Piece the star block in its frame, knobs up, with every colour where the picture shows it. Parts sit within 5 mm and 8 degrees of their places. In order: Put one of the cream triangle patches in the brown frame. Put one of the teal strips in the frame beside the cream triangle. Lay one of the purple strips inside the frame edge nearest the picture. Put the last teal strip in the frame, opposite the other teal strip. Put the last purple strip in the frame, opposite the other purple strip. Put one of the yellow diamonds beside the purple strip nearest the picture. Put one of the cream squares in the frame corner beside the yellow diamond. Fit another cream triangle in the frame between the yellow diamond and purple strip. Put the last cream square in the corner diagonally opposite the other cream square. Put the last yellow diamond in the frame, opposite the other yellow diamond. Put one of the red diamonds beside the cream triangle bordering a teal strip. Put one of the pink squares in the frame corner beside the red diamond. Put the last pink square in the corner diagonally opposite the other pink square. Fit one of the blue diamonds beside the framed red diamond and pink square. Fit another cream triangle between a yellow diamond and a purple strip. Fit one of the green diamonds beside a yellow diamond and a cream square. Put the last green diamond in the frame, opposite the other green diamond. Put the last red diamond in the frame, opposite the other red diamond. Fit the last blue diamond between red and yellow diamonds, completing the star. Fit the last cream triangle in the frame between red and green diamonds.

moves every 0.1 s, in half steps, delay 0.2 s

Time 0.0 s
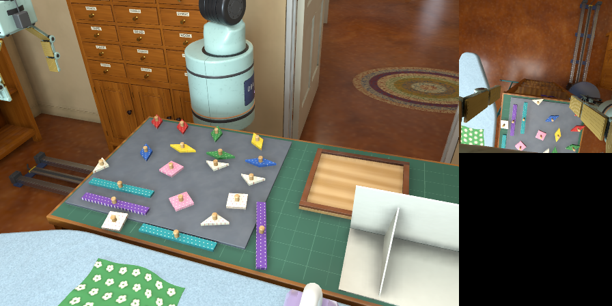C536 R350618511500600500536500593176e420477588

hold
R500504500
R500514500e500514500
R500528500e500530500
R500542500e500542500
R500550500e498546499
R500554500e497546498
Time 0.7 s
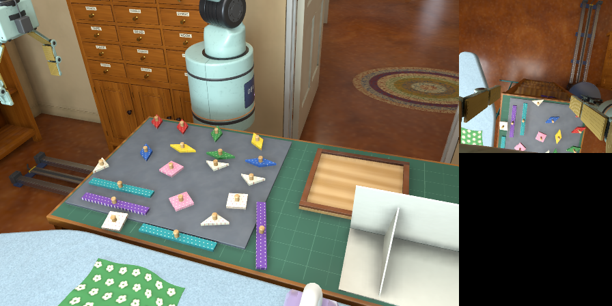C536 R350622511500600500536500593176e420480588

R500548500e498544499
R500544500e500542500
R500540500e502542501
R500544500e500542500
R500542500e500542500
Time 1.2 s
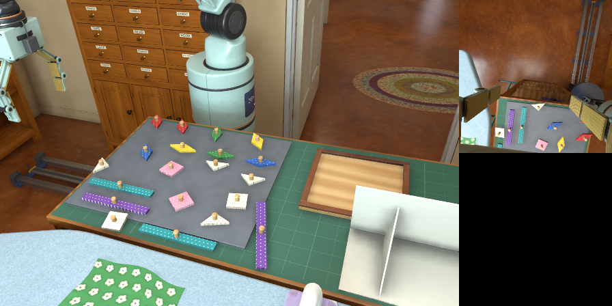C536 R350635511500600500536500593176e420492588

R500540500e500542500
R500540500e502542501
R500542500e502542501
R500544500e500544500
R500538500e502542501
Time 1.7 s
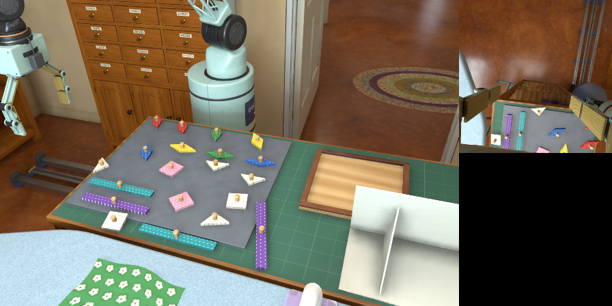C536 R350646511500600500536500593176e420503588

R500526500e504536505
R500512500
hold
hold
hold
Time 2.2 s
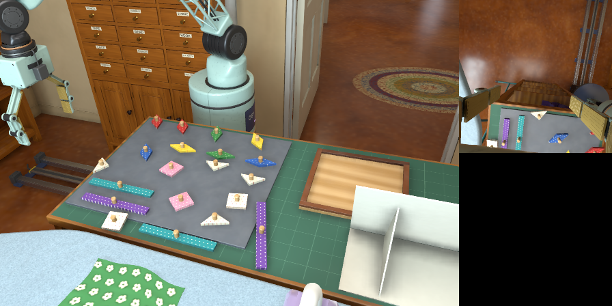C536 R350653511500600500536500593176e420513588

hold
R519514500500500500460
R540528496500502500460
R565544492500502500460
R582552491500502500460
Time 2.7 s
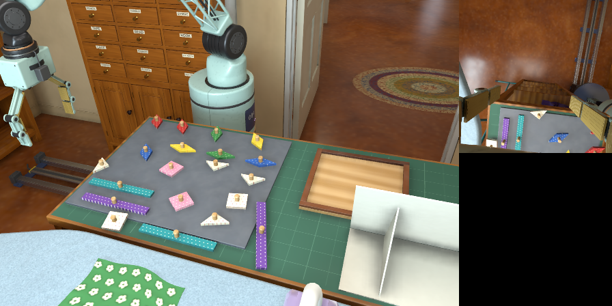C536 R353655511500600500537500593173e421513588

R589554490500502500460
R589548490500502500460
R581538493500500500460
R570530493499500497460
R550528495499502497460
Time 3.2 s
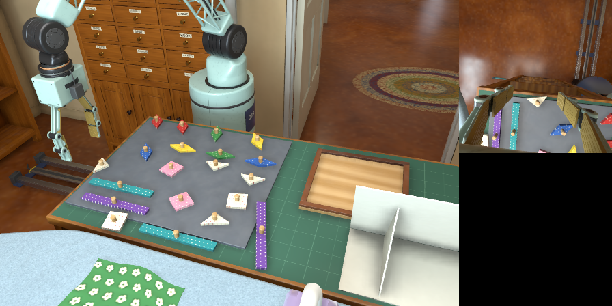C536 R374668508499600500539500592114e429511584

R532528498499502497460
R514516499499500497460
R504504500499500497464
R500500500
hold
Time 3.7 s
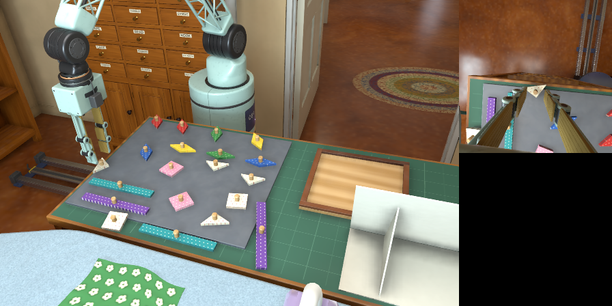C536 R384674507499600500539500592042e433511581

R500504500
R500516500
R502530501
R501532498
R501522498
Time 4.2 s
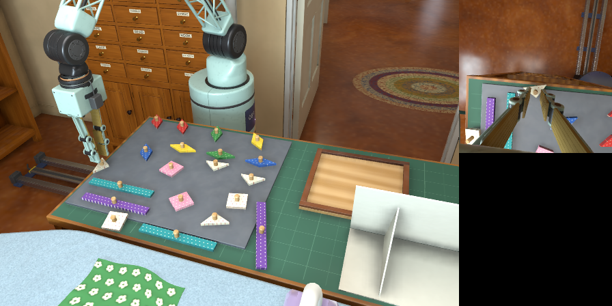C536 R384676507500600500539500592028e432512581

R500512500
hold
hold
R500500500500500500479
hold
hold
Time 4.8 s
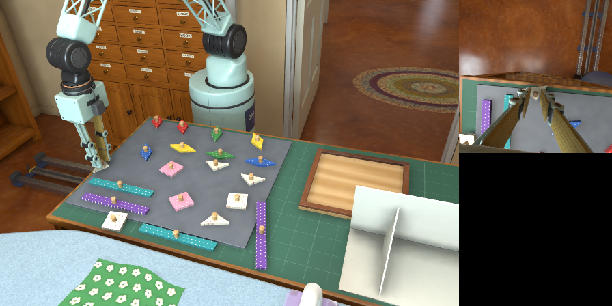C536 R384680507500600500539500592028e431514578

hold
hold
hold
R500498500
R500480500
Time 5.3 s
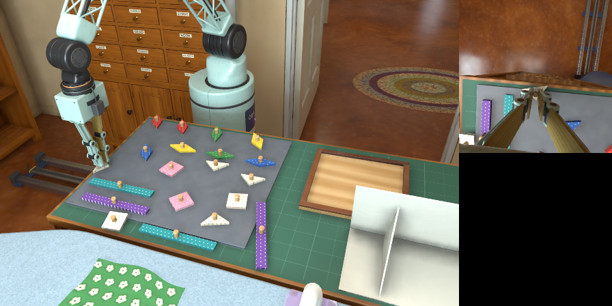C536 R384680507500600500539500592013e431514578

R500462500
R500454500
R498462499
R500478500
hold
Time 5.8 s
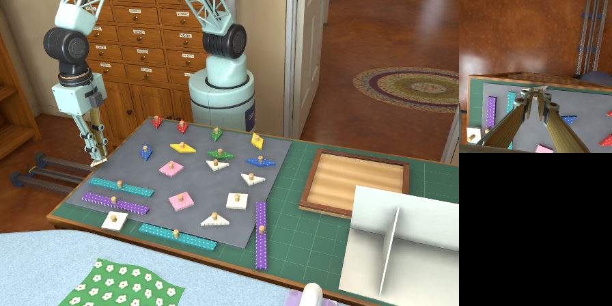C536 R384673507500600499539501592012e433511581

hold
hold
R523492497
R549486492500502500500
R580484487
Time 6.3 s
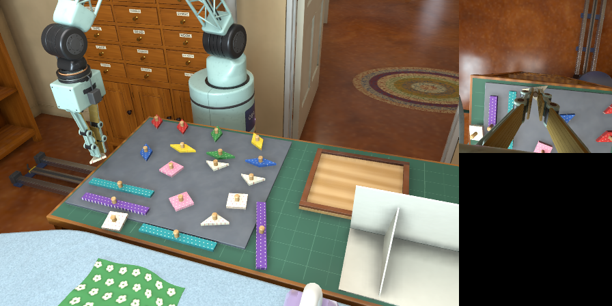C536 R386671507500600500539500592012e434510583

R601488483500504500500
R611492482501504498500
R611498482
R611500482500504496500
R612500483
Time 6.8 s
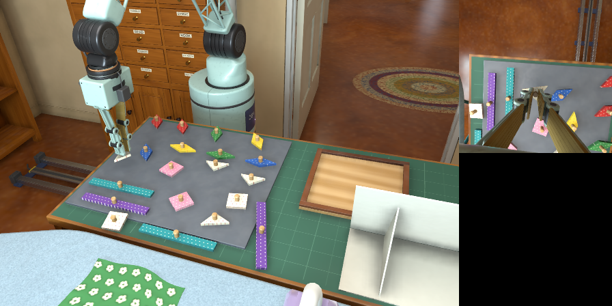C536 R411668502498600500542501591012e449505583

R611500482500504496500
R611502482500504496500
R611500482500504496500
R611500482499504495500
R611500482499504495500
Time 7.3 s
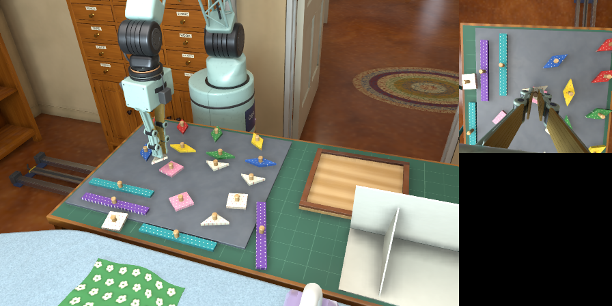C536 R438668498498600501545500589012e461504581

R611500482
R611500482500504496500
R611500482
R612500480499504495500
R612500480499504495500
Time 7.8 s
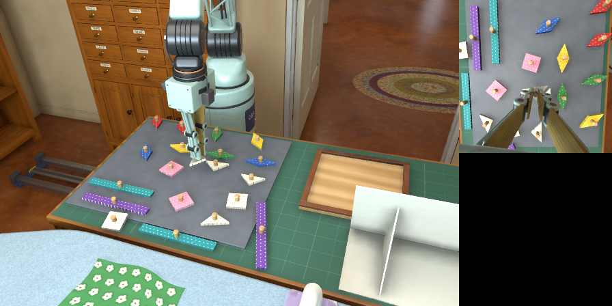C536 R470668493498600501549500587012e477504579

R610500479499504495500
R612500480500504496500
R611500482500504496500
R611502482
R611502482499502495500
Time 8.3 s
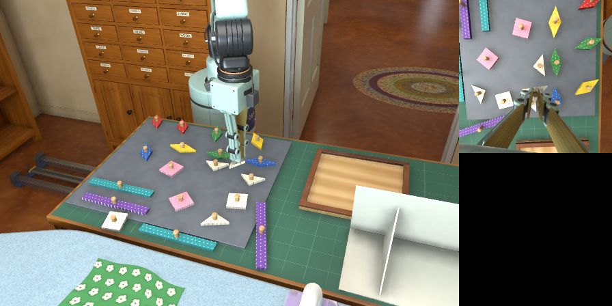C536 R499668488498600501552500585012e491506576

R612500480499504495500
R612500480499504497500
R612502480499504497500
R611502482500504496500
R611500482499504495500
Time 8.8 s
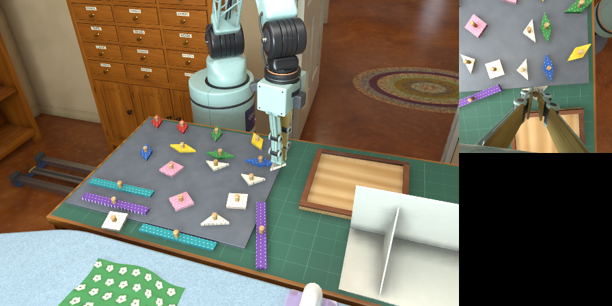C536 R525668483498600501555501584012e503509572

R601504483499504495500
R588508485
R565516488499502497500
R548518489499502497500
R529522494
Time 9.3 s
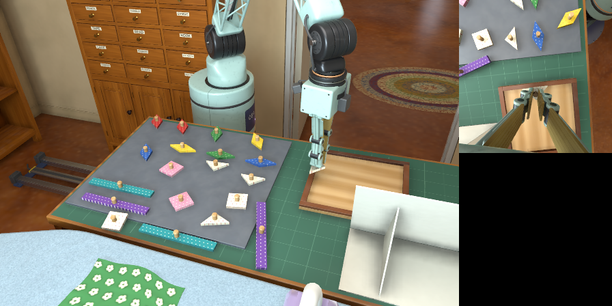C536 R551669479499600501557500582012e517514568

R516524496
R504522498
R500514500
hold
hold
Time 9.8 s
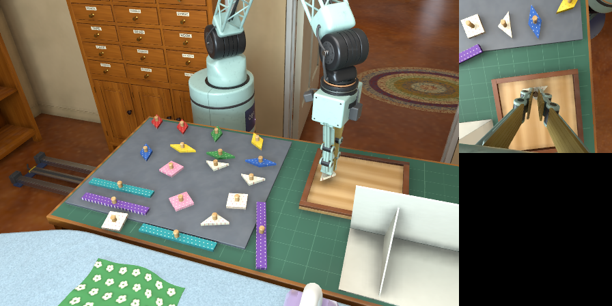C536 R557675478500600500558500581012e522518564

hold
hold
R504506500
R509512501
R509512501
R503508499
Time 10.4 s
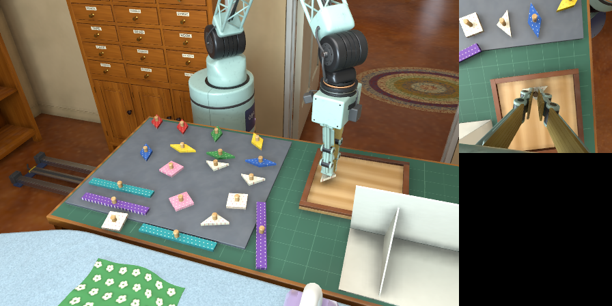C536 R558676478500600500558500581012e522519564

R500508500
R500510500
R500512500
R500512500
R500510500
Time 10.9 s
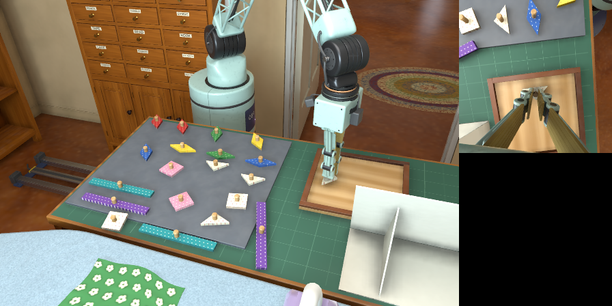C536 R558678478500600500558500581012e523520563

R500506500498502499500
hold
hold
R500506500502500501515
R500506500502500501509
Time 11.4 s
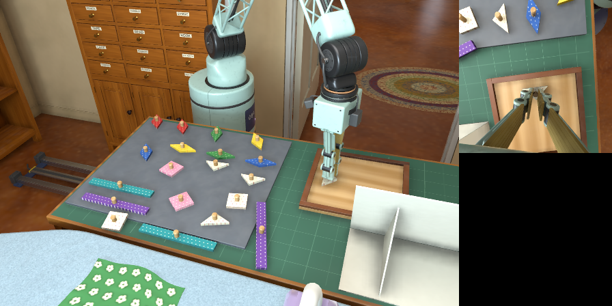C536 R558679478500600499559500581012e523520562

R500506500500500500500
hold
R499494502
R500478500
R497458501
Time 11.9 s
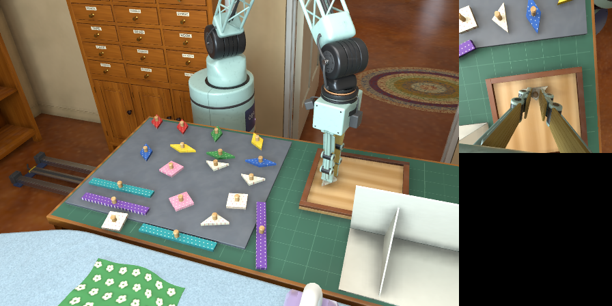C536 R558680478500600500559500581022e523521562

R484454500500502500500
R465462500500504500500
R438478498500508500500
R417492499502510501506
R401502499502510501500
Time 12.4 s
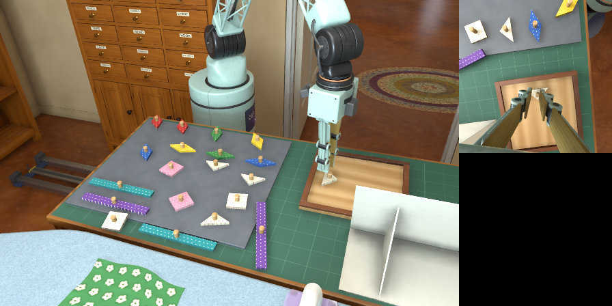C536 R553671478500600499560501580022e520516566

R393500499502510501500
R390498502500510500500
R391500500501510503500
R391500500501510503500
R392500498501510503500
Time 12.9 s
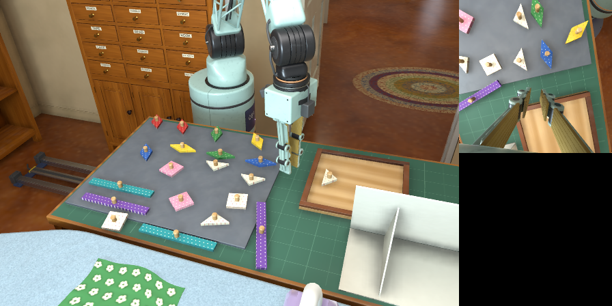C536 R523671478501600500568499573028e503512568

R391500500501510503500
R392500501500510504500
R392500498500510504500
R392500498500510504500
R392502498502510504500
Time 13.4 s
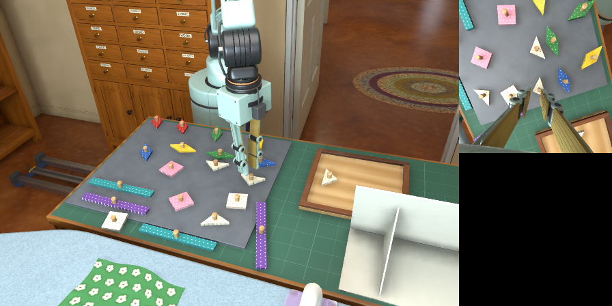C536 R497670478502600500574499567028e491510569

R392500501502510504500
R392500498500510504500
R392500501500510504500
R393502499500510504500
R392502498500510504500
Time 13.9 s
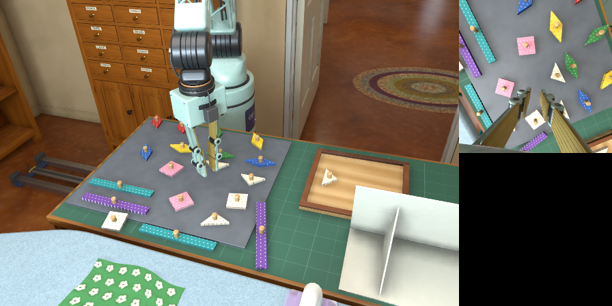C536 R469670478502600500580499560028e476510569

R392500498500510504500
R391500500501510503500
R391500500501510503500
R392500498500510504500
R393500497500510504500
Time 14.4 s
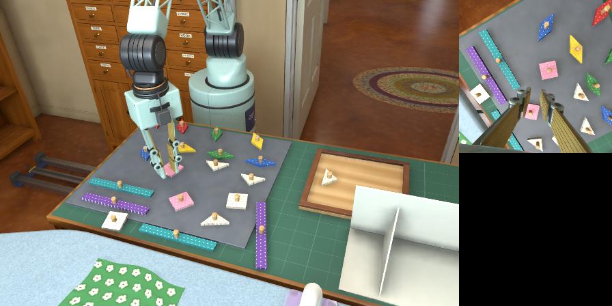C536 R440671479502600500585498552028e462512568

R393502499500510504500
R402508500500510504500
R417514499500510504500
R441520497500508504500
R462524498501506503500
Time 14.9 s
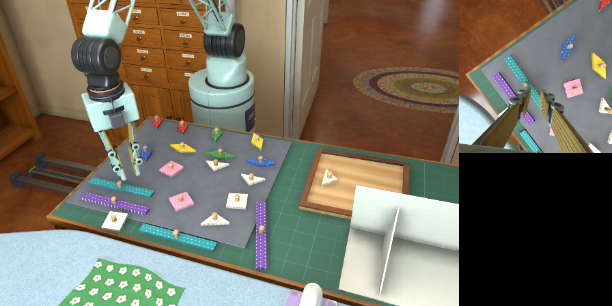C536 R412671479502600500590499544028e447515567

R482516499
hold
hold
hold
R501512498
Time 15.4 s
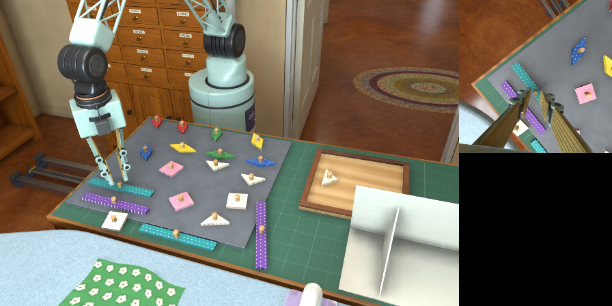C536 R405675479501600500591499541028e442519564

R501524498499500502500
R500528500
R502520501
R500510500
hold
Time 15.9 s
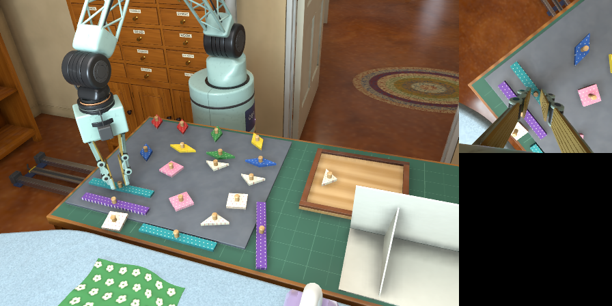C536 R405680479500600500591500541028e442520563

R500500500
R500500500500500500479
hold
hold
hold
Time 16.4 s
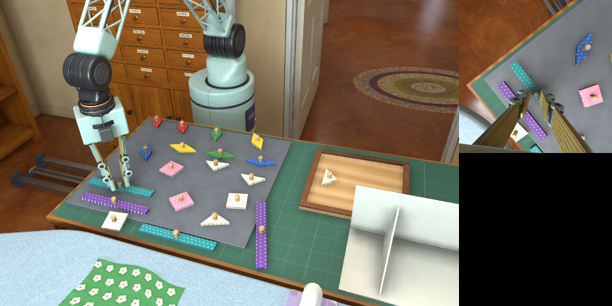C536 R405680479500600500591500541024e442521562

hold
hold
R500490500
R500470500
R500456500
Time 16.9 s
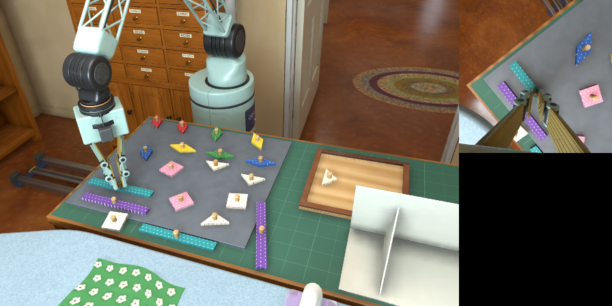C536 R405680479500600500591500541013e442521562

R500456500
R500470500
hold
hold
R500502500
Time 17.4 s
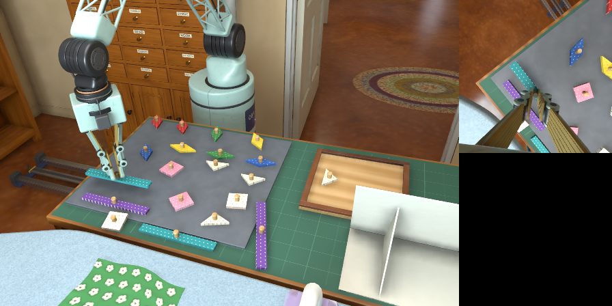C536 R405671479500600499591500541013e443517566

hold
R512496500500504500500
R533490499500512500500
R563486500500520500500
R588488501502526501500
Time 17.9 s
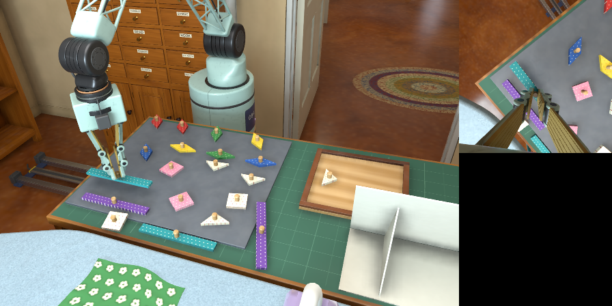C536 R408670479500600500593500537013e445516567

R602492500500530500500
R608496499501532498500
R607498501502532497500
R607502501500530496500
R607500501500530496500
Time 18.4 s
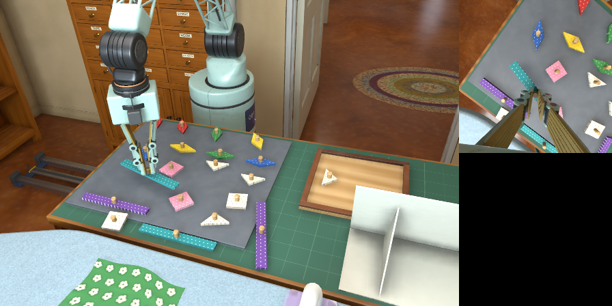C536 R431668478498600500599502513013e457512569

R607500501499532497500
R608500499500532496500
R607500501500532496500
R607500501500530496500
R607500501500530496500
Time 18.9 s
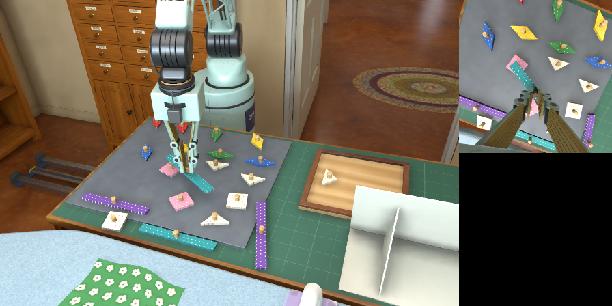C536 R463669478499600500598501481013e474509570

R608500499499532497500
R608500499499532497500
R607500501500532496500
R607500501500530496500
R608500499500530496500
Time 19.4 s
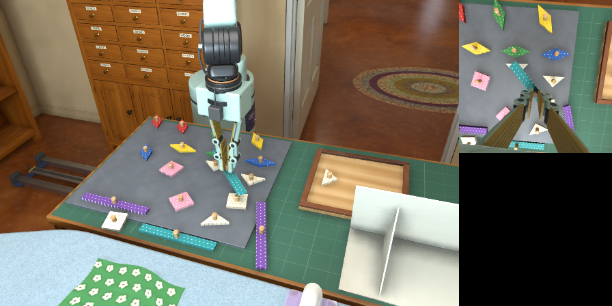C536 R489669478498600500590502456013e485509570

R608498499499532497500
R606500498499532497500
R607502501500530496500
R607502501500530496500
R608500499500532496500
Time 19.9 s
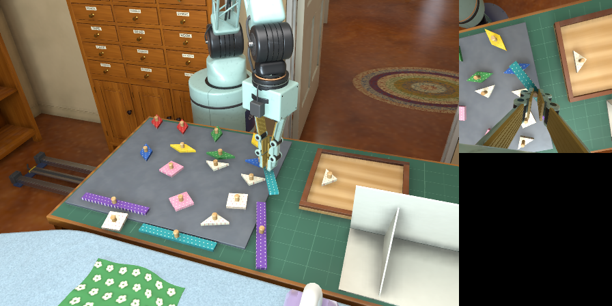C536 R517668478498600500573501432013e499510569

R602502498499532497500
R592506499499532497500
R574512500500528496500
R557516499500522496500
R536520498500516496500
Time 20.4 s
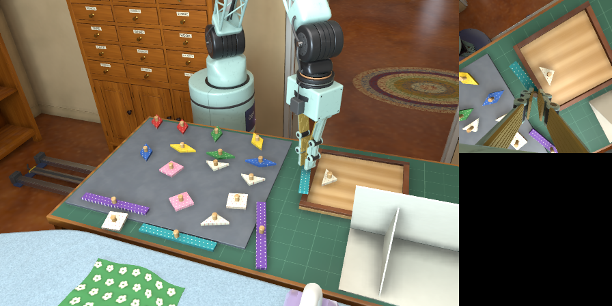C536 R545670478498600500548501412013e515515567

R519522500499508497500
R507526500
R503526499
R500520500
hold
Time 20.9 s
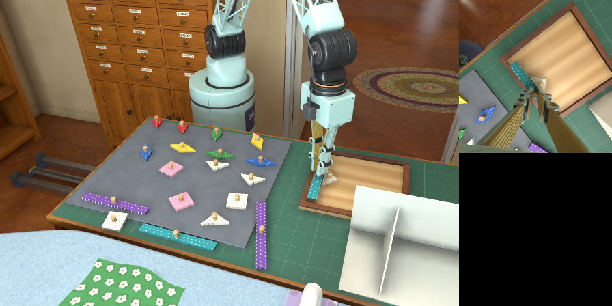C536 R551675478499600501542501409013e518517564

R500500500498502499500
hold
R500500500500500500500
R498500499
R498502499
R498504499500502500500
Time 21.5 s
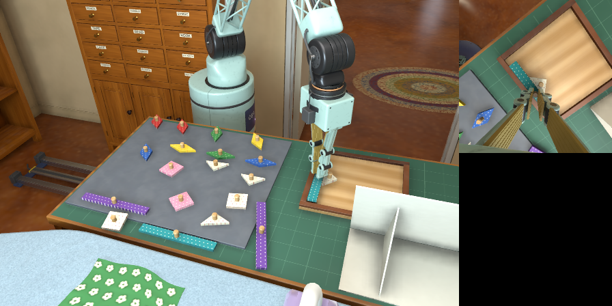C536 R551677478500600500541500409013e518518564

R500508500
R500512500
R500514500
R498510499
hold
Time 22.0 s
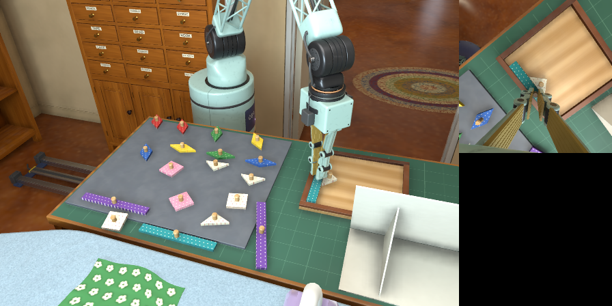C536 R550679478500600500541500409013e519519563

R500504500
hold
hold
R499504502500500500514
R499504502500500500509
hold
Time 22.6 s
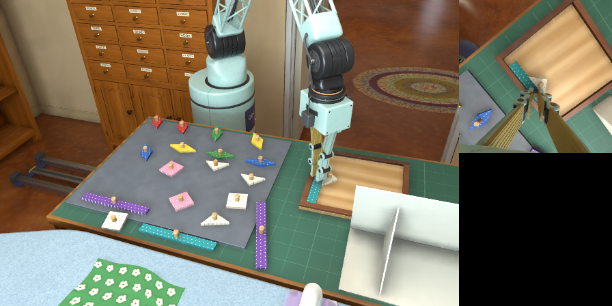C536 R550679478500600500541500409013e519519562

hold
R500500500
hold
R500490500
R500468500
R491454499500498500500
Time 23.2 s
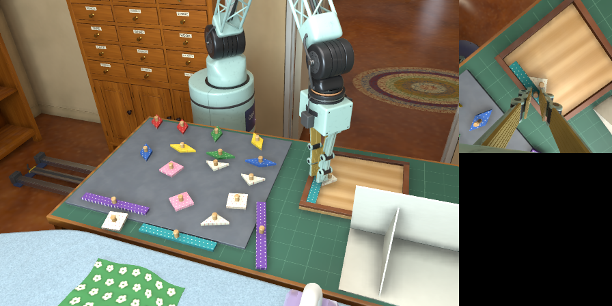C536 R550680478500600500541500409022e519519562

R474456496
R450470494500496500500
R426486491500494500500
R405496488500492500506
R394502486502492501500
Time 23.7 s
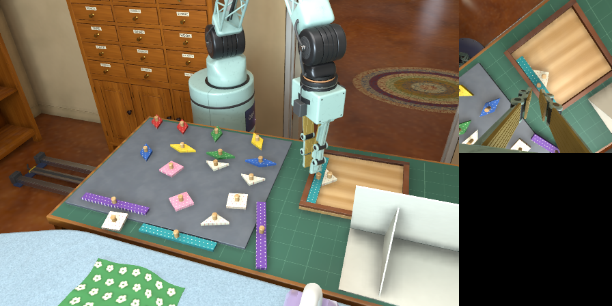C536 R543671477500600499543499410022e514515566

R389502487502492501500
R389500487501492503500
R387498486501492503500
R390500486501492503500
R388502485501492503500
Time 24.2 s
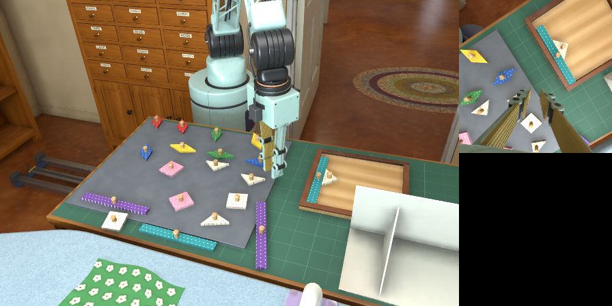C536 R514670474501600500550499413028e500513565

R389502487500492504500
R389500487500492504500
R389500487498492503500
R388500485498492503500
R390500486500492504500
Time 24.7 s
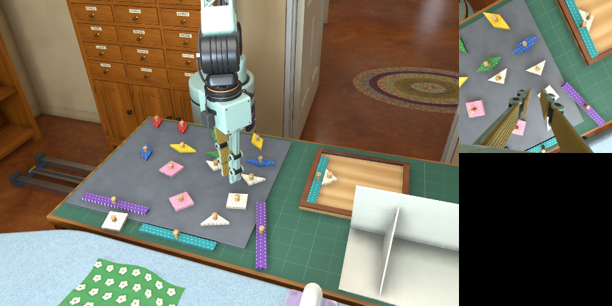C536 R485670470502600500556499417028e485513563

R390502486500494504500
R389502487500494504500
R387500486500492504500
R389500487500492504500
R388500485501492503500
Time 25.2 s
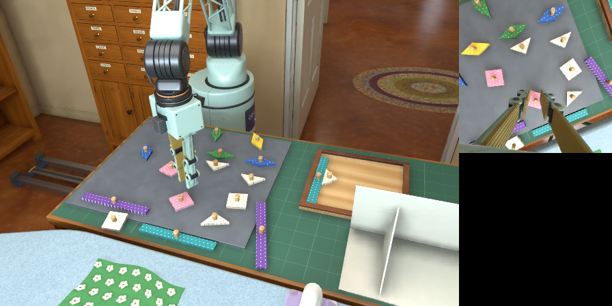C536 R452671467501600500562499422028e467516561

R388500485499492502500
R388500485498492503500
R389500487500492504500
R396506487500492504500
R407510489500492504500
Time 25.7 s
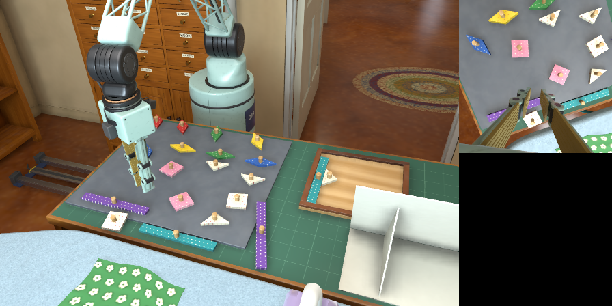C536 R422670463502600500568499427028e451522557

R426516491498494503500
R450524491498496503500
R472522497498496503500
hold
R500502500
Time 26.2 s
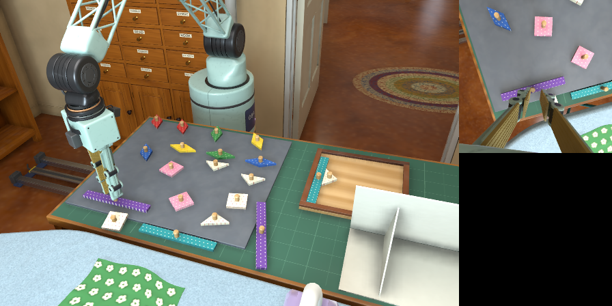C536 R405674462502600500572499430028e442527555

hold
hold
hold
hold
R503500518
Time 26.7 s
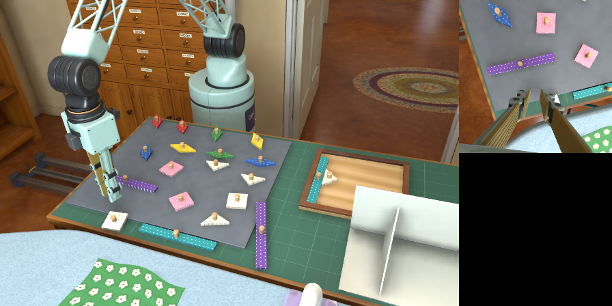C536 R405675462500600500572500431028e442527554

R505500538500496500500
R506498564500494500500
R508500580500494500500
R508498580500492500500
R508498568502492501500
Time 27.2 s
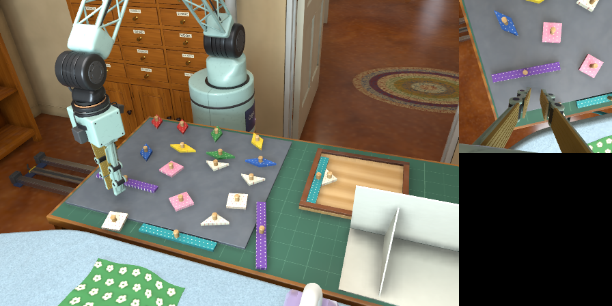C536 R406675471500600499574500433028e442523559

R505500550504494500500
R504498533
R501500514504498498500
hold
hold
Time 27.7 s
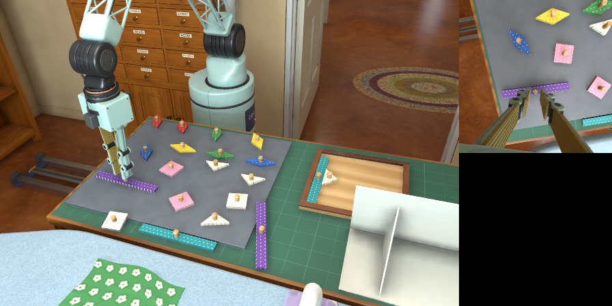C536 R408675485499600499578500437028e444515569

R501500498502500501500
R500500500
hold
R500502500
R500512500
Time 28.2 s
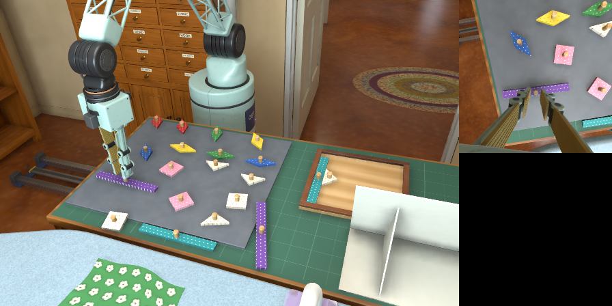C536 R408675485500600500578500437028e444515569

R500524500
R500526500
R500520500
R500512500
hold
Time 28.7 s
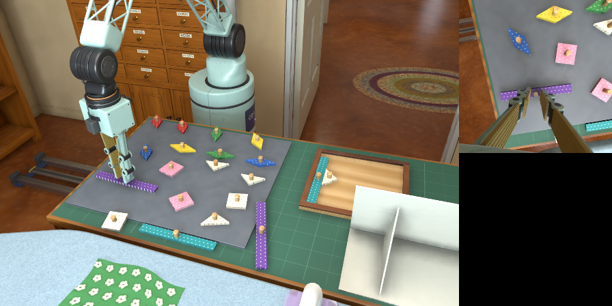C536 R408680485500600500578500437028e443517566

hold
R500500500500500500479
hold
hold
hold
hold
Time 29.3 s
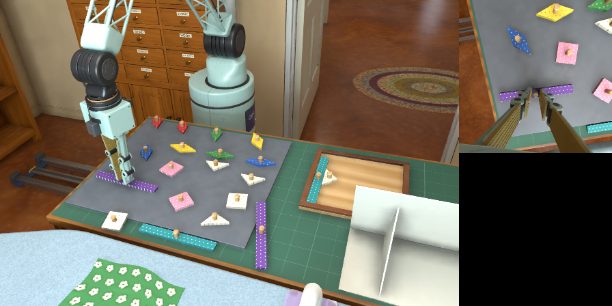C536 R408681485500600500578500437014e443517566

hold
R500496500
R500478500
R500460500
R500454500
R500464500
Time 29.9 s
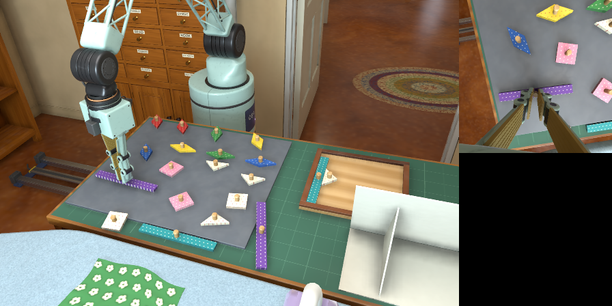C536 R408678485500600500578500437012e444516568

R500478500
hold
hold
hold
R522492494
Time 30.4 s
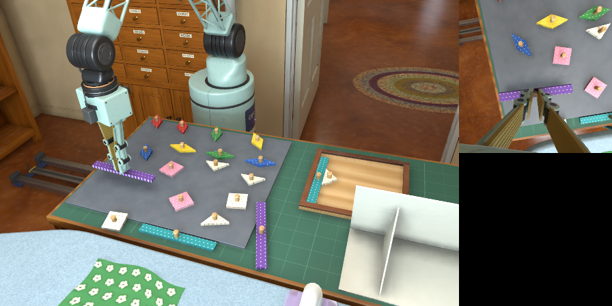C536 R408671485500600500578500437012e445514570

R549486487
R581486481
R600494476500498500500
R610498475
R610498475
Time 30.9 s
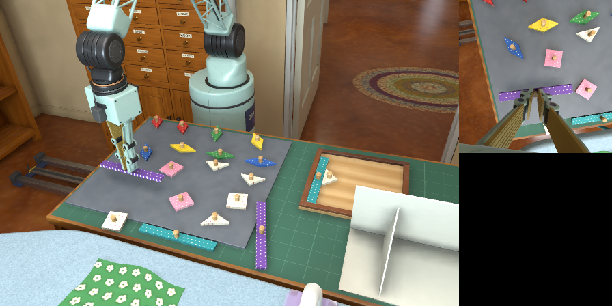C536 R417669483499600500578500437012e450512570

R611498473
R611500473500498496500
R613500474
R613500474
R611500473
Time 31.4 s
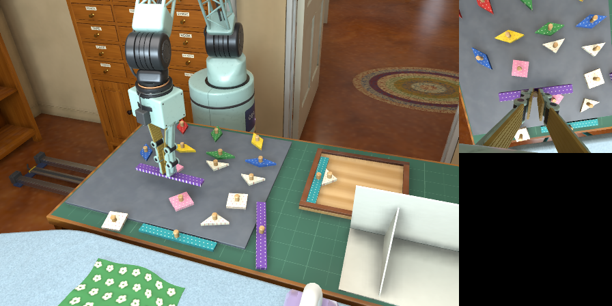C536 R446669476498600501579502438012e466512567

R610500472498498496500
R611500473
R613500474
R611502473
R611502473500498496500
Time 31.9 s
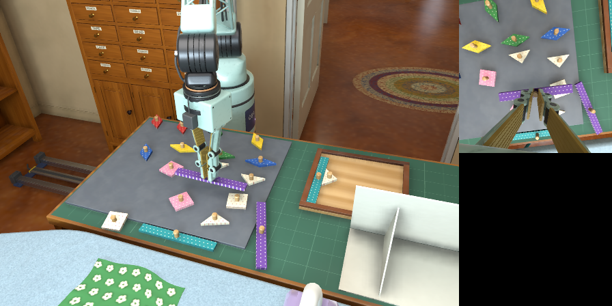C536 R479668468498600500579501439012e483514562

R611500473
R611500473499498497500
R611500473
R610502472
R610502472
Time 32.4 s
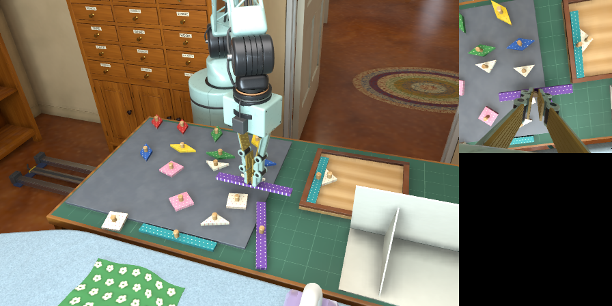C536 R506669461498600501580502440012e495518558

R611502473498498496500
R611500473
R611500473
R612500472
R610502472
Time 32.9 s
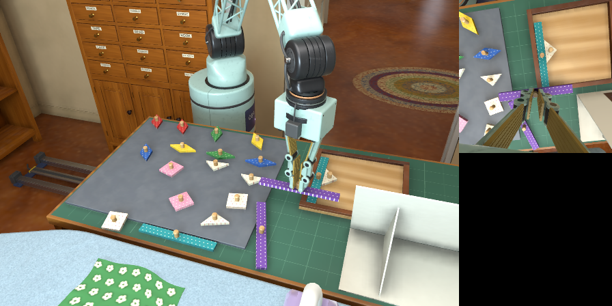C536 R535669454498600501581502441012e511525552

R599506475498498496500
R587510479
R569514483
R548518486
R528522491499498497500
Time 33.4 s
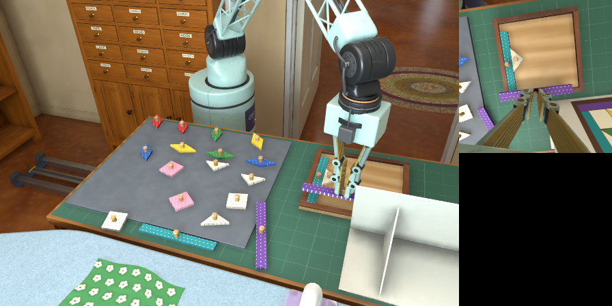C536 R565670447498600500581502441012e528536546

R514526497
R504526498499500497500
R498522499
R498514499
hold
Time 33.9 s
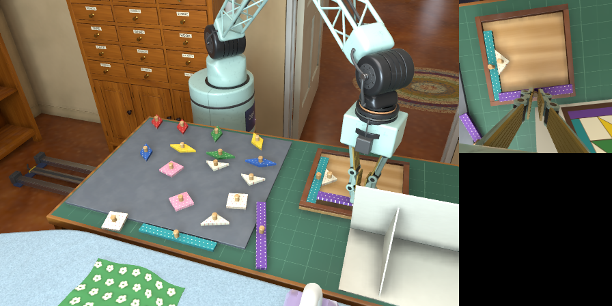C536 R570675446499600500581501442012e530540544

hold
hold
R500502500
R498502499
R498506499
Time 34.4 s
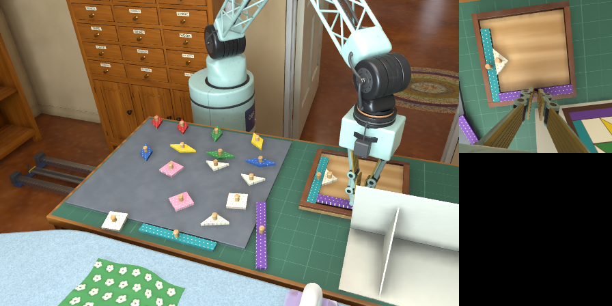C536 R570677445500600500581500442012e530540543

R500510500
R501514498
R501514498
hold
hold
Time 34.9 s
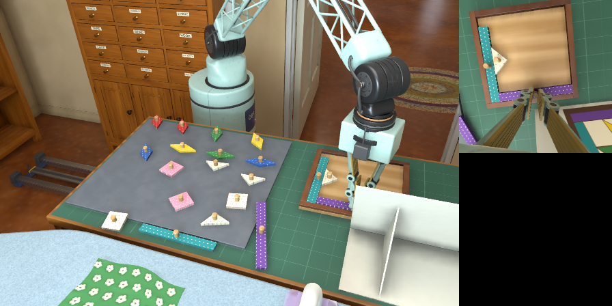C536 R570679445500600500581500442012e530541543

R500504500500500500514
R500504500500500500509
hold
hold
R500496500
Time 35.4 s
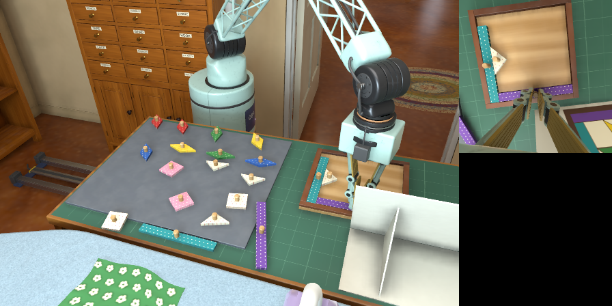C536 R570680445500600500581500442023e530542542

R500478500
R496458500
R482452499
R465462496
R440478492
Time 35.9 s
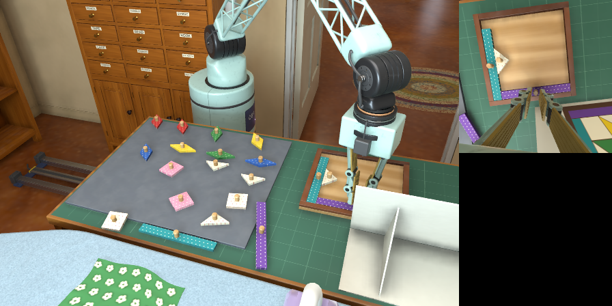C536 R569674445500600500581500442022e530540544

R417492488500500500506
R400502485
R394500486
R392498487
R391498484
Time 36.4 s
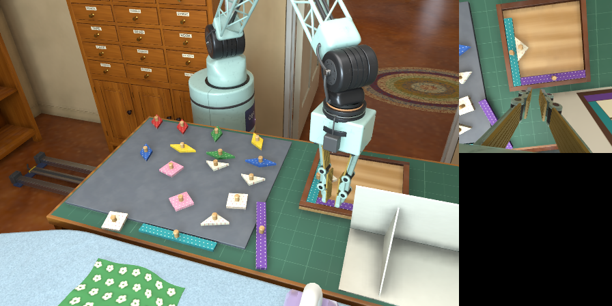C536 R550671443500600500581499442022e520535544

R393500485
R393500485
R392500487501502503500
R390500486
R391500484
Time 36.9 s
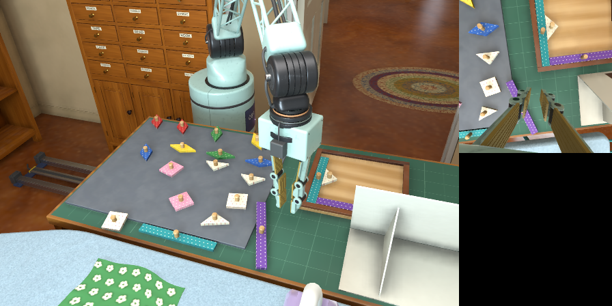C536 R521670439501600500581499442028e504532543

R393500485
R393500485
R393500485
R391500484
R393502485
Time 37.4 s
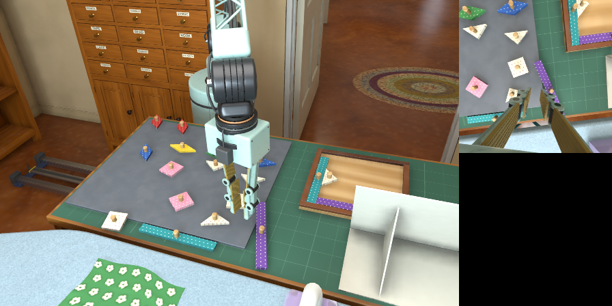C536 R492670435501600500581499441028e489533541

R392502487
R393502485
R403506487
R418512489
R441520493
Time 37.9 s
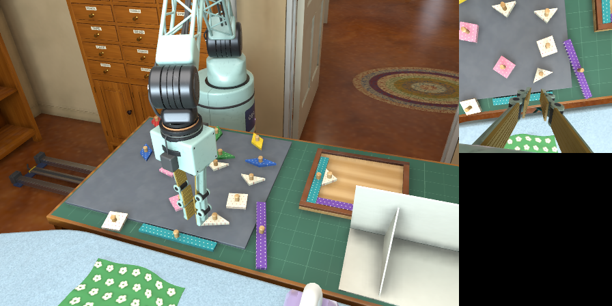C536 R463671432501600500581499441028e474536538

R461524495
R483518497
hold
hold
hold
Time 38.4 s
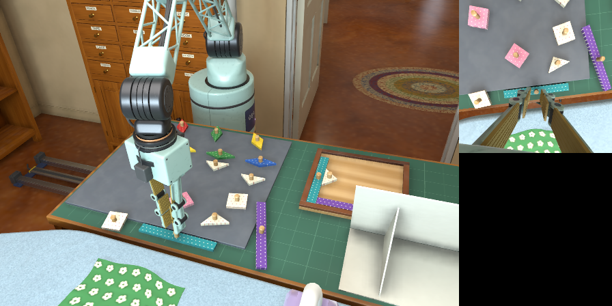C536 R452675430500600500581500441028e466540536

R501520498
R502538497
R502540497
R500524500
R500508500
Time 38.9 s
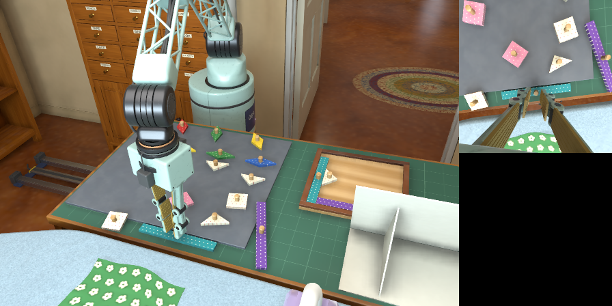C536 R452681430500600500581500441028e466542533

R500504500
hold
R500500500500500500479
hold
hold
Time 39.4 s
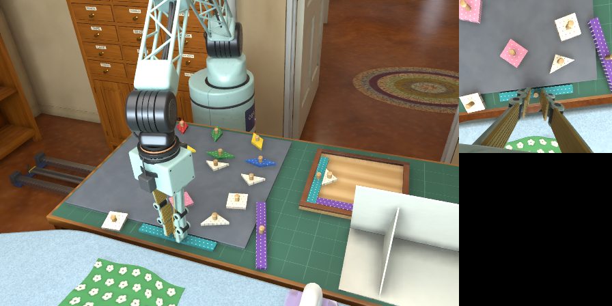C536 R452682430500600500581500441028e466543533

hold
hold
hold
R500486500
R500464500
R500446500
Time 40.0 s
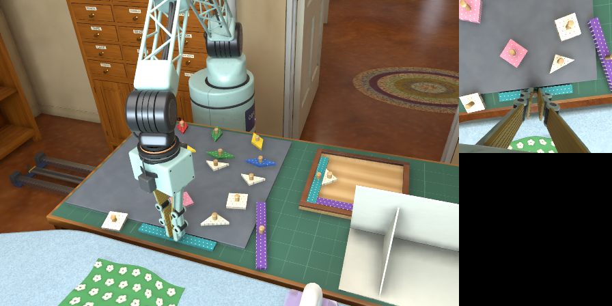C536 R452683430500600500581500441012e466543533

R500448500
R500464500
R500482500
hold
hold
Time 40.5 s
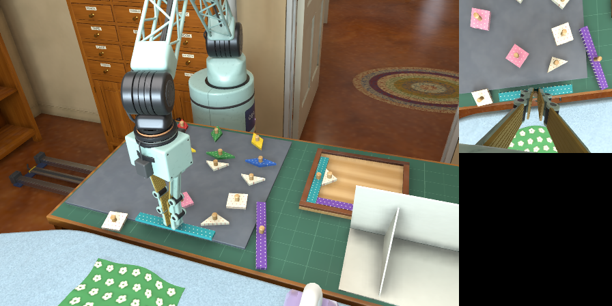C536 R452672430500600500581500441012e467538537

hold
R522492506500494500500
R548486513500484500500
R581484520499476502500
R601492525500470500500
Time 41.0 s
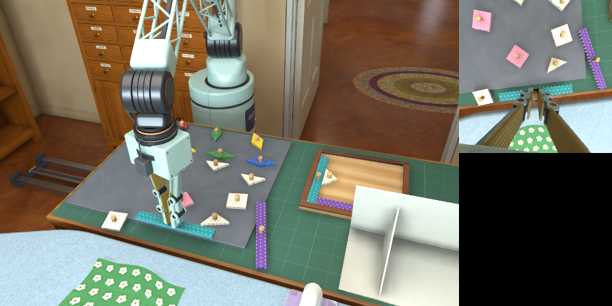C536 R453671430500600500582500442012e467538537

R611496529502468501500
R609496528503468499500
R610500526502468497500
R610500526502468497500
R611500529501468498500
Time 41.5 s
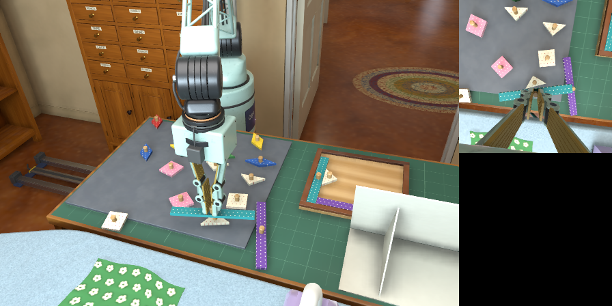C536 R479668436498600499594501466012e482531542

R611500529501468498500
R611500529502468497500
R610498526502468497500
R610498526502468497500
R609500528501468498500
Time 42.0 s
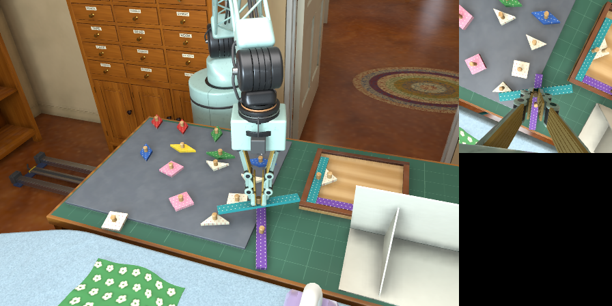C536 R508669443499600499600501495012e497528547

R609500528501468498500
R611500529501468498500
R612500527502468497500
R612500527500468496500
R610500526500468496500
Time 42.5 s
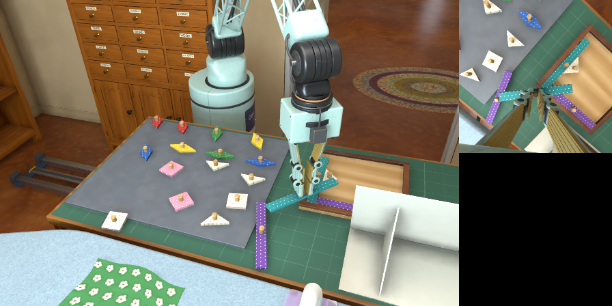C536 R538668450498600500597502525012e512527550

R609500528500468496500
R612500527501468498500
R612498527501470498500
R612500527501470498500
R607502527499468497500
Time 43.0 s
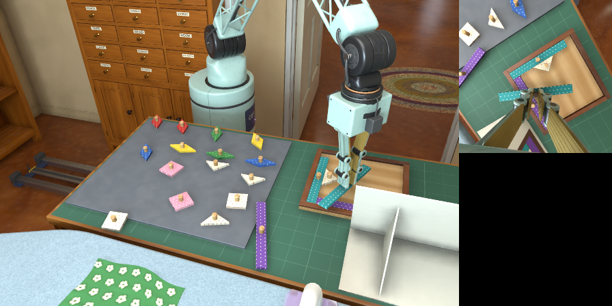C536 R567668457499600500585501552012e527529554

R598506523500468496500
R585508521500470496500
R567514517500474496500
R548518513499478497500
R528522507
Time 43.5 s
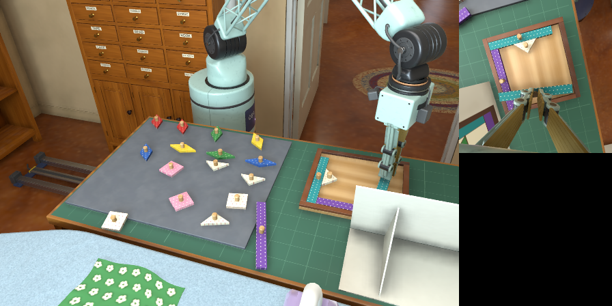C536 R595669464499600500567501575012e542534556

R514524504501496498500
R504524500
R500524500
R500516500
R500504500
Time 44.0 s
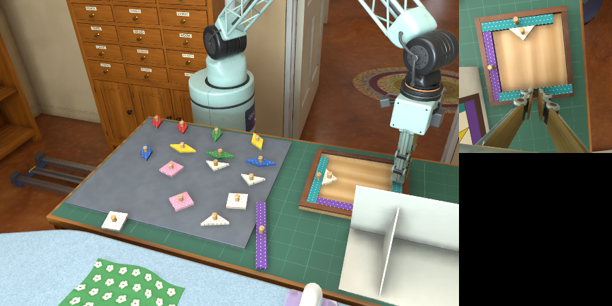C536 R602675466499600500558500581012e547537555

hold
hold
R501500498500498500500
R502502497
R504502498
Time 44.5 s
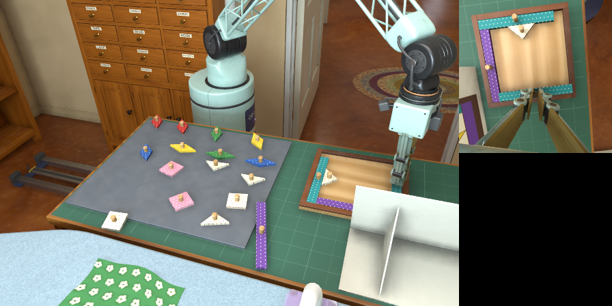C536 R602677466500600500558500581012e547538555

R503504499
R500506500
R500510500
R500512500
R501512498
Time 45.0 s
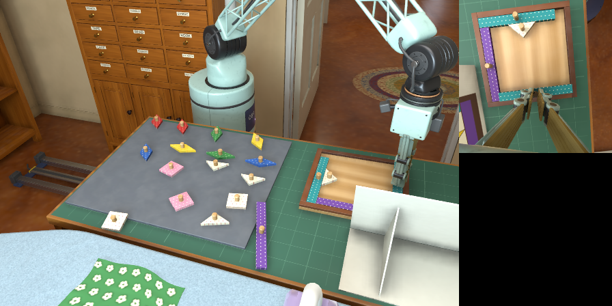C536 R602678465500600500558500582012e548538554

R501508498
hold
hold
R500504500498500499515
R500504500498500499509
R500504500500500500500
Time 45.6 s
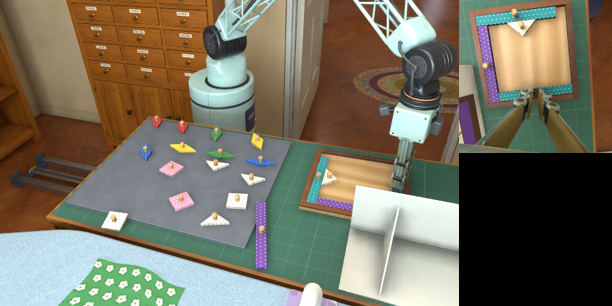C536 R603680465500600500558500582012e548539553

hold
R500488500
R500468500
R493454496
R479456492
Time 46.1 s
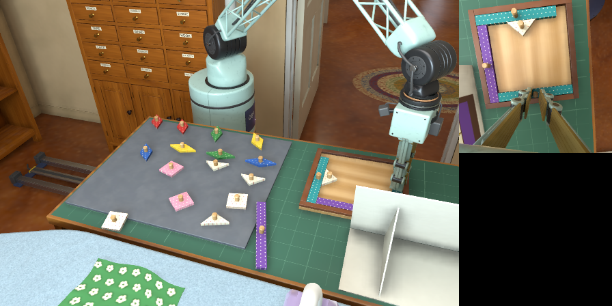C536 R603680465500600500558500582022e548539554

R456472483502500501500
R434486474502500504500
R416496466502498504506
R408500464502498504500
R403500463
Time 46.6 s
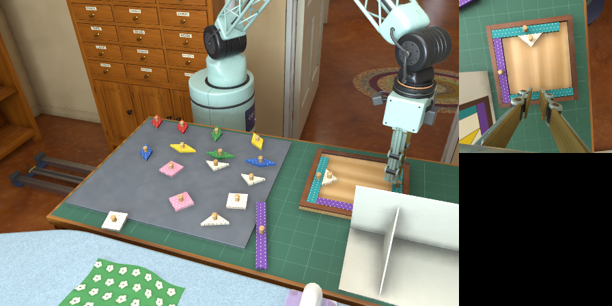C536 R592670461499600500558500582022e540535553

R404502462500500504500
R402500461500500504500
R404500462501498505500
R401500462501498505500
R403500463
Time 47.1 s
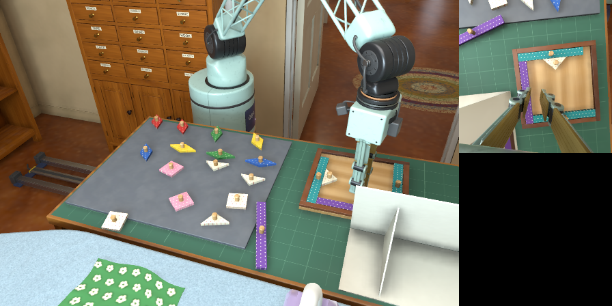C536 R566671451497600502557500582028e527535547

R403500463500500507500
R403500463
R404502462
R402500461500500504500
R404500462501498505500
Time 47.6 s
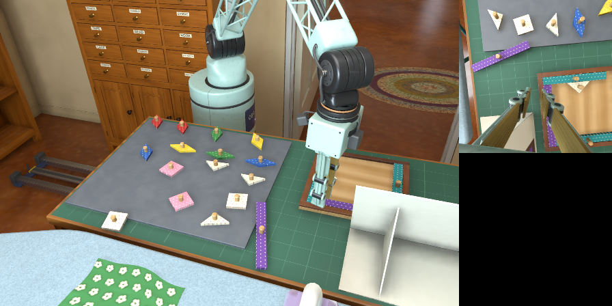C536 R543671443495600503556501583028e517536543

R405502464500498507500
R409504465
R419506468500500504500
R435512473501500505500
R456522483
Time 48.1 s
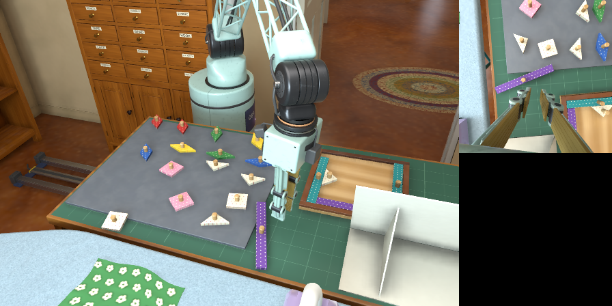C536 R517671433492600504555501583028e505540536

R477522491
R490510497
hold
hold
hold
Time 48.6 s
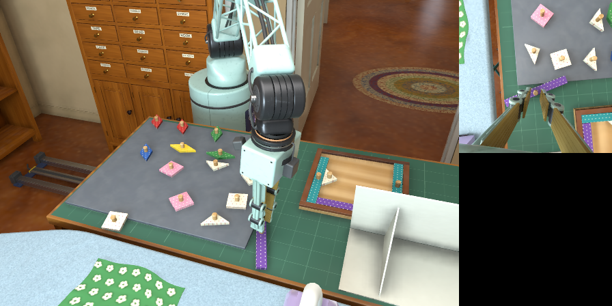C536 R507674429490599505555501583028e500544532

R504508500499500502500
R507516500498500503500
R504522500
R499522502501498503500
R497522501
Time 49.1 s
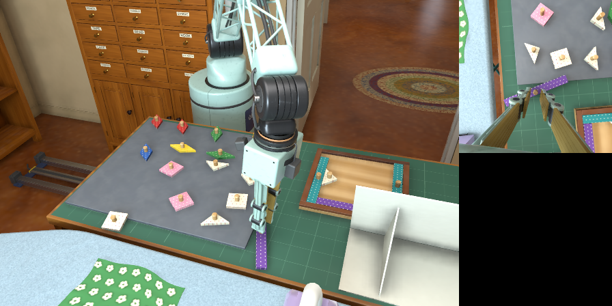C536 R508676429489599504555503583028e501544532

R499520502
R499512502
hold
hold
R500500500500500500479
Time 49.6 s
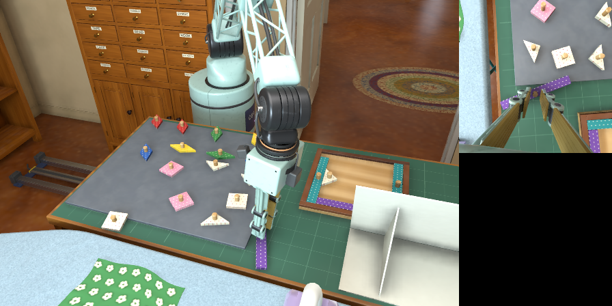C536 R507681429488599504554503584028e502546531

hold
hold
hold
hold
hold
R500496500498500499500
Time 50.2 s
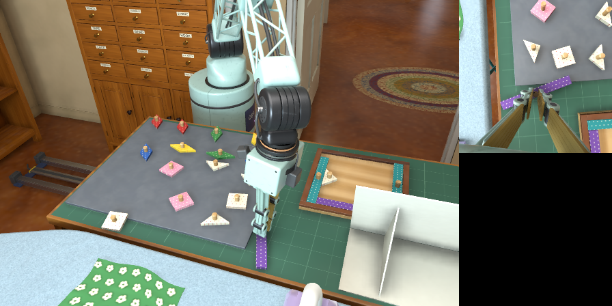C536 R507681429488599504554503584013e502546531

R500478500497500493500
R500458500494500487500
R500450500494502483500
R500458500497502482500
R500476500498500487500
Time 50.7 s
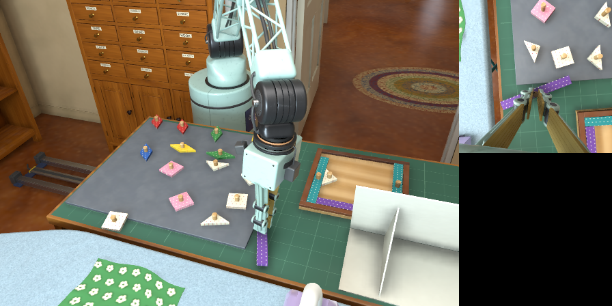C536 R507677429491600502554503584013e500542533

hold
hold
R499500497
R503498502500498500500
R517492515500490500500
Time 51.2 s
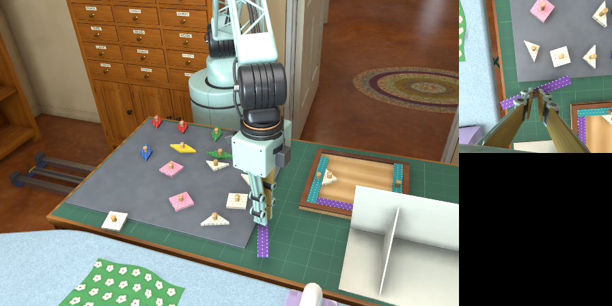C536 R507671429500600500555500584013e496538536

R534486532500482500500
R555484552499474502500
R573490569502466501500
R581494576502462501500
R582498574503462499500
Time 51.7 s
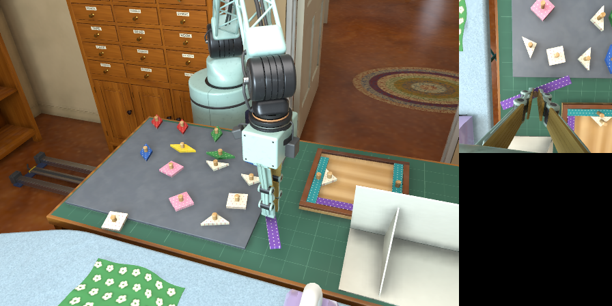C536 R514669435500600499544501590013e499533541

R581498576503464499500
R579498575503464499500
R581500576504464498500
R582500574504462498500
R581500576505462499500
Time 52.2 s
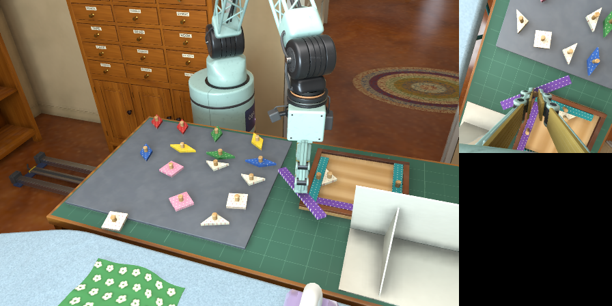C536 R538668457499600498508502600013e512522557

R581498576503464499500
R580500573503464499500
R582500574503462499500
R580498573504462498500
R580500573504464498500
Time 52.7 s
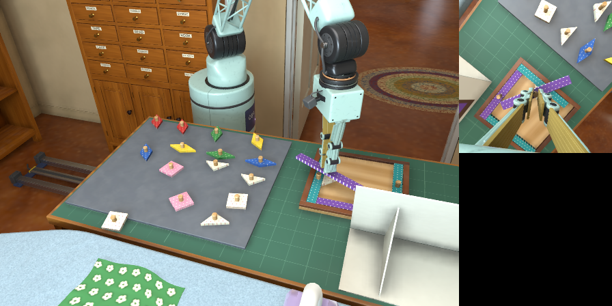C536 R557668475499600498477501597013e521517566

R572504566504464498500
R565508559504464498500
R550512546504470498500
R534516532502476497500
R519522518502486497500
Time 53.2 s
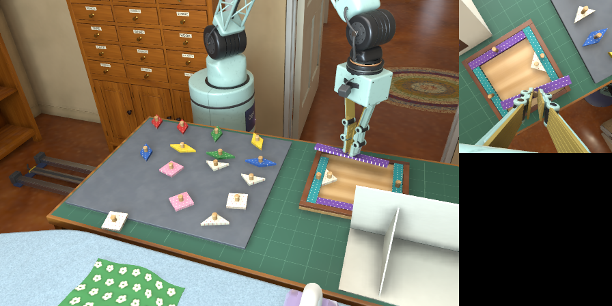C536 R578670494499600499443500582013e532514576

R508524510501494498500
R505526503
R503522499
R501514498
hold
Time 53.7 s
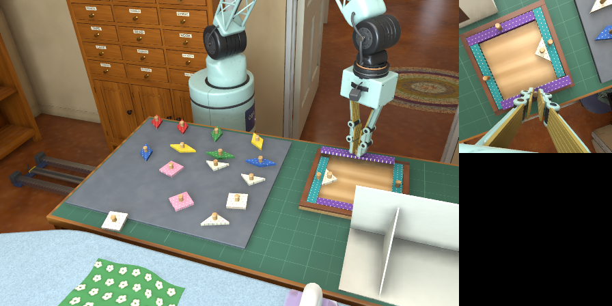C536 R582675498500600500436500577013e534515575

hold
R499502502
R501504503
R501508503
R500512500
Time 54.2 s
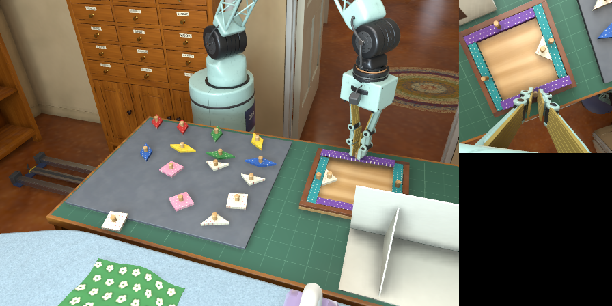C536 R583677498500600500436500577013e535516575

R500514500
R500512500
R500508500
hold
hold
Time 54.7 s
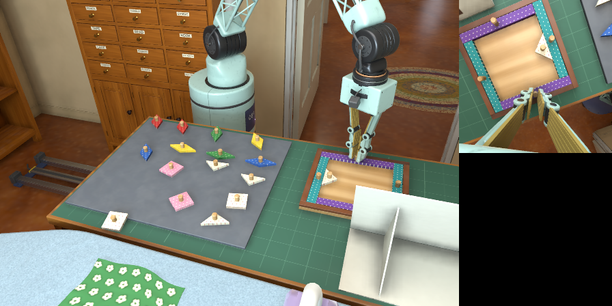C536 R583680498500600500436500577013e536517573

R500504500500500500514
R500504500500500500509
hold
hold
R500488500
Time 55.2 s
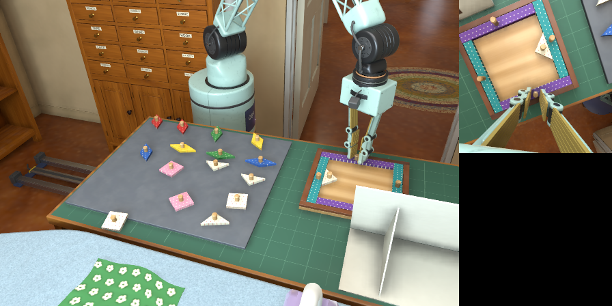C536 R583680498500600500436500577027e536517573

R500468500
R492454502
R476456505
R453470509
R429486514
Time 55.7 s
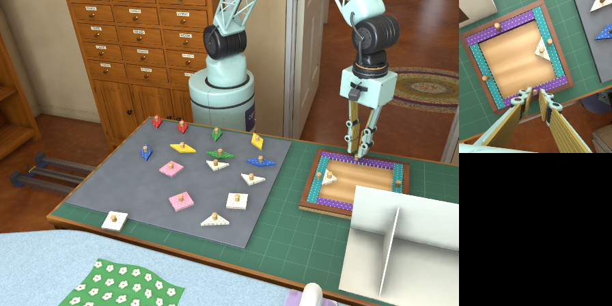C536 R582673498500600499436501577022e534515576

R412498515502498501506
R401500518502498501500
R395500519
R394498521
R394500521
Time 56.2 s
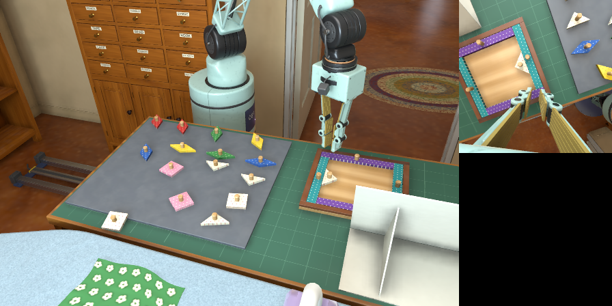C536 R560671502501600499435501576026e522508581

R394500521501498503500
R394500521
R394500521
R395500519
R395500519
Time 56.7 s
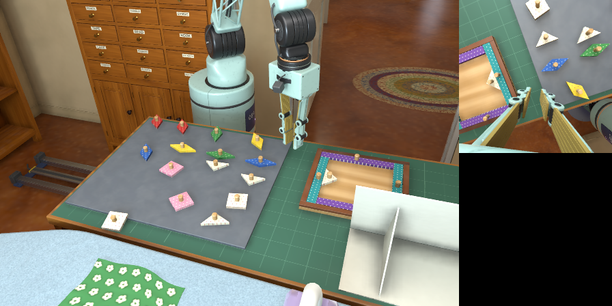C536 R532671508502600499434502575028e507502586

R395500519501498505500
R394500521
R394498521
R394500521
R395500519
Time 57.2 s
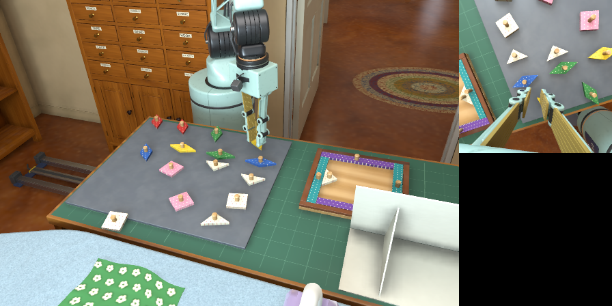C536 R505671514502600499434502575028e493498591

R395500519
R395500519501498505500
R393502520
R394500521
R393500520
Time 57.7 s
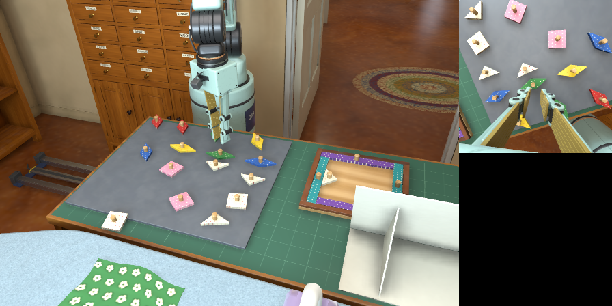C536 R477671519503600499433502574028e481496595

R401502518
R412508515
R432516513501498505500
R450524510
R472522504
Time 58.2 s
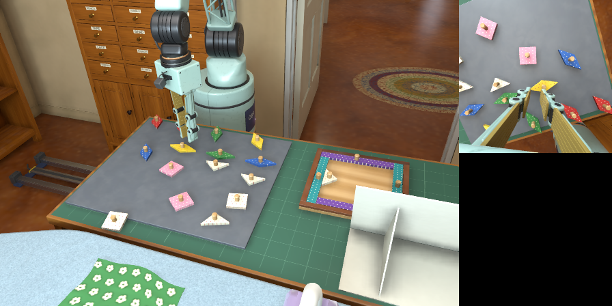C536 R452672525503600499433502574028e469495598

R488512500
hold
hold
R500500500
R501502503
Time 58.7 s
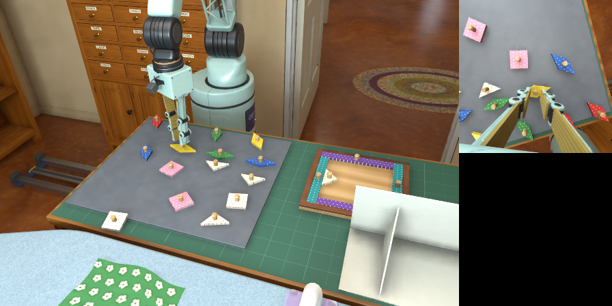C536 R447675526501600500432501574028e465497595

R502504504
R502508504
R502516501
R500522500
R500522500
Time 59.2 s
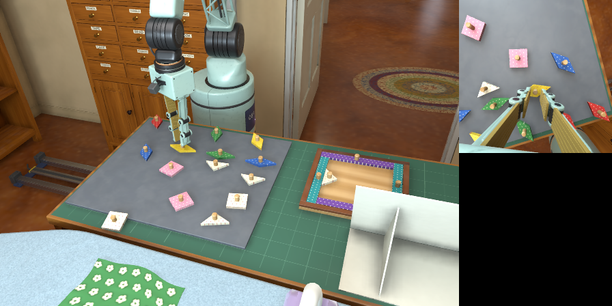C536 R447676526500600500432500574028e465497595

R500514500
R500508500
hold
hold
R500500500
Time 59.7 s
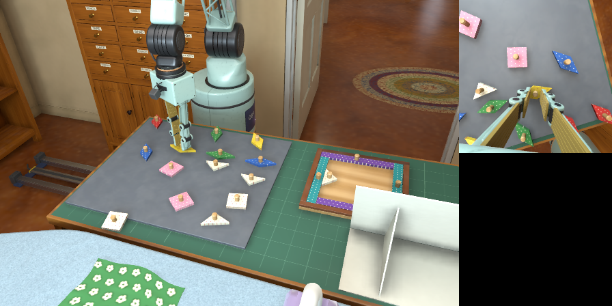C536 R447680526500600500432500574028e465499591

R500500500500500500479
hold
hold
hold
hold
hold
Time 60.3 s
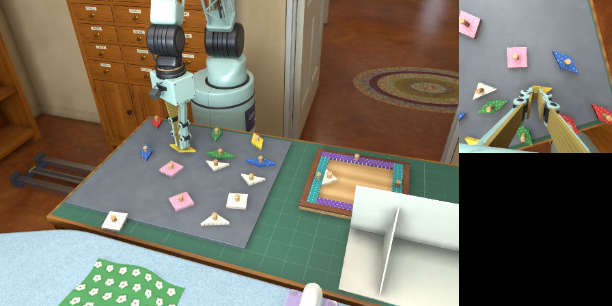C536 R447680526500600500432500574013e464499591

R500490500
R500470500
R500456500
R500456500
R499470497502500501500
R500486500
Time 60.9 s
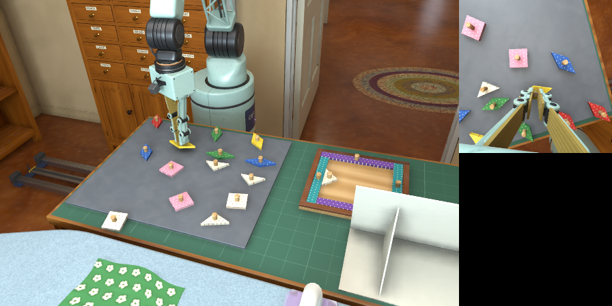C536 R447674526500600499432501574013e466496597

hold
hold
R520494491500506500500
R543488479500512500500
R570486465500516500500
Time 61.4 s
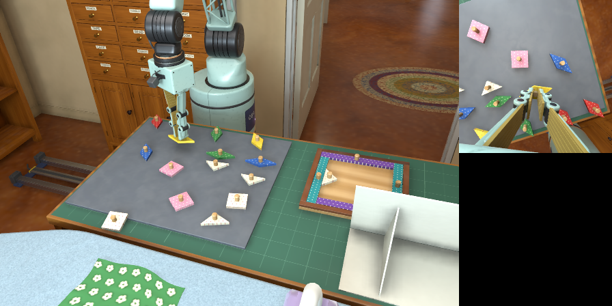C536 R447671526500600500432500574013e467495598

R588488454500520500500
R597494451499522497500
R597498451498522496500
R597502451499522495500
R599502452499522495500
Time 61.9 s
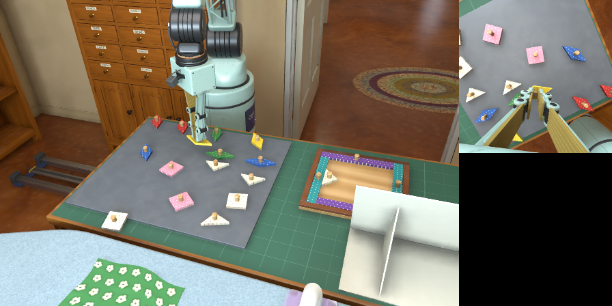C536 R465668517498600501445498584013e476496595

R597502451499522495500
R597500451499522495500
R597500451499522495500
R597502451496522495500
R597502451498522496500
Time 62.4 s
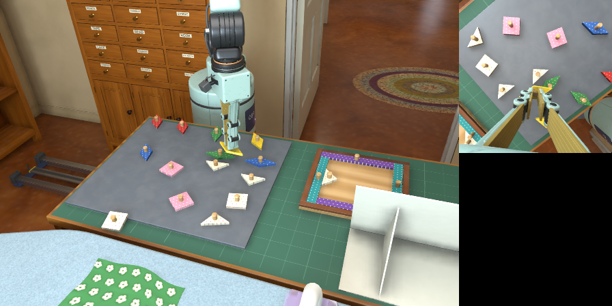C536 R491668504498600501463498593013e487500586

R597500451498522496500
R598502449498522496500
R597502451498522496500
R597502451498522496500
R597500451499522495500
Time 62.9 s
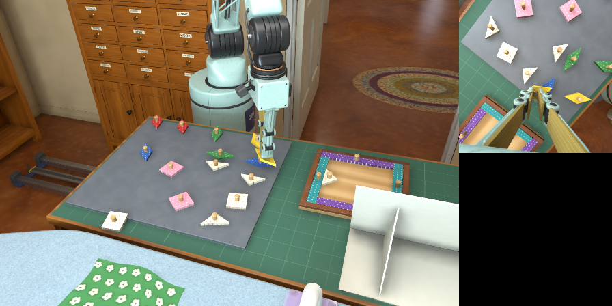C536 R516668490498600501483499599013e500506577

R597502451499522495500
R597502451498522496500
R597502451498522496500
R597502451498522496500
R596502448498522496500
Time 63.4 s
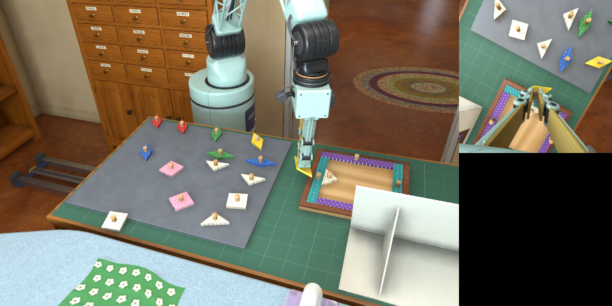C536 R542668477498600502504499600013e513514567

R595502450497522498500
R588506454497522498500
R577510460496520495500
R559516468496518495500
R541518478498514496500
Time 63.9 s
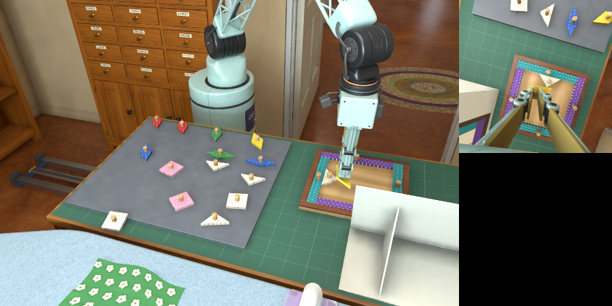C536 R567668465498600501525499597013e527526557

R524524487498508496500
R511526493
R502524497
R501522498
R500516500
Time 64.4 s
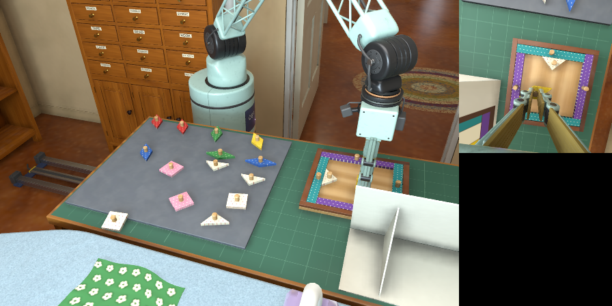C536 R577674459499600500535500594013e533532552

hold
hold
hold
R501502498500502500500
R501504498
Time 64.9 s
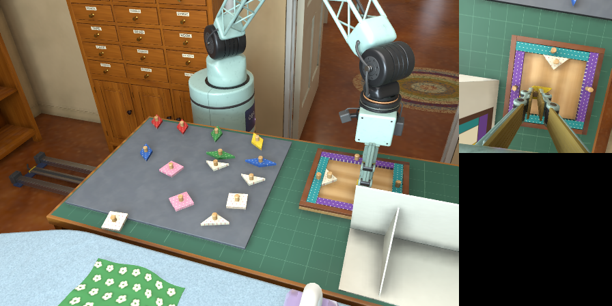C536 R577677459500600500534500594013e533533552

R499508497
R498510499
R500512500
R500512500
R501508498
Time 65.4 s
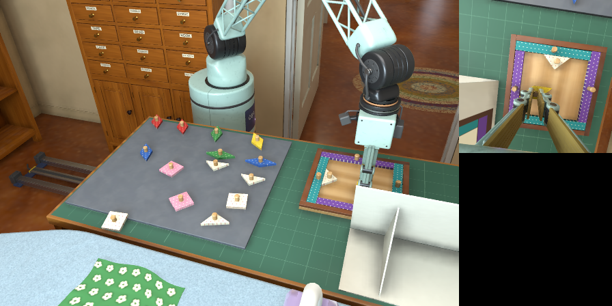C536 R577679459500600500535500594013e533534551

hold
hold
R500504500500500500515
R500504500500500500509
hold
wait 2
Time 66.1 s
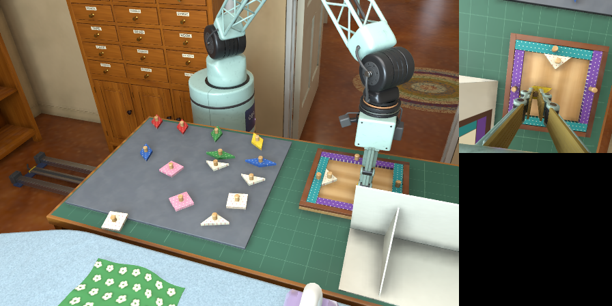C536 R577680458500600500535500594019e534535550

hold
R500488500
R500466500
R490454501
R474458501
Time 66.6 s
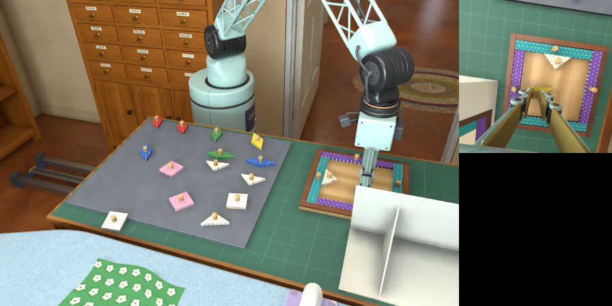C536 R577679458500600500535500594022e534535550

R450474498
R424486499
R403496498502502501506
R393500499
R389500499500502500500
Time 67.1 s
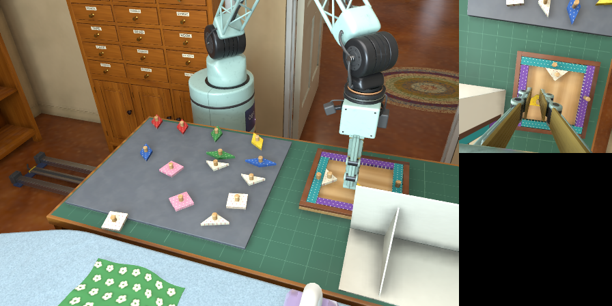C536 R562671459500600500536500593022e524527554

R386500500
R387500498501502503500
R389498499
R389500499501502503500
R389500499501502503500
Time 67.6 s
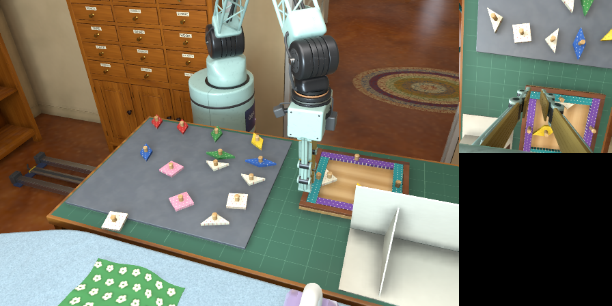C536 R535671459501600500537500593028e511523555

R389500499501502503500
R389498499
R393502499501502503500
R407508500
R426518500500502504500
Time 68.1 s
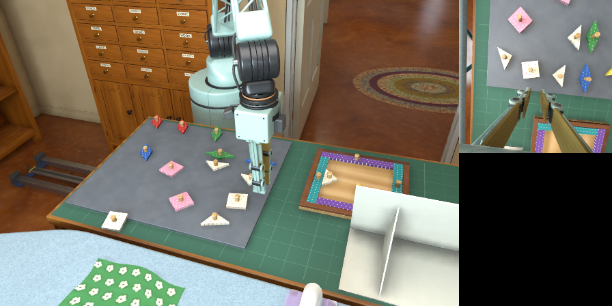C536 R505671459502600500538500592028e495520556

R449524500
R472522500
hold
R500502500
hold
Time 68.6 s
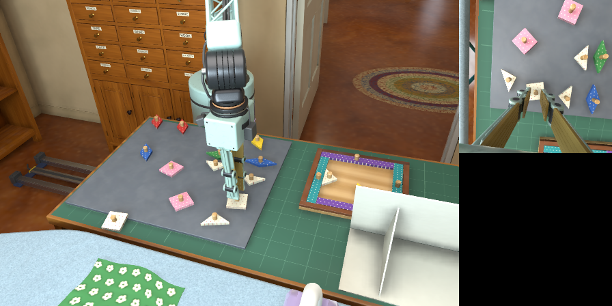C536 R491675459501600500539500592028e487520554

hold
R503500499
R504504500
R504512500
R502520501
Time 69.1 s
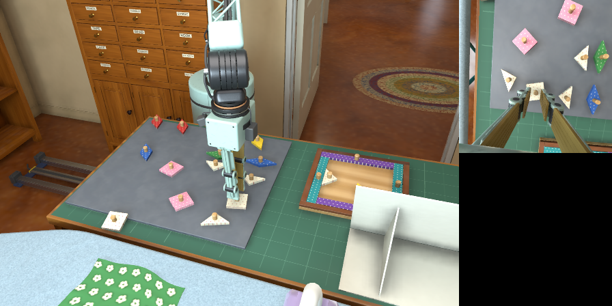C536 R491675459500600500539500592028e487520554

R500522500
R500518500
R500512500
R500506500
hold
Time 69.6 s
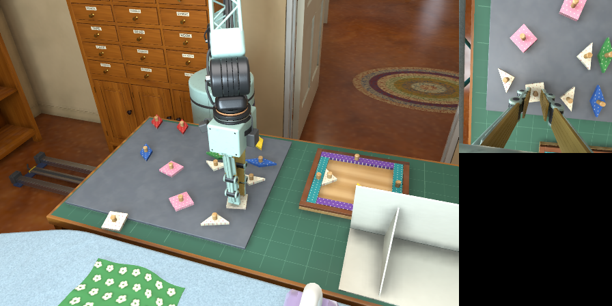C536 R491680459500600500539500592028e488522552

R500500500500500500479
hold
hold
hold
hold
hold
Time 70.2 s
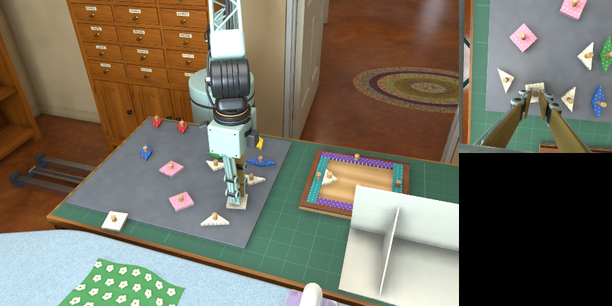C536 R491680459500600500539500592015e488523552

R500496500
R500480500
R500462500
R500456500
R500462500
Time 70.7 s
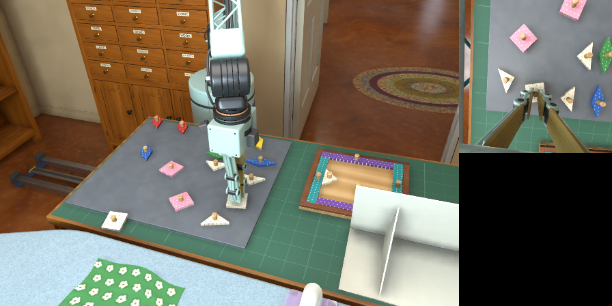C536 R491679459500600500539500592012e488522552

R500478500
R500492500
hold
hold
R522494499500502500500
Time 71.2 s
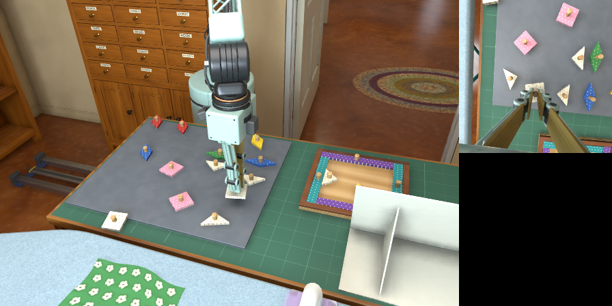C536 R491671459500600500539500592012e487519556

R546488497500504500500
R573486495501504503500
R591488491502506501500
R601494490500506500500
R603498491499506497500
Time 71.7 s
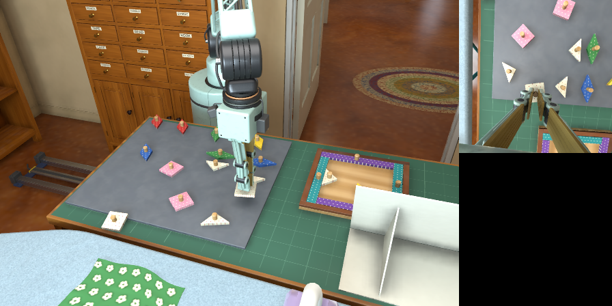C536 R500669458500600500541500591012e492519556

R603500491499506497500
R603500491499506497500
R603500491499506497500
R602502493499506497500
R603502491499506497500
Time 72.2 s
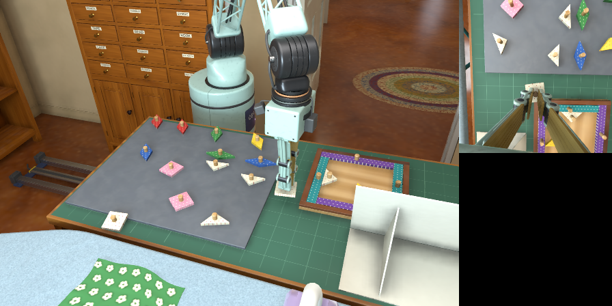C536 R527668456498600500547501588012e506523554

R603500491499506497500
R600500492499506497500
R601500490499506495500
R601500490498506496500
R600502492499506497500
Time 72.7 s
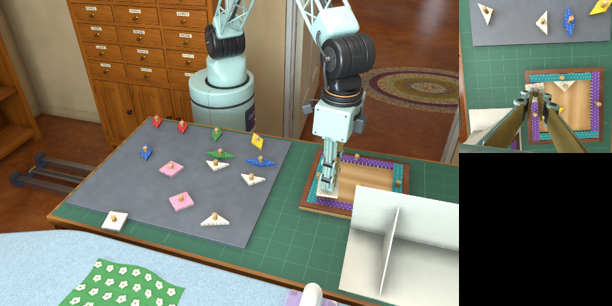C536 R557668453498600501552500585012e524530551

R593506492499504497500
R581510493499504497500
R561514495498506496500
R544518496
R525522496
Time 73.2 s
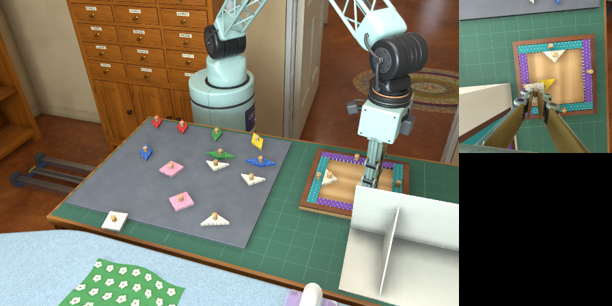C536 R579669451498600501556500583012e535537548

R513524498
R504526500
R502524501
R500514500
R500504500
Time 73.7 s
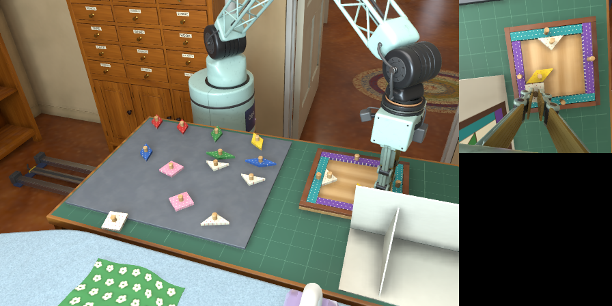C536 R586675450500600500558500582012e539541546

hold
hold
R500502500
R500504500500502500500
R500508500
R500510500
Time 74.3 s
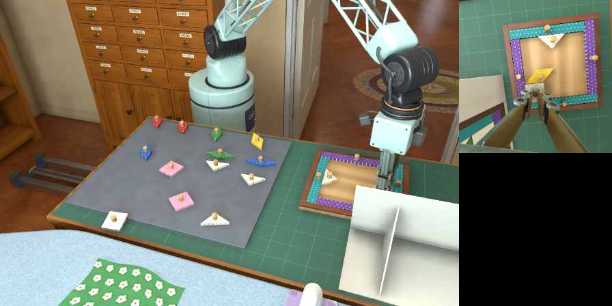C536 R586677450500600500558500582012e539542546

R501512498
R501512498
R501508498
hold
hold
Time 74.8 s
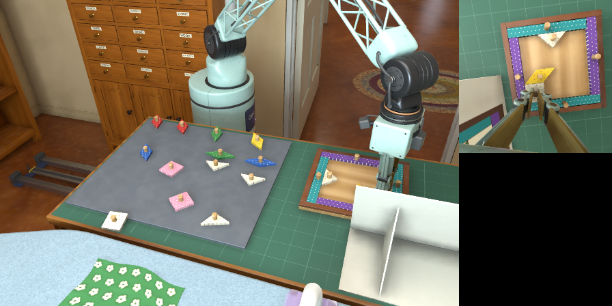C536 R586679450500600500558500581012e539543545

R500504500500500500514
R500504500500500500509
hold
hold
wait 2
R500488500
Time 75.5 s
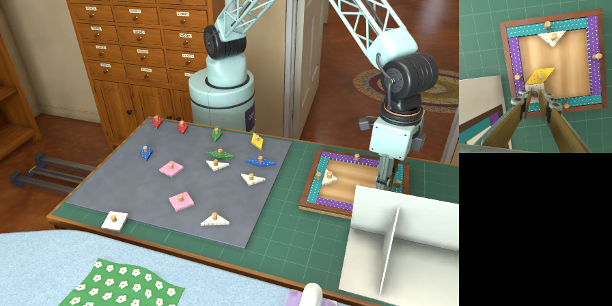C536 R586680450500600500558500581022e539543545

R500468500
R489454498
R473458498
R449474495
R425488493
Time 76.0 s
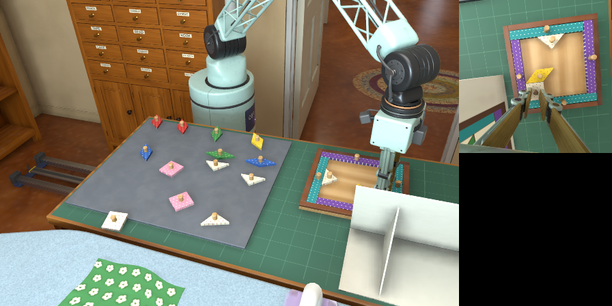C536 R585673450500600499558501581022e537539547

R406496490503500499506
R393500492
R388500492
R388498492499502502500
R388500489
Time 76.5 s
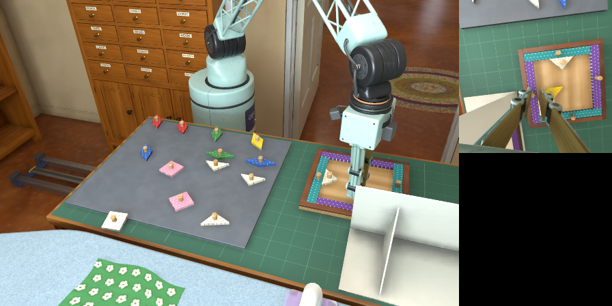C536 R565671448501600500558499581024e526535547

R388500489
R388498489
R388500492
R388500492
R388500489
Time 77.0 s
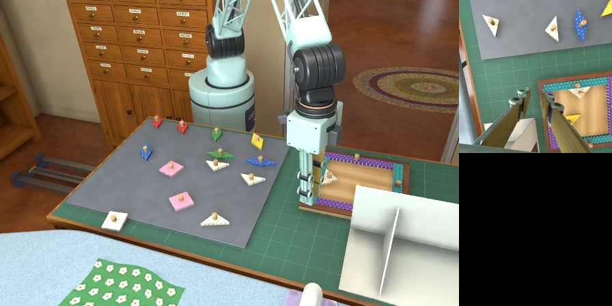C536 R535671446501600500559500581028e510530547

R388500489
R388500492501502503500
R388500492
R390500490
R394504490
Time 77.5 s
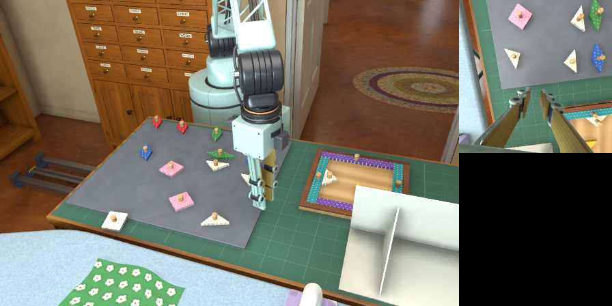C536 R506671444501600500559499581028e494528546

R406508493
R427516494
R450524494
R472522497
hold
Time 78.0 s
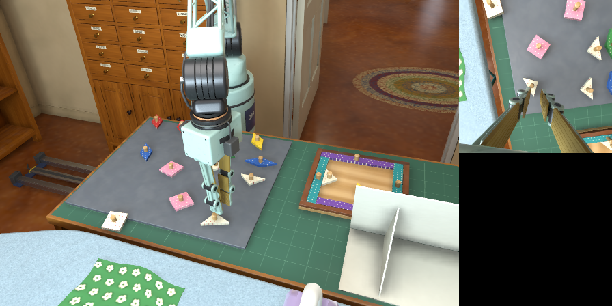C536 R480672442502600500560499580028e481529544

R500502500
hold
hold
R502510501
R503522502
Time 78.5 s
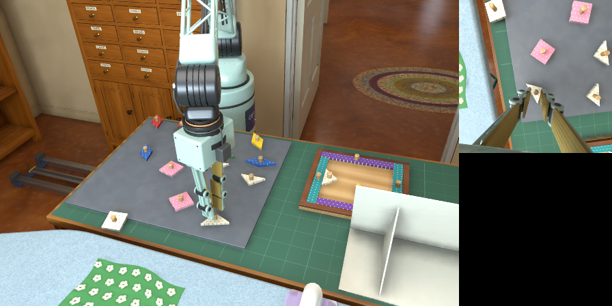C536 R476675441500600500560500580028e479531543

R502526501
R501520498
R501510498
hold
R499500502
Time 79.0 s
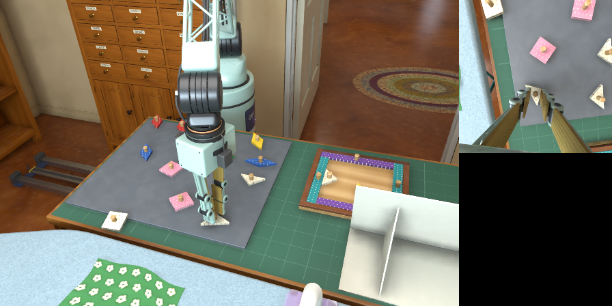C536 R476680442500600500560500580028e479532541

R500502500500500500479
R500502500
hold
hold
hold
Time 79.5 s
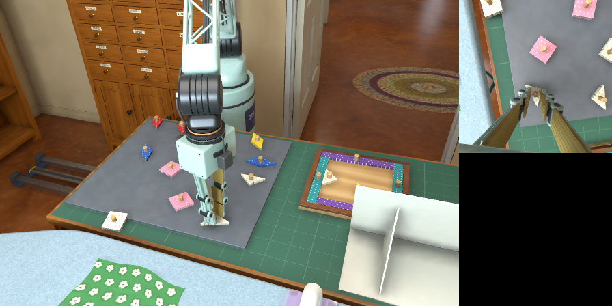C536 R477680442500600500560500580014e480532541

hold
R500496500
R500480500
R500462500
R500454500
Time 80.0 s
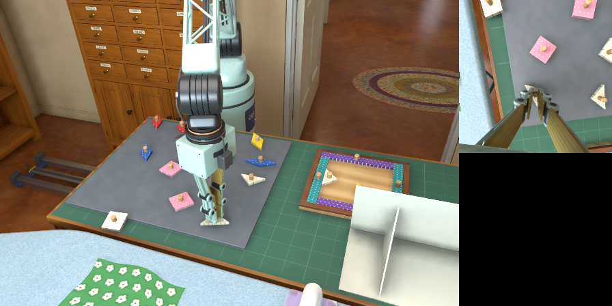C536 R477680442500600500560500580012e480532541

R500460500
R500478500
hold
hold
hold
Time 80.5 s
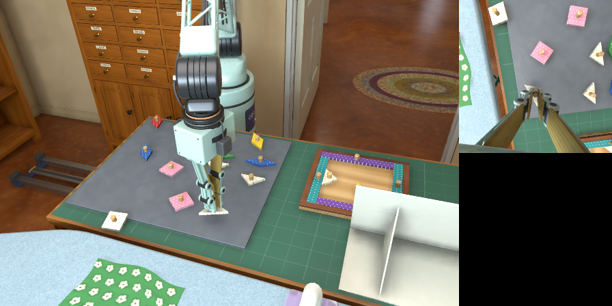C536 R477671442500600500560500580012e480529545

R523494504500504500500
R550486506500508500500
R582484511499510502500
R601488514501510503500
R614494516500510500500
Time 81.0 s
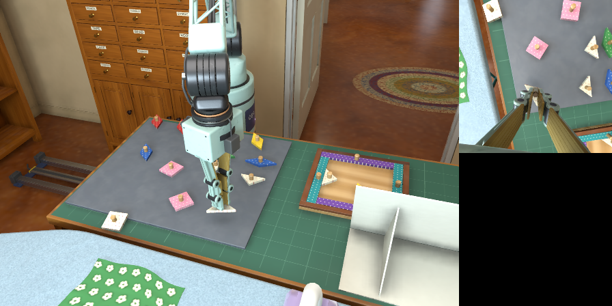C536 R483669442500600500563500578012e482528545

R614498516501512498500
R612500515502512497500
R613500514502512497500
R612500515499512497500
R612502515499512497500
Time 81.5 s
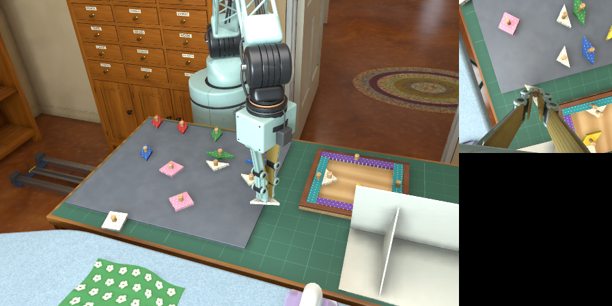C536 R516668447499600500571501570012e501527549

R612500515499512497500
R613500514502512497500
R614500516502512497500
R610502514499512497500
R601504514499512497500
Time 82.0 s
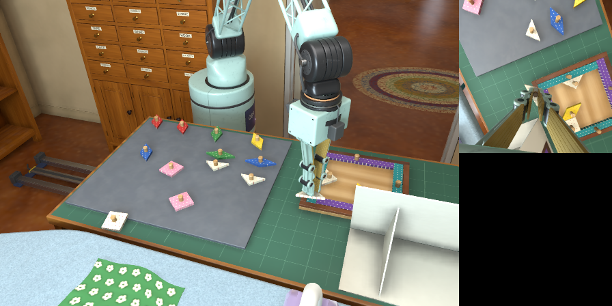C536 R546668451499600501579501561012e516529550

R588508513499510497500
R569514509500508496500
R550518506500508496500
R528522503
R513524501499502497500
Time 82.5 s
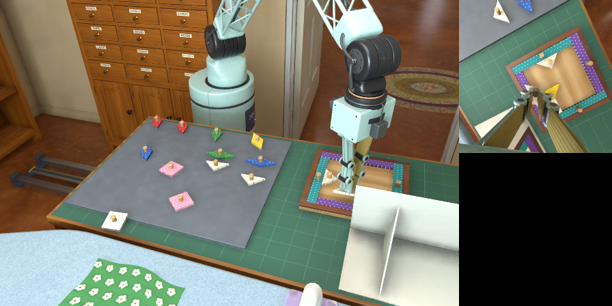C536 R567671453499600500584501554012e528532550

R504526500
R502524501
R500516500
hold
hold
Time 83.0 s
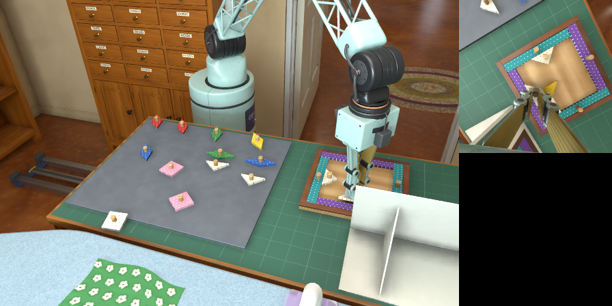C536 R569677454500600500585500553012e529535548

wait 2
R498500499
R498502499
R498508499
R500512500
R500510500
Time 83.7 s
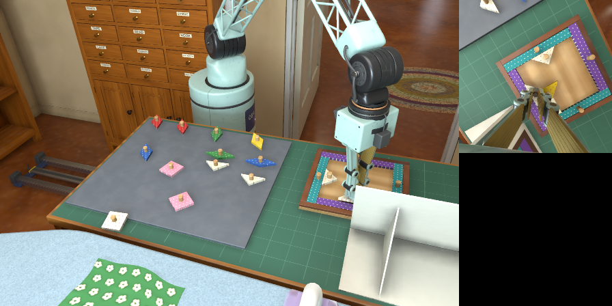C536 R569677453500600500585500553012e529535548

R500506500
R501504498
R505504496
hold
R501504498
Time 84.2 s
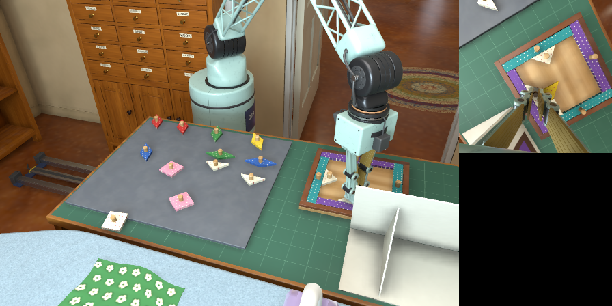C536 R569679453500600500585500553012e529536547

hold
hold
hold
R500502500500500500514
R500502500500500500509
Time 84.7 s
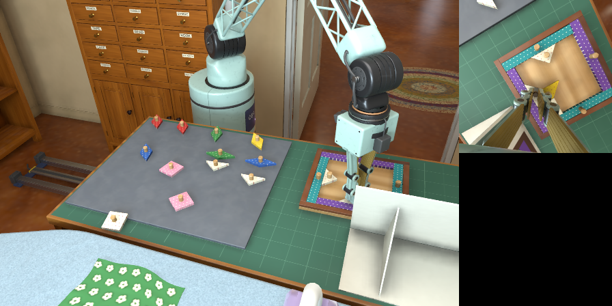C536 R570680453500600500585500553012e530536547

hold
hold
R500488500
R500468500
R491454499
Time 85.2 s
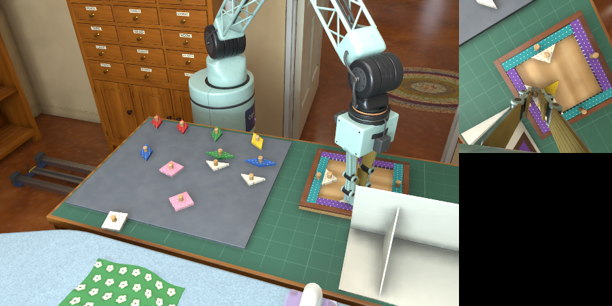C536 R569680453500600500585500553022e530536547

R477458500
R453472497
R427488494503500499500
R407498491504500500506
R398500491504502500500
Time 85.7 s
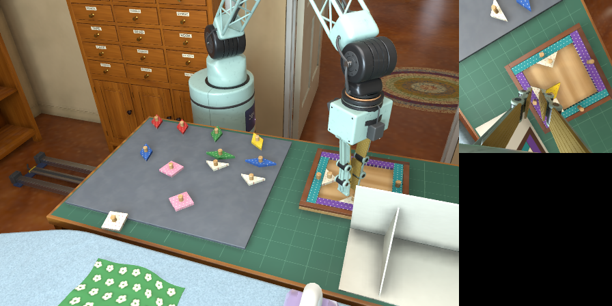C536 R563671453500600500585500553022e526532550

R395500493504502500500
R392500494504500500500
R393500492
R393500492503500502500
R393500492503502502500
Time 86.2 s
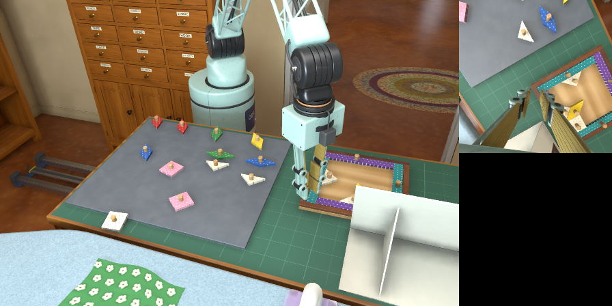C536 R532671451502600503585497552028e508528548

R393500492503502502500
R393498492503500502500
R393500492503500502500
R394502490503500502500
R393500492
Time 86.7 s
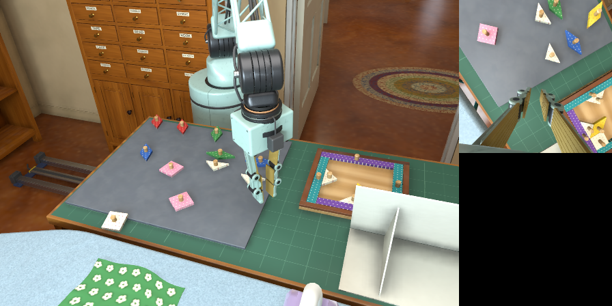C536 R507670449503600506585495552028e496528546

R395500493503500502500
R395500493
R394502490503500502500
R393500492
R393502492503502502500
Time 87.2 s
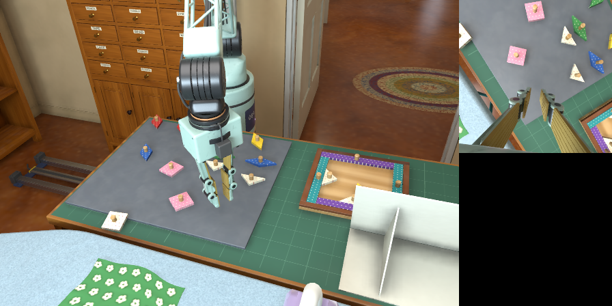C536 R479671447503600509585493552028e481530544

R393500492
R393500492502500501500
R395500493502500501500
R393502492503500502500
R394502490503500502500
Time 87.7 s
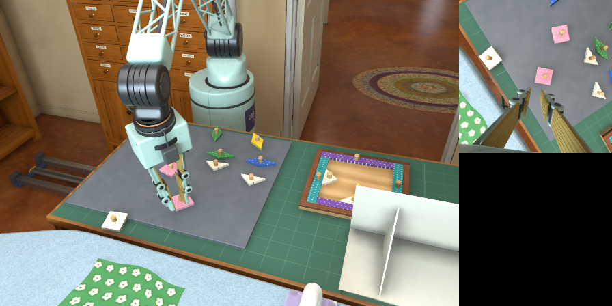C536 R450670445505599511586491551028e465534541

R393502492
R393500492503502502500
R399502493
R411508493
R430512496501500503500
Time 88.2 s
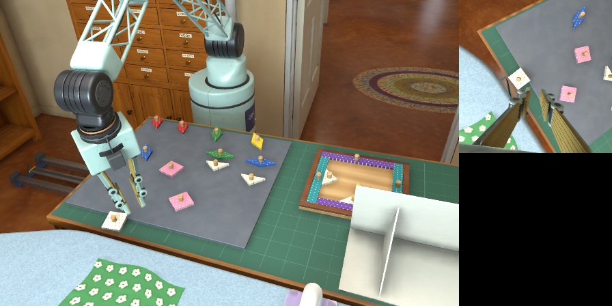C536 R422670444505599514586488550028e449542537

R452520495
R474522496501500503500
hold
hold
hold
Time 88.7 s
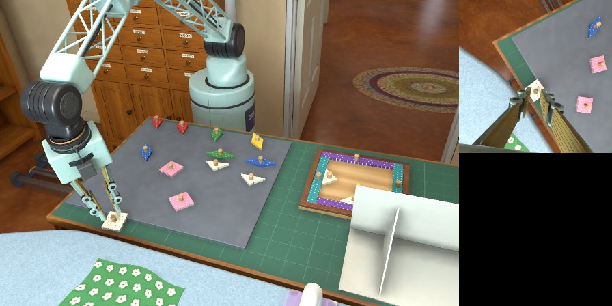C536 R408674443505599515586488549028e440549534

R500500500
R502512501
R504528505
R504536505
R502528504
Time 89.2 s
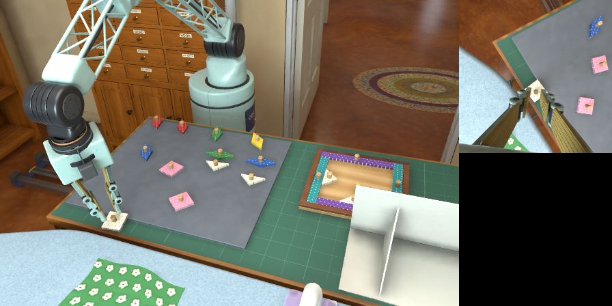C536 R408676443505599515586489550028e440549534

R502516501
R502508501
hold
R499500502
R499500502500500500479
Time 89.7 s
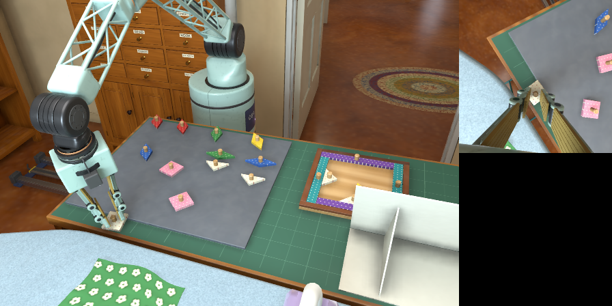C536 R409681444504599515586489550028e440551533

hold
hold
hold
hold
hold
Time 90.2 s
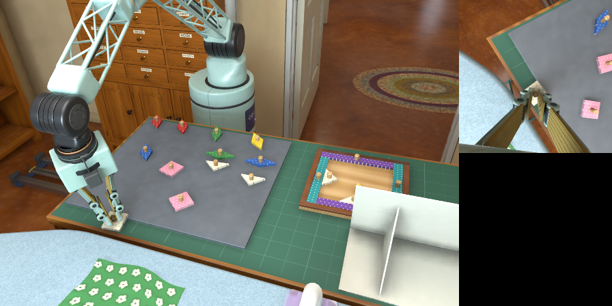C536 R409681444504599515586489550013e440550533

R500496500498500499500
R500478500492500502500
R498458499484500504500
R501448498480500507500
R501456498480500507500
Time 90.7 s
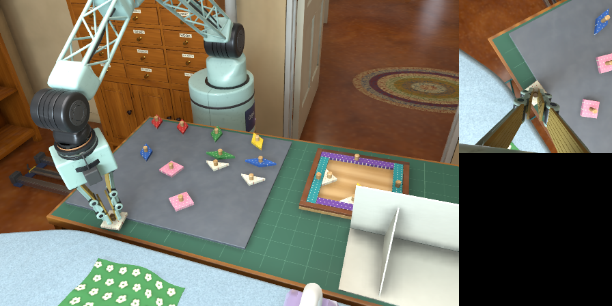C536 R408679444504599512586491550013e440548535

R500474500488500504500
R500490500495500501500
hold
R500500500
R502498501
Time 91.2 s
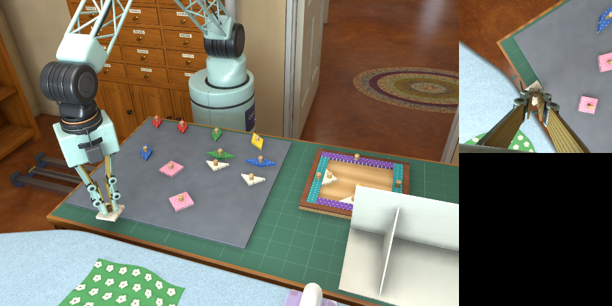C536 R409671443500600500586500550013e444536544

R521492508
R547486514
R576484524
R596490530502502501500
R608494534
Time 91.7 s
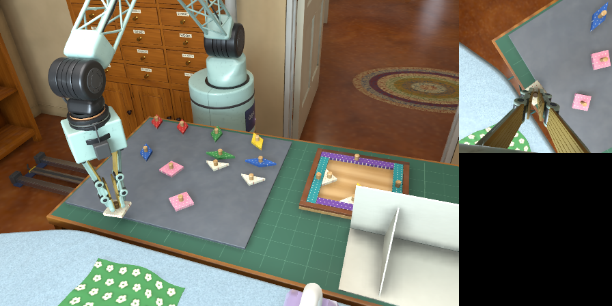C536 R415669446500600499586500550013e446533546

R610496535503502499500
R610498535
R608500534502502497500
R608500534
R610500535502502497500
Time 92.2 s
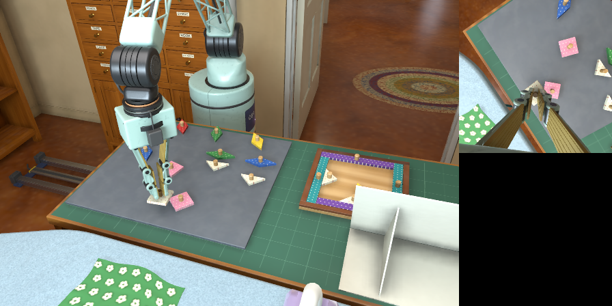C536 R443668454498600499587502549013e462523553

R610500535502502497500
R610500535502502497500
R608498534502502497500
R608498534502502497500
R608500534502502497500
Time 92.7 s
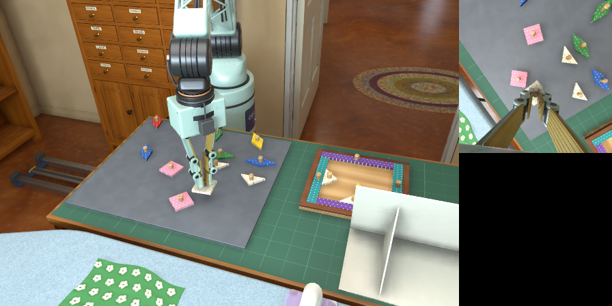C536 R472668463498600499588502547013e477516560

R610500535502502497500
R608500534502502497500
R608502534502502497500
R609500532
R609498532502502497500
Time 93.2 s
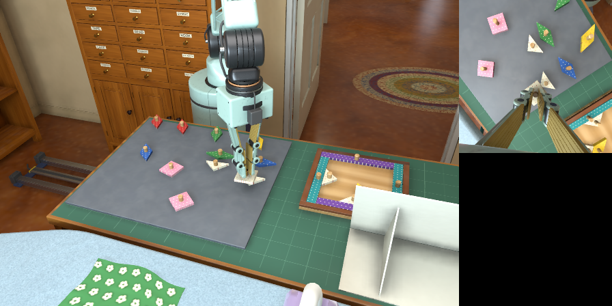C536 R504669473498600499589502545013e494512566

R610500535
R608500534502502497500
R608500534
R609500532500502496500
R611500533
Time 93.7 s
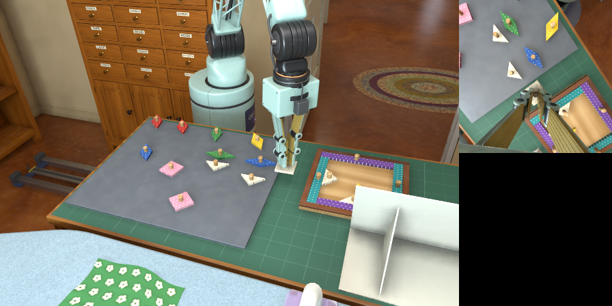C536 R533668482498600500590502543013e508510571

R608500534502502497500
R598504531
R587510526502502497500
R568514519
R550518514
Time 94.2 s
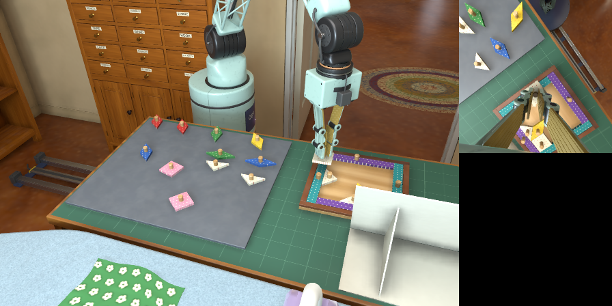C536 R557669490498600500591502542013e520511574

R528522507
R514524504
R504526500
R500524500
R500514500
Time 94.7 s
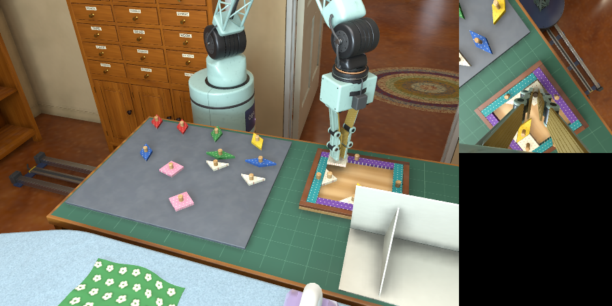C536 R567674492499600500591501542013e526514573

hold
hold
hold
R500502500
R500504500
R501508498
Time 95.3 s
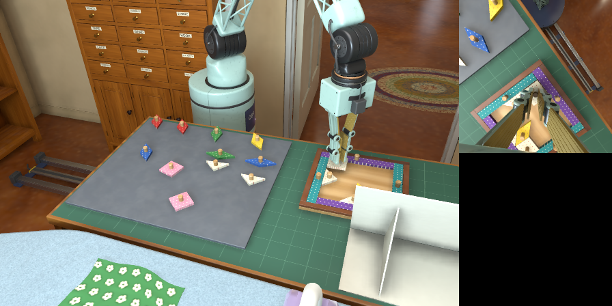C536 R567677492500600500591500542013e527515572

R500510500
R500510500
R500508500
R497504501
R496504502
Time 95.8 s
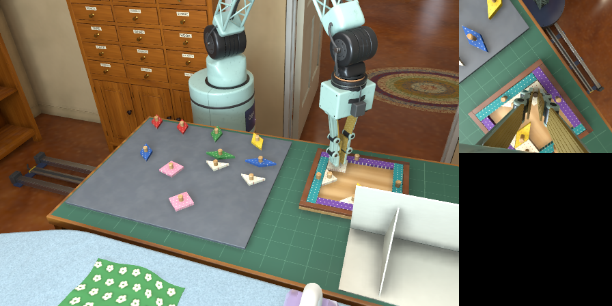C536 R567679492500600500591500542013e527516571

hold
R499504502500502500500
hold
R500504500
R500504500
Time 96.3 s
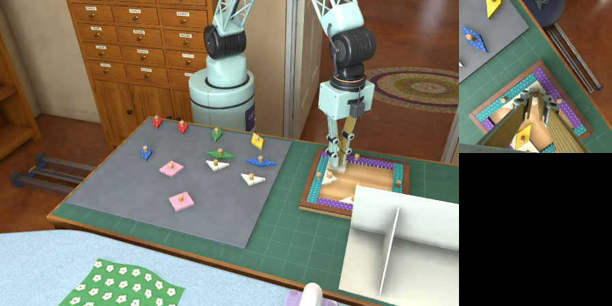C536 R567679493499600500591500541013e527516571

hold
R500504500500500500514
R500504500500500500509
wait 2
R500496500
R500480500
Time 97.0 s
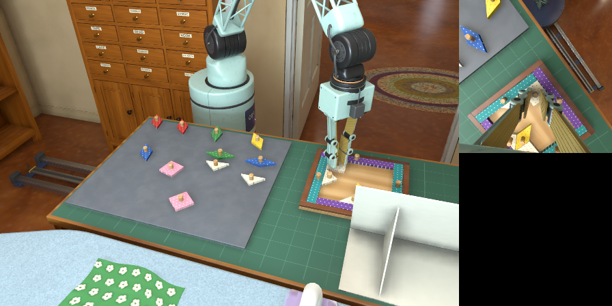C536 R567680493499600500591500541022e527516570

R498460503
R487454511
R471460518500504500500
R449478530501506498500
R432492543501508498506
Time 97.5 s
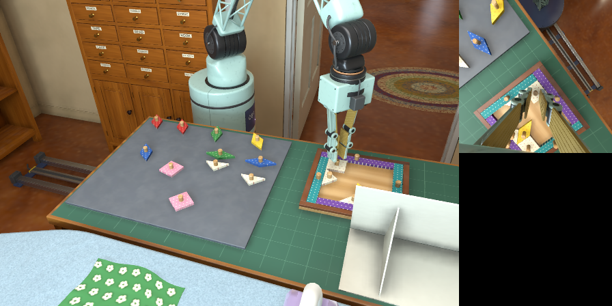C536 R566673493500600500591500541022e525513574

R421500551502508501500
R416500555502508501500
R412498557501508503500
R412498557501510503500
R412500557502510504500
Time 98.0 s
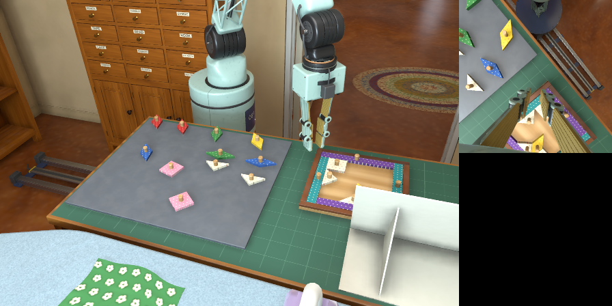C536 R548671505501600499594499534028e514504584

R411500556503508502500
R412500557503508502500
R413500556502508504500
R424506550504508505500
R434512544504508505500
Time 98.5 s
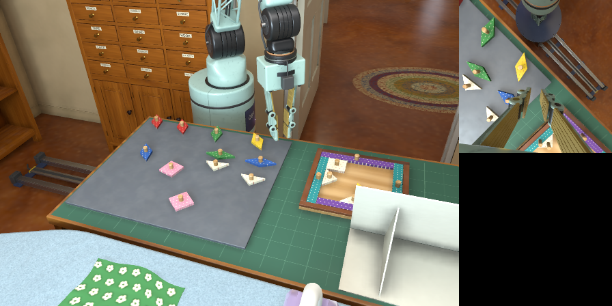C536 R525671520502600499596498527028e501497595

R452520530502508504500
R469522521
R486518508
R495508504
R500500500
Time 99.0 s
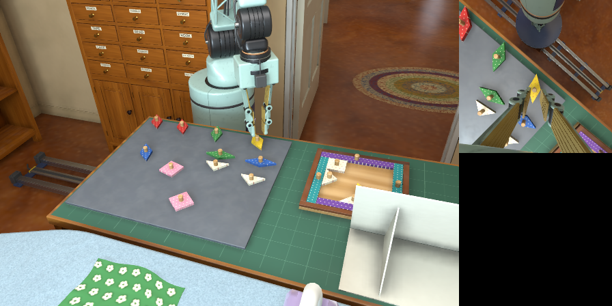C536 R510674530502600499598498520028e495494599

R500498500501500503500
hold
hold
R500512500
R500524500
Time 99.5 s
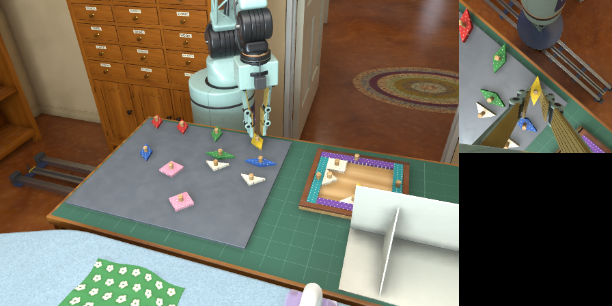C536 R509675531500600500598500520028e495495599

R500526500
R500518500
R500510500
R501506498
hold
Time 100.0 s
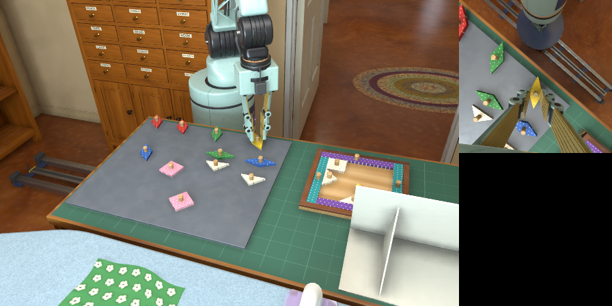C536 R509680531500600500598500520028e496496594

hold
R500500500500500500479
hold
hold
hold
hold
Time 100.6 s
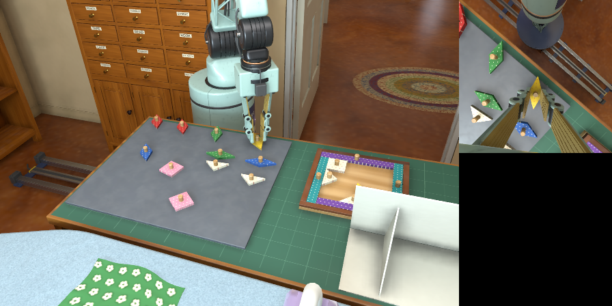C536 R509680531500600500598500520024e496497594

hold
R500496500
R500480500
R500462500
R499454502
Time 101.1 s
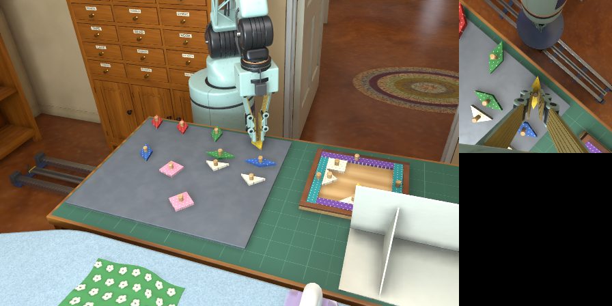C536 R509679531500600500598500520012e496496595

R500462500
R500478500
hold
hold
hold
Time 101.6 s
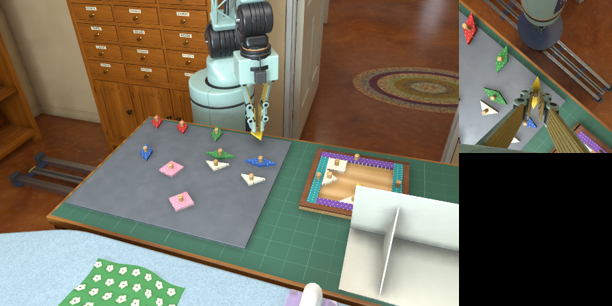C536 R509671531500600500598500520012e494493602

R516494489500502500500
R536488475500504500500
R559486460500504500500
R575490449500504500500
R582496444501504498500
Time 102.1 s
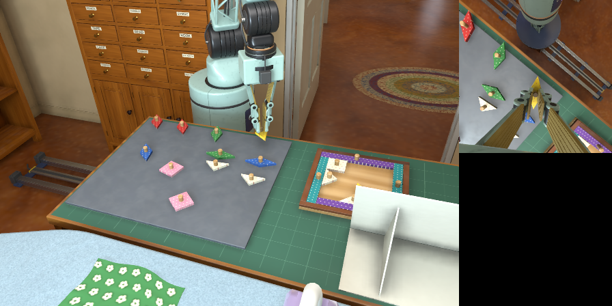C536 R514669527499600500598501518012e496494601

R583500442499506497500
R583502442498506496500
R585500443498506496500
R583502442498504496500
R582502444498504496500
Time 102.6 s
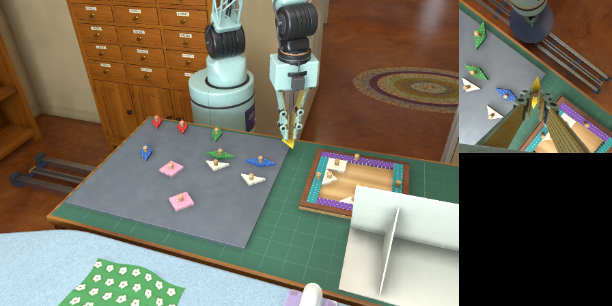C536 R535668512498600501599502513012e507500591

R582502444496506495500
R583500442496506495500
R581500441498506496500
R580502443
R575506449498504496500
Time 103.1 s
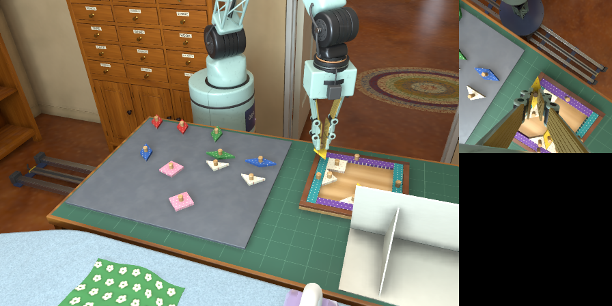C536 R559668496498600501600502508012e521509578

R564510455498506496500
R549514464
R536518475498504496500
R520522486
R510524492
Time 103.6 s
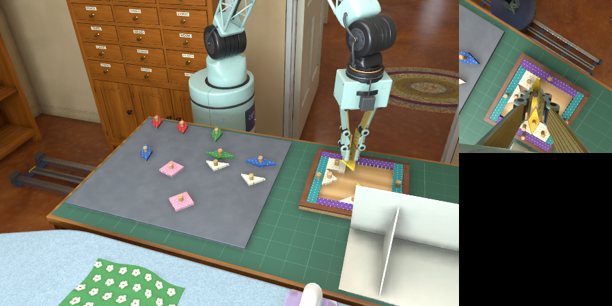C536 R574670485498600502600501504012e530517570

R504526498
R501524498
R500514500
hold
hold
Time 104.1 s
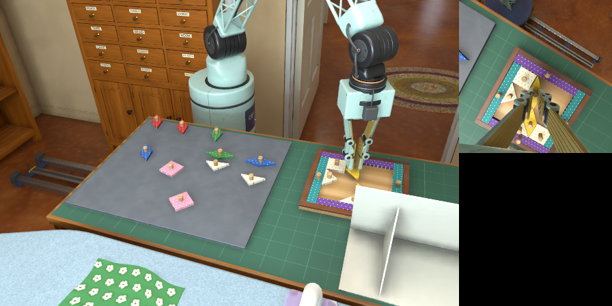C536 R576677484500600501600500503012e532521566

hold
R498502499
R498504499
R498508499
R499510502
R497514501
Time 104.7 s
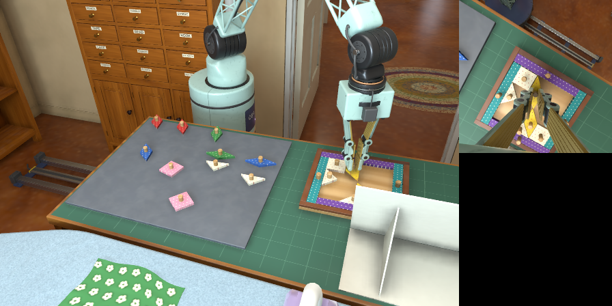C536 R576677484500600501600500503012e532521566

R497512501
R497508501
hold
hold
R499504502500500500514
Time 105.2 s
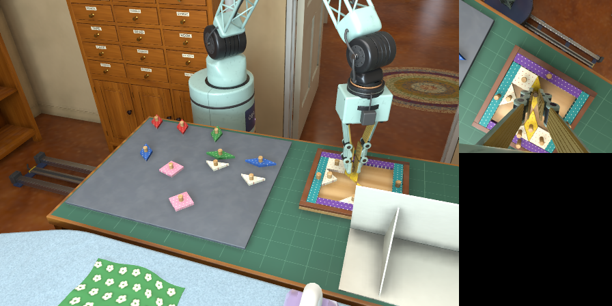C536 R576680484500600500600500503012e532522565

R499504502500500500509
hold
hold
R501486498
R501468498
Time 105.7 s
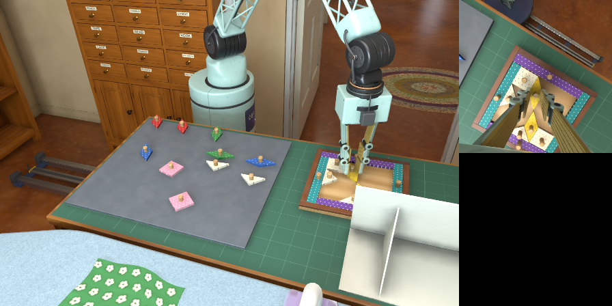C536 R576680484500600500600500503022e532522565

R492454505
R478458513
R455472524
R435488536500502500500
R418496544500502500506
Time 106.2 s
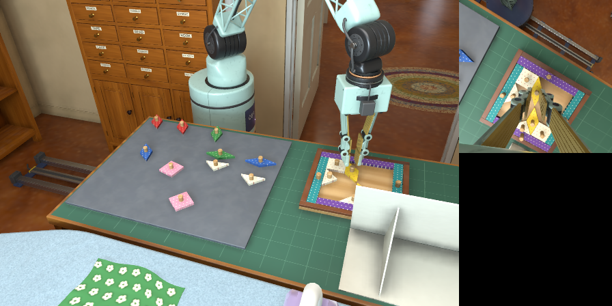C536 R574672485500600500600500503022e530518569

R408498550502502501500
R401498553502502501500
R403500554501504503500
R403500554
R403498554502502504500
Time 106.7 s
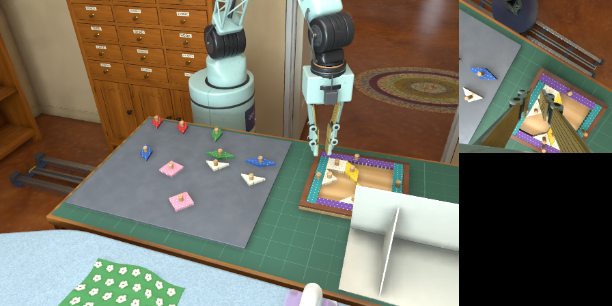C536 R552671497501600499600499502028e517508579

R401498553504502505500
R402500551504502505500
R402500551502502504500
R403500554502502504500
R403498554502504504500
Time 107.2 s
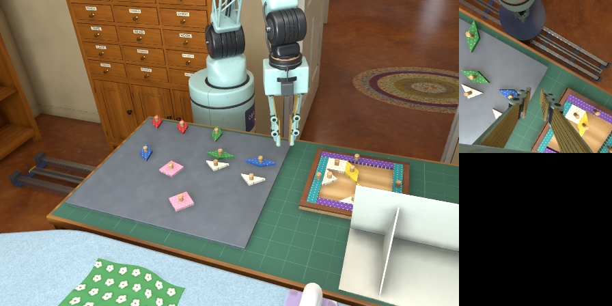C536 R524671512501600499600499499028e500498591

R402500551
R401500553
R404500552504502505500
R403500554
R402500551501504505500
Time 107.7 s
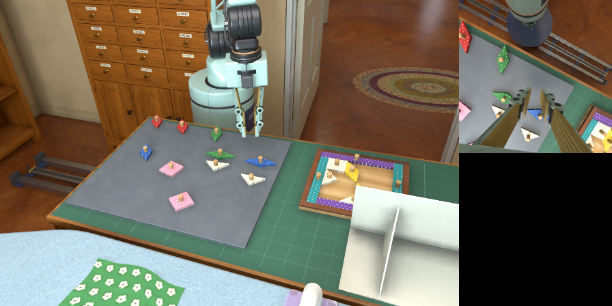C536 R501671525502600499600498497028e490494600

R401500553
R401500553503502507500
R401500553503502507500
R402500551
R401500553503502507500
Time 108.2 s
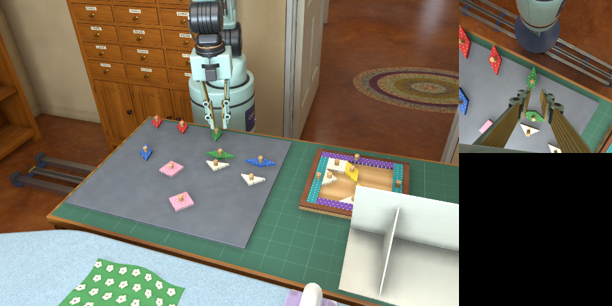C536 R475671540503600499600497495028e479490610

R401500553503504507500
R401500553
R401500553
R401500553505502508500
R401500553505504508500
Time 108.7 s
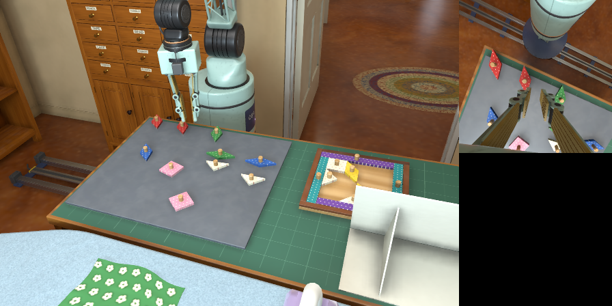C536 R447671555503600498600497493028e467488620

R408504550
R417510546
R435516536505502508500
R452522525
R472522511
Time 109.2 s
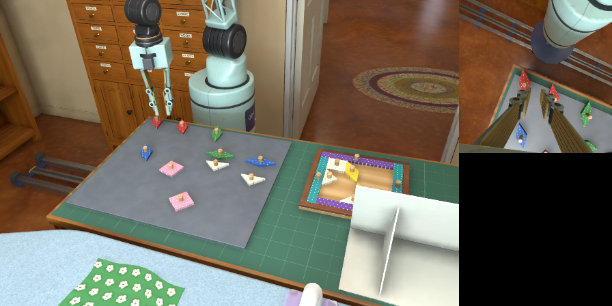C536 R425671568503600498600497491028e459489623

R488512504
R497502501502500504500
hold
hold
R498512499
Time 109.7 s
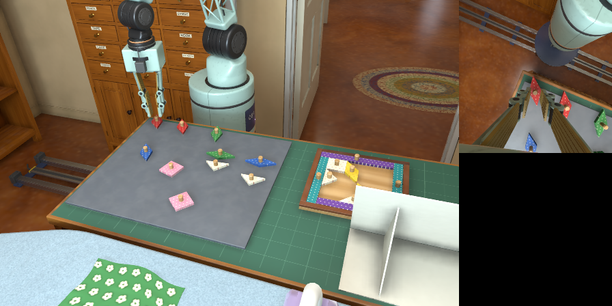C536 R419675571501600500599499490028e455490621

R498522499
R498526499
R500518500
R498512499
hold
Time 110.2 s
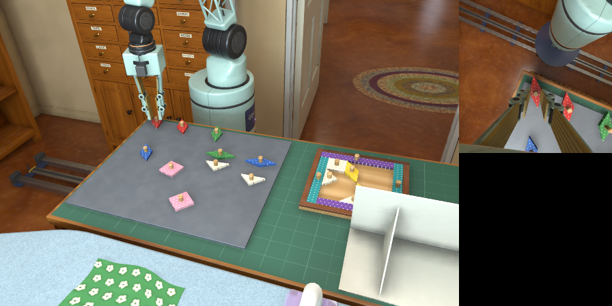C536 R418679571500600500599500490028e452492616

hold
hold
R500500500500500500479
hold
hold
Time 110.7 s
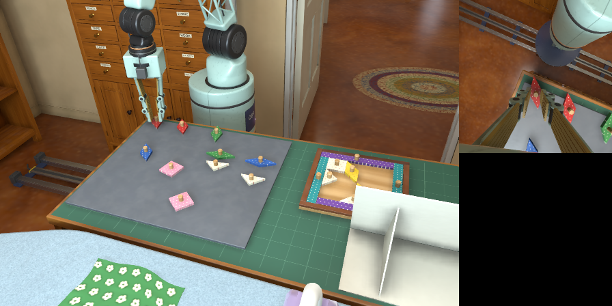C536 R418680571500600500599500490026e451492616

hold
hold
hold
R502490501
R502470501
R500458500
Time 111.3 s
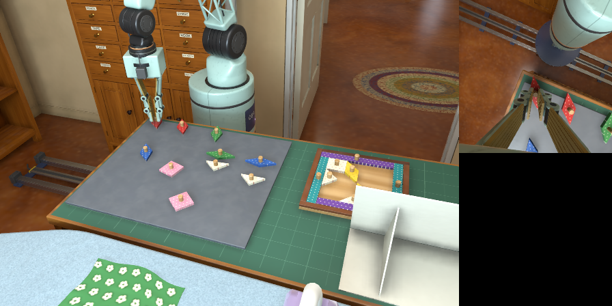C536 R418680571500600500599500490012e452491616

R498458499
R499470497
hold
R500498500
hold
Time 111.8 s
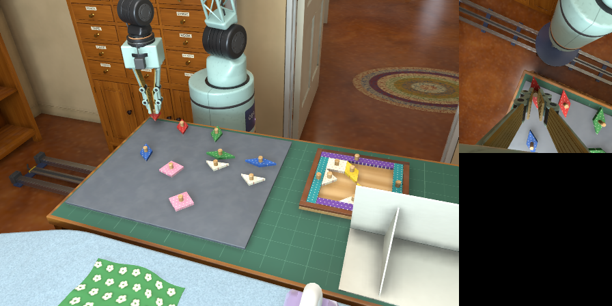C536 R418671571500600500599500490012e458489624

hold
R518494485500494500500
R541488471500488500500
R567486454500480500500
R583488442498476499500
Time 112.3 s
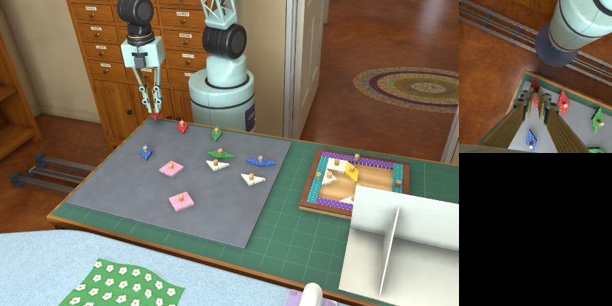C536 R419671570500600500600500491012e458489624

R593494437498474496500
R596498436499474495500
R596502436498474492500
R596502436498474492500
R594500435495474492500
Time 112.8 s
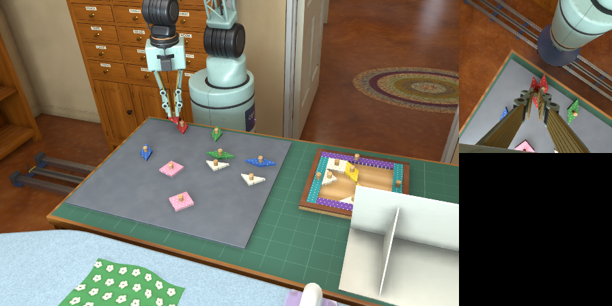C536 R440668555497600502599503512012e468488619

R595502438497474493500
R595500438497474493500
R596502436498474492500
R594500435498474492500
R594502435498474492500
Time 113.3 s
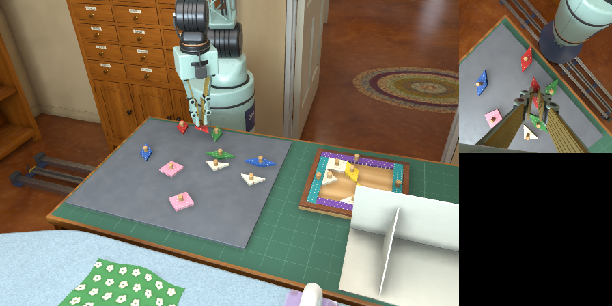C536 R468668537497600501593503537012e479491607

R596500436499474495500
R594502435499474495500
R594502435499474495500
R593502434497474493500
R594500435497474493500
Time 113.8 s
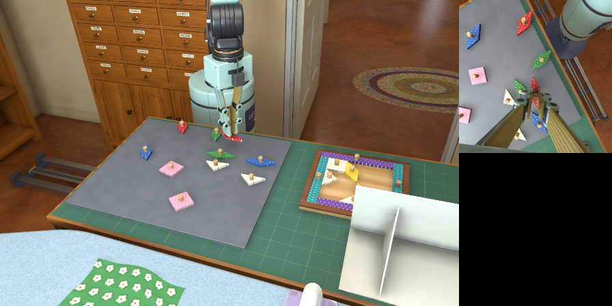C536 R490668522497600502583501556012e487495598

R594500435497474493500
R594502435498474496500
R595502433498474496500
R594502435498474496500
R594502435499474495500
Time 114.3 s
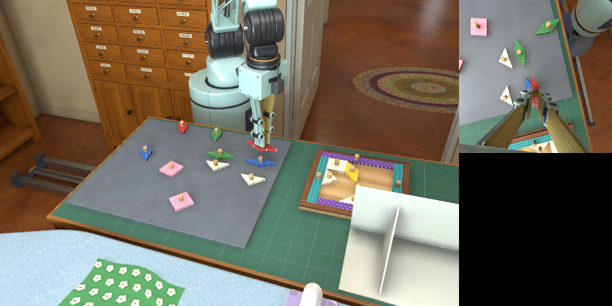C536 R514668504498600501567501574012e499501586

R594502435497474493500
R595502433498474496500
R594500435498474496500
R593502434498474496500
R584506441496474495500
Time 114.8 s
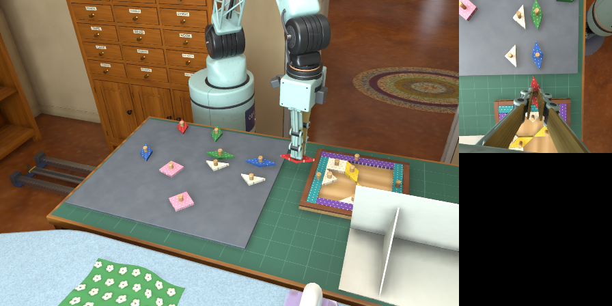C536 R542668486498600501546500589012e514512571

R575510449496476495500
R559516460496478495500
R541518471498484496500
R523524481498490496500
R512524491
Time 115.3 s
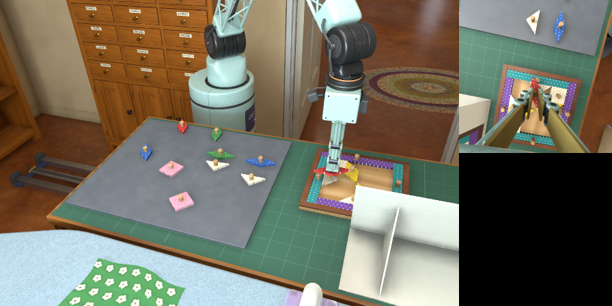C536 R560670473499600501527499596012e523520563

R505526496
R501524498
R500516500
R500504500
hold
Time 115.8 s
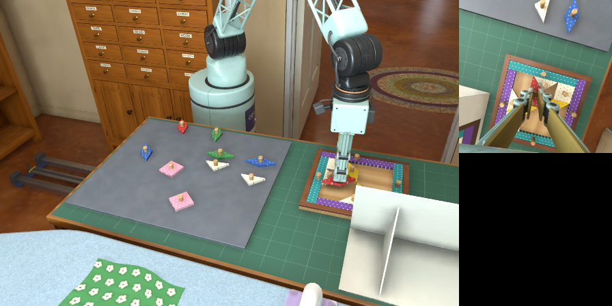C536 R563676470500600500523500597012e525524559

hold
R500502500
R503504499
R503508499499498502500
R500510500
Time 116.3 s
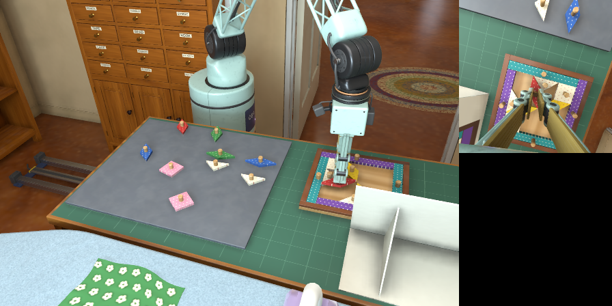C536 R563677470500600500523500597012e525524559

R501512503500500500500
R500512504
R501510503
hold
hold
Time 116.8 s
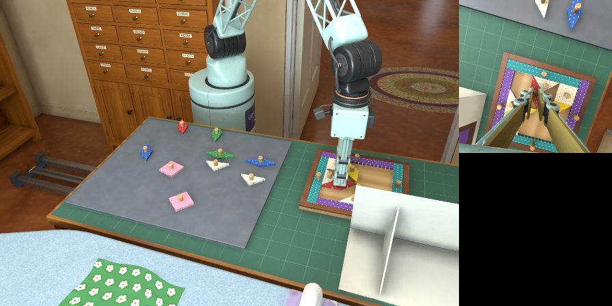C536 R564679471500600500522500598012e526525558

R500504500500500500515
R500504500500500500509
hold
hold
hold
hold
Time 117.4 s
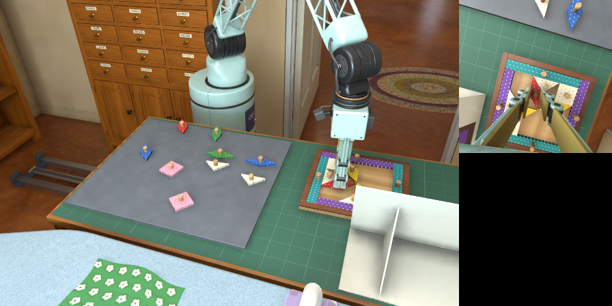C536 R564680471500600500522500598022e526525558

R500488500
R500468500
R491454499
R475458499
R449472495500502500500
R423488492
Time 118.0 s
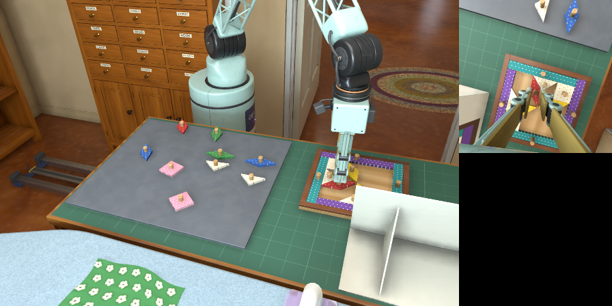C536 R563674471500600500522500598022e525522560

R401496490502502501506
R391502488502502501500
R388500489
R386500488499504502500
R386498488
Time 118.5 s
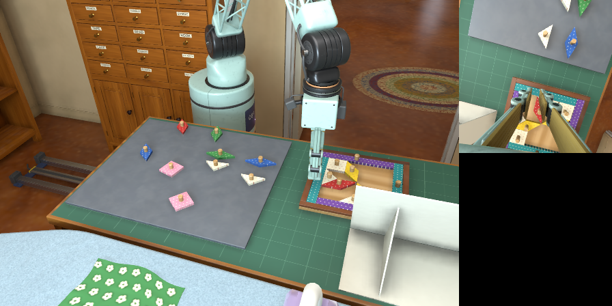C536 R542671469500600500524500597023e513518561

R386500488501502503500
R386500488501502503500
R386502488
R387500491500504504500
R386500488
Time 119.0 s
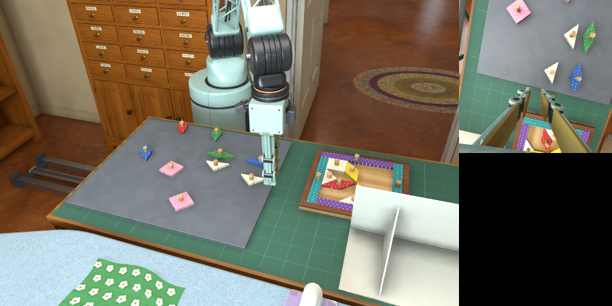C536 R509671466502600500526500597028e494516560

R386500488
R386500488501502503500
R388502489
R388500489500504504500
R395504489
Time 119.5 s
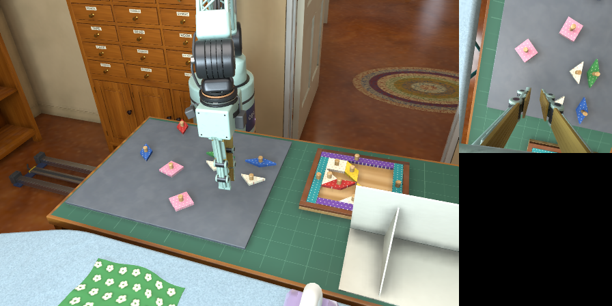C536 R482671464501600500528500596028e482516559

R406508490
R425516490500502504500
R448524494
R472522497
R489512498
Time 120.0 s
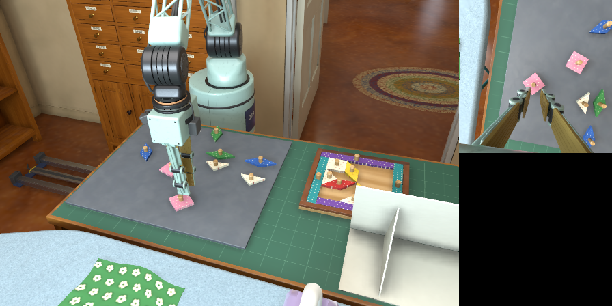C536 R456672461501600500530499595028e468519556

hold
R503500499499500502500
hold
hold
R502512501
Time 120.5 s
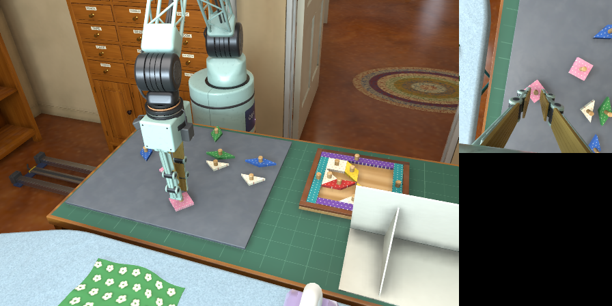C536 R452675461500600500530500595028e467521555

R502522504
R502526501
R500518500
R500512500
R500506500
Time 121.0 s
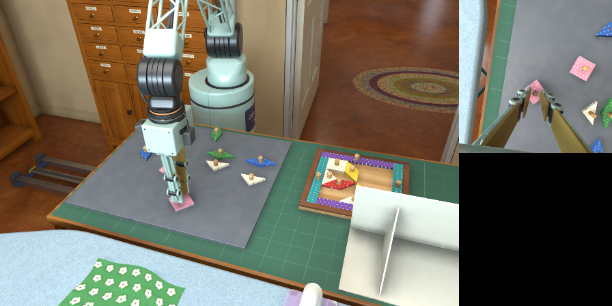C536 R452679461500600500530500595028e467522553

hold
R500500500500500500479
R500500500
hold
hold
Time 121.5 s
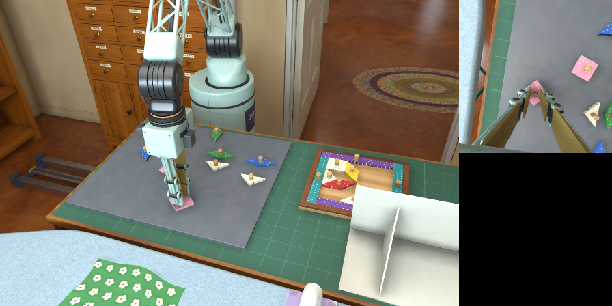C536 R452680461500600500530500595022e467523553

hold
hold
R500496500
R500480500
R500462500
R500456500
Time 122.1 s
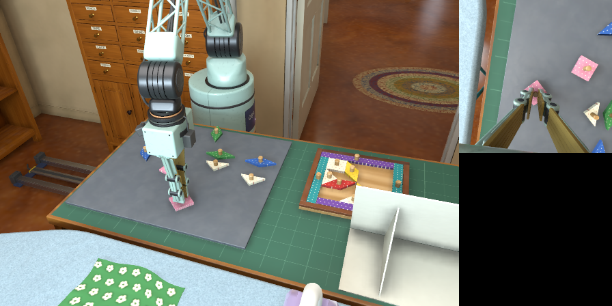C536 R452679461500600500530500595013e467522553

R500462500
R500478500
hold
hold
hold
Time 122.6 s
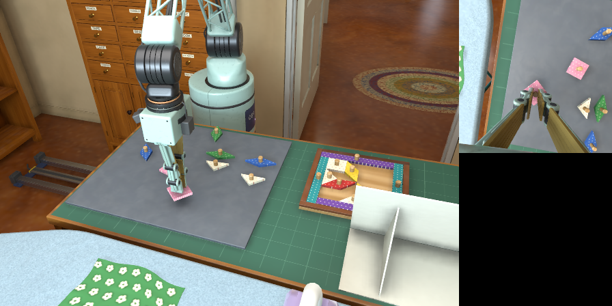C536 R452671461500600500530500595013e467519557

R522492502500506500500
R548486501500514500500
R581484501499518502500
R599490501500522500500
R610494503501524498500
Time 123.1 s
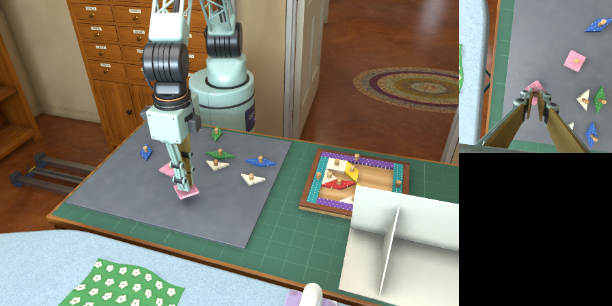C536 R459669461499600500537501593013e470518558

R611498501501524498500
R611500501501522498500
R609500500499524497500
R611500501500524496500
R610500503500524496500
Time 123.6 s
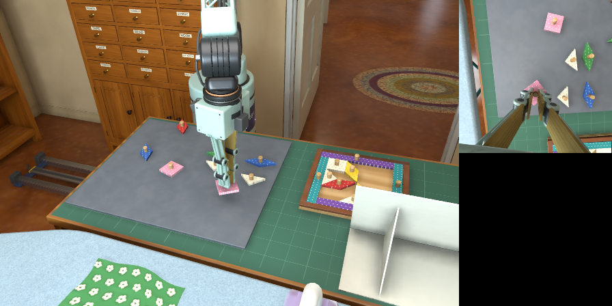C536 R488668461498600500556501583013e485517559

R610500503500524496500
R611500501499524497500
R611500501499524497500
R611500501499524497500
R611500501500522496500
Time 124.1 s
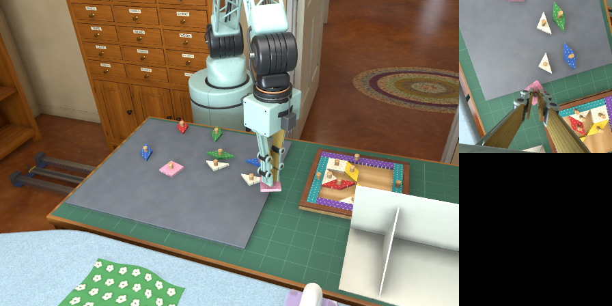C536 R518668461498600500573501568013e500518558

R608502502500522496500
R599506501500524496500
R588508501499524497500
R567512500499520497500
R548518501499514497500
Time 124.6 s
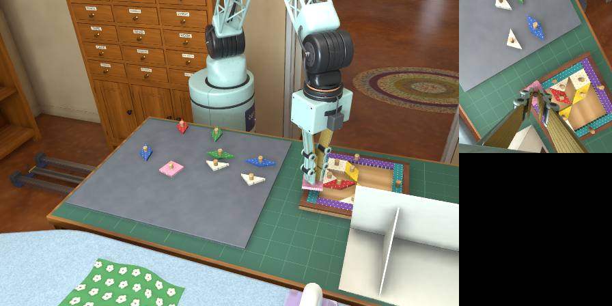C536 R545669462498600500587501550013e515522557

R528522500500508496500
R514524499499504497500
R503526499
R500524500
R500514500
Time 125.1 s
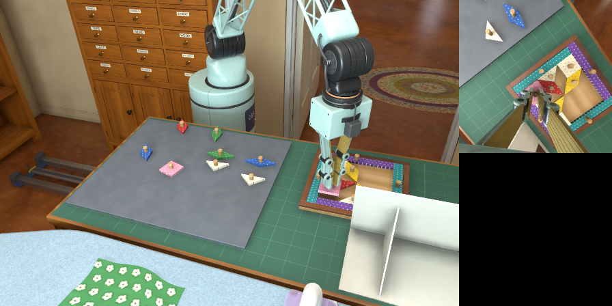C536 R555674462499600501591501541013e521526555

R500504500
hold
hold
R500502500
R501504498
R501508498
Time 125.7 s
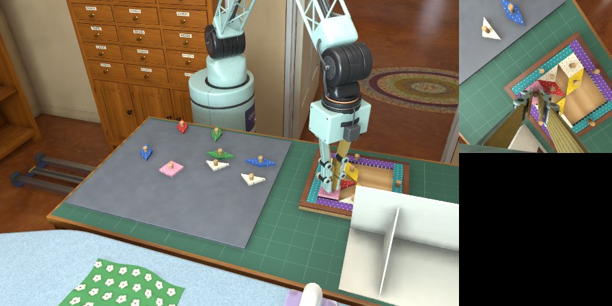C536 R555677462499600500591500541013e521527554

R500510500
R500512500
R498512499
hold
R499504502
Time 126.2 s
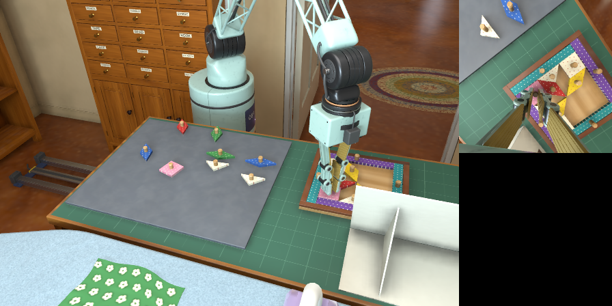C536 R555679461499600500591500542013e522528552

hold
hold
R499504502500502500514
R499504502500500500509
R500504500500500500500
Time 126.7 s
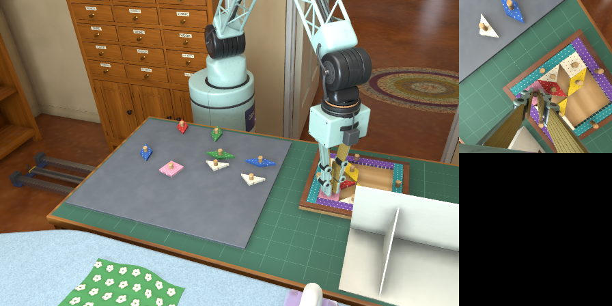C536 R555679461500600500591500541013e522528553

hold
hold
hold
R499488502
R499468502
R491454504
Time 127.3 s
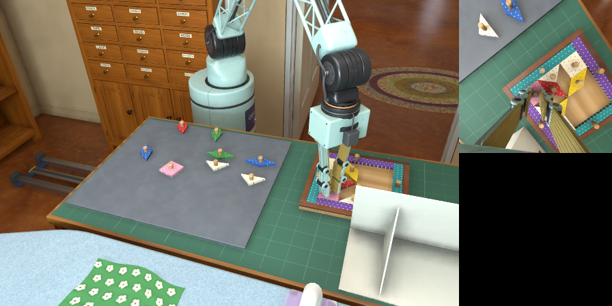C536 R555680461500600500591500541022e522528552

R477458507
R452474514
R429488521
R409496527501502498506
R400500531
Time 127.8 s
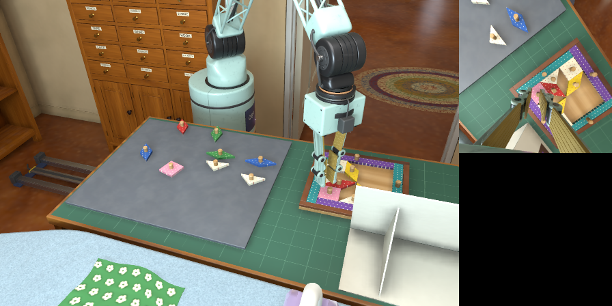C536 R550671463500600499591501541022e518523557

R396498534502502501500
R394500533
R394500533
R394498533
R394498533
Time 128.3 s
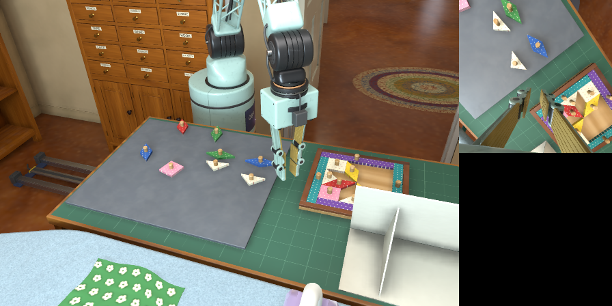C536 R524671472501600499592499540028e503514564

R394500533502502504500
R394500533
R394500533
R394500533
R394500533
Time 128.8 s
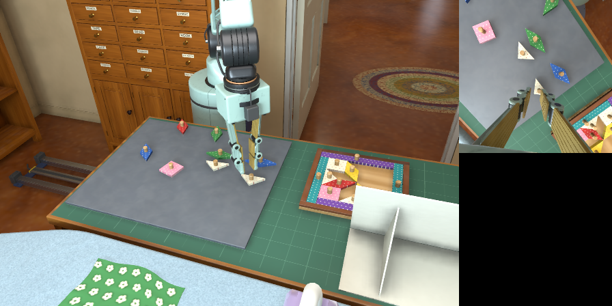C536 R496671481502600499592499539028e489509570

R394500533501502505500
R394500533
R395498531502502504500
R393500532
R401504529
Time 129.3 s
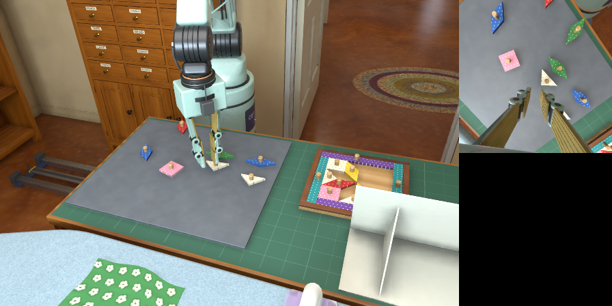C536 R468671490501600499592499538028e475505576

R412510527
R431516522501502505500
R451524515
R473522507
R487512502
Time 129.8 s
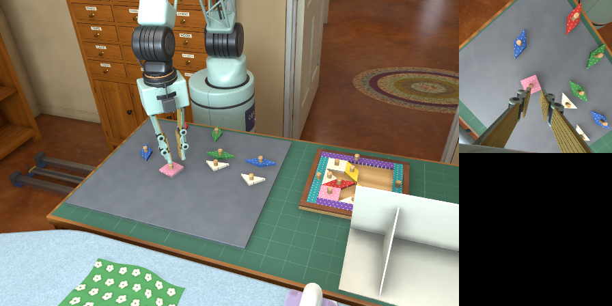C536 R444672497502600500593499538028e463505579

R497500501501500503500
hold
hold
R501512498
R501524498
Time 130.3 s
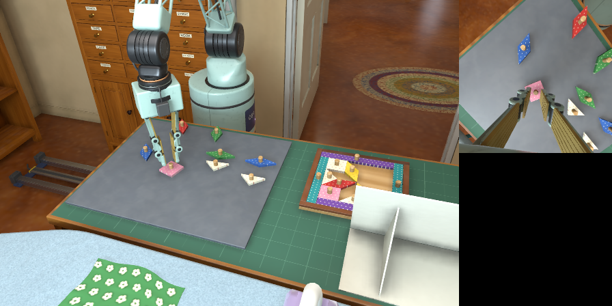C536 R441675499500600500593500537028e462506578

R501528498
R502518501
R502510501
R500506500
hold
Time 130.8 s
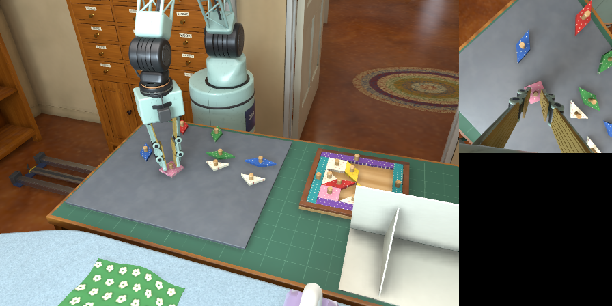C536 R441680498500600500593500537028e461508575

hold
R500500500500500500479
hold
hold
hold
hold
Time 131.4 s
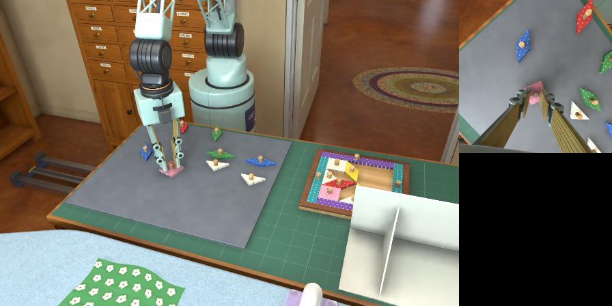C536 R441680498500600500593500537024e461508574

hold
R500496500
R500480500
R500462500
R502456501
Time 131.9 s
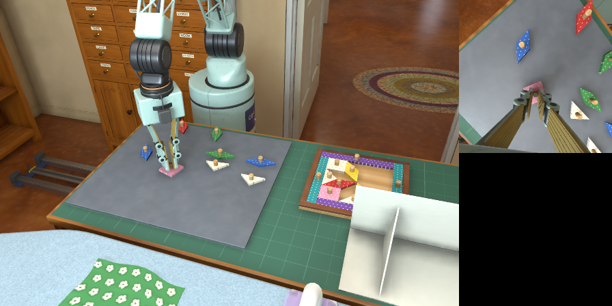C536 R441680498500600500593500537013e461508574

R500462500
R500478500
R500492500
hold
hold
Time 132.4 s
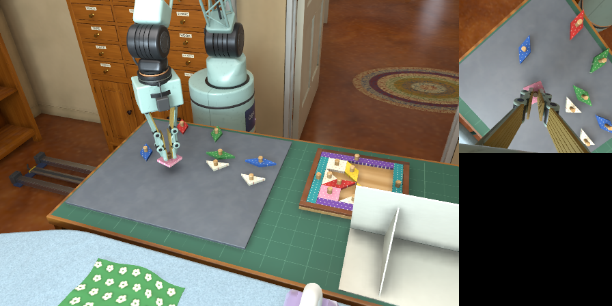C536 R441671498500600500593500537013e463504580

R522494499500498500500
R547488495
R577484492499496502500
R597488490500494500500
R607494489501494498500
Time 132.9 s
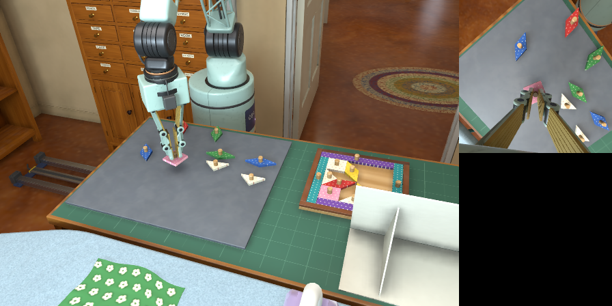C536 R447669498499600500592501538013e465504581

R607500489499494497500
R607502489500494496500
R608500490500494496500
R608500487500494496500
R608500487500494496500
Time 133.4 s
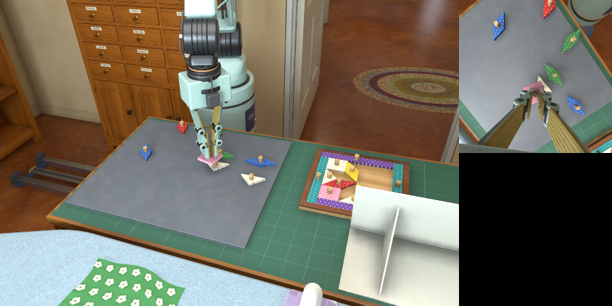C536 R478668494498600500590502544013e482503580

R607502489499494495500
R607502489499494495500
R607500489499494495500
R608500487500494496500
R609500488500494496500
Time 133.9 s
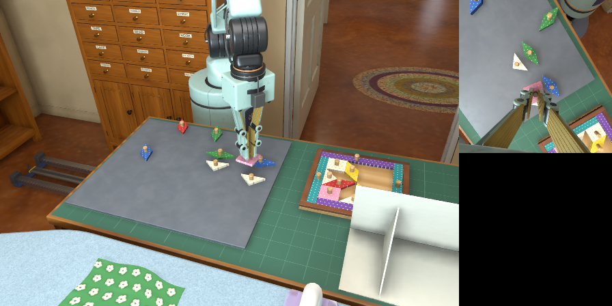C536 R506668491498600500587502548013e495505578

R609500488500494496500
R607502489500494496500
R608502487500494496500
R608502487500494496500
R607500489499494495500
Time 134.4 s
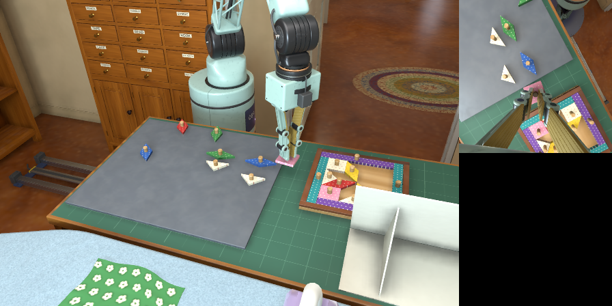C536 R535668488498600500585502553013e510509574

R607500489499494495500
R608502487500494496500
R609502486500494496500
R608502487499494497500
R607500489498494496500
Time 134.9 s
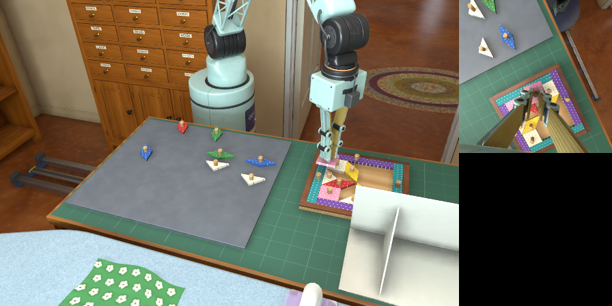C536 R561668485498600501582501557013e521513572

R605502488498494496500
R598506488500494496500
R585510490500494496500
R565516492
R545518494498498496500
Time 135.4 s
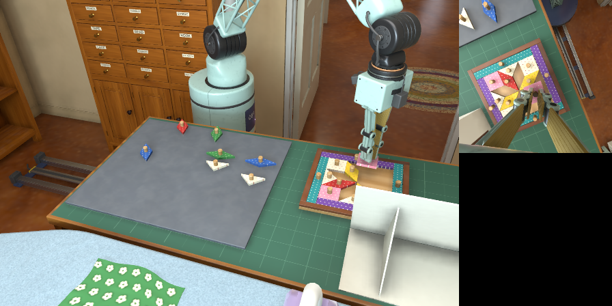C536 R588669482498600501579501562013e536521568

R529522494498498496500
R514524497499498497500
R504526498
R500524500
R500514500
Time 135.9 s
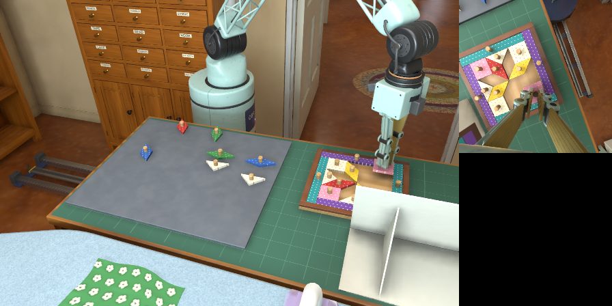C536 R597674481499600500577501563013e543526565

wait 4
R500500500
R500502500
R500508500
R500512500
R500510500
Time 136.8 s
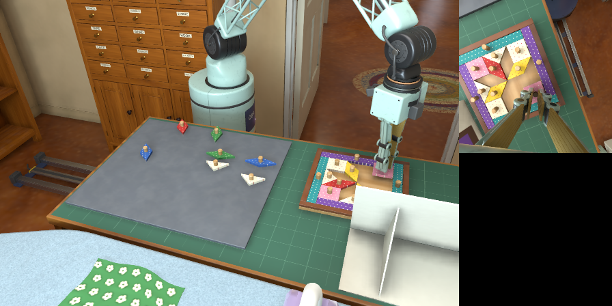C536 R597677481500600500577500563013e544528564

R500506500
R502504501
R504504500
R503504499
R500504500
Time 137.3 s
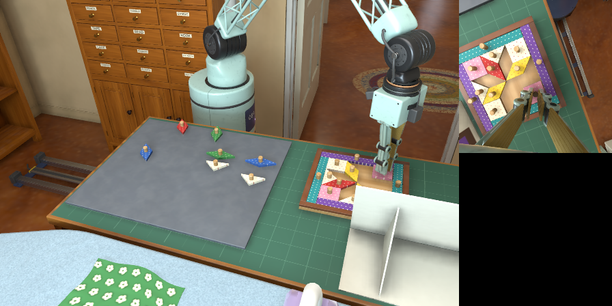C536 R597679481500600500577500563013e544528563

hold
hold
R500502500500500500514
R500502500500500500509
hold
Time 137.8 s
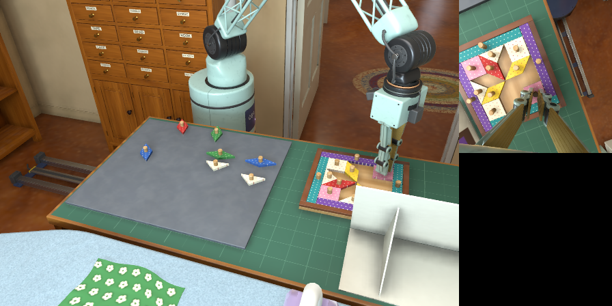C536 R598679481500600500577500563013e545529563

hold
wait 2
R500490500
R500468500
R492454502
R475456506
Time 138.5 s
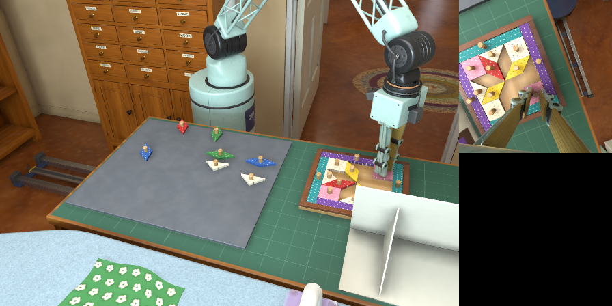C536 R598679481500600500577500563022e544529563

R449474511
R425488516
R404496520502500501506
R393500523
R390500525
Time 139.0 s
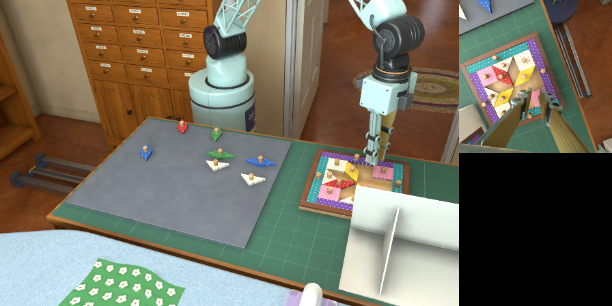C536 R588671483500600499577500563022e537521568

R387498526
R387498526
R388500524
R388500524
R388500524
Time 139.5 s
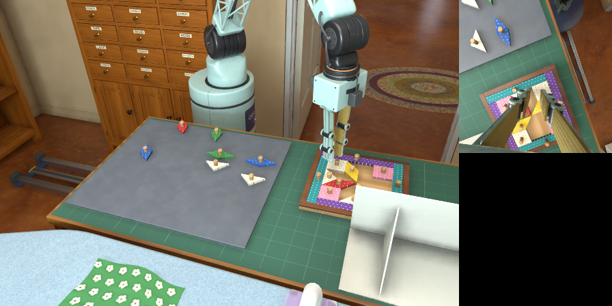C536 R559671490501600499577499563028e521511574

R388498524
R386500523501498503500
R386500523
R388500524
R390500525
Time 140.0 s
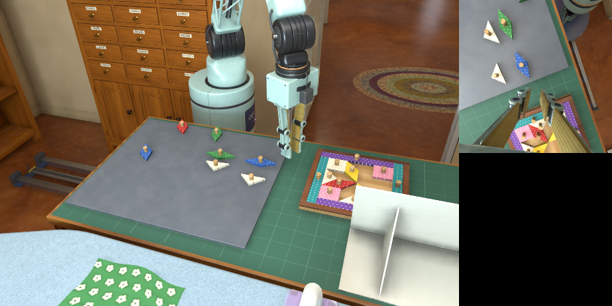C536 R529671497502600499577499564028e505505580

R388500524
R388500524
R388498524
R387498526
R386500523
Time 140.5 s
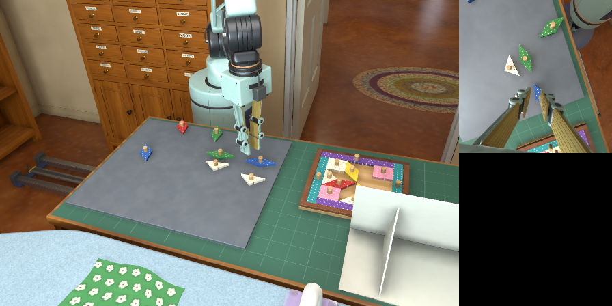C536 R500671503502600499577499564028e490500585

R388502524
R389500522
R387500521
R386500523
R385500525
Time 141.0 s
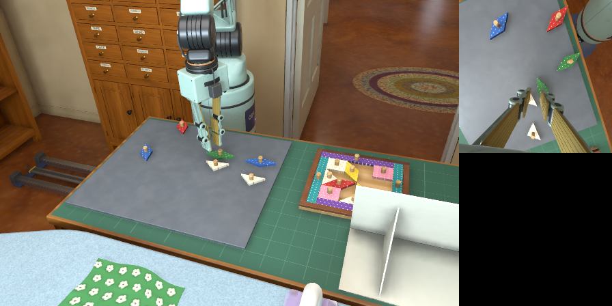C536 R470671510503600499577498564028e476498590

R387500526
R388500524
R386502523
R392504522
R404510520
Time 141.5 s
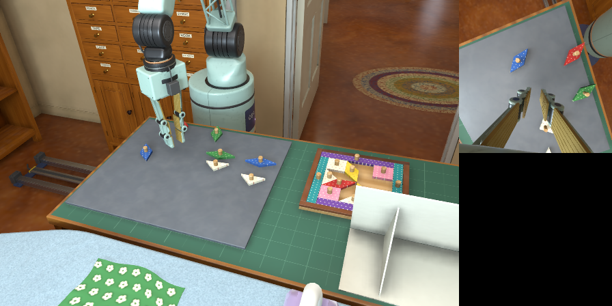C536 R441670517503600499577499564028e462498593

R426516514
R448524509
R469522505
R486512501501498505500
hold
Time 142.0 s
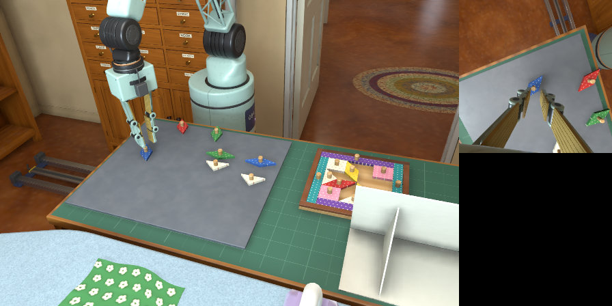C536 R418674522502600499577499564028e451500593

hold
hold
R501512498
R501522498
R501526498
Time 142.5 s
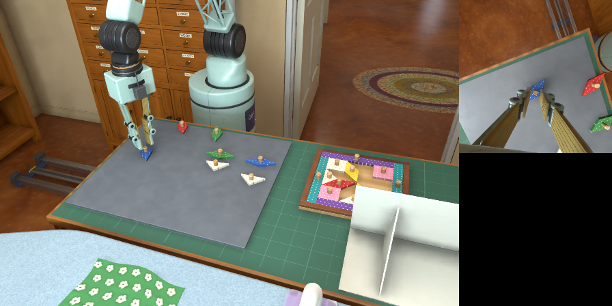C536 R417675522500600500576500565028e450501591

R501518503
R502512501
R500506500
hold
R499500502500500500479
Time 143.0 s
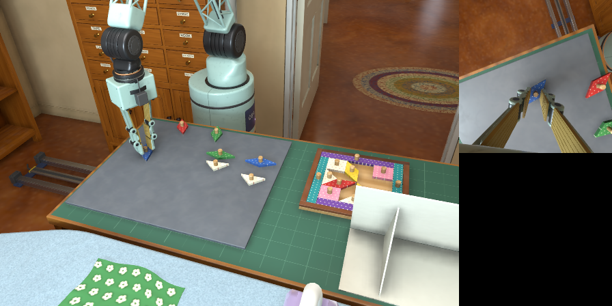C536 R417680522500600500576500565028e449503588

hold
R500500500
hold
hold
hold
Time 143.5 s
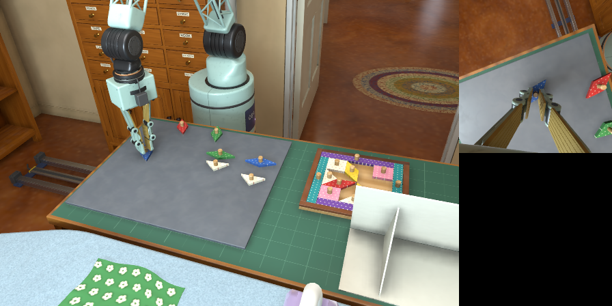C536 R417680522500600500576500565014e449503588

R500496500
R500480500
R500462500
R500456500
R500462500
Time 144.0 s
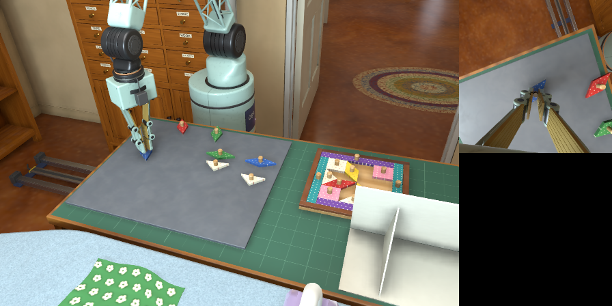C536 R417679522500600500576500565013e449502589

R500478500
hold
hold
hold
R521492492500506500500
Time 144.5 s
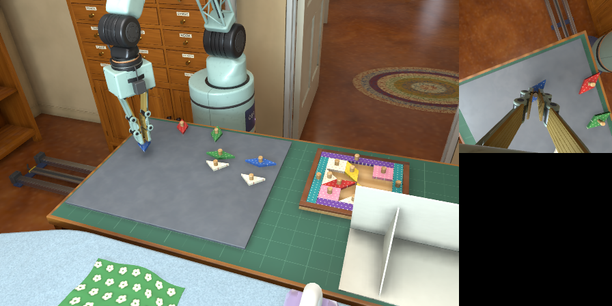C536 R417671522500600500576500565013e452499594

R545486483500510500500
R576484471501512503500
R594490463500514500500
R603494459499516497500
R603498459498518496500
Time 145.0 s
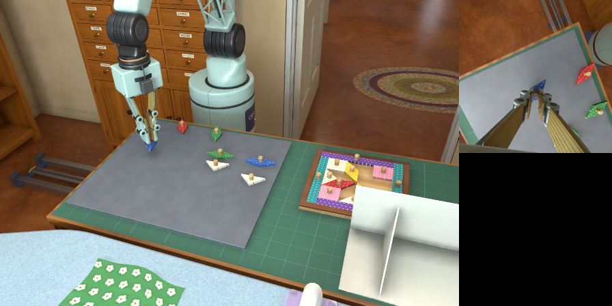C536 R426669519499600500580501560013e457498594

R603500459499518495500
R603502459499518495500
R603502459499516495500
R605500460499516495500
R605500460499518495500
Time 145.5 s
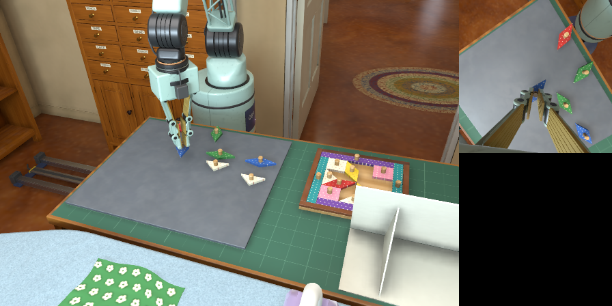C536 R453668508498600501589502546013e470499588

R604500457499518495500
R604502457499516495500
R604500457498516496500
R603502459498518496500
R603502459499518495500
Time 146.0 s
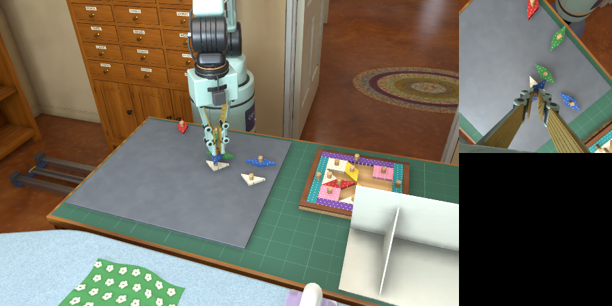C536 R483668496498600501595502530013e485503580

R604502457499518495500
R605500460499518495500
R604502457498516496500
R603500459498516496500
R604502457498518496500
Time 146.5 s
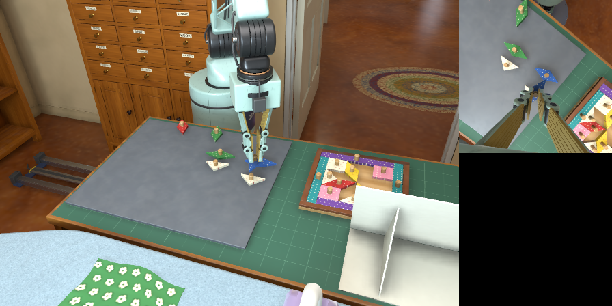C536 R508668486498600501599502515013e496507574

R604500457498518496500
R603502456499516495500
R604502457499516495500
R604502457498518496500
R602502458498518496500
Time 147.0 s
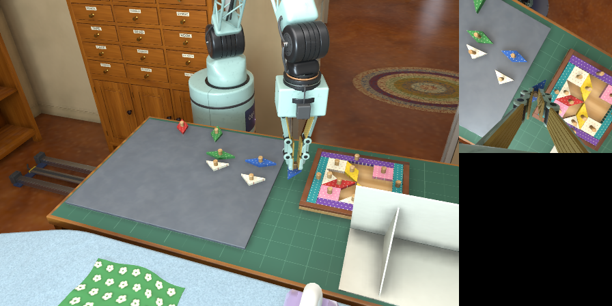C536 R538668474498600501600502498013e513516564

R592506462498518496500
R582510465498516496500
R563514472498514496500
R545518480498510496500
R526524488498506496500
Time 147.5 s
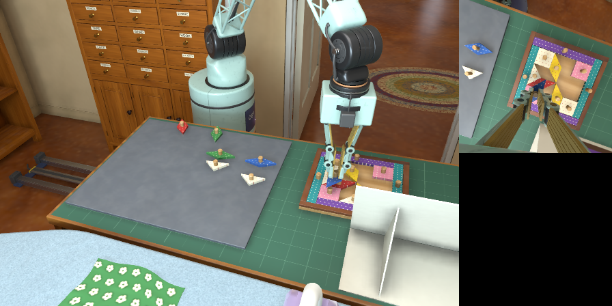C536 R563669464498600501598502482013e526526557

R513526494
R504526498
R501522498
R498516499
hold
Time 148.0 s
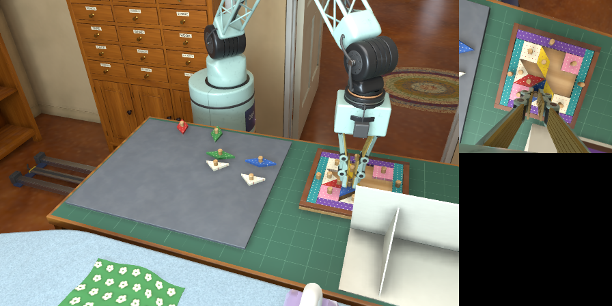C536 R568675462499600501598501478013e528529554

hold
hold
R500502500500502500500
R500504500
R500508500
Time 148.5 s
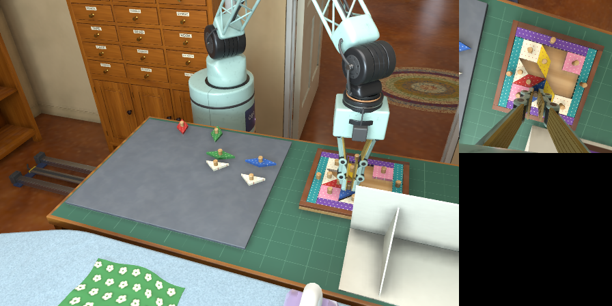C536 R568677462500600500598500478013e528529553

R500510500
R500512500
R500512500
R500508500
hold
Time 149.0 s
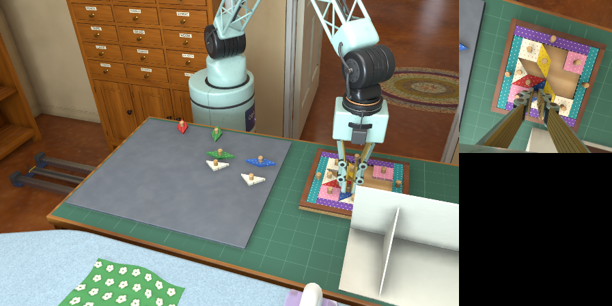C536 R568679462500600500597500477013e529531552

hold
R500504500500500500514
R500504500500500500509
hold
hold
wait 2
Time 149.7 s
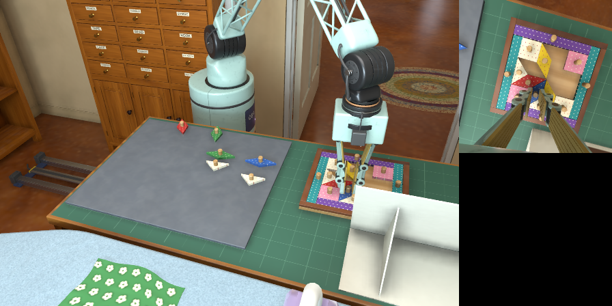C536 R568680462500600500597500477022e529531552

R500488500
R500466500
R492454502
R478458506
R456474511
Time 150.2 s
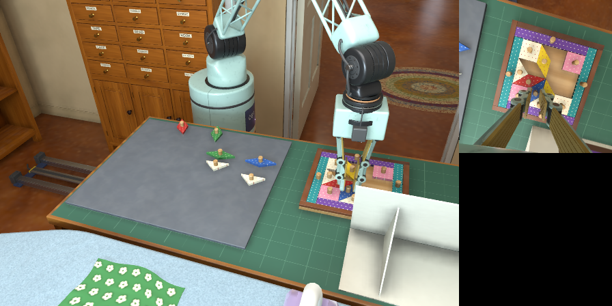C536 R567675462500600500597500477022e528529554

R433486518
R414498523500500500506
R406500525
R402498528
R400498527
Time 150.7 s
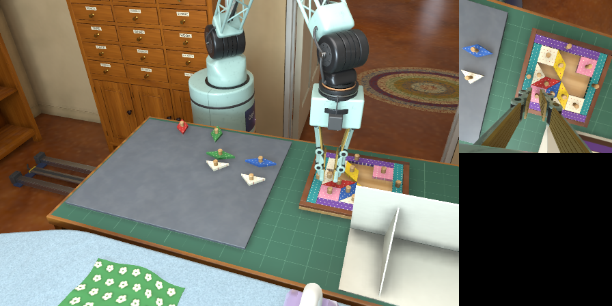C536 R552671466500600499597499477022e520522559

R399498528
R399500528
R400500527502502504500
R400500527
R406502525
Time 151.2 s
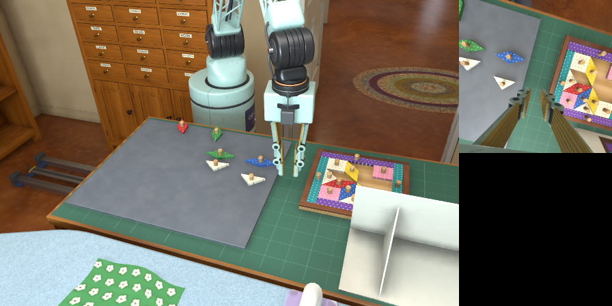C536 R523671475501600499597499477028e502513566

R417508523
R434516517
R454524510
R474522508
hold
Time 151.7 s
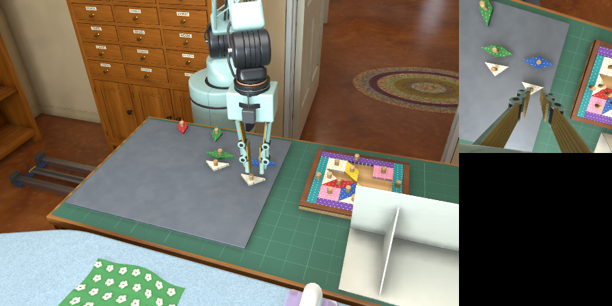C536 R504673480501600499597499477028e494510569

R498502499
hold
hold
hold
R500512500
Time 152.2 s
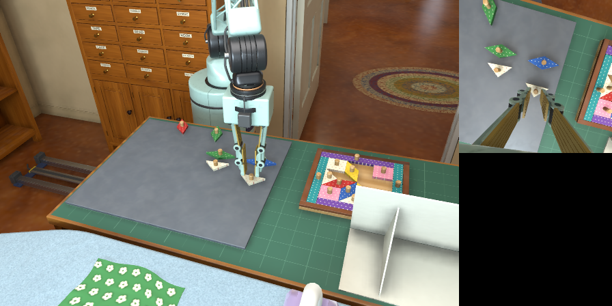C536 R502675480500600500597500477028e493511567

R499522502
R500526500
R499518502
R500512500
R500506500
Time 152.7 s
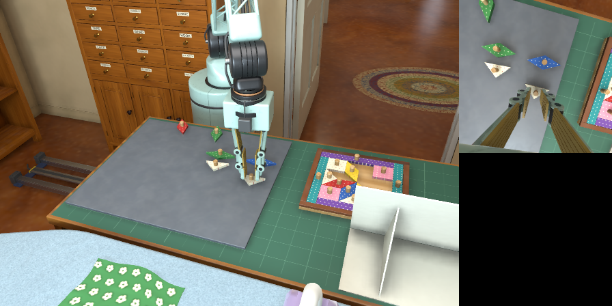C536 R502679480500600500597500477028e493512565

hold
R500500500500500500479
hold
hold
hold
hold
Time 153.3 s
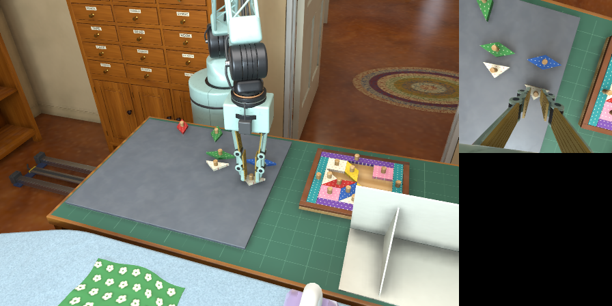C536 R502680480500600500597500477027e493513564

hold
R500498500
R500480500
R500462500
R501454503
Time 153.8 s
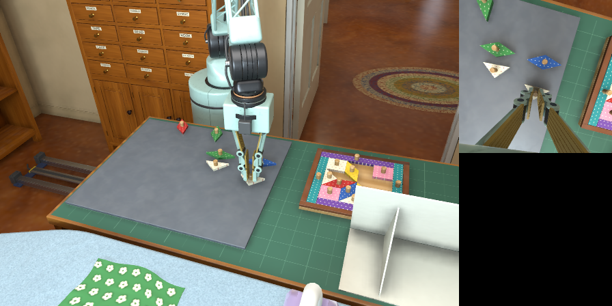C536 R502680480500600500597500477013e493513564

R500462500
R500478500
hold
hold
R522494502
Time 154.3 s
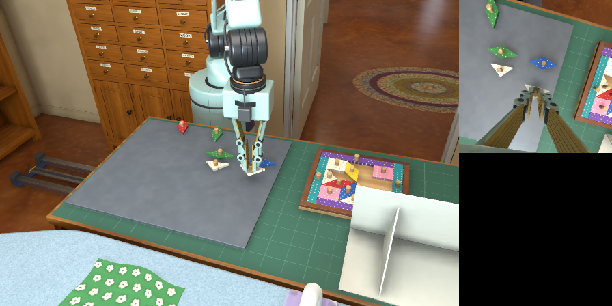C536 R502671481500600500597500477013e493509570

R551486505
R583484510
R602488512
R613494514
R615498515
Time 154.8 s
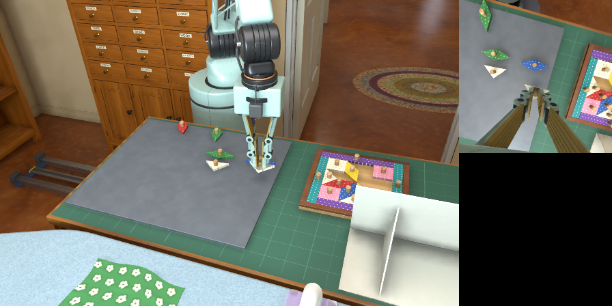C536 R511669481499600500597501476013e497509571

R616502513
R614500512
R613502514
R613502514
R614502512
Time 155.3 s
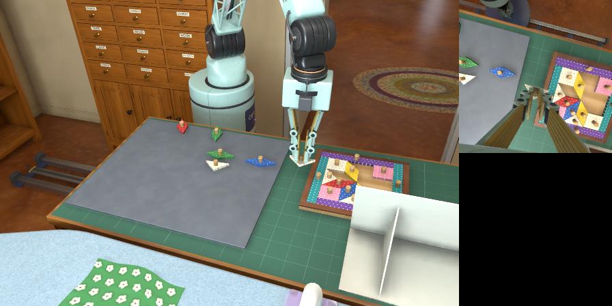C536 R541668485498600500597502477013e513510572

R612500511
R602504512500498496500
R590510509
R570514507
R551518505
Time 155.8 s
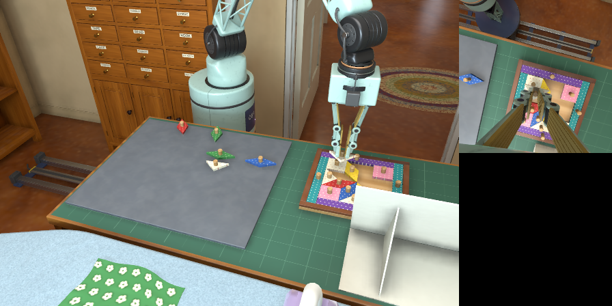C536 R571668488498600500597502477013e528515573

R528524503
R515526502
R504526500
R500524500
hold
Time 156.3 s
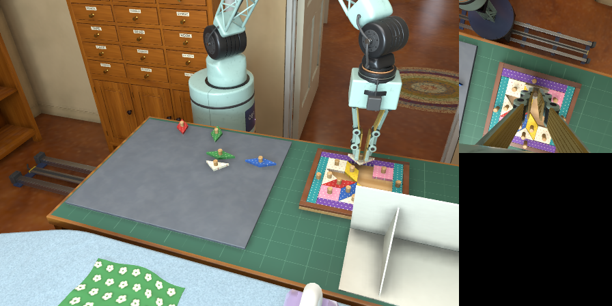C536 R583673489499600500597501477013e535519571

R500504500
hold
hold
R500502500
R500504500
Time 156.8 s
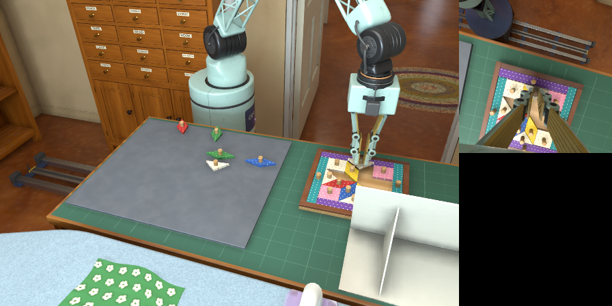C536 R583677489500600500597500477013e535520569

R500508500
R500512500
R500514500
R500512500
R500506500
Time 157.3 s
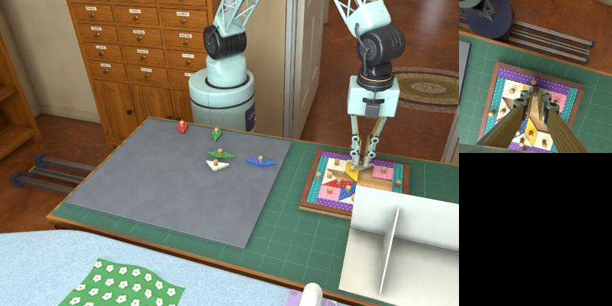C536 R583679489500600500597500477013e536520569

hold
hold
R500504500500500500514
R500504500500500500509
hold
hold
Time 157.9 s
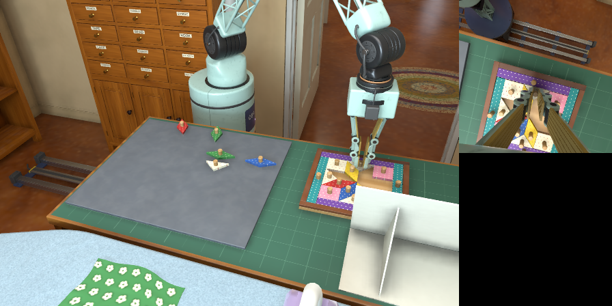C536 R583679489500600500597500477014e536521568

R500488500
R501468498
R491454504
R477458512
R454472522
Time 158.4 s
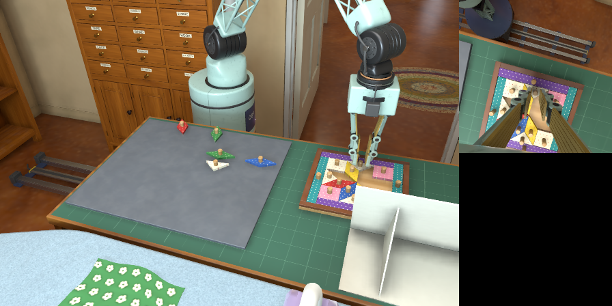C536 R583676489500600500597500477022e536520569

R434486533
R413496544500500500506
R403500549
R399498552502498501500
R400500550
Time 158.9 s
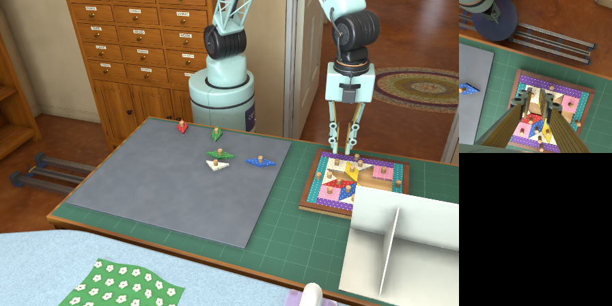C536 R567671498501600499597499478023e526511577

R400500550
R400500550
R398500551
R398500551
R399498552
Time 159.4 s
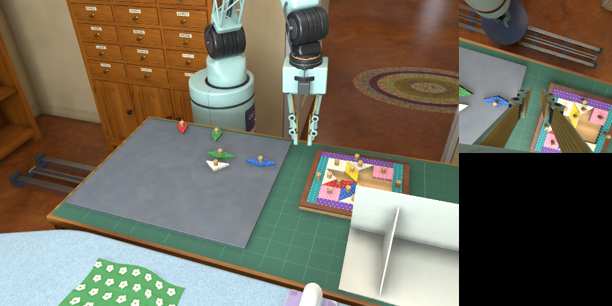C536 R538671513502600499598498479028e508500589

R399498552504498505500
R400500550
R400500550
R399500552501500505500
R399500549
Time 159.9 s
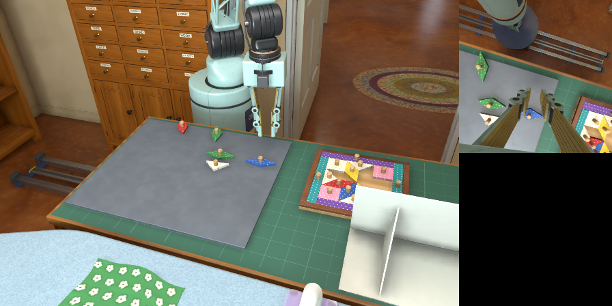C536 R514671525502600500598498479028e497495598

R399500549
R398500551
R406504549503498507500
R416508543
R432516532
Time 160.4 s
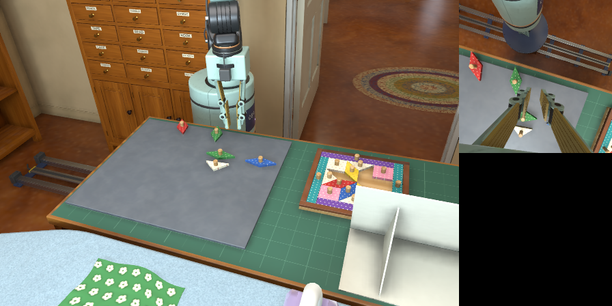C536 R488671539503600499598497480028e485491608

R452522522
R472522511
hold
hold
hold
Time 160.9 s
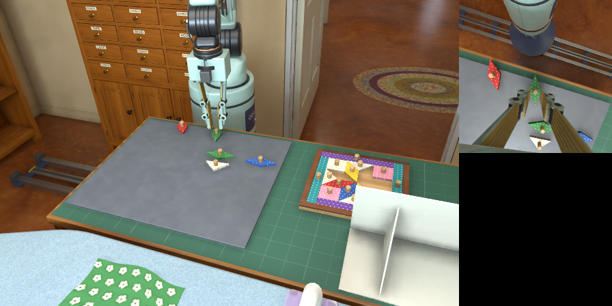C536 R474675545501600500598499480028e479491609

hold
R500512500
R500524500
R500526500
R500518500
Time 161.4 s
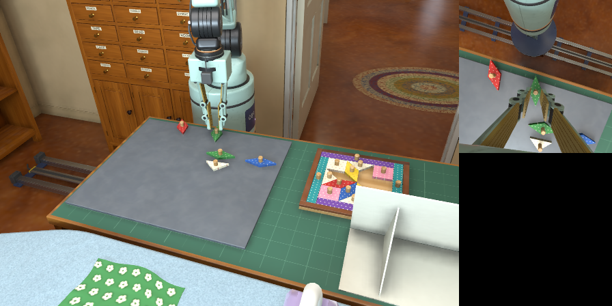C536 R474677545500600500598500480028e479491607

R500510500
R500506500
hold
R500500500500500500479
hold
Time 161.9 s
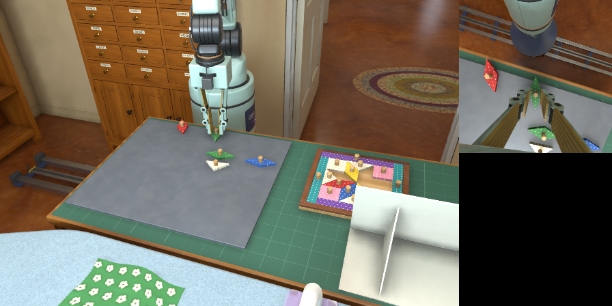C536 R474680545500600500598501480028e479493603

hold
hold
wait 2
R500498500
R500480500
R500462500
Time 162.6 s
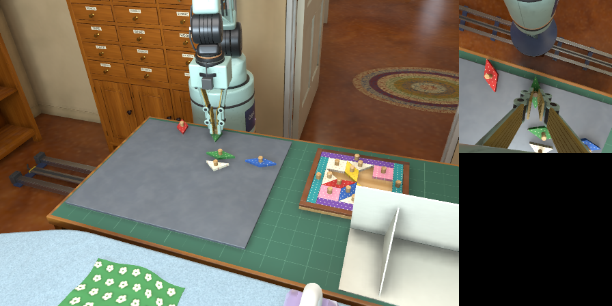C536 R474680545500600500598501480013e479493603

R499456502
R499464497
R500478500
hold
hold
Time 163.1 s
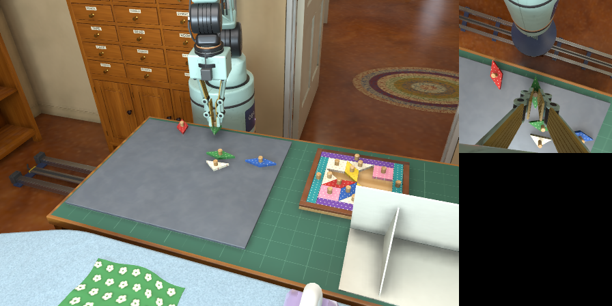C536 R474672545500600500598500480013e480490611

hold
R518492485500494500500
R539486470498490499500
R564486455500486500500
R580490443501482498500
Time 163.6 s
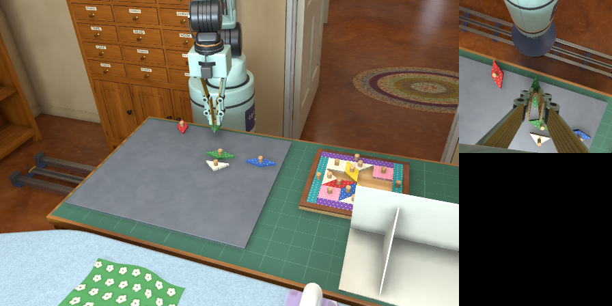C536 R475671544500600500598500482013e480490612

R590496435499480497500
R591500433499480495500
R593502434499480495500
R591500433499480495500
R591502433499480495500
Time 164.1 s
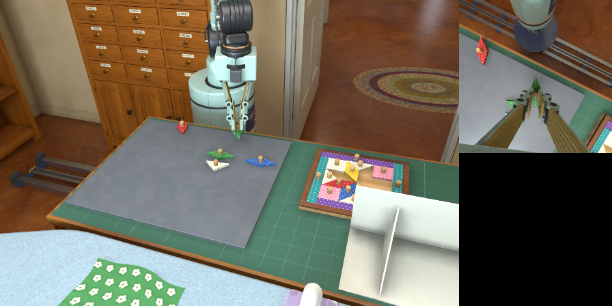C536 R498668528497600501600503499013e492494601

R590502435497480493500
R592502436499482495500
R592500436498482496500
R591502433498480496500
R591502433497480493500
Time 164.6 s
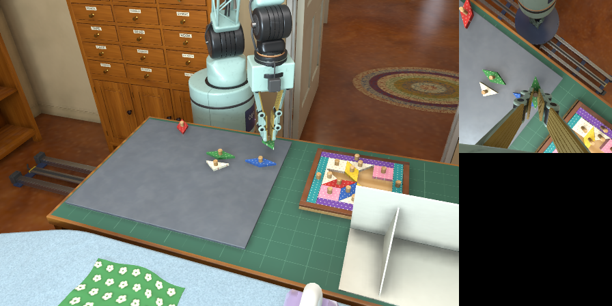C536 R520668512498600501599502516013e501499590

R591502433497480493500
R590502435498480496500
R590502435498482496500
R588502434498482496500
R589502432498480496500
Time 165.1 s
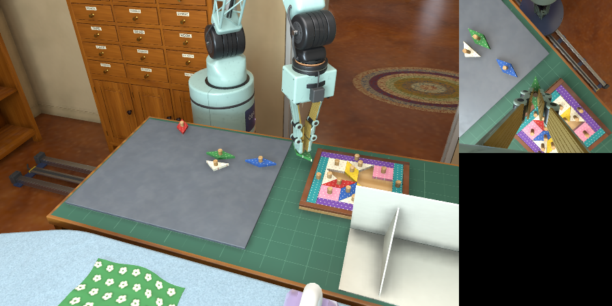C536 R543668494498600501594501533013e513507578

R591502433498480496500
R591502433498480496500
R588502434496480495500
R581506439496480495500
R570510449496482495500
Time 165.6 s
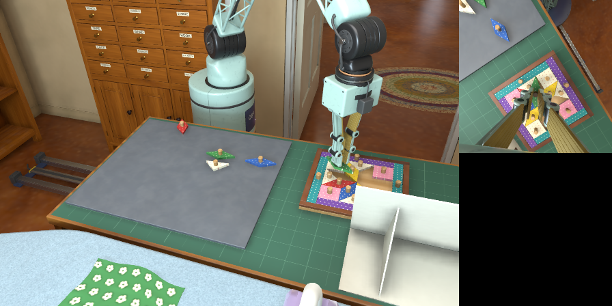C536 R567668477498600502587501549013e527519565

R554516460498484496500
R541520471498488496500
R525524482497494498500
R511526490497496498500
R503524495
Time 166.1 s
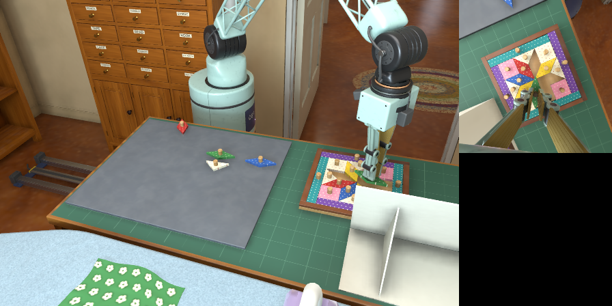C536 R585672464499600501578500563013e537532555

R499522497
R500514500
hold
hold
hold
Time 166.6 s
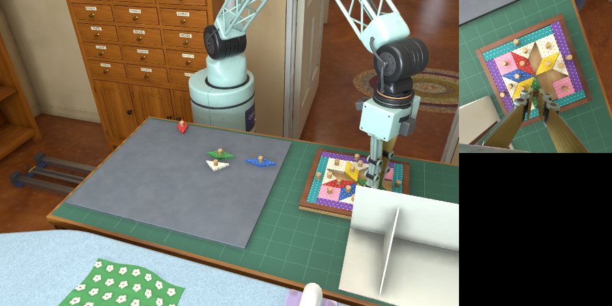C536 R585677463500600500577500564013e538533554

R500502500
R501504498
R501508498
R501510498
R500512500
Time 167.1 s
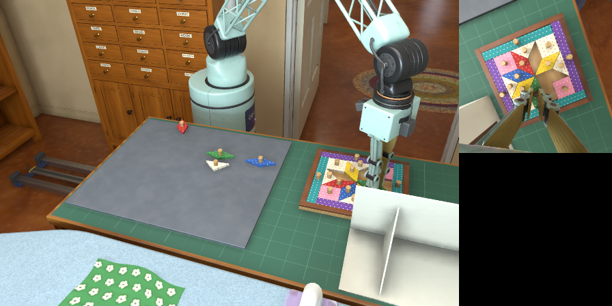C536 R586677463500600500577500564013e538534554

R501512498
R499508497
hold
hold
R500504500500500500514
R500504500500500500509
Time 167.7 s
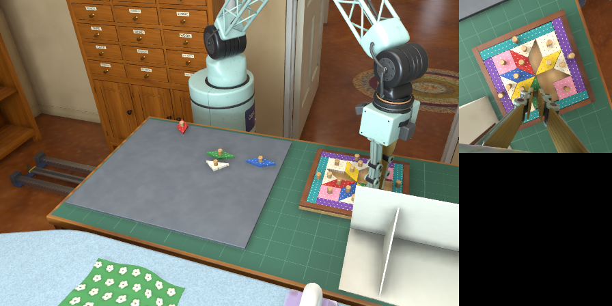C536 R586679463500600500577500564013e539535553

hold
hold
R500486500
R500468500
R491454504
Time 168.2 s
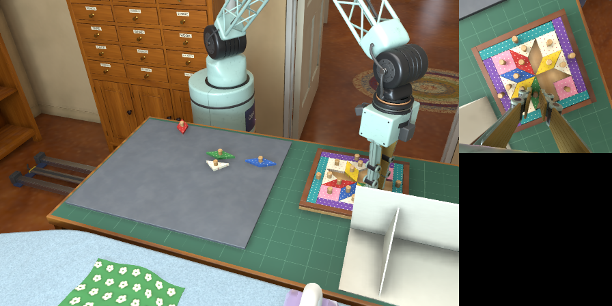C536 R586680463500600500577500564022e539535552

R478458510500502500500
R455472520
R432488532
R415496540500502500506
R407500542
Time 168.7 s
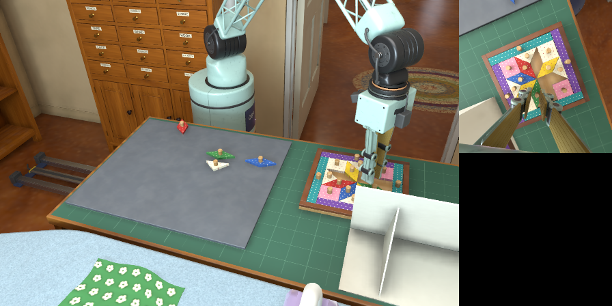C536 R579671466500600500578500563022e532526559

R403498545502502501500
R401500546503502502500
R401498546
R401498546502502504500
R401498546502502504500
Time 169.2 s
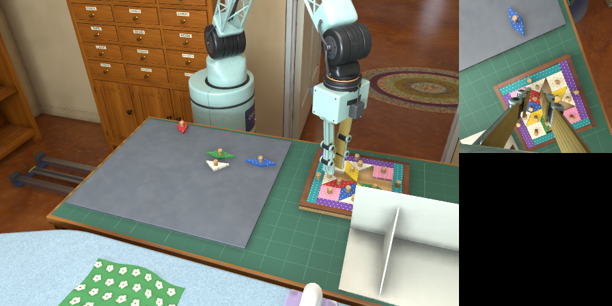C536 R554671478501600499579500561028e517515568

R401500546502502504500
R399500545502502504500
R401500546502504504500
R401498546
R401500546
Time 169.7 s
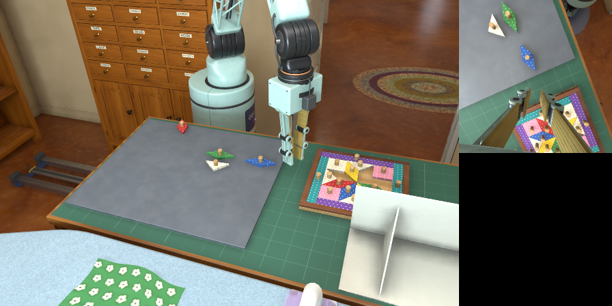C536 R530671489501600499580500560028e506508575

R402500544502502504500
R402500544
R401500546502502504500
R401500546502502504500
R405502541
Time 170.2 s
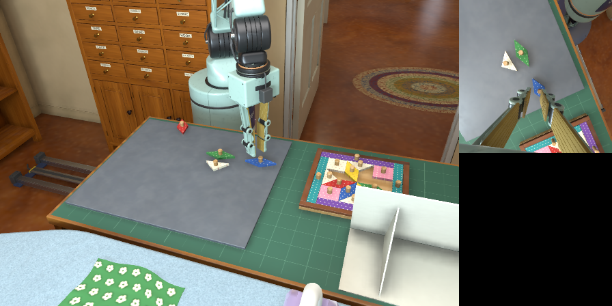C536 R504671501502600499581499558028e493501584

R415508538502502504500
R434516528
R455524520503502507500
R475522511503502507500
hold
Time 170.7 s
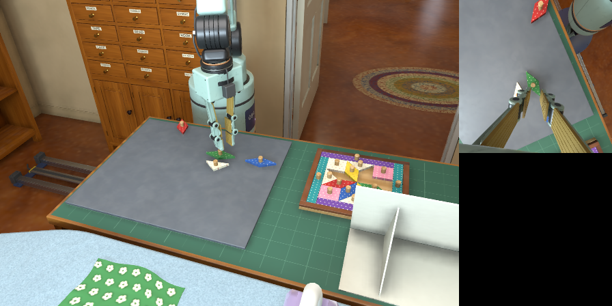C536 R482672512502600499582499557028e481498590

R497502501501500503500
hold
hold
R503510499
R502522501
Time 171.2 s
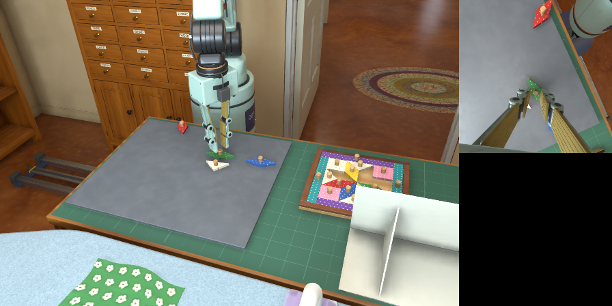C536 R478675514500600500583500556028e481499588

R500526500
R500520500
R500512500
hold
R500500500
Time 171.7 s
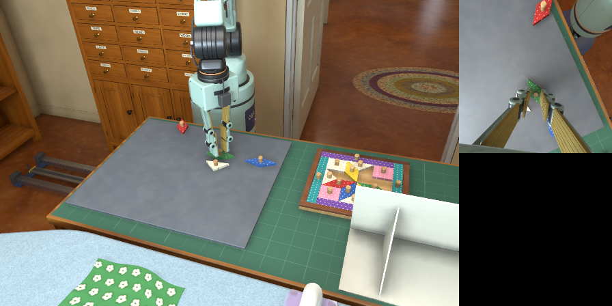C536 R478680514500600500583500556028e481501584

R500500500500500500479
hold
hold
hold
hold
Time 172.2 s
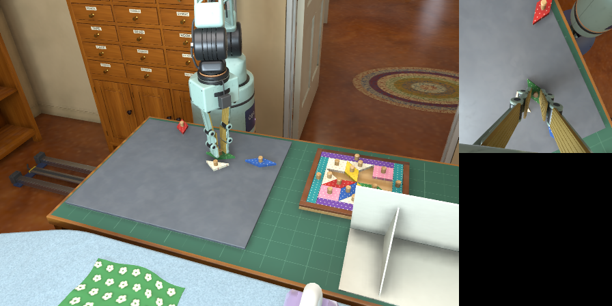C536 R478680514500600500583500556018e481501584

hold
R500496500
R500480500
R500462500
R500456500
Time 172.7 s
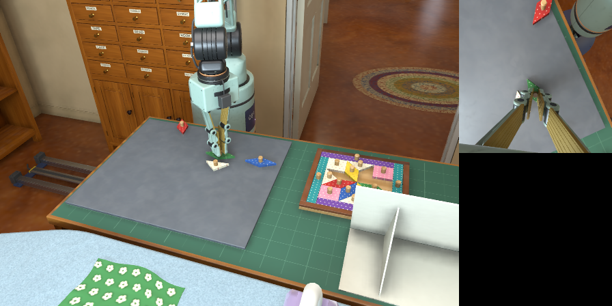C536 R478679514500600500583500556012e481500585

R501462498
R500478500
hold
R500502500
hold
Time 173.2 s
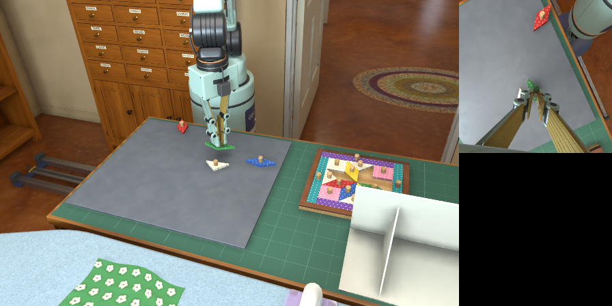C536 R478671514500600500583500556012e481497591

R503498499
R520494493500504500500
R541488485500506500500
R566486474500510500500
R585488467500512500500
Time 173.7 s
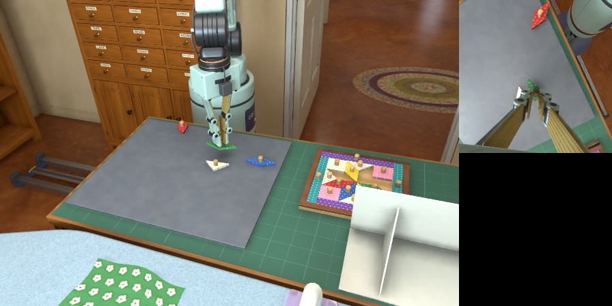C536 R481670513500600500584500555012e482497591

R596494464501512498500
R596498464499512497500
R596500464498512496500
R598502465499512495500
R599502463499512495500
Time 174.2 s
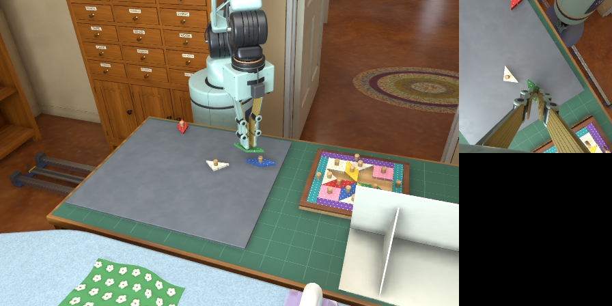C536 R506668503497600501590502544012e495501585

R597500462499512495500
R596500464498512496500
R596502464498514496500
R596502464498514496500
R596502464499512495500
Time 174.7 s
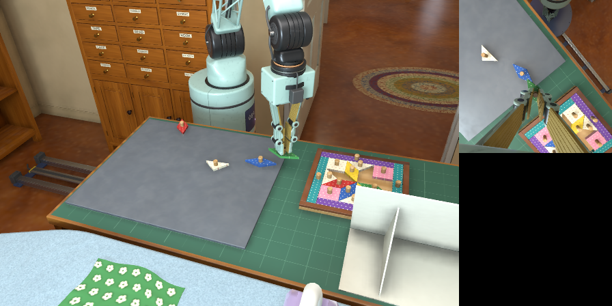C536 R529668494498600501594502535012e505505579

R596500464499512495500
R594502463498512496500
R585504467498512496500
R576510471498512496500
R557514478498510496500
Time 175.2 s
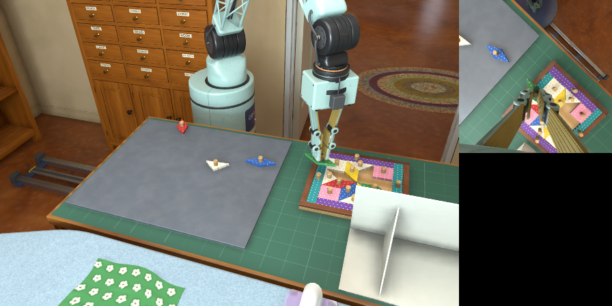C536 R555668485498600501597502523012e518512572

R542518483498508496500
R524522491499506497500
R513524494
R504526498
R500524500
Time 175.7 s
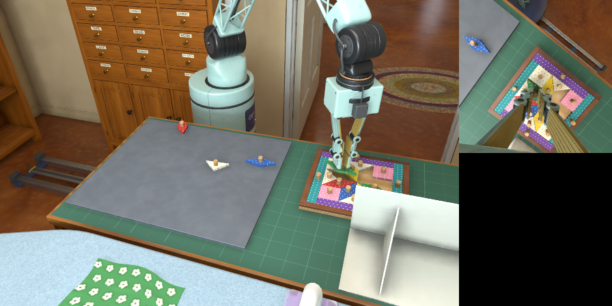C536 R567673480499600501599501516012e527518566

R498514499
R498504499
hold
hold
R502502501
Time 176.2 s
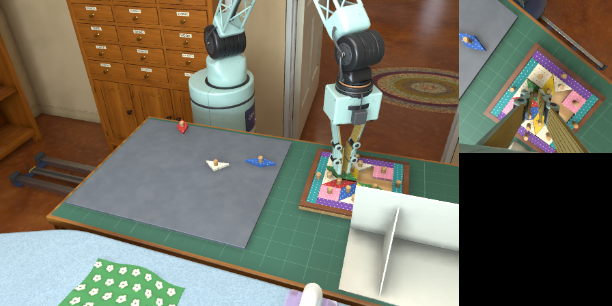C536 R567677480499600500599500516012e527520564

R502504501
R500508500
R500512500
R500514500
R500512500498500499500
R499506502
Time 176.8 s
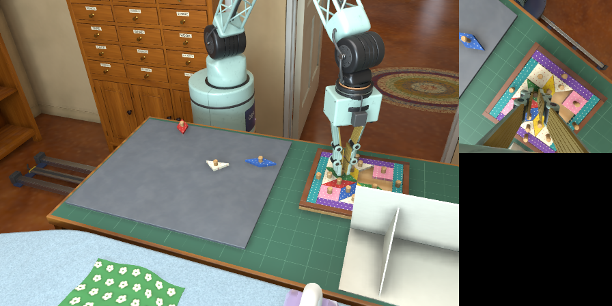C536 R567678480499600500599501516012e528521564

hold
R500504500
hold
R500504500500500500515
R500504500500500500509
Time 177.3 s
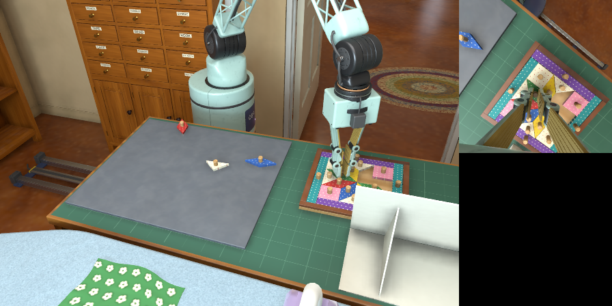C536 R567679480500600500599500516012e528521563

hold
hold
R501496498
R501478498
R499460502
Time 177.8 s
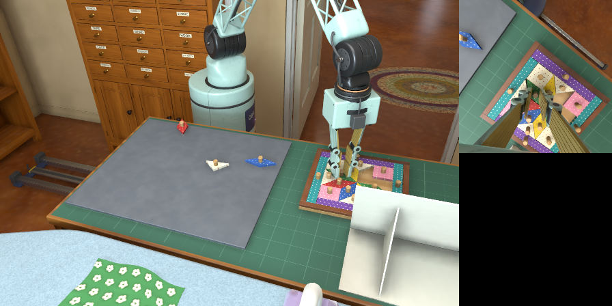C536 R567680480500600500599500516022e528521563

R487454511
R469464521
R445480534
R426492547502500501506
R412498554
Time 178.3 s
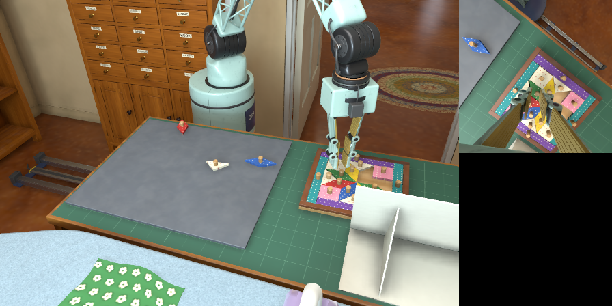C536 R564672482500600499599500516022e524516568

R407500559
R403498561502502501500
R404500559
R403498561
R404500559
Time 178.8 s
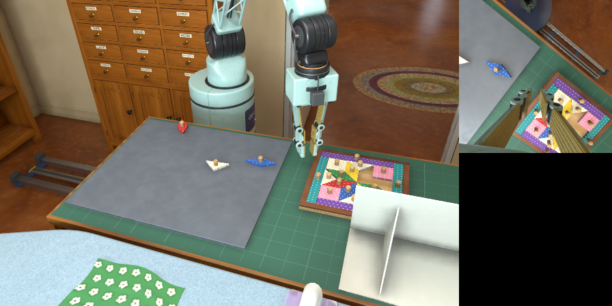C536 R542671496501600499599499515028e511506579

R403500561
R403500561
R403500561
R404500559504502505500
R404500559
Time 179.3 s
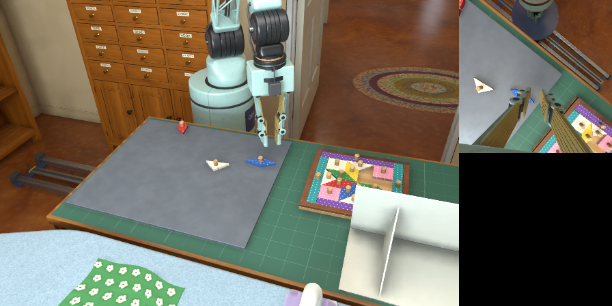C536 R516671513502600499599498515028e498498591

R403500561
R403500561
R403500561
R404500559
R404498559501502505500
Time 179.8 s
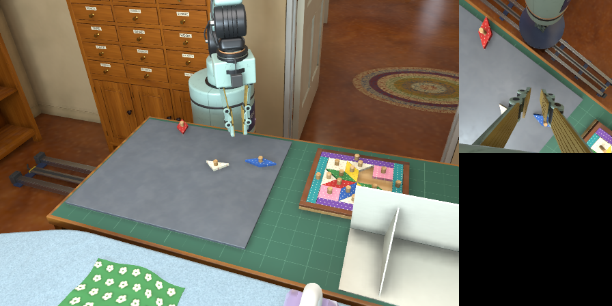C536 R489671530502600499599498514028e484492604

R404500559
R403500561
R401500560
R404500559
R413506556
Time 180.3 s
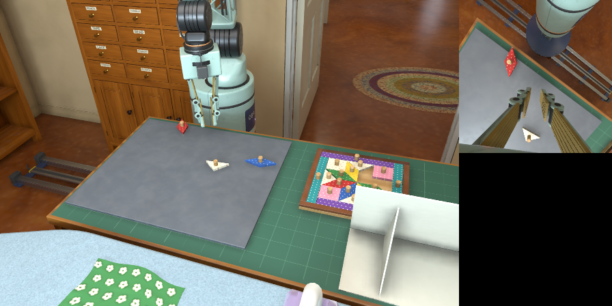C536 R466671545502600498599498514028e475489613

R427514545
R445520534
R464524521
R482516510
R493506503504502505500
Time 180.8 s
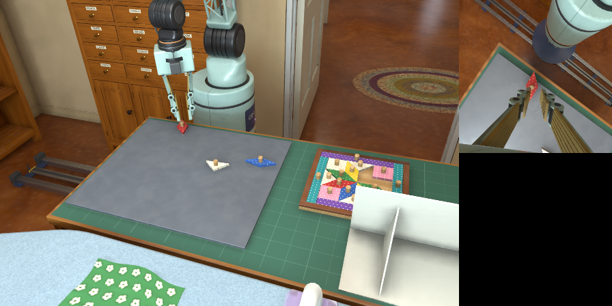C536 R445674559502600498599498514028e466489617

hold
hold
R500512500
R500524500
R501526498
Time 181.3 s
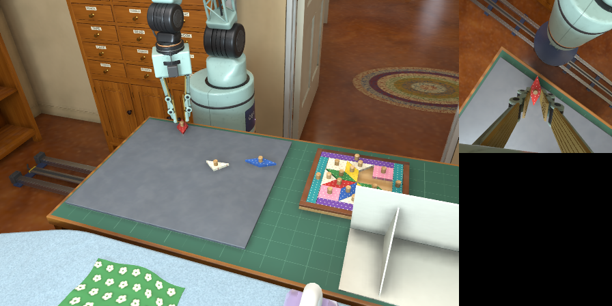C536 R443675560500600500599500513028e466490615

R500520500
R500512500
hold
R500500500
R499500497499500502479
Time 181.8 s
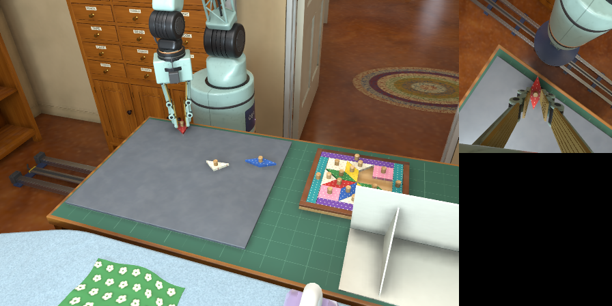C536 R443681560500600501599500513028e464491610

hold
hold
hold
hold
hold
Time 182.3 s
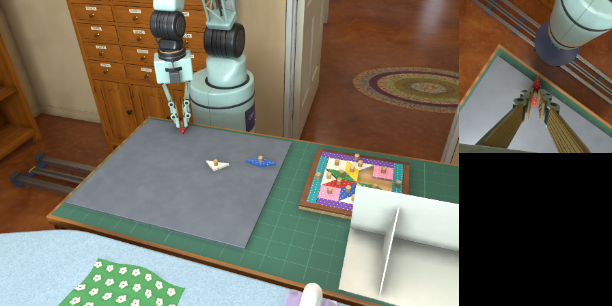C536 R443680559499600500599501513013e464491610

R500496500
R499480502
R499462502
R502456501
R501462498
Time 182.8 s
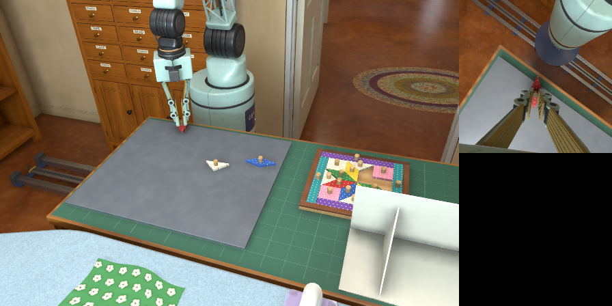C536 R443678560499600500599501513012e465491612

R500478500
hold
hold
hold
R519494488500506500500
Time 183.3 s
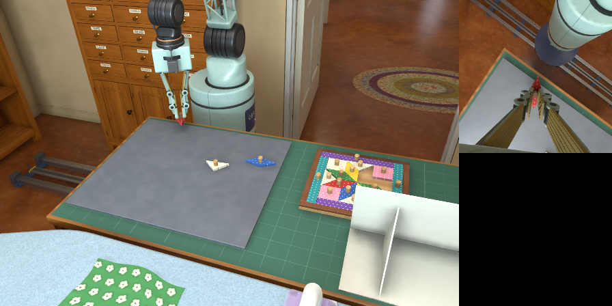C536 R443671560499600500599501513012e468488620

R542488476500514500500
R567486461500522500500
R585490451499526497500
R594494444499528495500
R596498445499530495500
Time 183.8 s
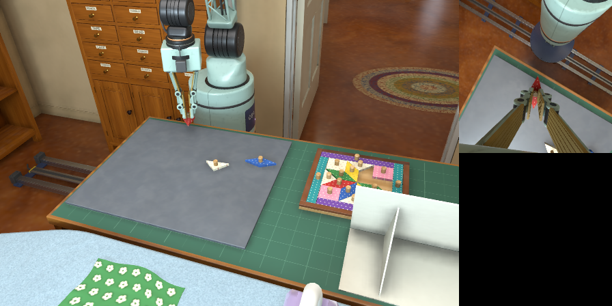C536 R456669552497600501600503498012e474488618

R596502445498530492500
R596502445498530492500
R594502444498530492500
R596500445497530493500
R594502444497528493500
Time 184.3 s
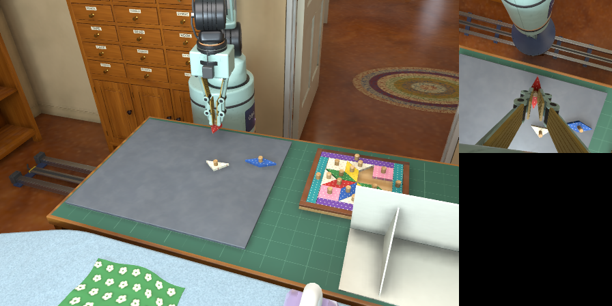C536 R478668539497600502596503473012e481490611

R596502445497528493500
R594502444497530493500
R594500444499530495500
R594500444499530495500
R594502444499530495500
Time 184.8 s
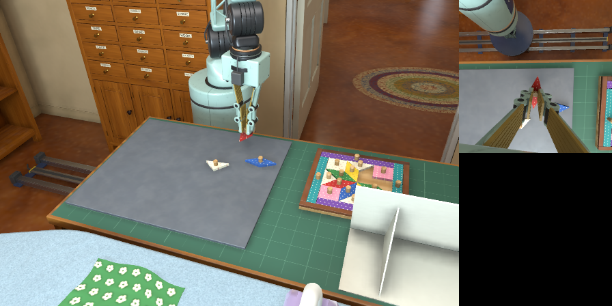C536 R503668524497600501586503448012e491494600

R594502444499530495500
R595502442497528493500
R596502445498528496500
R594502444498530496500
R595502442498530496500
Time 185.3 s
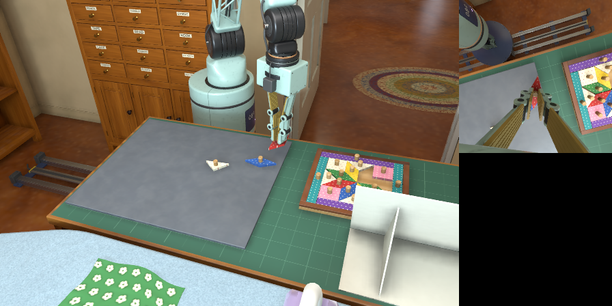C536 R527668509498600501569502428012e503500589

R595502442496530495500
R595502442496530495500
R594502444498530496500
R594502444499528495500
R594502444498528496500
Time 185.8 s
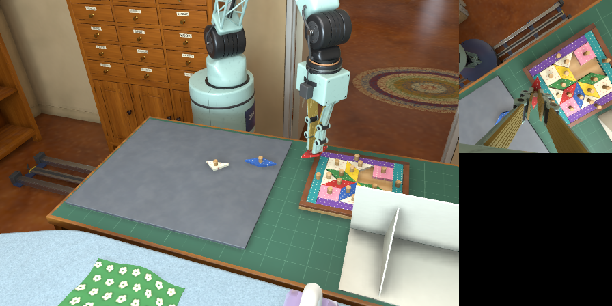C536 R555668492498600501544502410012e519510576

R592502443498530496500
R592504443498530496500
R585506448498530496500
R576510454496528495500
R556514464496524495500
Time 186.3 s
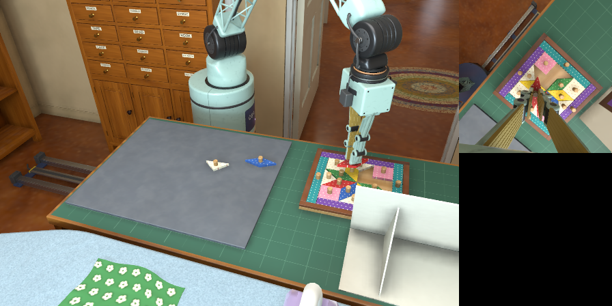C536 R576668479498600502521502402012e530519567

R541520473498518496500
R524522484498512496500
R511526493
R502524497
R501524498498500499500
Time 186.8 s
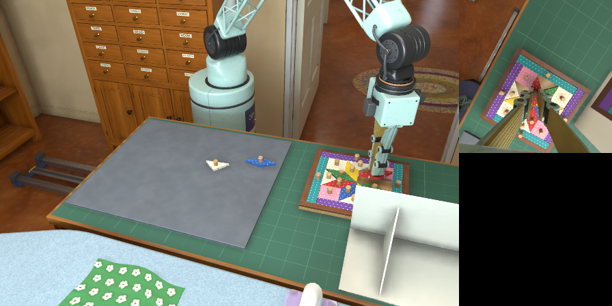C536 R588673472499600501503501400012e538528560

R498516499
hold
hold
hold
R501500503
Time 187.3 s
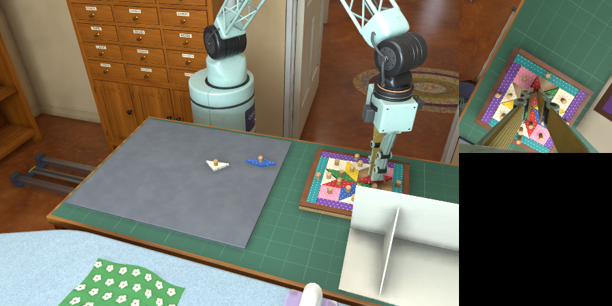C536 R589677471500600500503500400012e539530559

hold
R501502503
R499504502
R500508500
R500510500
R500514500
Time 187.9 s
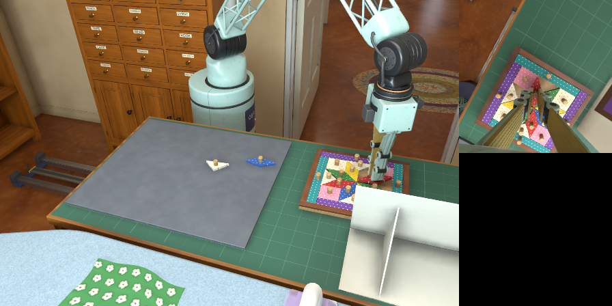C536 R589677472500600500503500400012e539530559

R500512500
R500508500
hold
hold
R500504500500500500514
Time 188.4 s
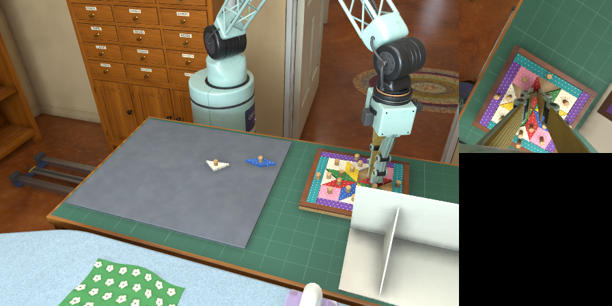C536 R589680472500600500503500400012e540531558

R500504500500500500509
hold
hold
R500486500
R501466498
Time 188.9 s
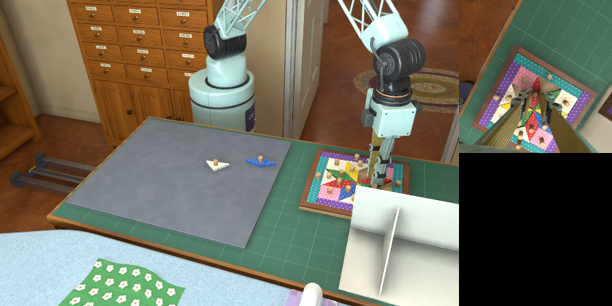C536 R589680472500600500503500400022e540531558

R492454502
R476458509
R455472517
R432486525500498500500
R413498532500496500506
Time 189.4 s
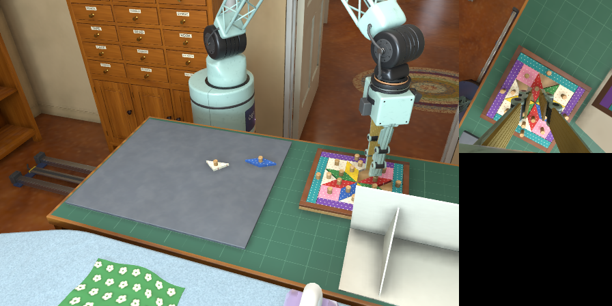C536 R585672473500600500503500400022e537527561

R401500537502496501500
R399498537502496501500
R397500536
R396498538502496504500
R397498536502496504500
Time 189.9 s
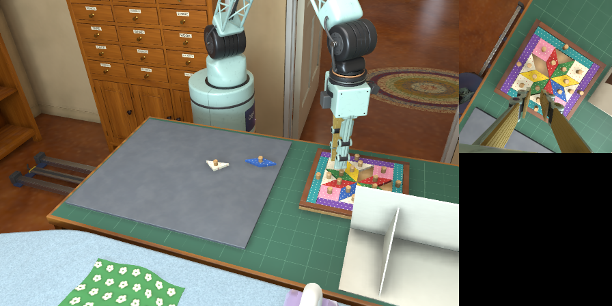C536 R559671483502600499507499400028e521514570

R396500538
R396500538502498504500
R398500539502496504500
R399498537502496504500
R403502533502496504500
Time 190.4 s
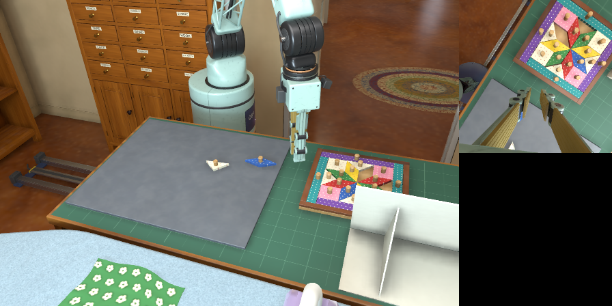C536 R534671492502600499509499400028e509507576

R413508529
R432518525502498504500
R453522516502498504500
R474522508
R489512503
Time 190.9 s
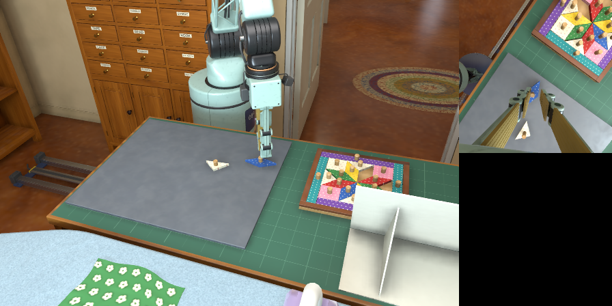C536 R512673501502600499512499401028e497503581

hold
hold
hold
R499512502
R498522503
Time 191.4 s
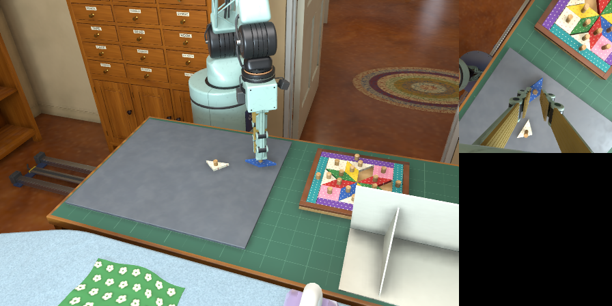C536 R510675501501600500513500401028e496503580

R499526502
R500520500
R500512500
R500506500
hold
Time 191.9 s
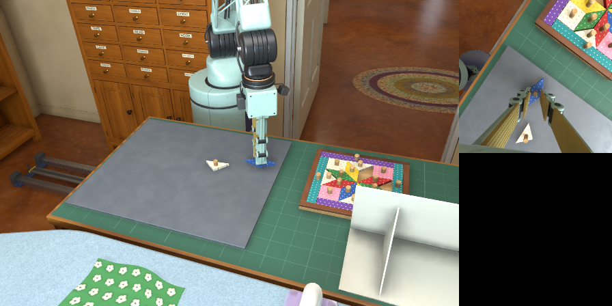C536 R510680502500600500513500401028e497505577

R500500500500500500479
hold
R500500500
hold
hold
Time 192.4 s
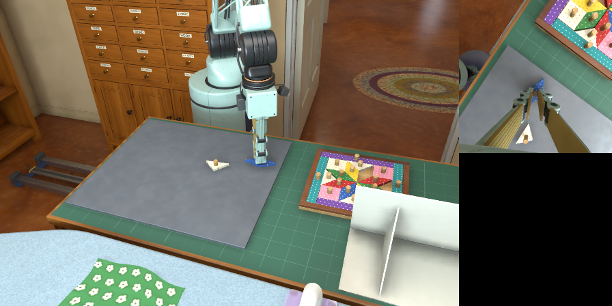C536 R510680502500600500513500401013e497505576

hold
R500490500
R500470500
R500456500
R500458500
R500470500
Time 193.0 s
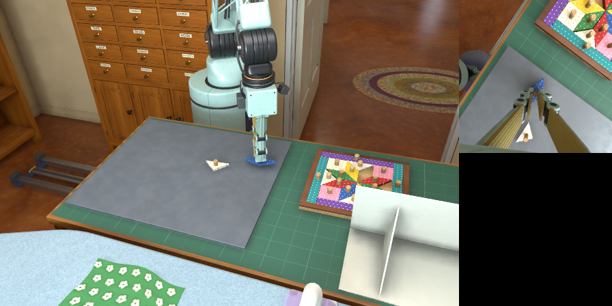C536 R510678502500600500513500401013e496504579

R500486500
hold
hold
hold
R518494497499490502500
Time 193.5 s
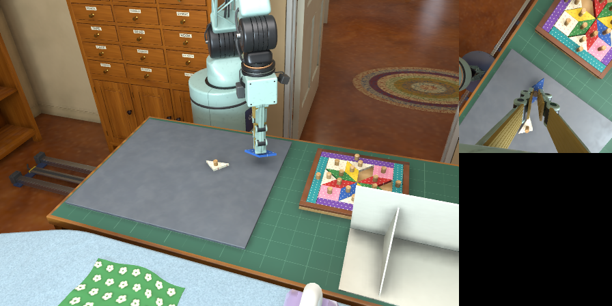C536 R510671502500600500513500401013e496502583

R541486490499480502500
R566484483499474502500
R582488476500468500500
R592496475501466498500
R593500474502466497500
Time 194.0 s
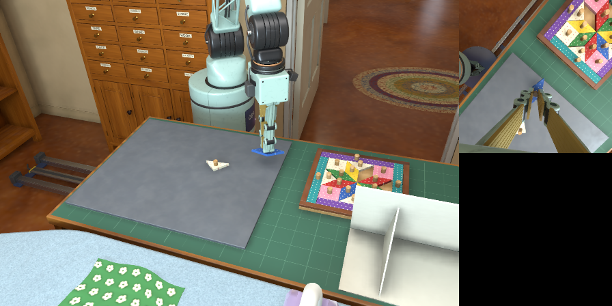C536 R519669499499600500527500404013e502503582

R593500474500466496500
R592500475498464496500
R592500475498464496500
R592502475499466497500
R593502474500466496500
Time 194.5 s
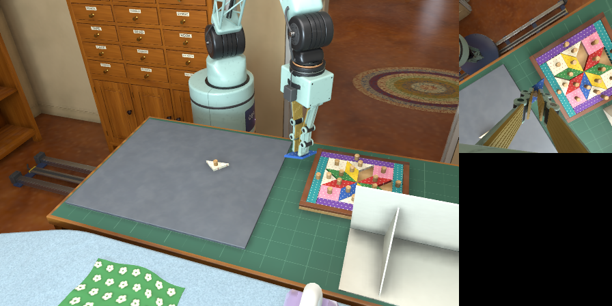C536 R541668493498600501554502416013e512507577

R592500475500464496500
R592500475499464495500
R592502475498466496500
R583504477498466496500
R572508480499466497500
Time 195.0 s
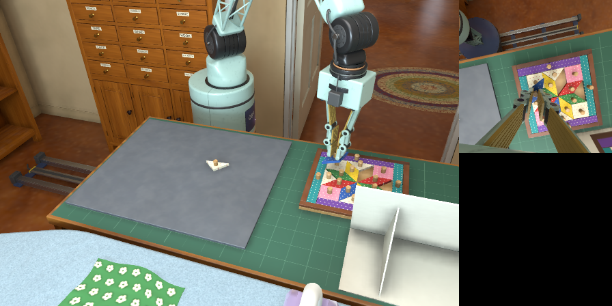C536 R566668486498600501578502438013e525514571

R554514483499470497500
R539520489499478497500
R523522493498488496500
R512524496498494496500
R503526499
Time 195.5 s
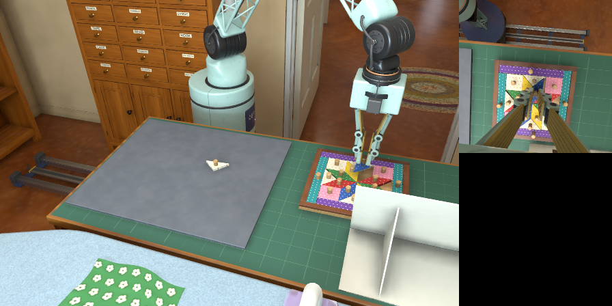C536 R583671481498600501592502462013e535522566

R500524500
R500512500
R500504500
hold
hold
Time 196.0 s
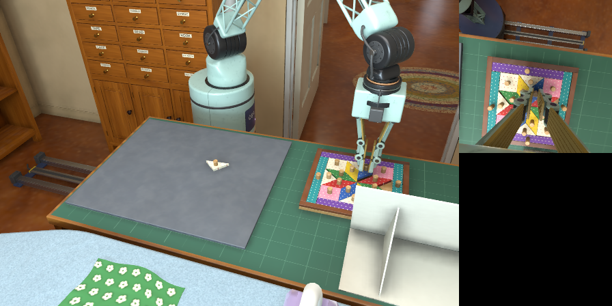C536 R585677481500600500593500464013e537524564

R499500497
R500500496
R500502496
R501502498
R500506500
R500510500
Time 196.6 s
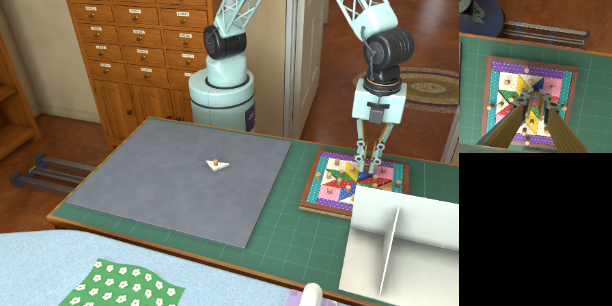C536 R585677480500600500593500464013e537524564

R500514500
R502514501
hold
hold
R499504502500500500514
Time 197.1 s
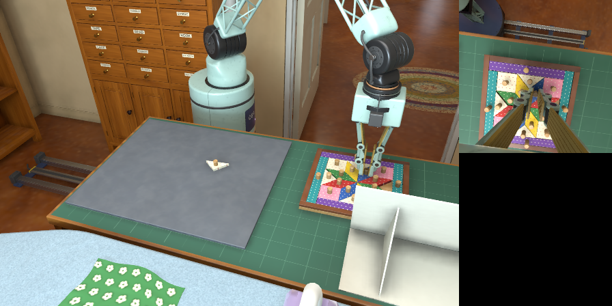C536 R585679480500600500593500464013e537525563

R499504502500500500509
hold
hold
R500496500
R500478500
R497460501
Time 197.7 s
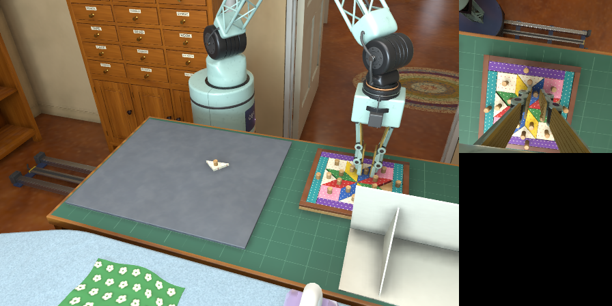C536 R585680480500600500593500464022e537525563

R483454501
R465464505500498500500
R436480510
R415492514502498501506
R397500516
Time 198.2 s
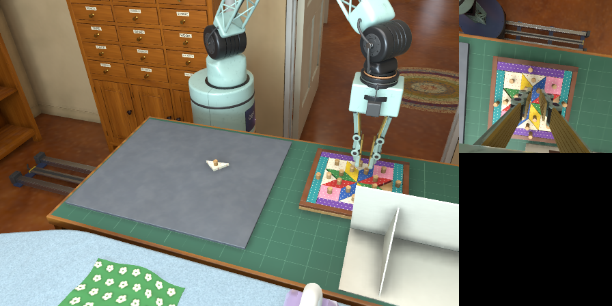C536 R580671481500600499594500465022e531519568

R392500517502498501500
R388498520
R388498520501498503500
R388500520501498503500
R388500517
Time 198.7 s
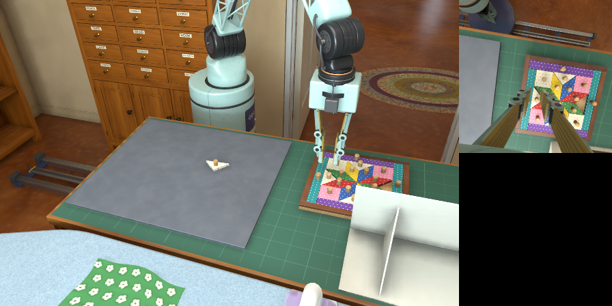C536 R555671486501600500594499466028e519513571

R388500517502498504500
R389500518
R389498518501498505500
R389500518
R388500520501498503500
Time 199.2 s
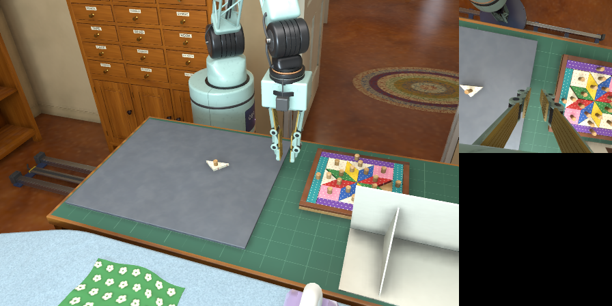C536 R525671491502600500595498468028e503507576

R387500519501498503500
R387500519501498505500
R390500516501498505500
R402506516
R415512514501498505500
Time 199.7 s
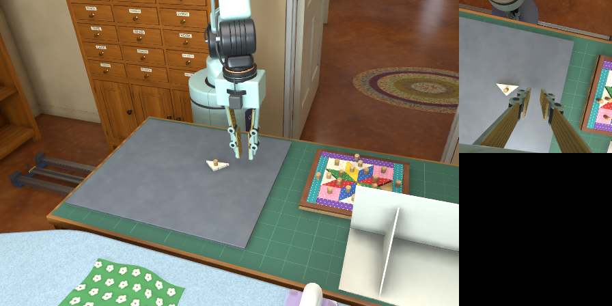C536 R496671496502600499595498470028e488503580

R438520510501498505500
R459526506
R480518502
hold
hold
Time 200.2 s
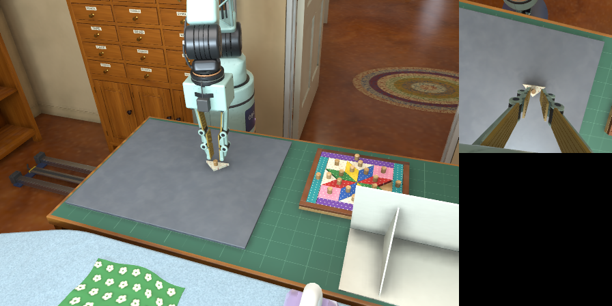C536 R476674500501600500596499471028e479503580

hold
R501512498
R500524500
R500526500
R500518500
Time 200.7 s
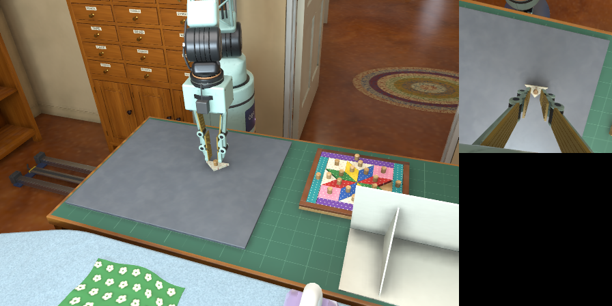C536 R475676500500600500596500471028e479504578

R500512500
hold
hold
R500500500500500500479
hold
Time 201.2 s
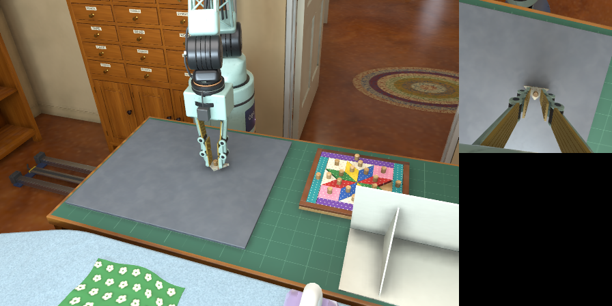C536 R475680500500600500596500471028e479506575

hold
hold
hold
hold
R500496500
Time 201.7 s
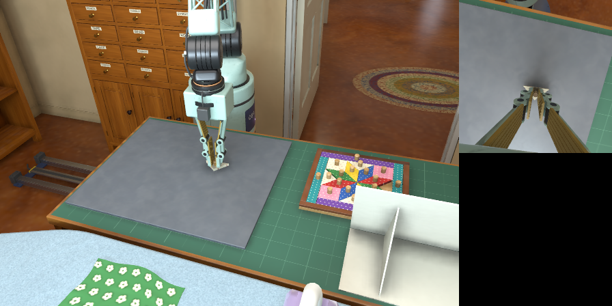C536 R475680500500600500596500471013e479506575

R500480500
R500462500
R500456500
R500462500
R500478500
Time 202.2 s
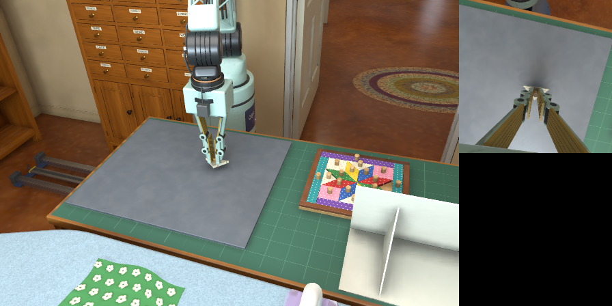C536 R475675500500600500596500471012e479503580

hold
hold
R500500500
R503498499
R522494494500510500500
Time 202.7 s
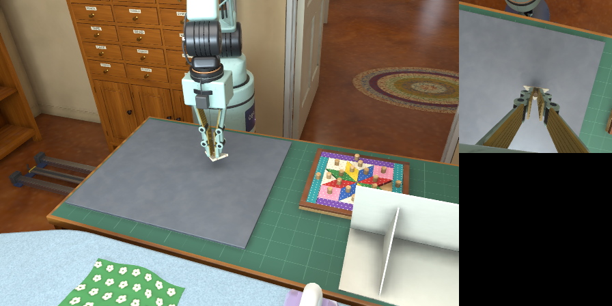C536 R475671500500600500596500471012e479502581

R545488487500520500500
R573486478500528500500
R595488473500534500500
R606494470499538497500
R606498470499538497500
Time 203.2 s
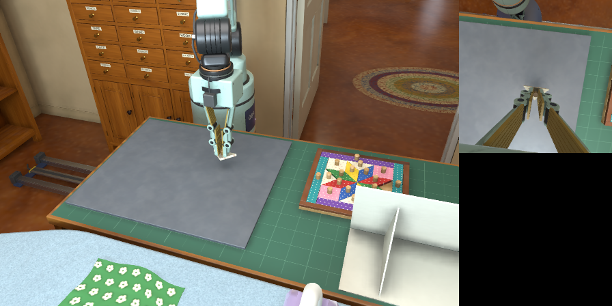C536 R484669497499600500591501459012e484502581

R603500471498538496500
R605502469498540496500
R605502469499540495500
R605502469499538495500
R603500471499538495500
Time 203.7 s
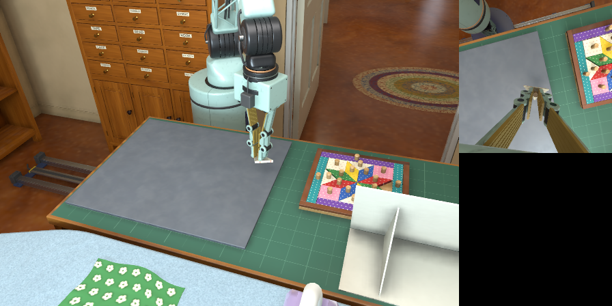C536 R512668489498600500571502429012e498506576

R605500469498538496500
R605500469498538496500
R606502470498538496500
R605500469498540496500
R605500469498540496500
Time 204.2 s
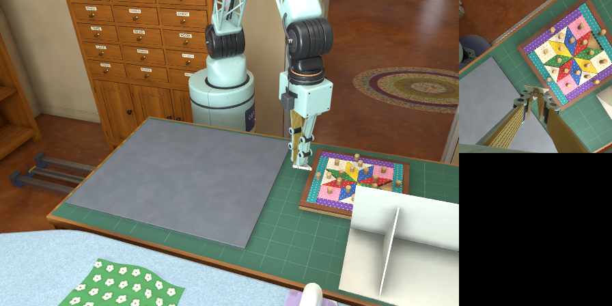C536 R542668480498600501538501408012e515514568

R605500469498538496500
R605502469498538496500
R605502469498538496500
R603502468498538496500
R595506470498538496500
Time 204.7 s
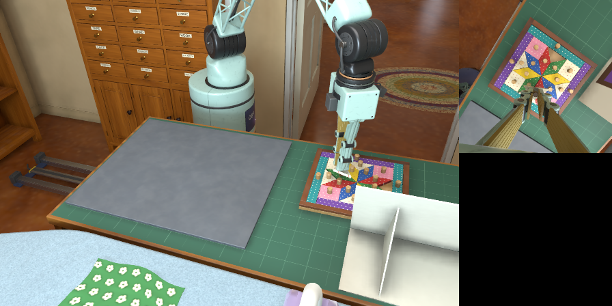C536 R567668473498600501506501400012e527521563

R583510475498538496500
R564514482498532496500
R545518487498524496500
R527522490498516496500
R513526494
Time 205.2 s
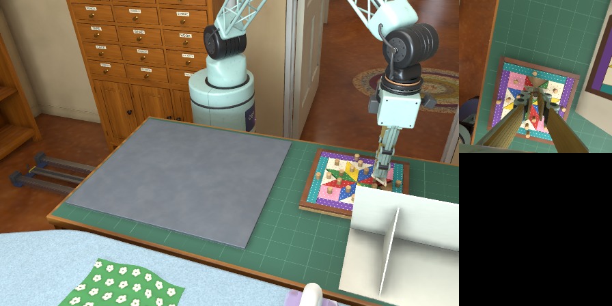C536 R590670466498600501472500404012e540532557

R504526498
R498522499499500497500
R498512499
hold
hold
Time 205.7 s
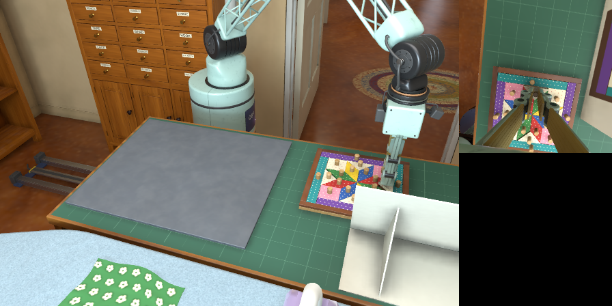C536 R594676465500600500465500406012e543535554

R501500503
R502502504
hold
R502502501
R499506502
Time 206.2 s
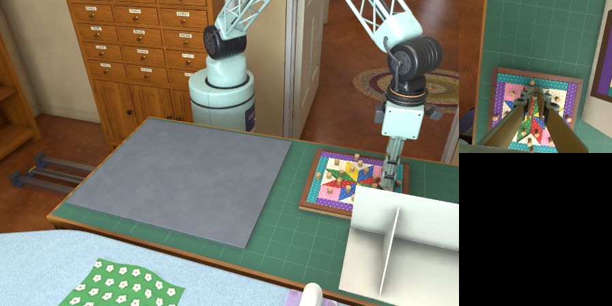C536 R594677465500600500465500406012e543535554

R500512500
R500514500
R500514500
hold
hold
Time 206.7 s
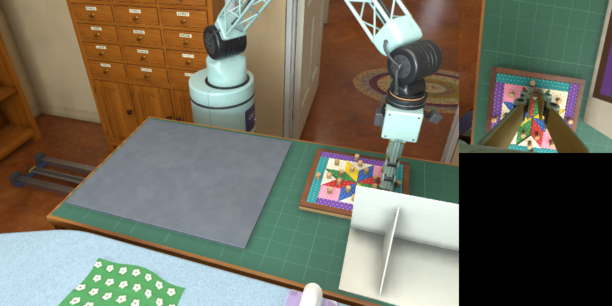C536 R594679465500600500465500406012e543536554

hold
hold
R501502498500500500514
R501502498500500500509
hold
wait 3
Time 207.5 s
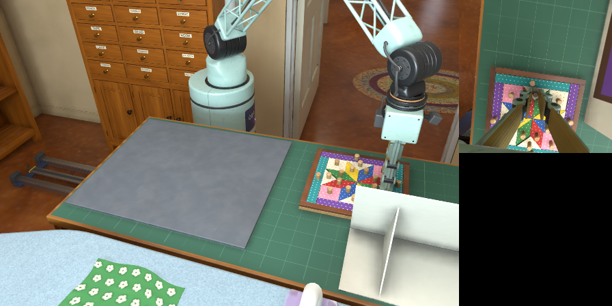C536 R594680465500600500465500406022e543537553

R500488500
R500468500
R498444503500500500518
R495428509
R490416517
R484412527
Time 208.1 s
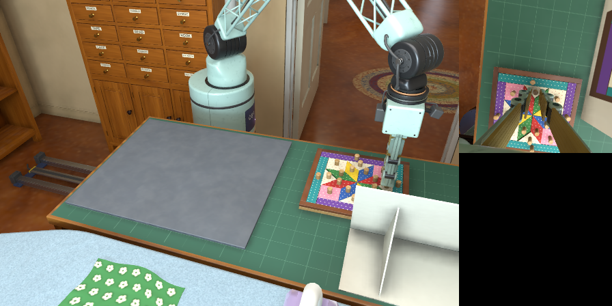C536 R594672465500600500465500406022e541532557

R479410536
R474412543
R474428543
R480448534
R488472521
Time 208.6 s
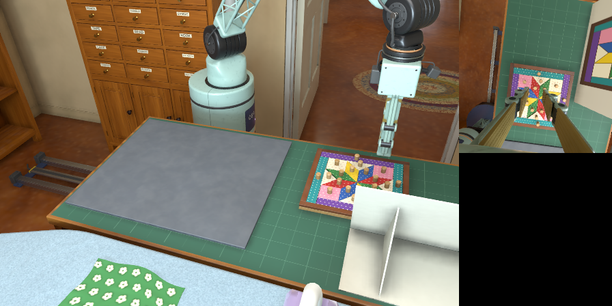C536 R590651473501600499465499406040e535520568

R495488509
hold
hold
hold
hold
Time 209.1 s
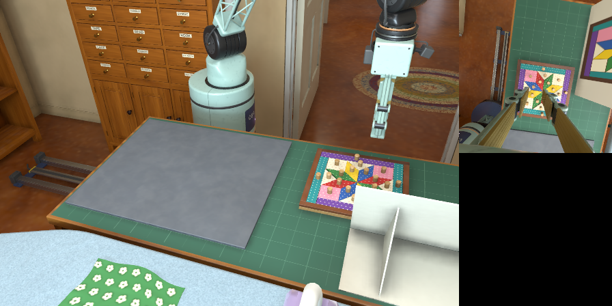C536 R587643478500600500465500406040e532515573

hold
hold
hold
hold
hold
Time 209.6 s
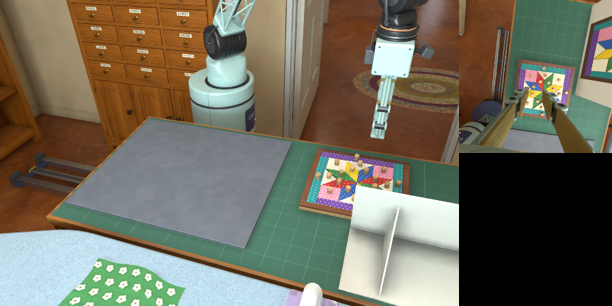C536 R587643478500600500465500406040e532516573

hold
hold
hold
hold
hold
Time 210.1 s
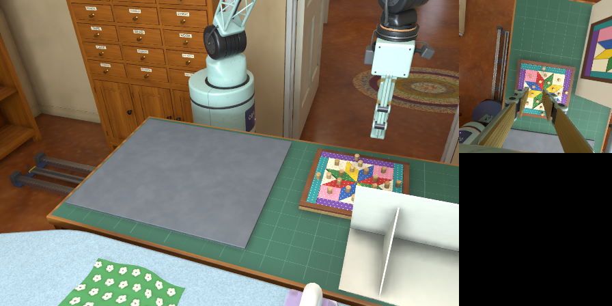C536 R587643478500600500465500406040e532516573

done
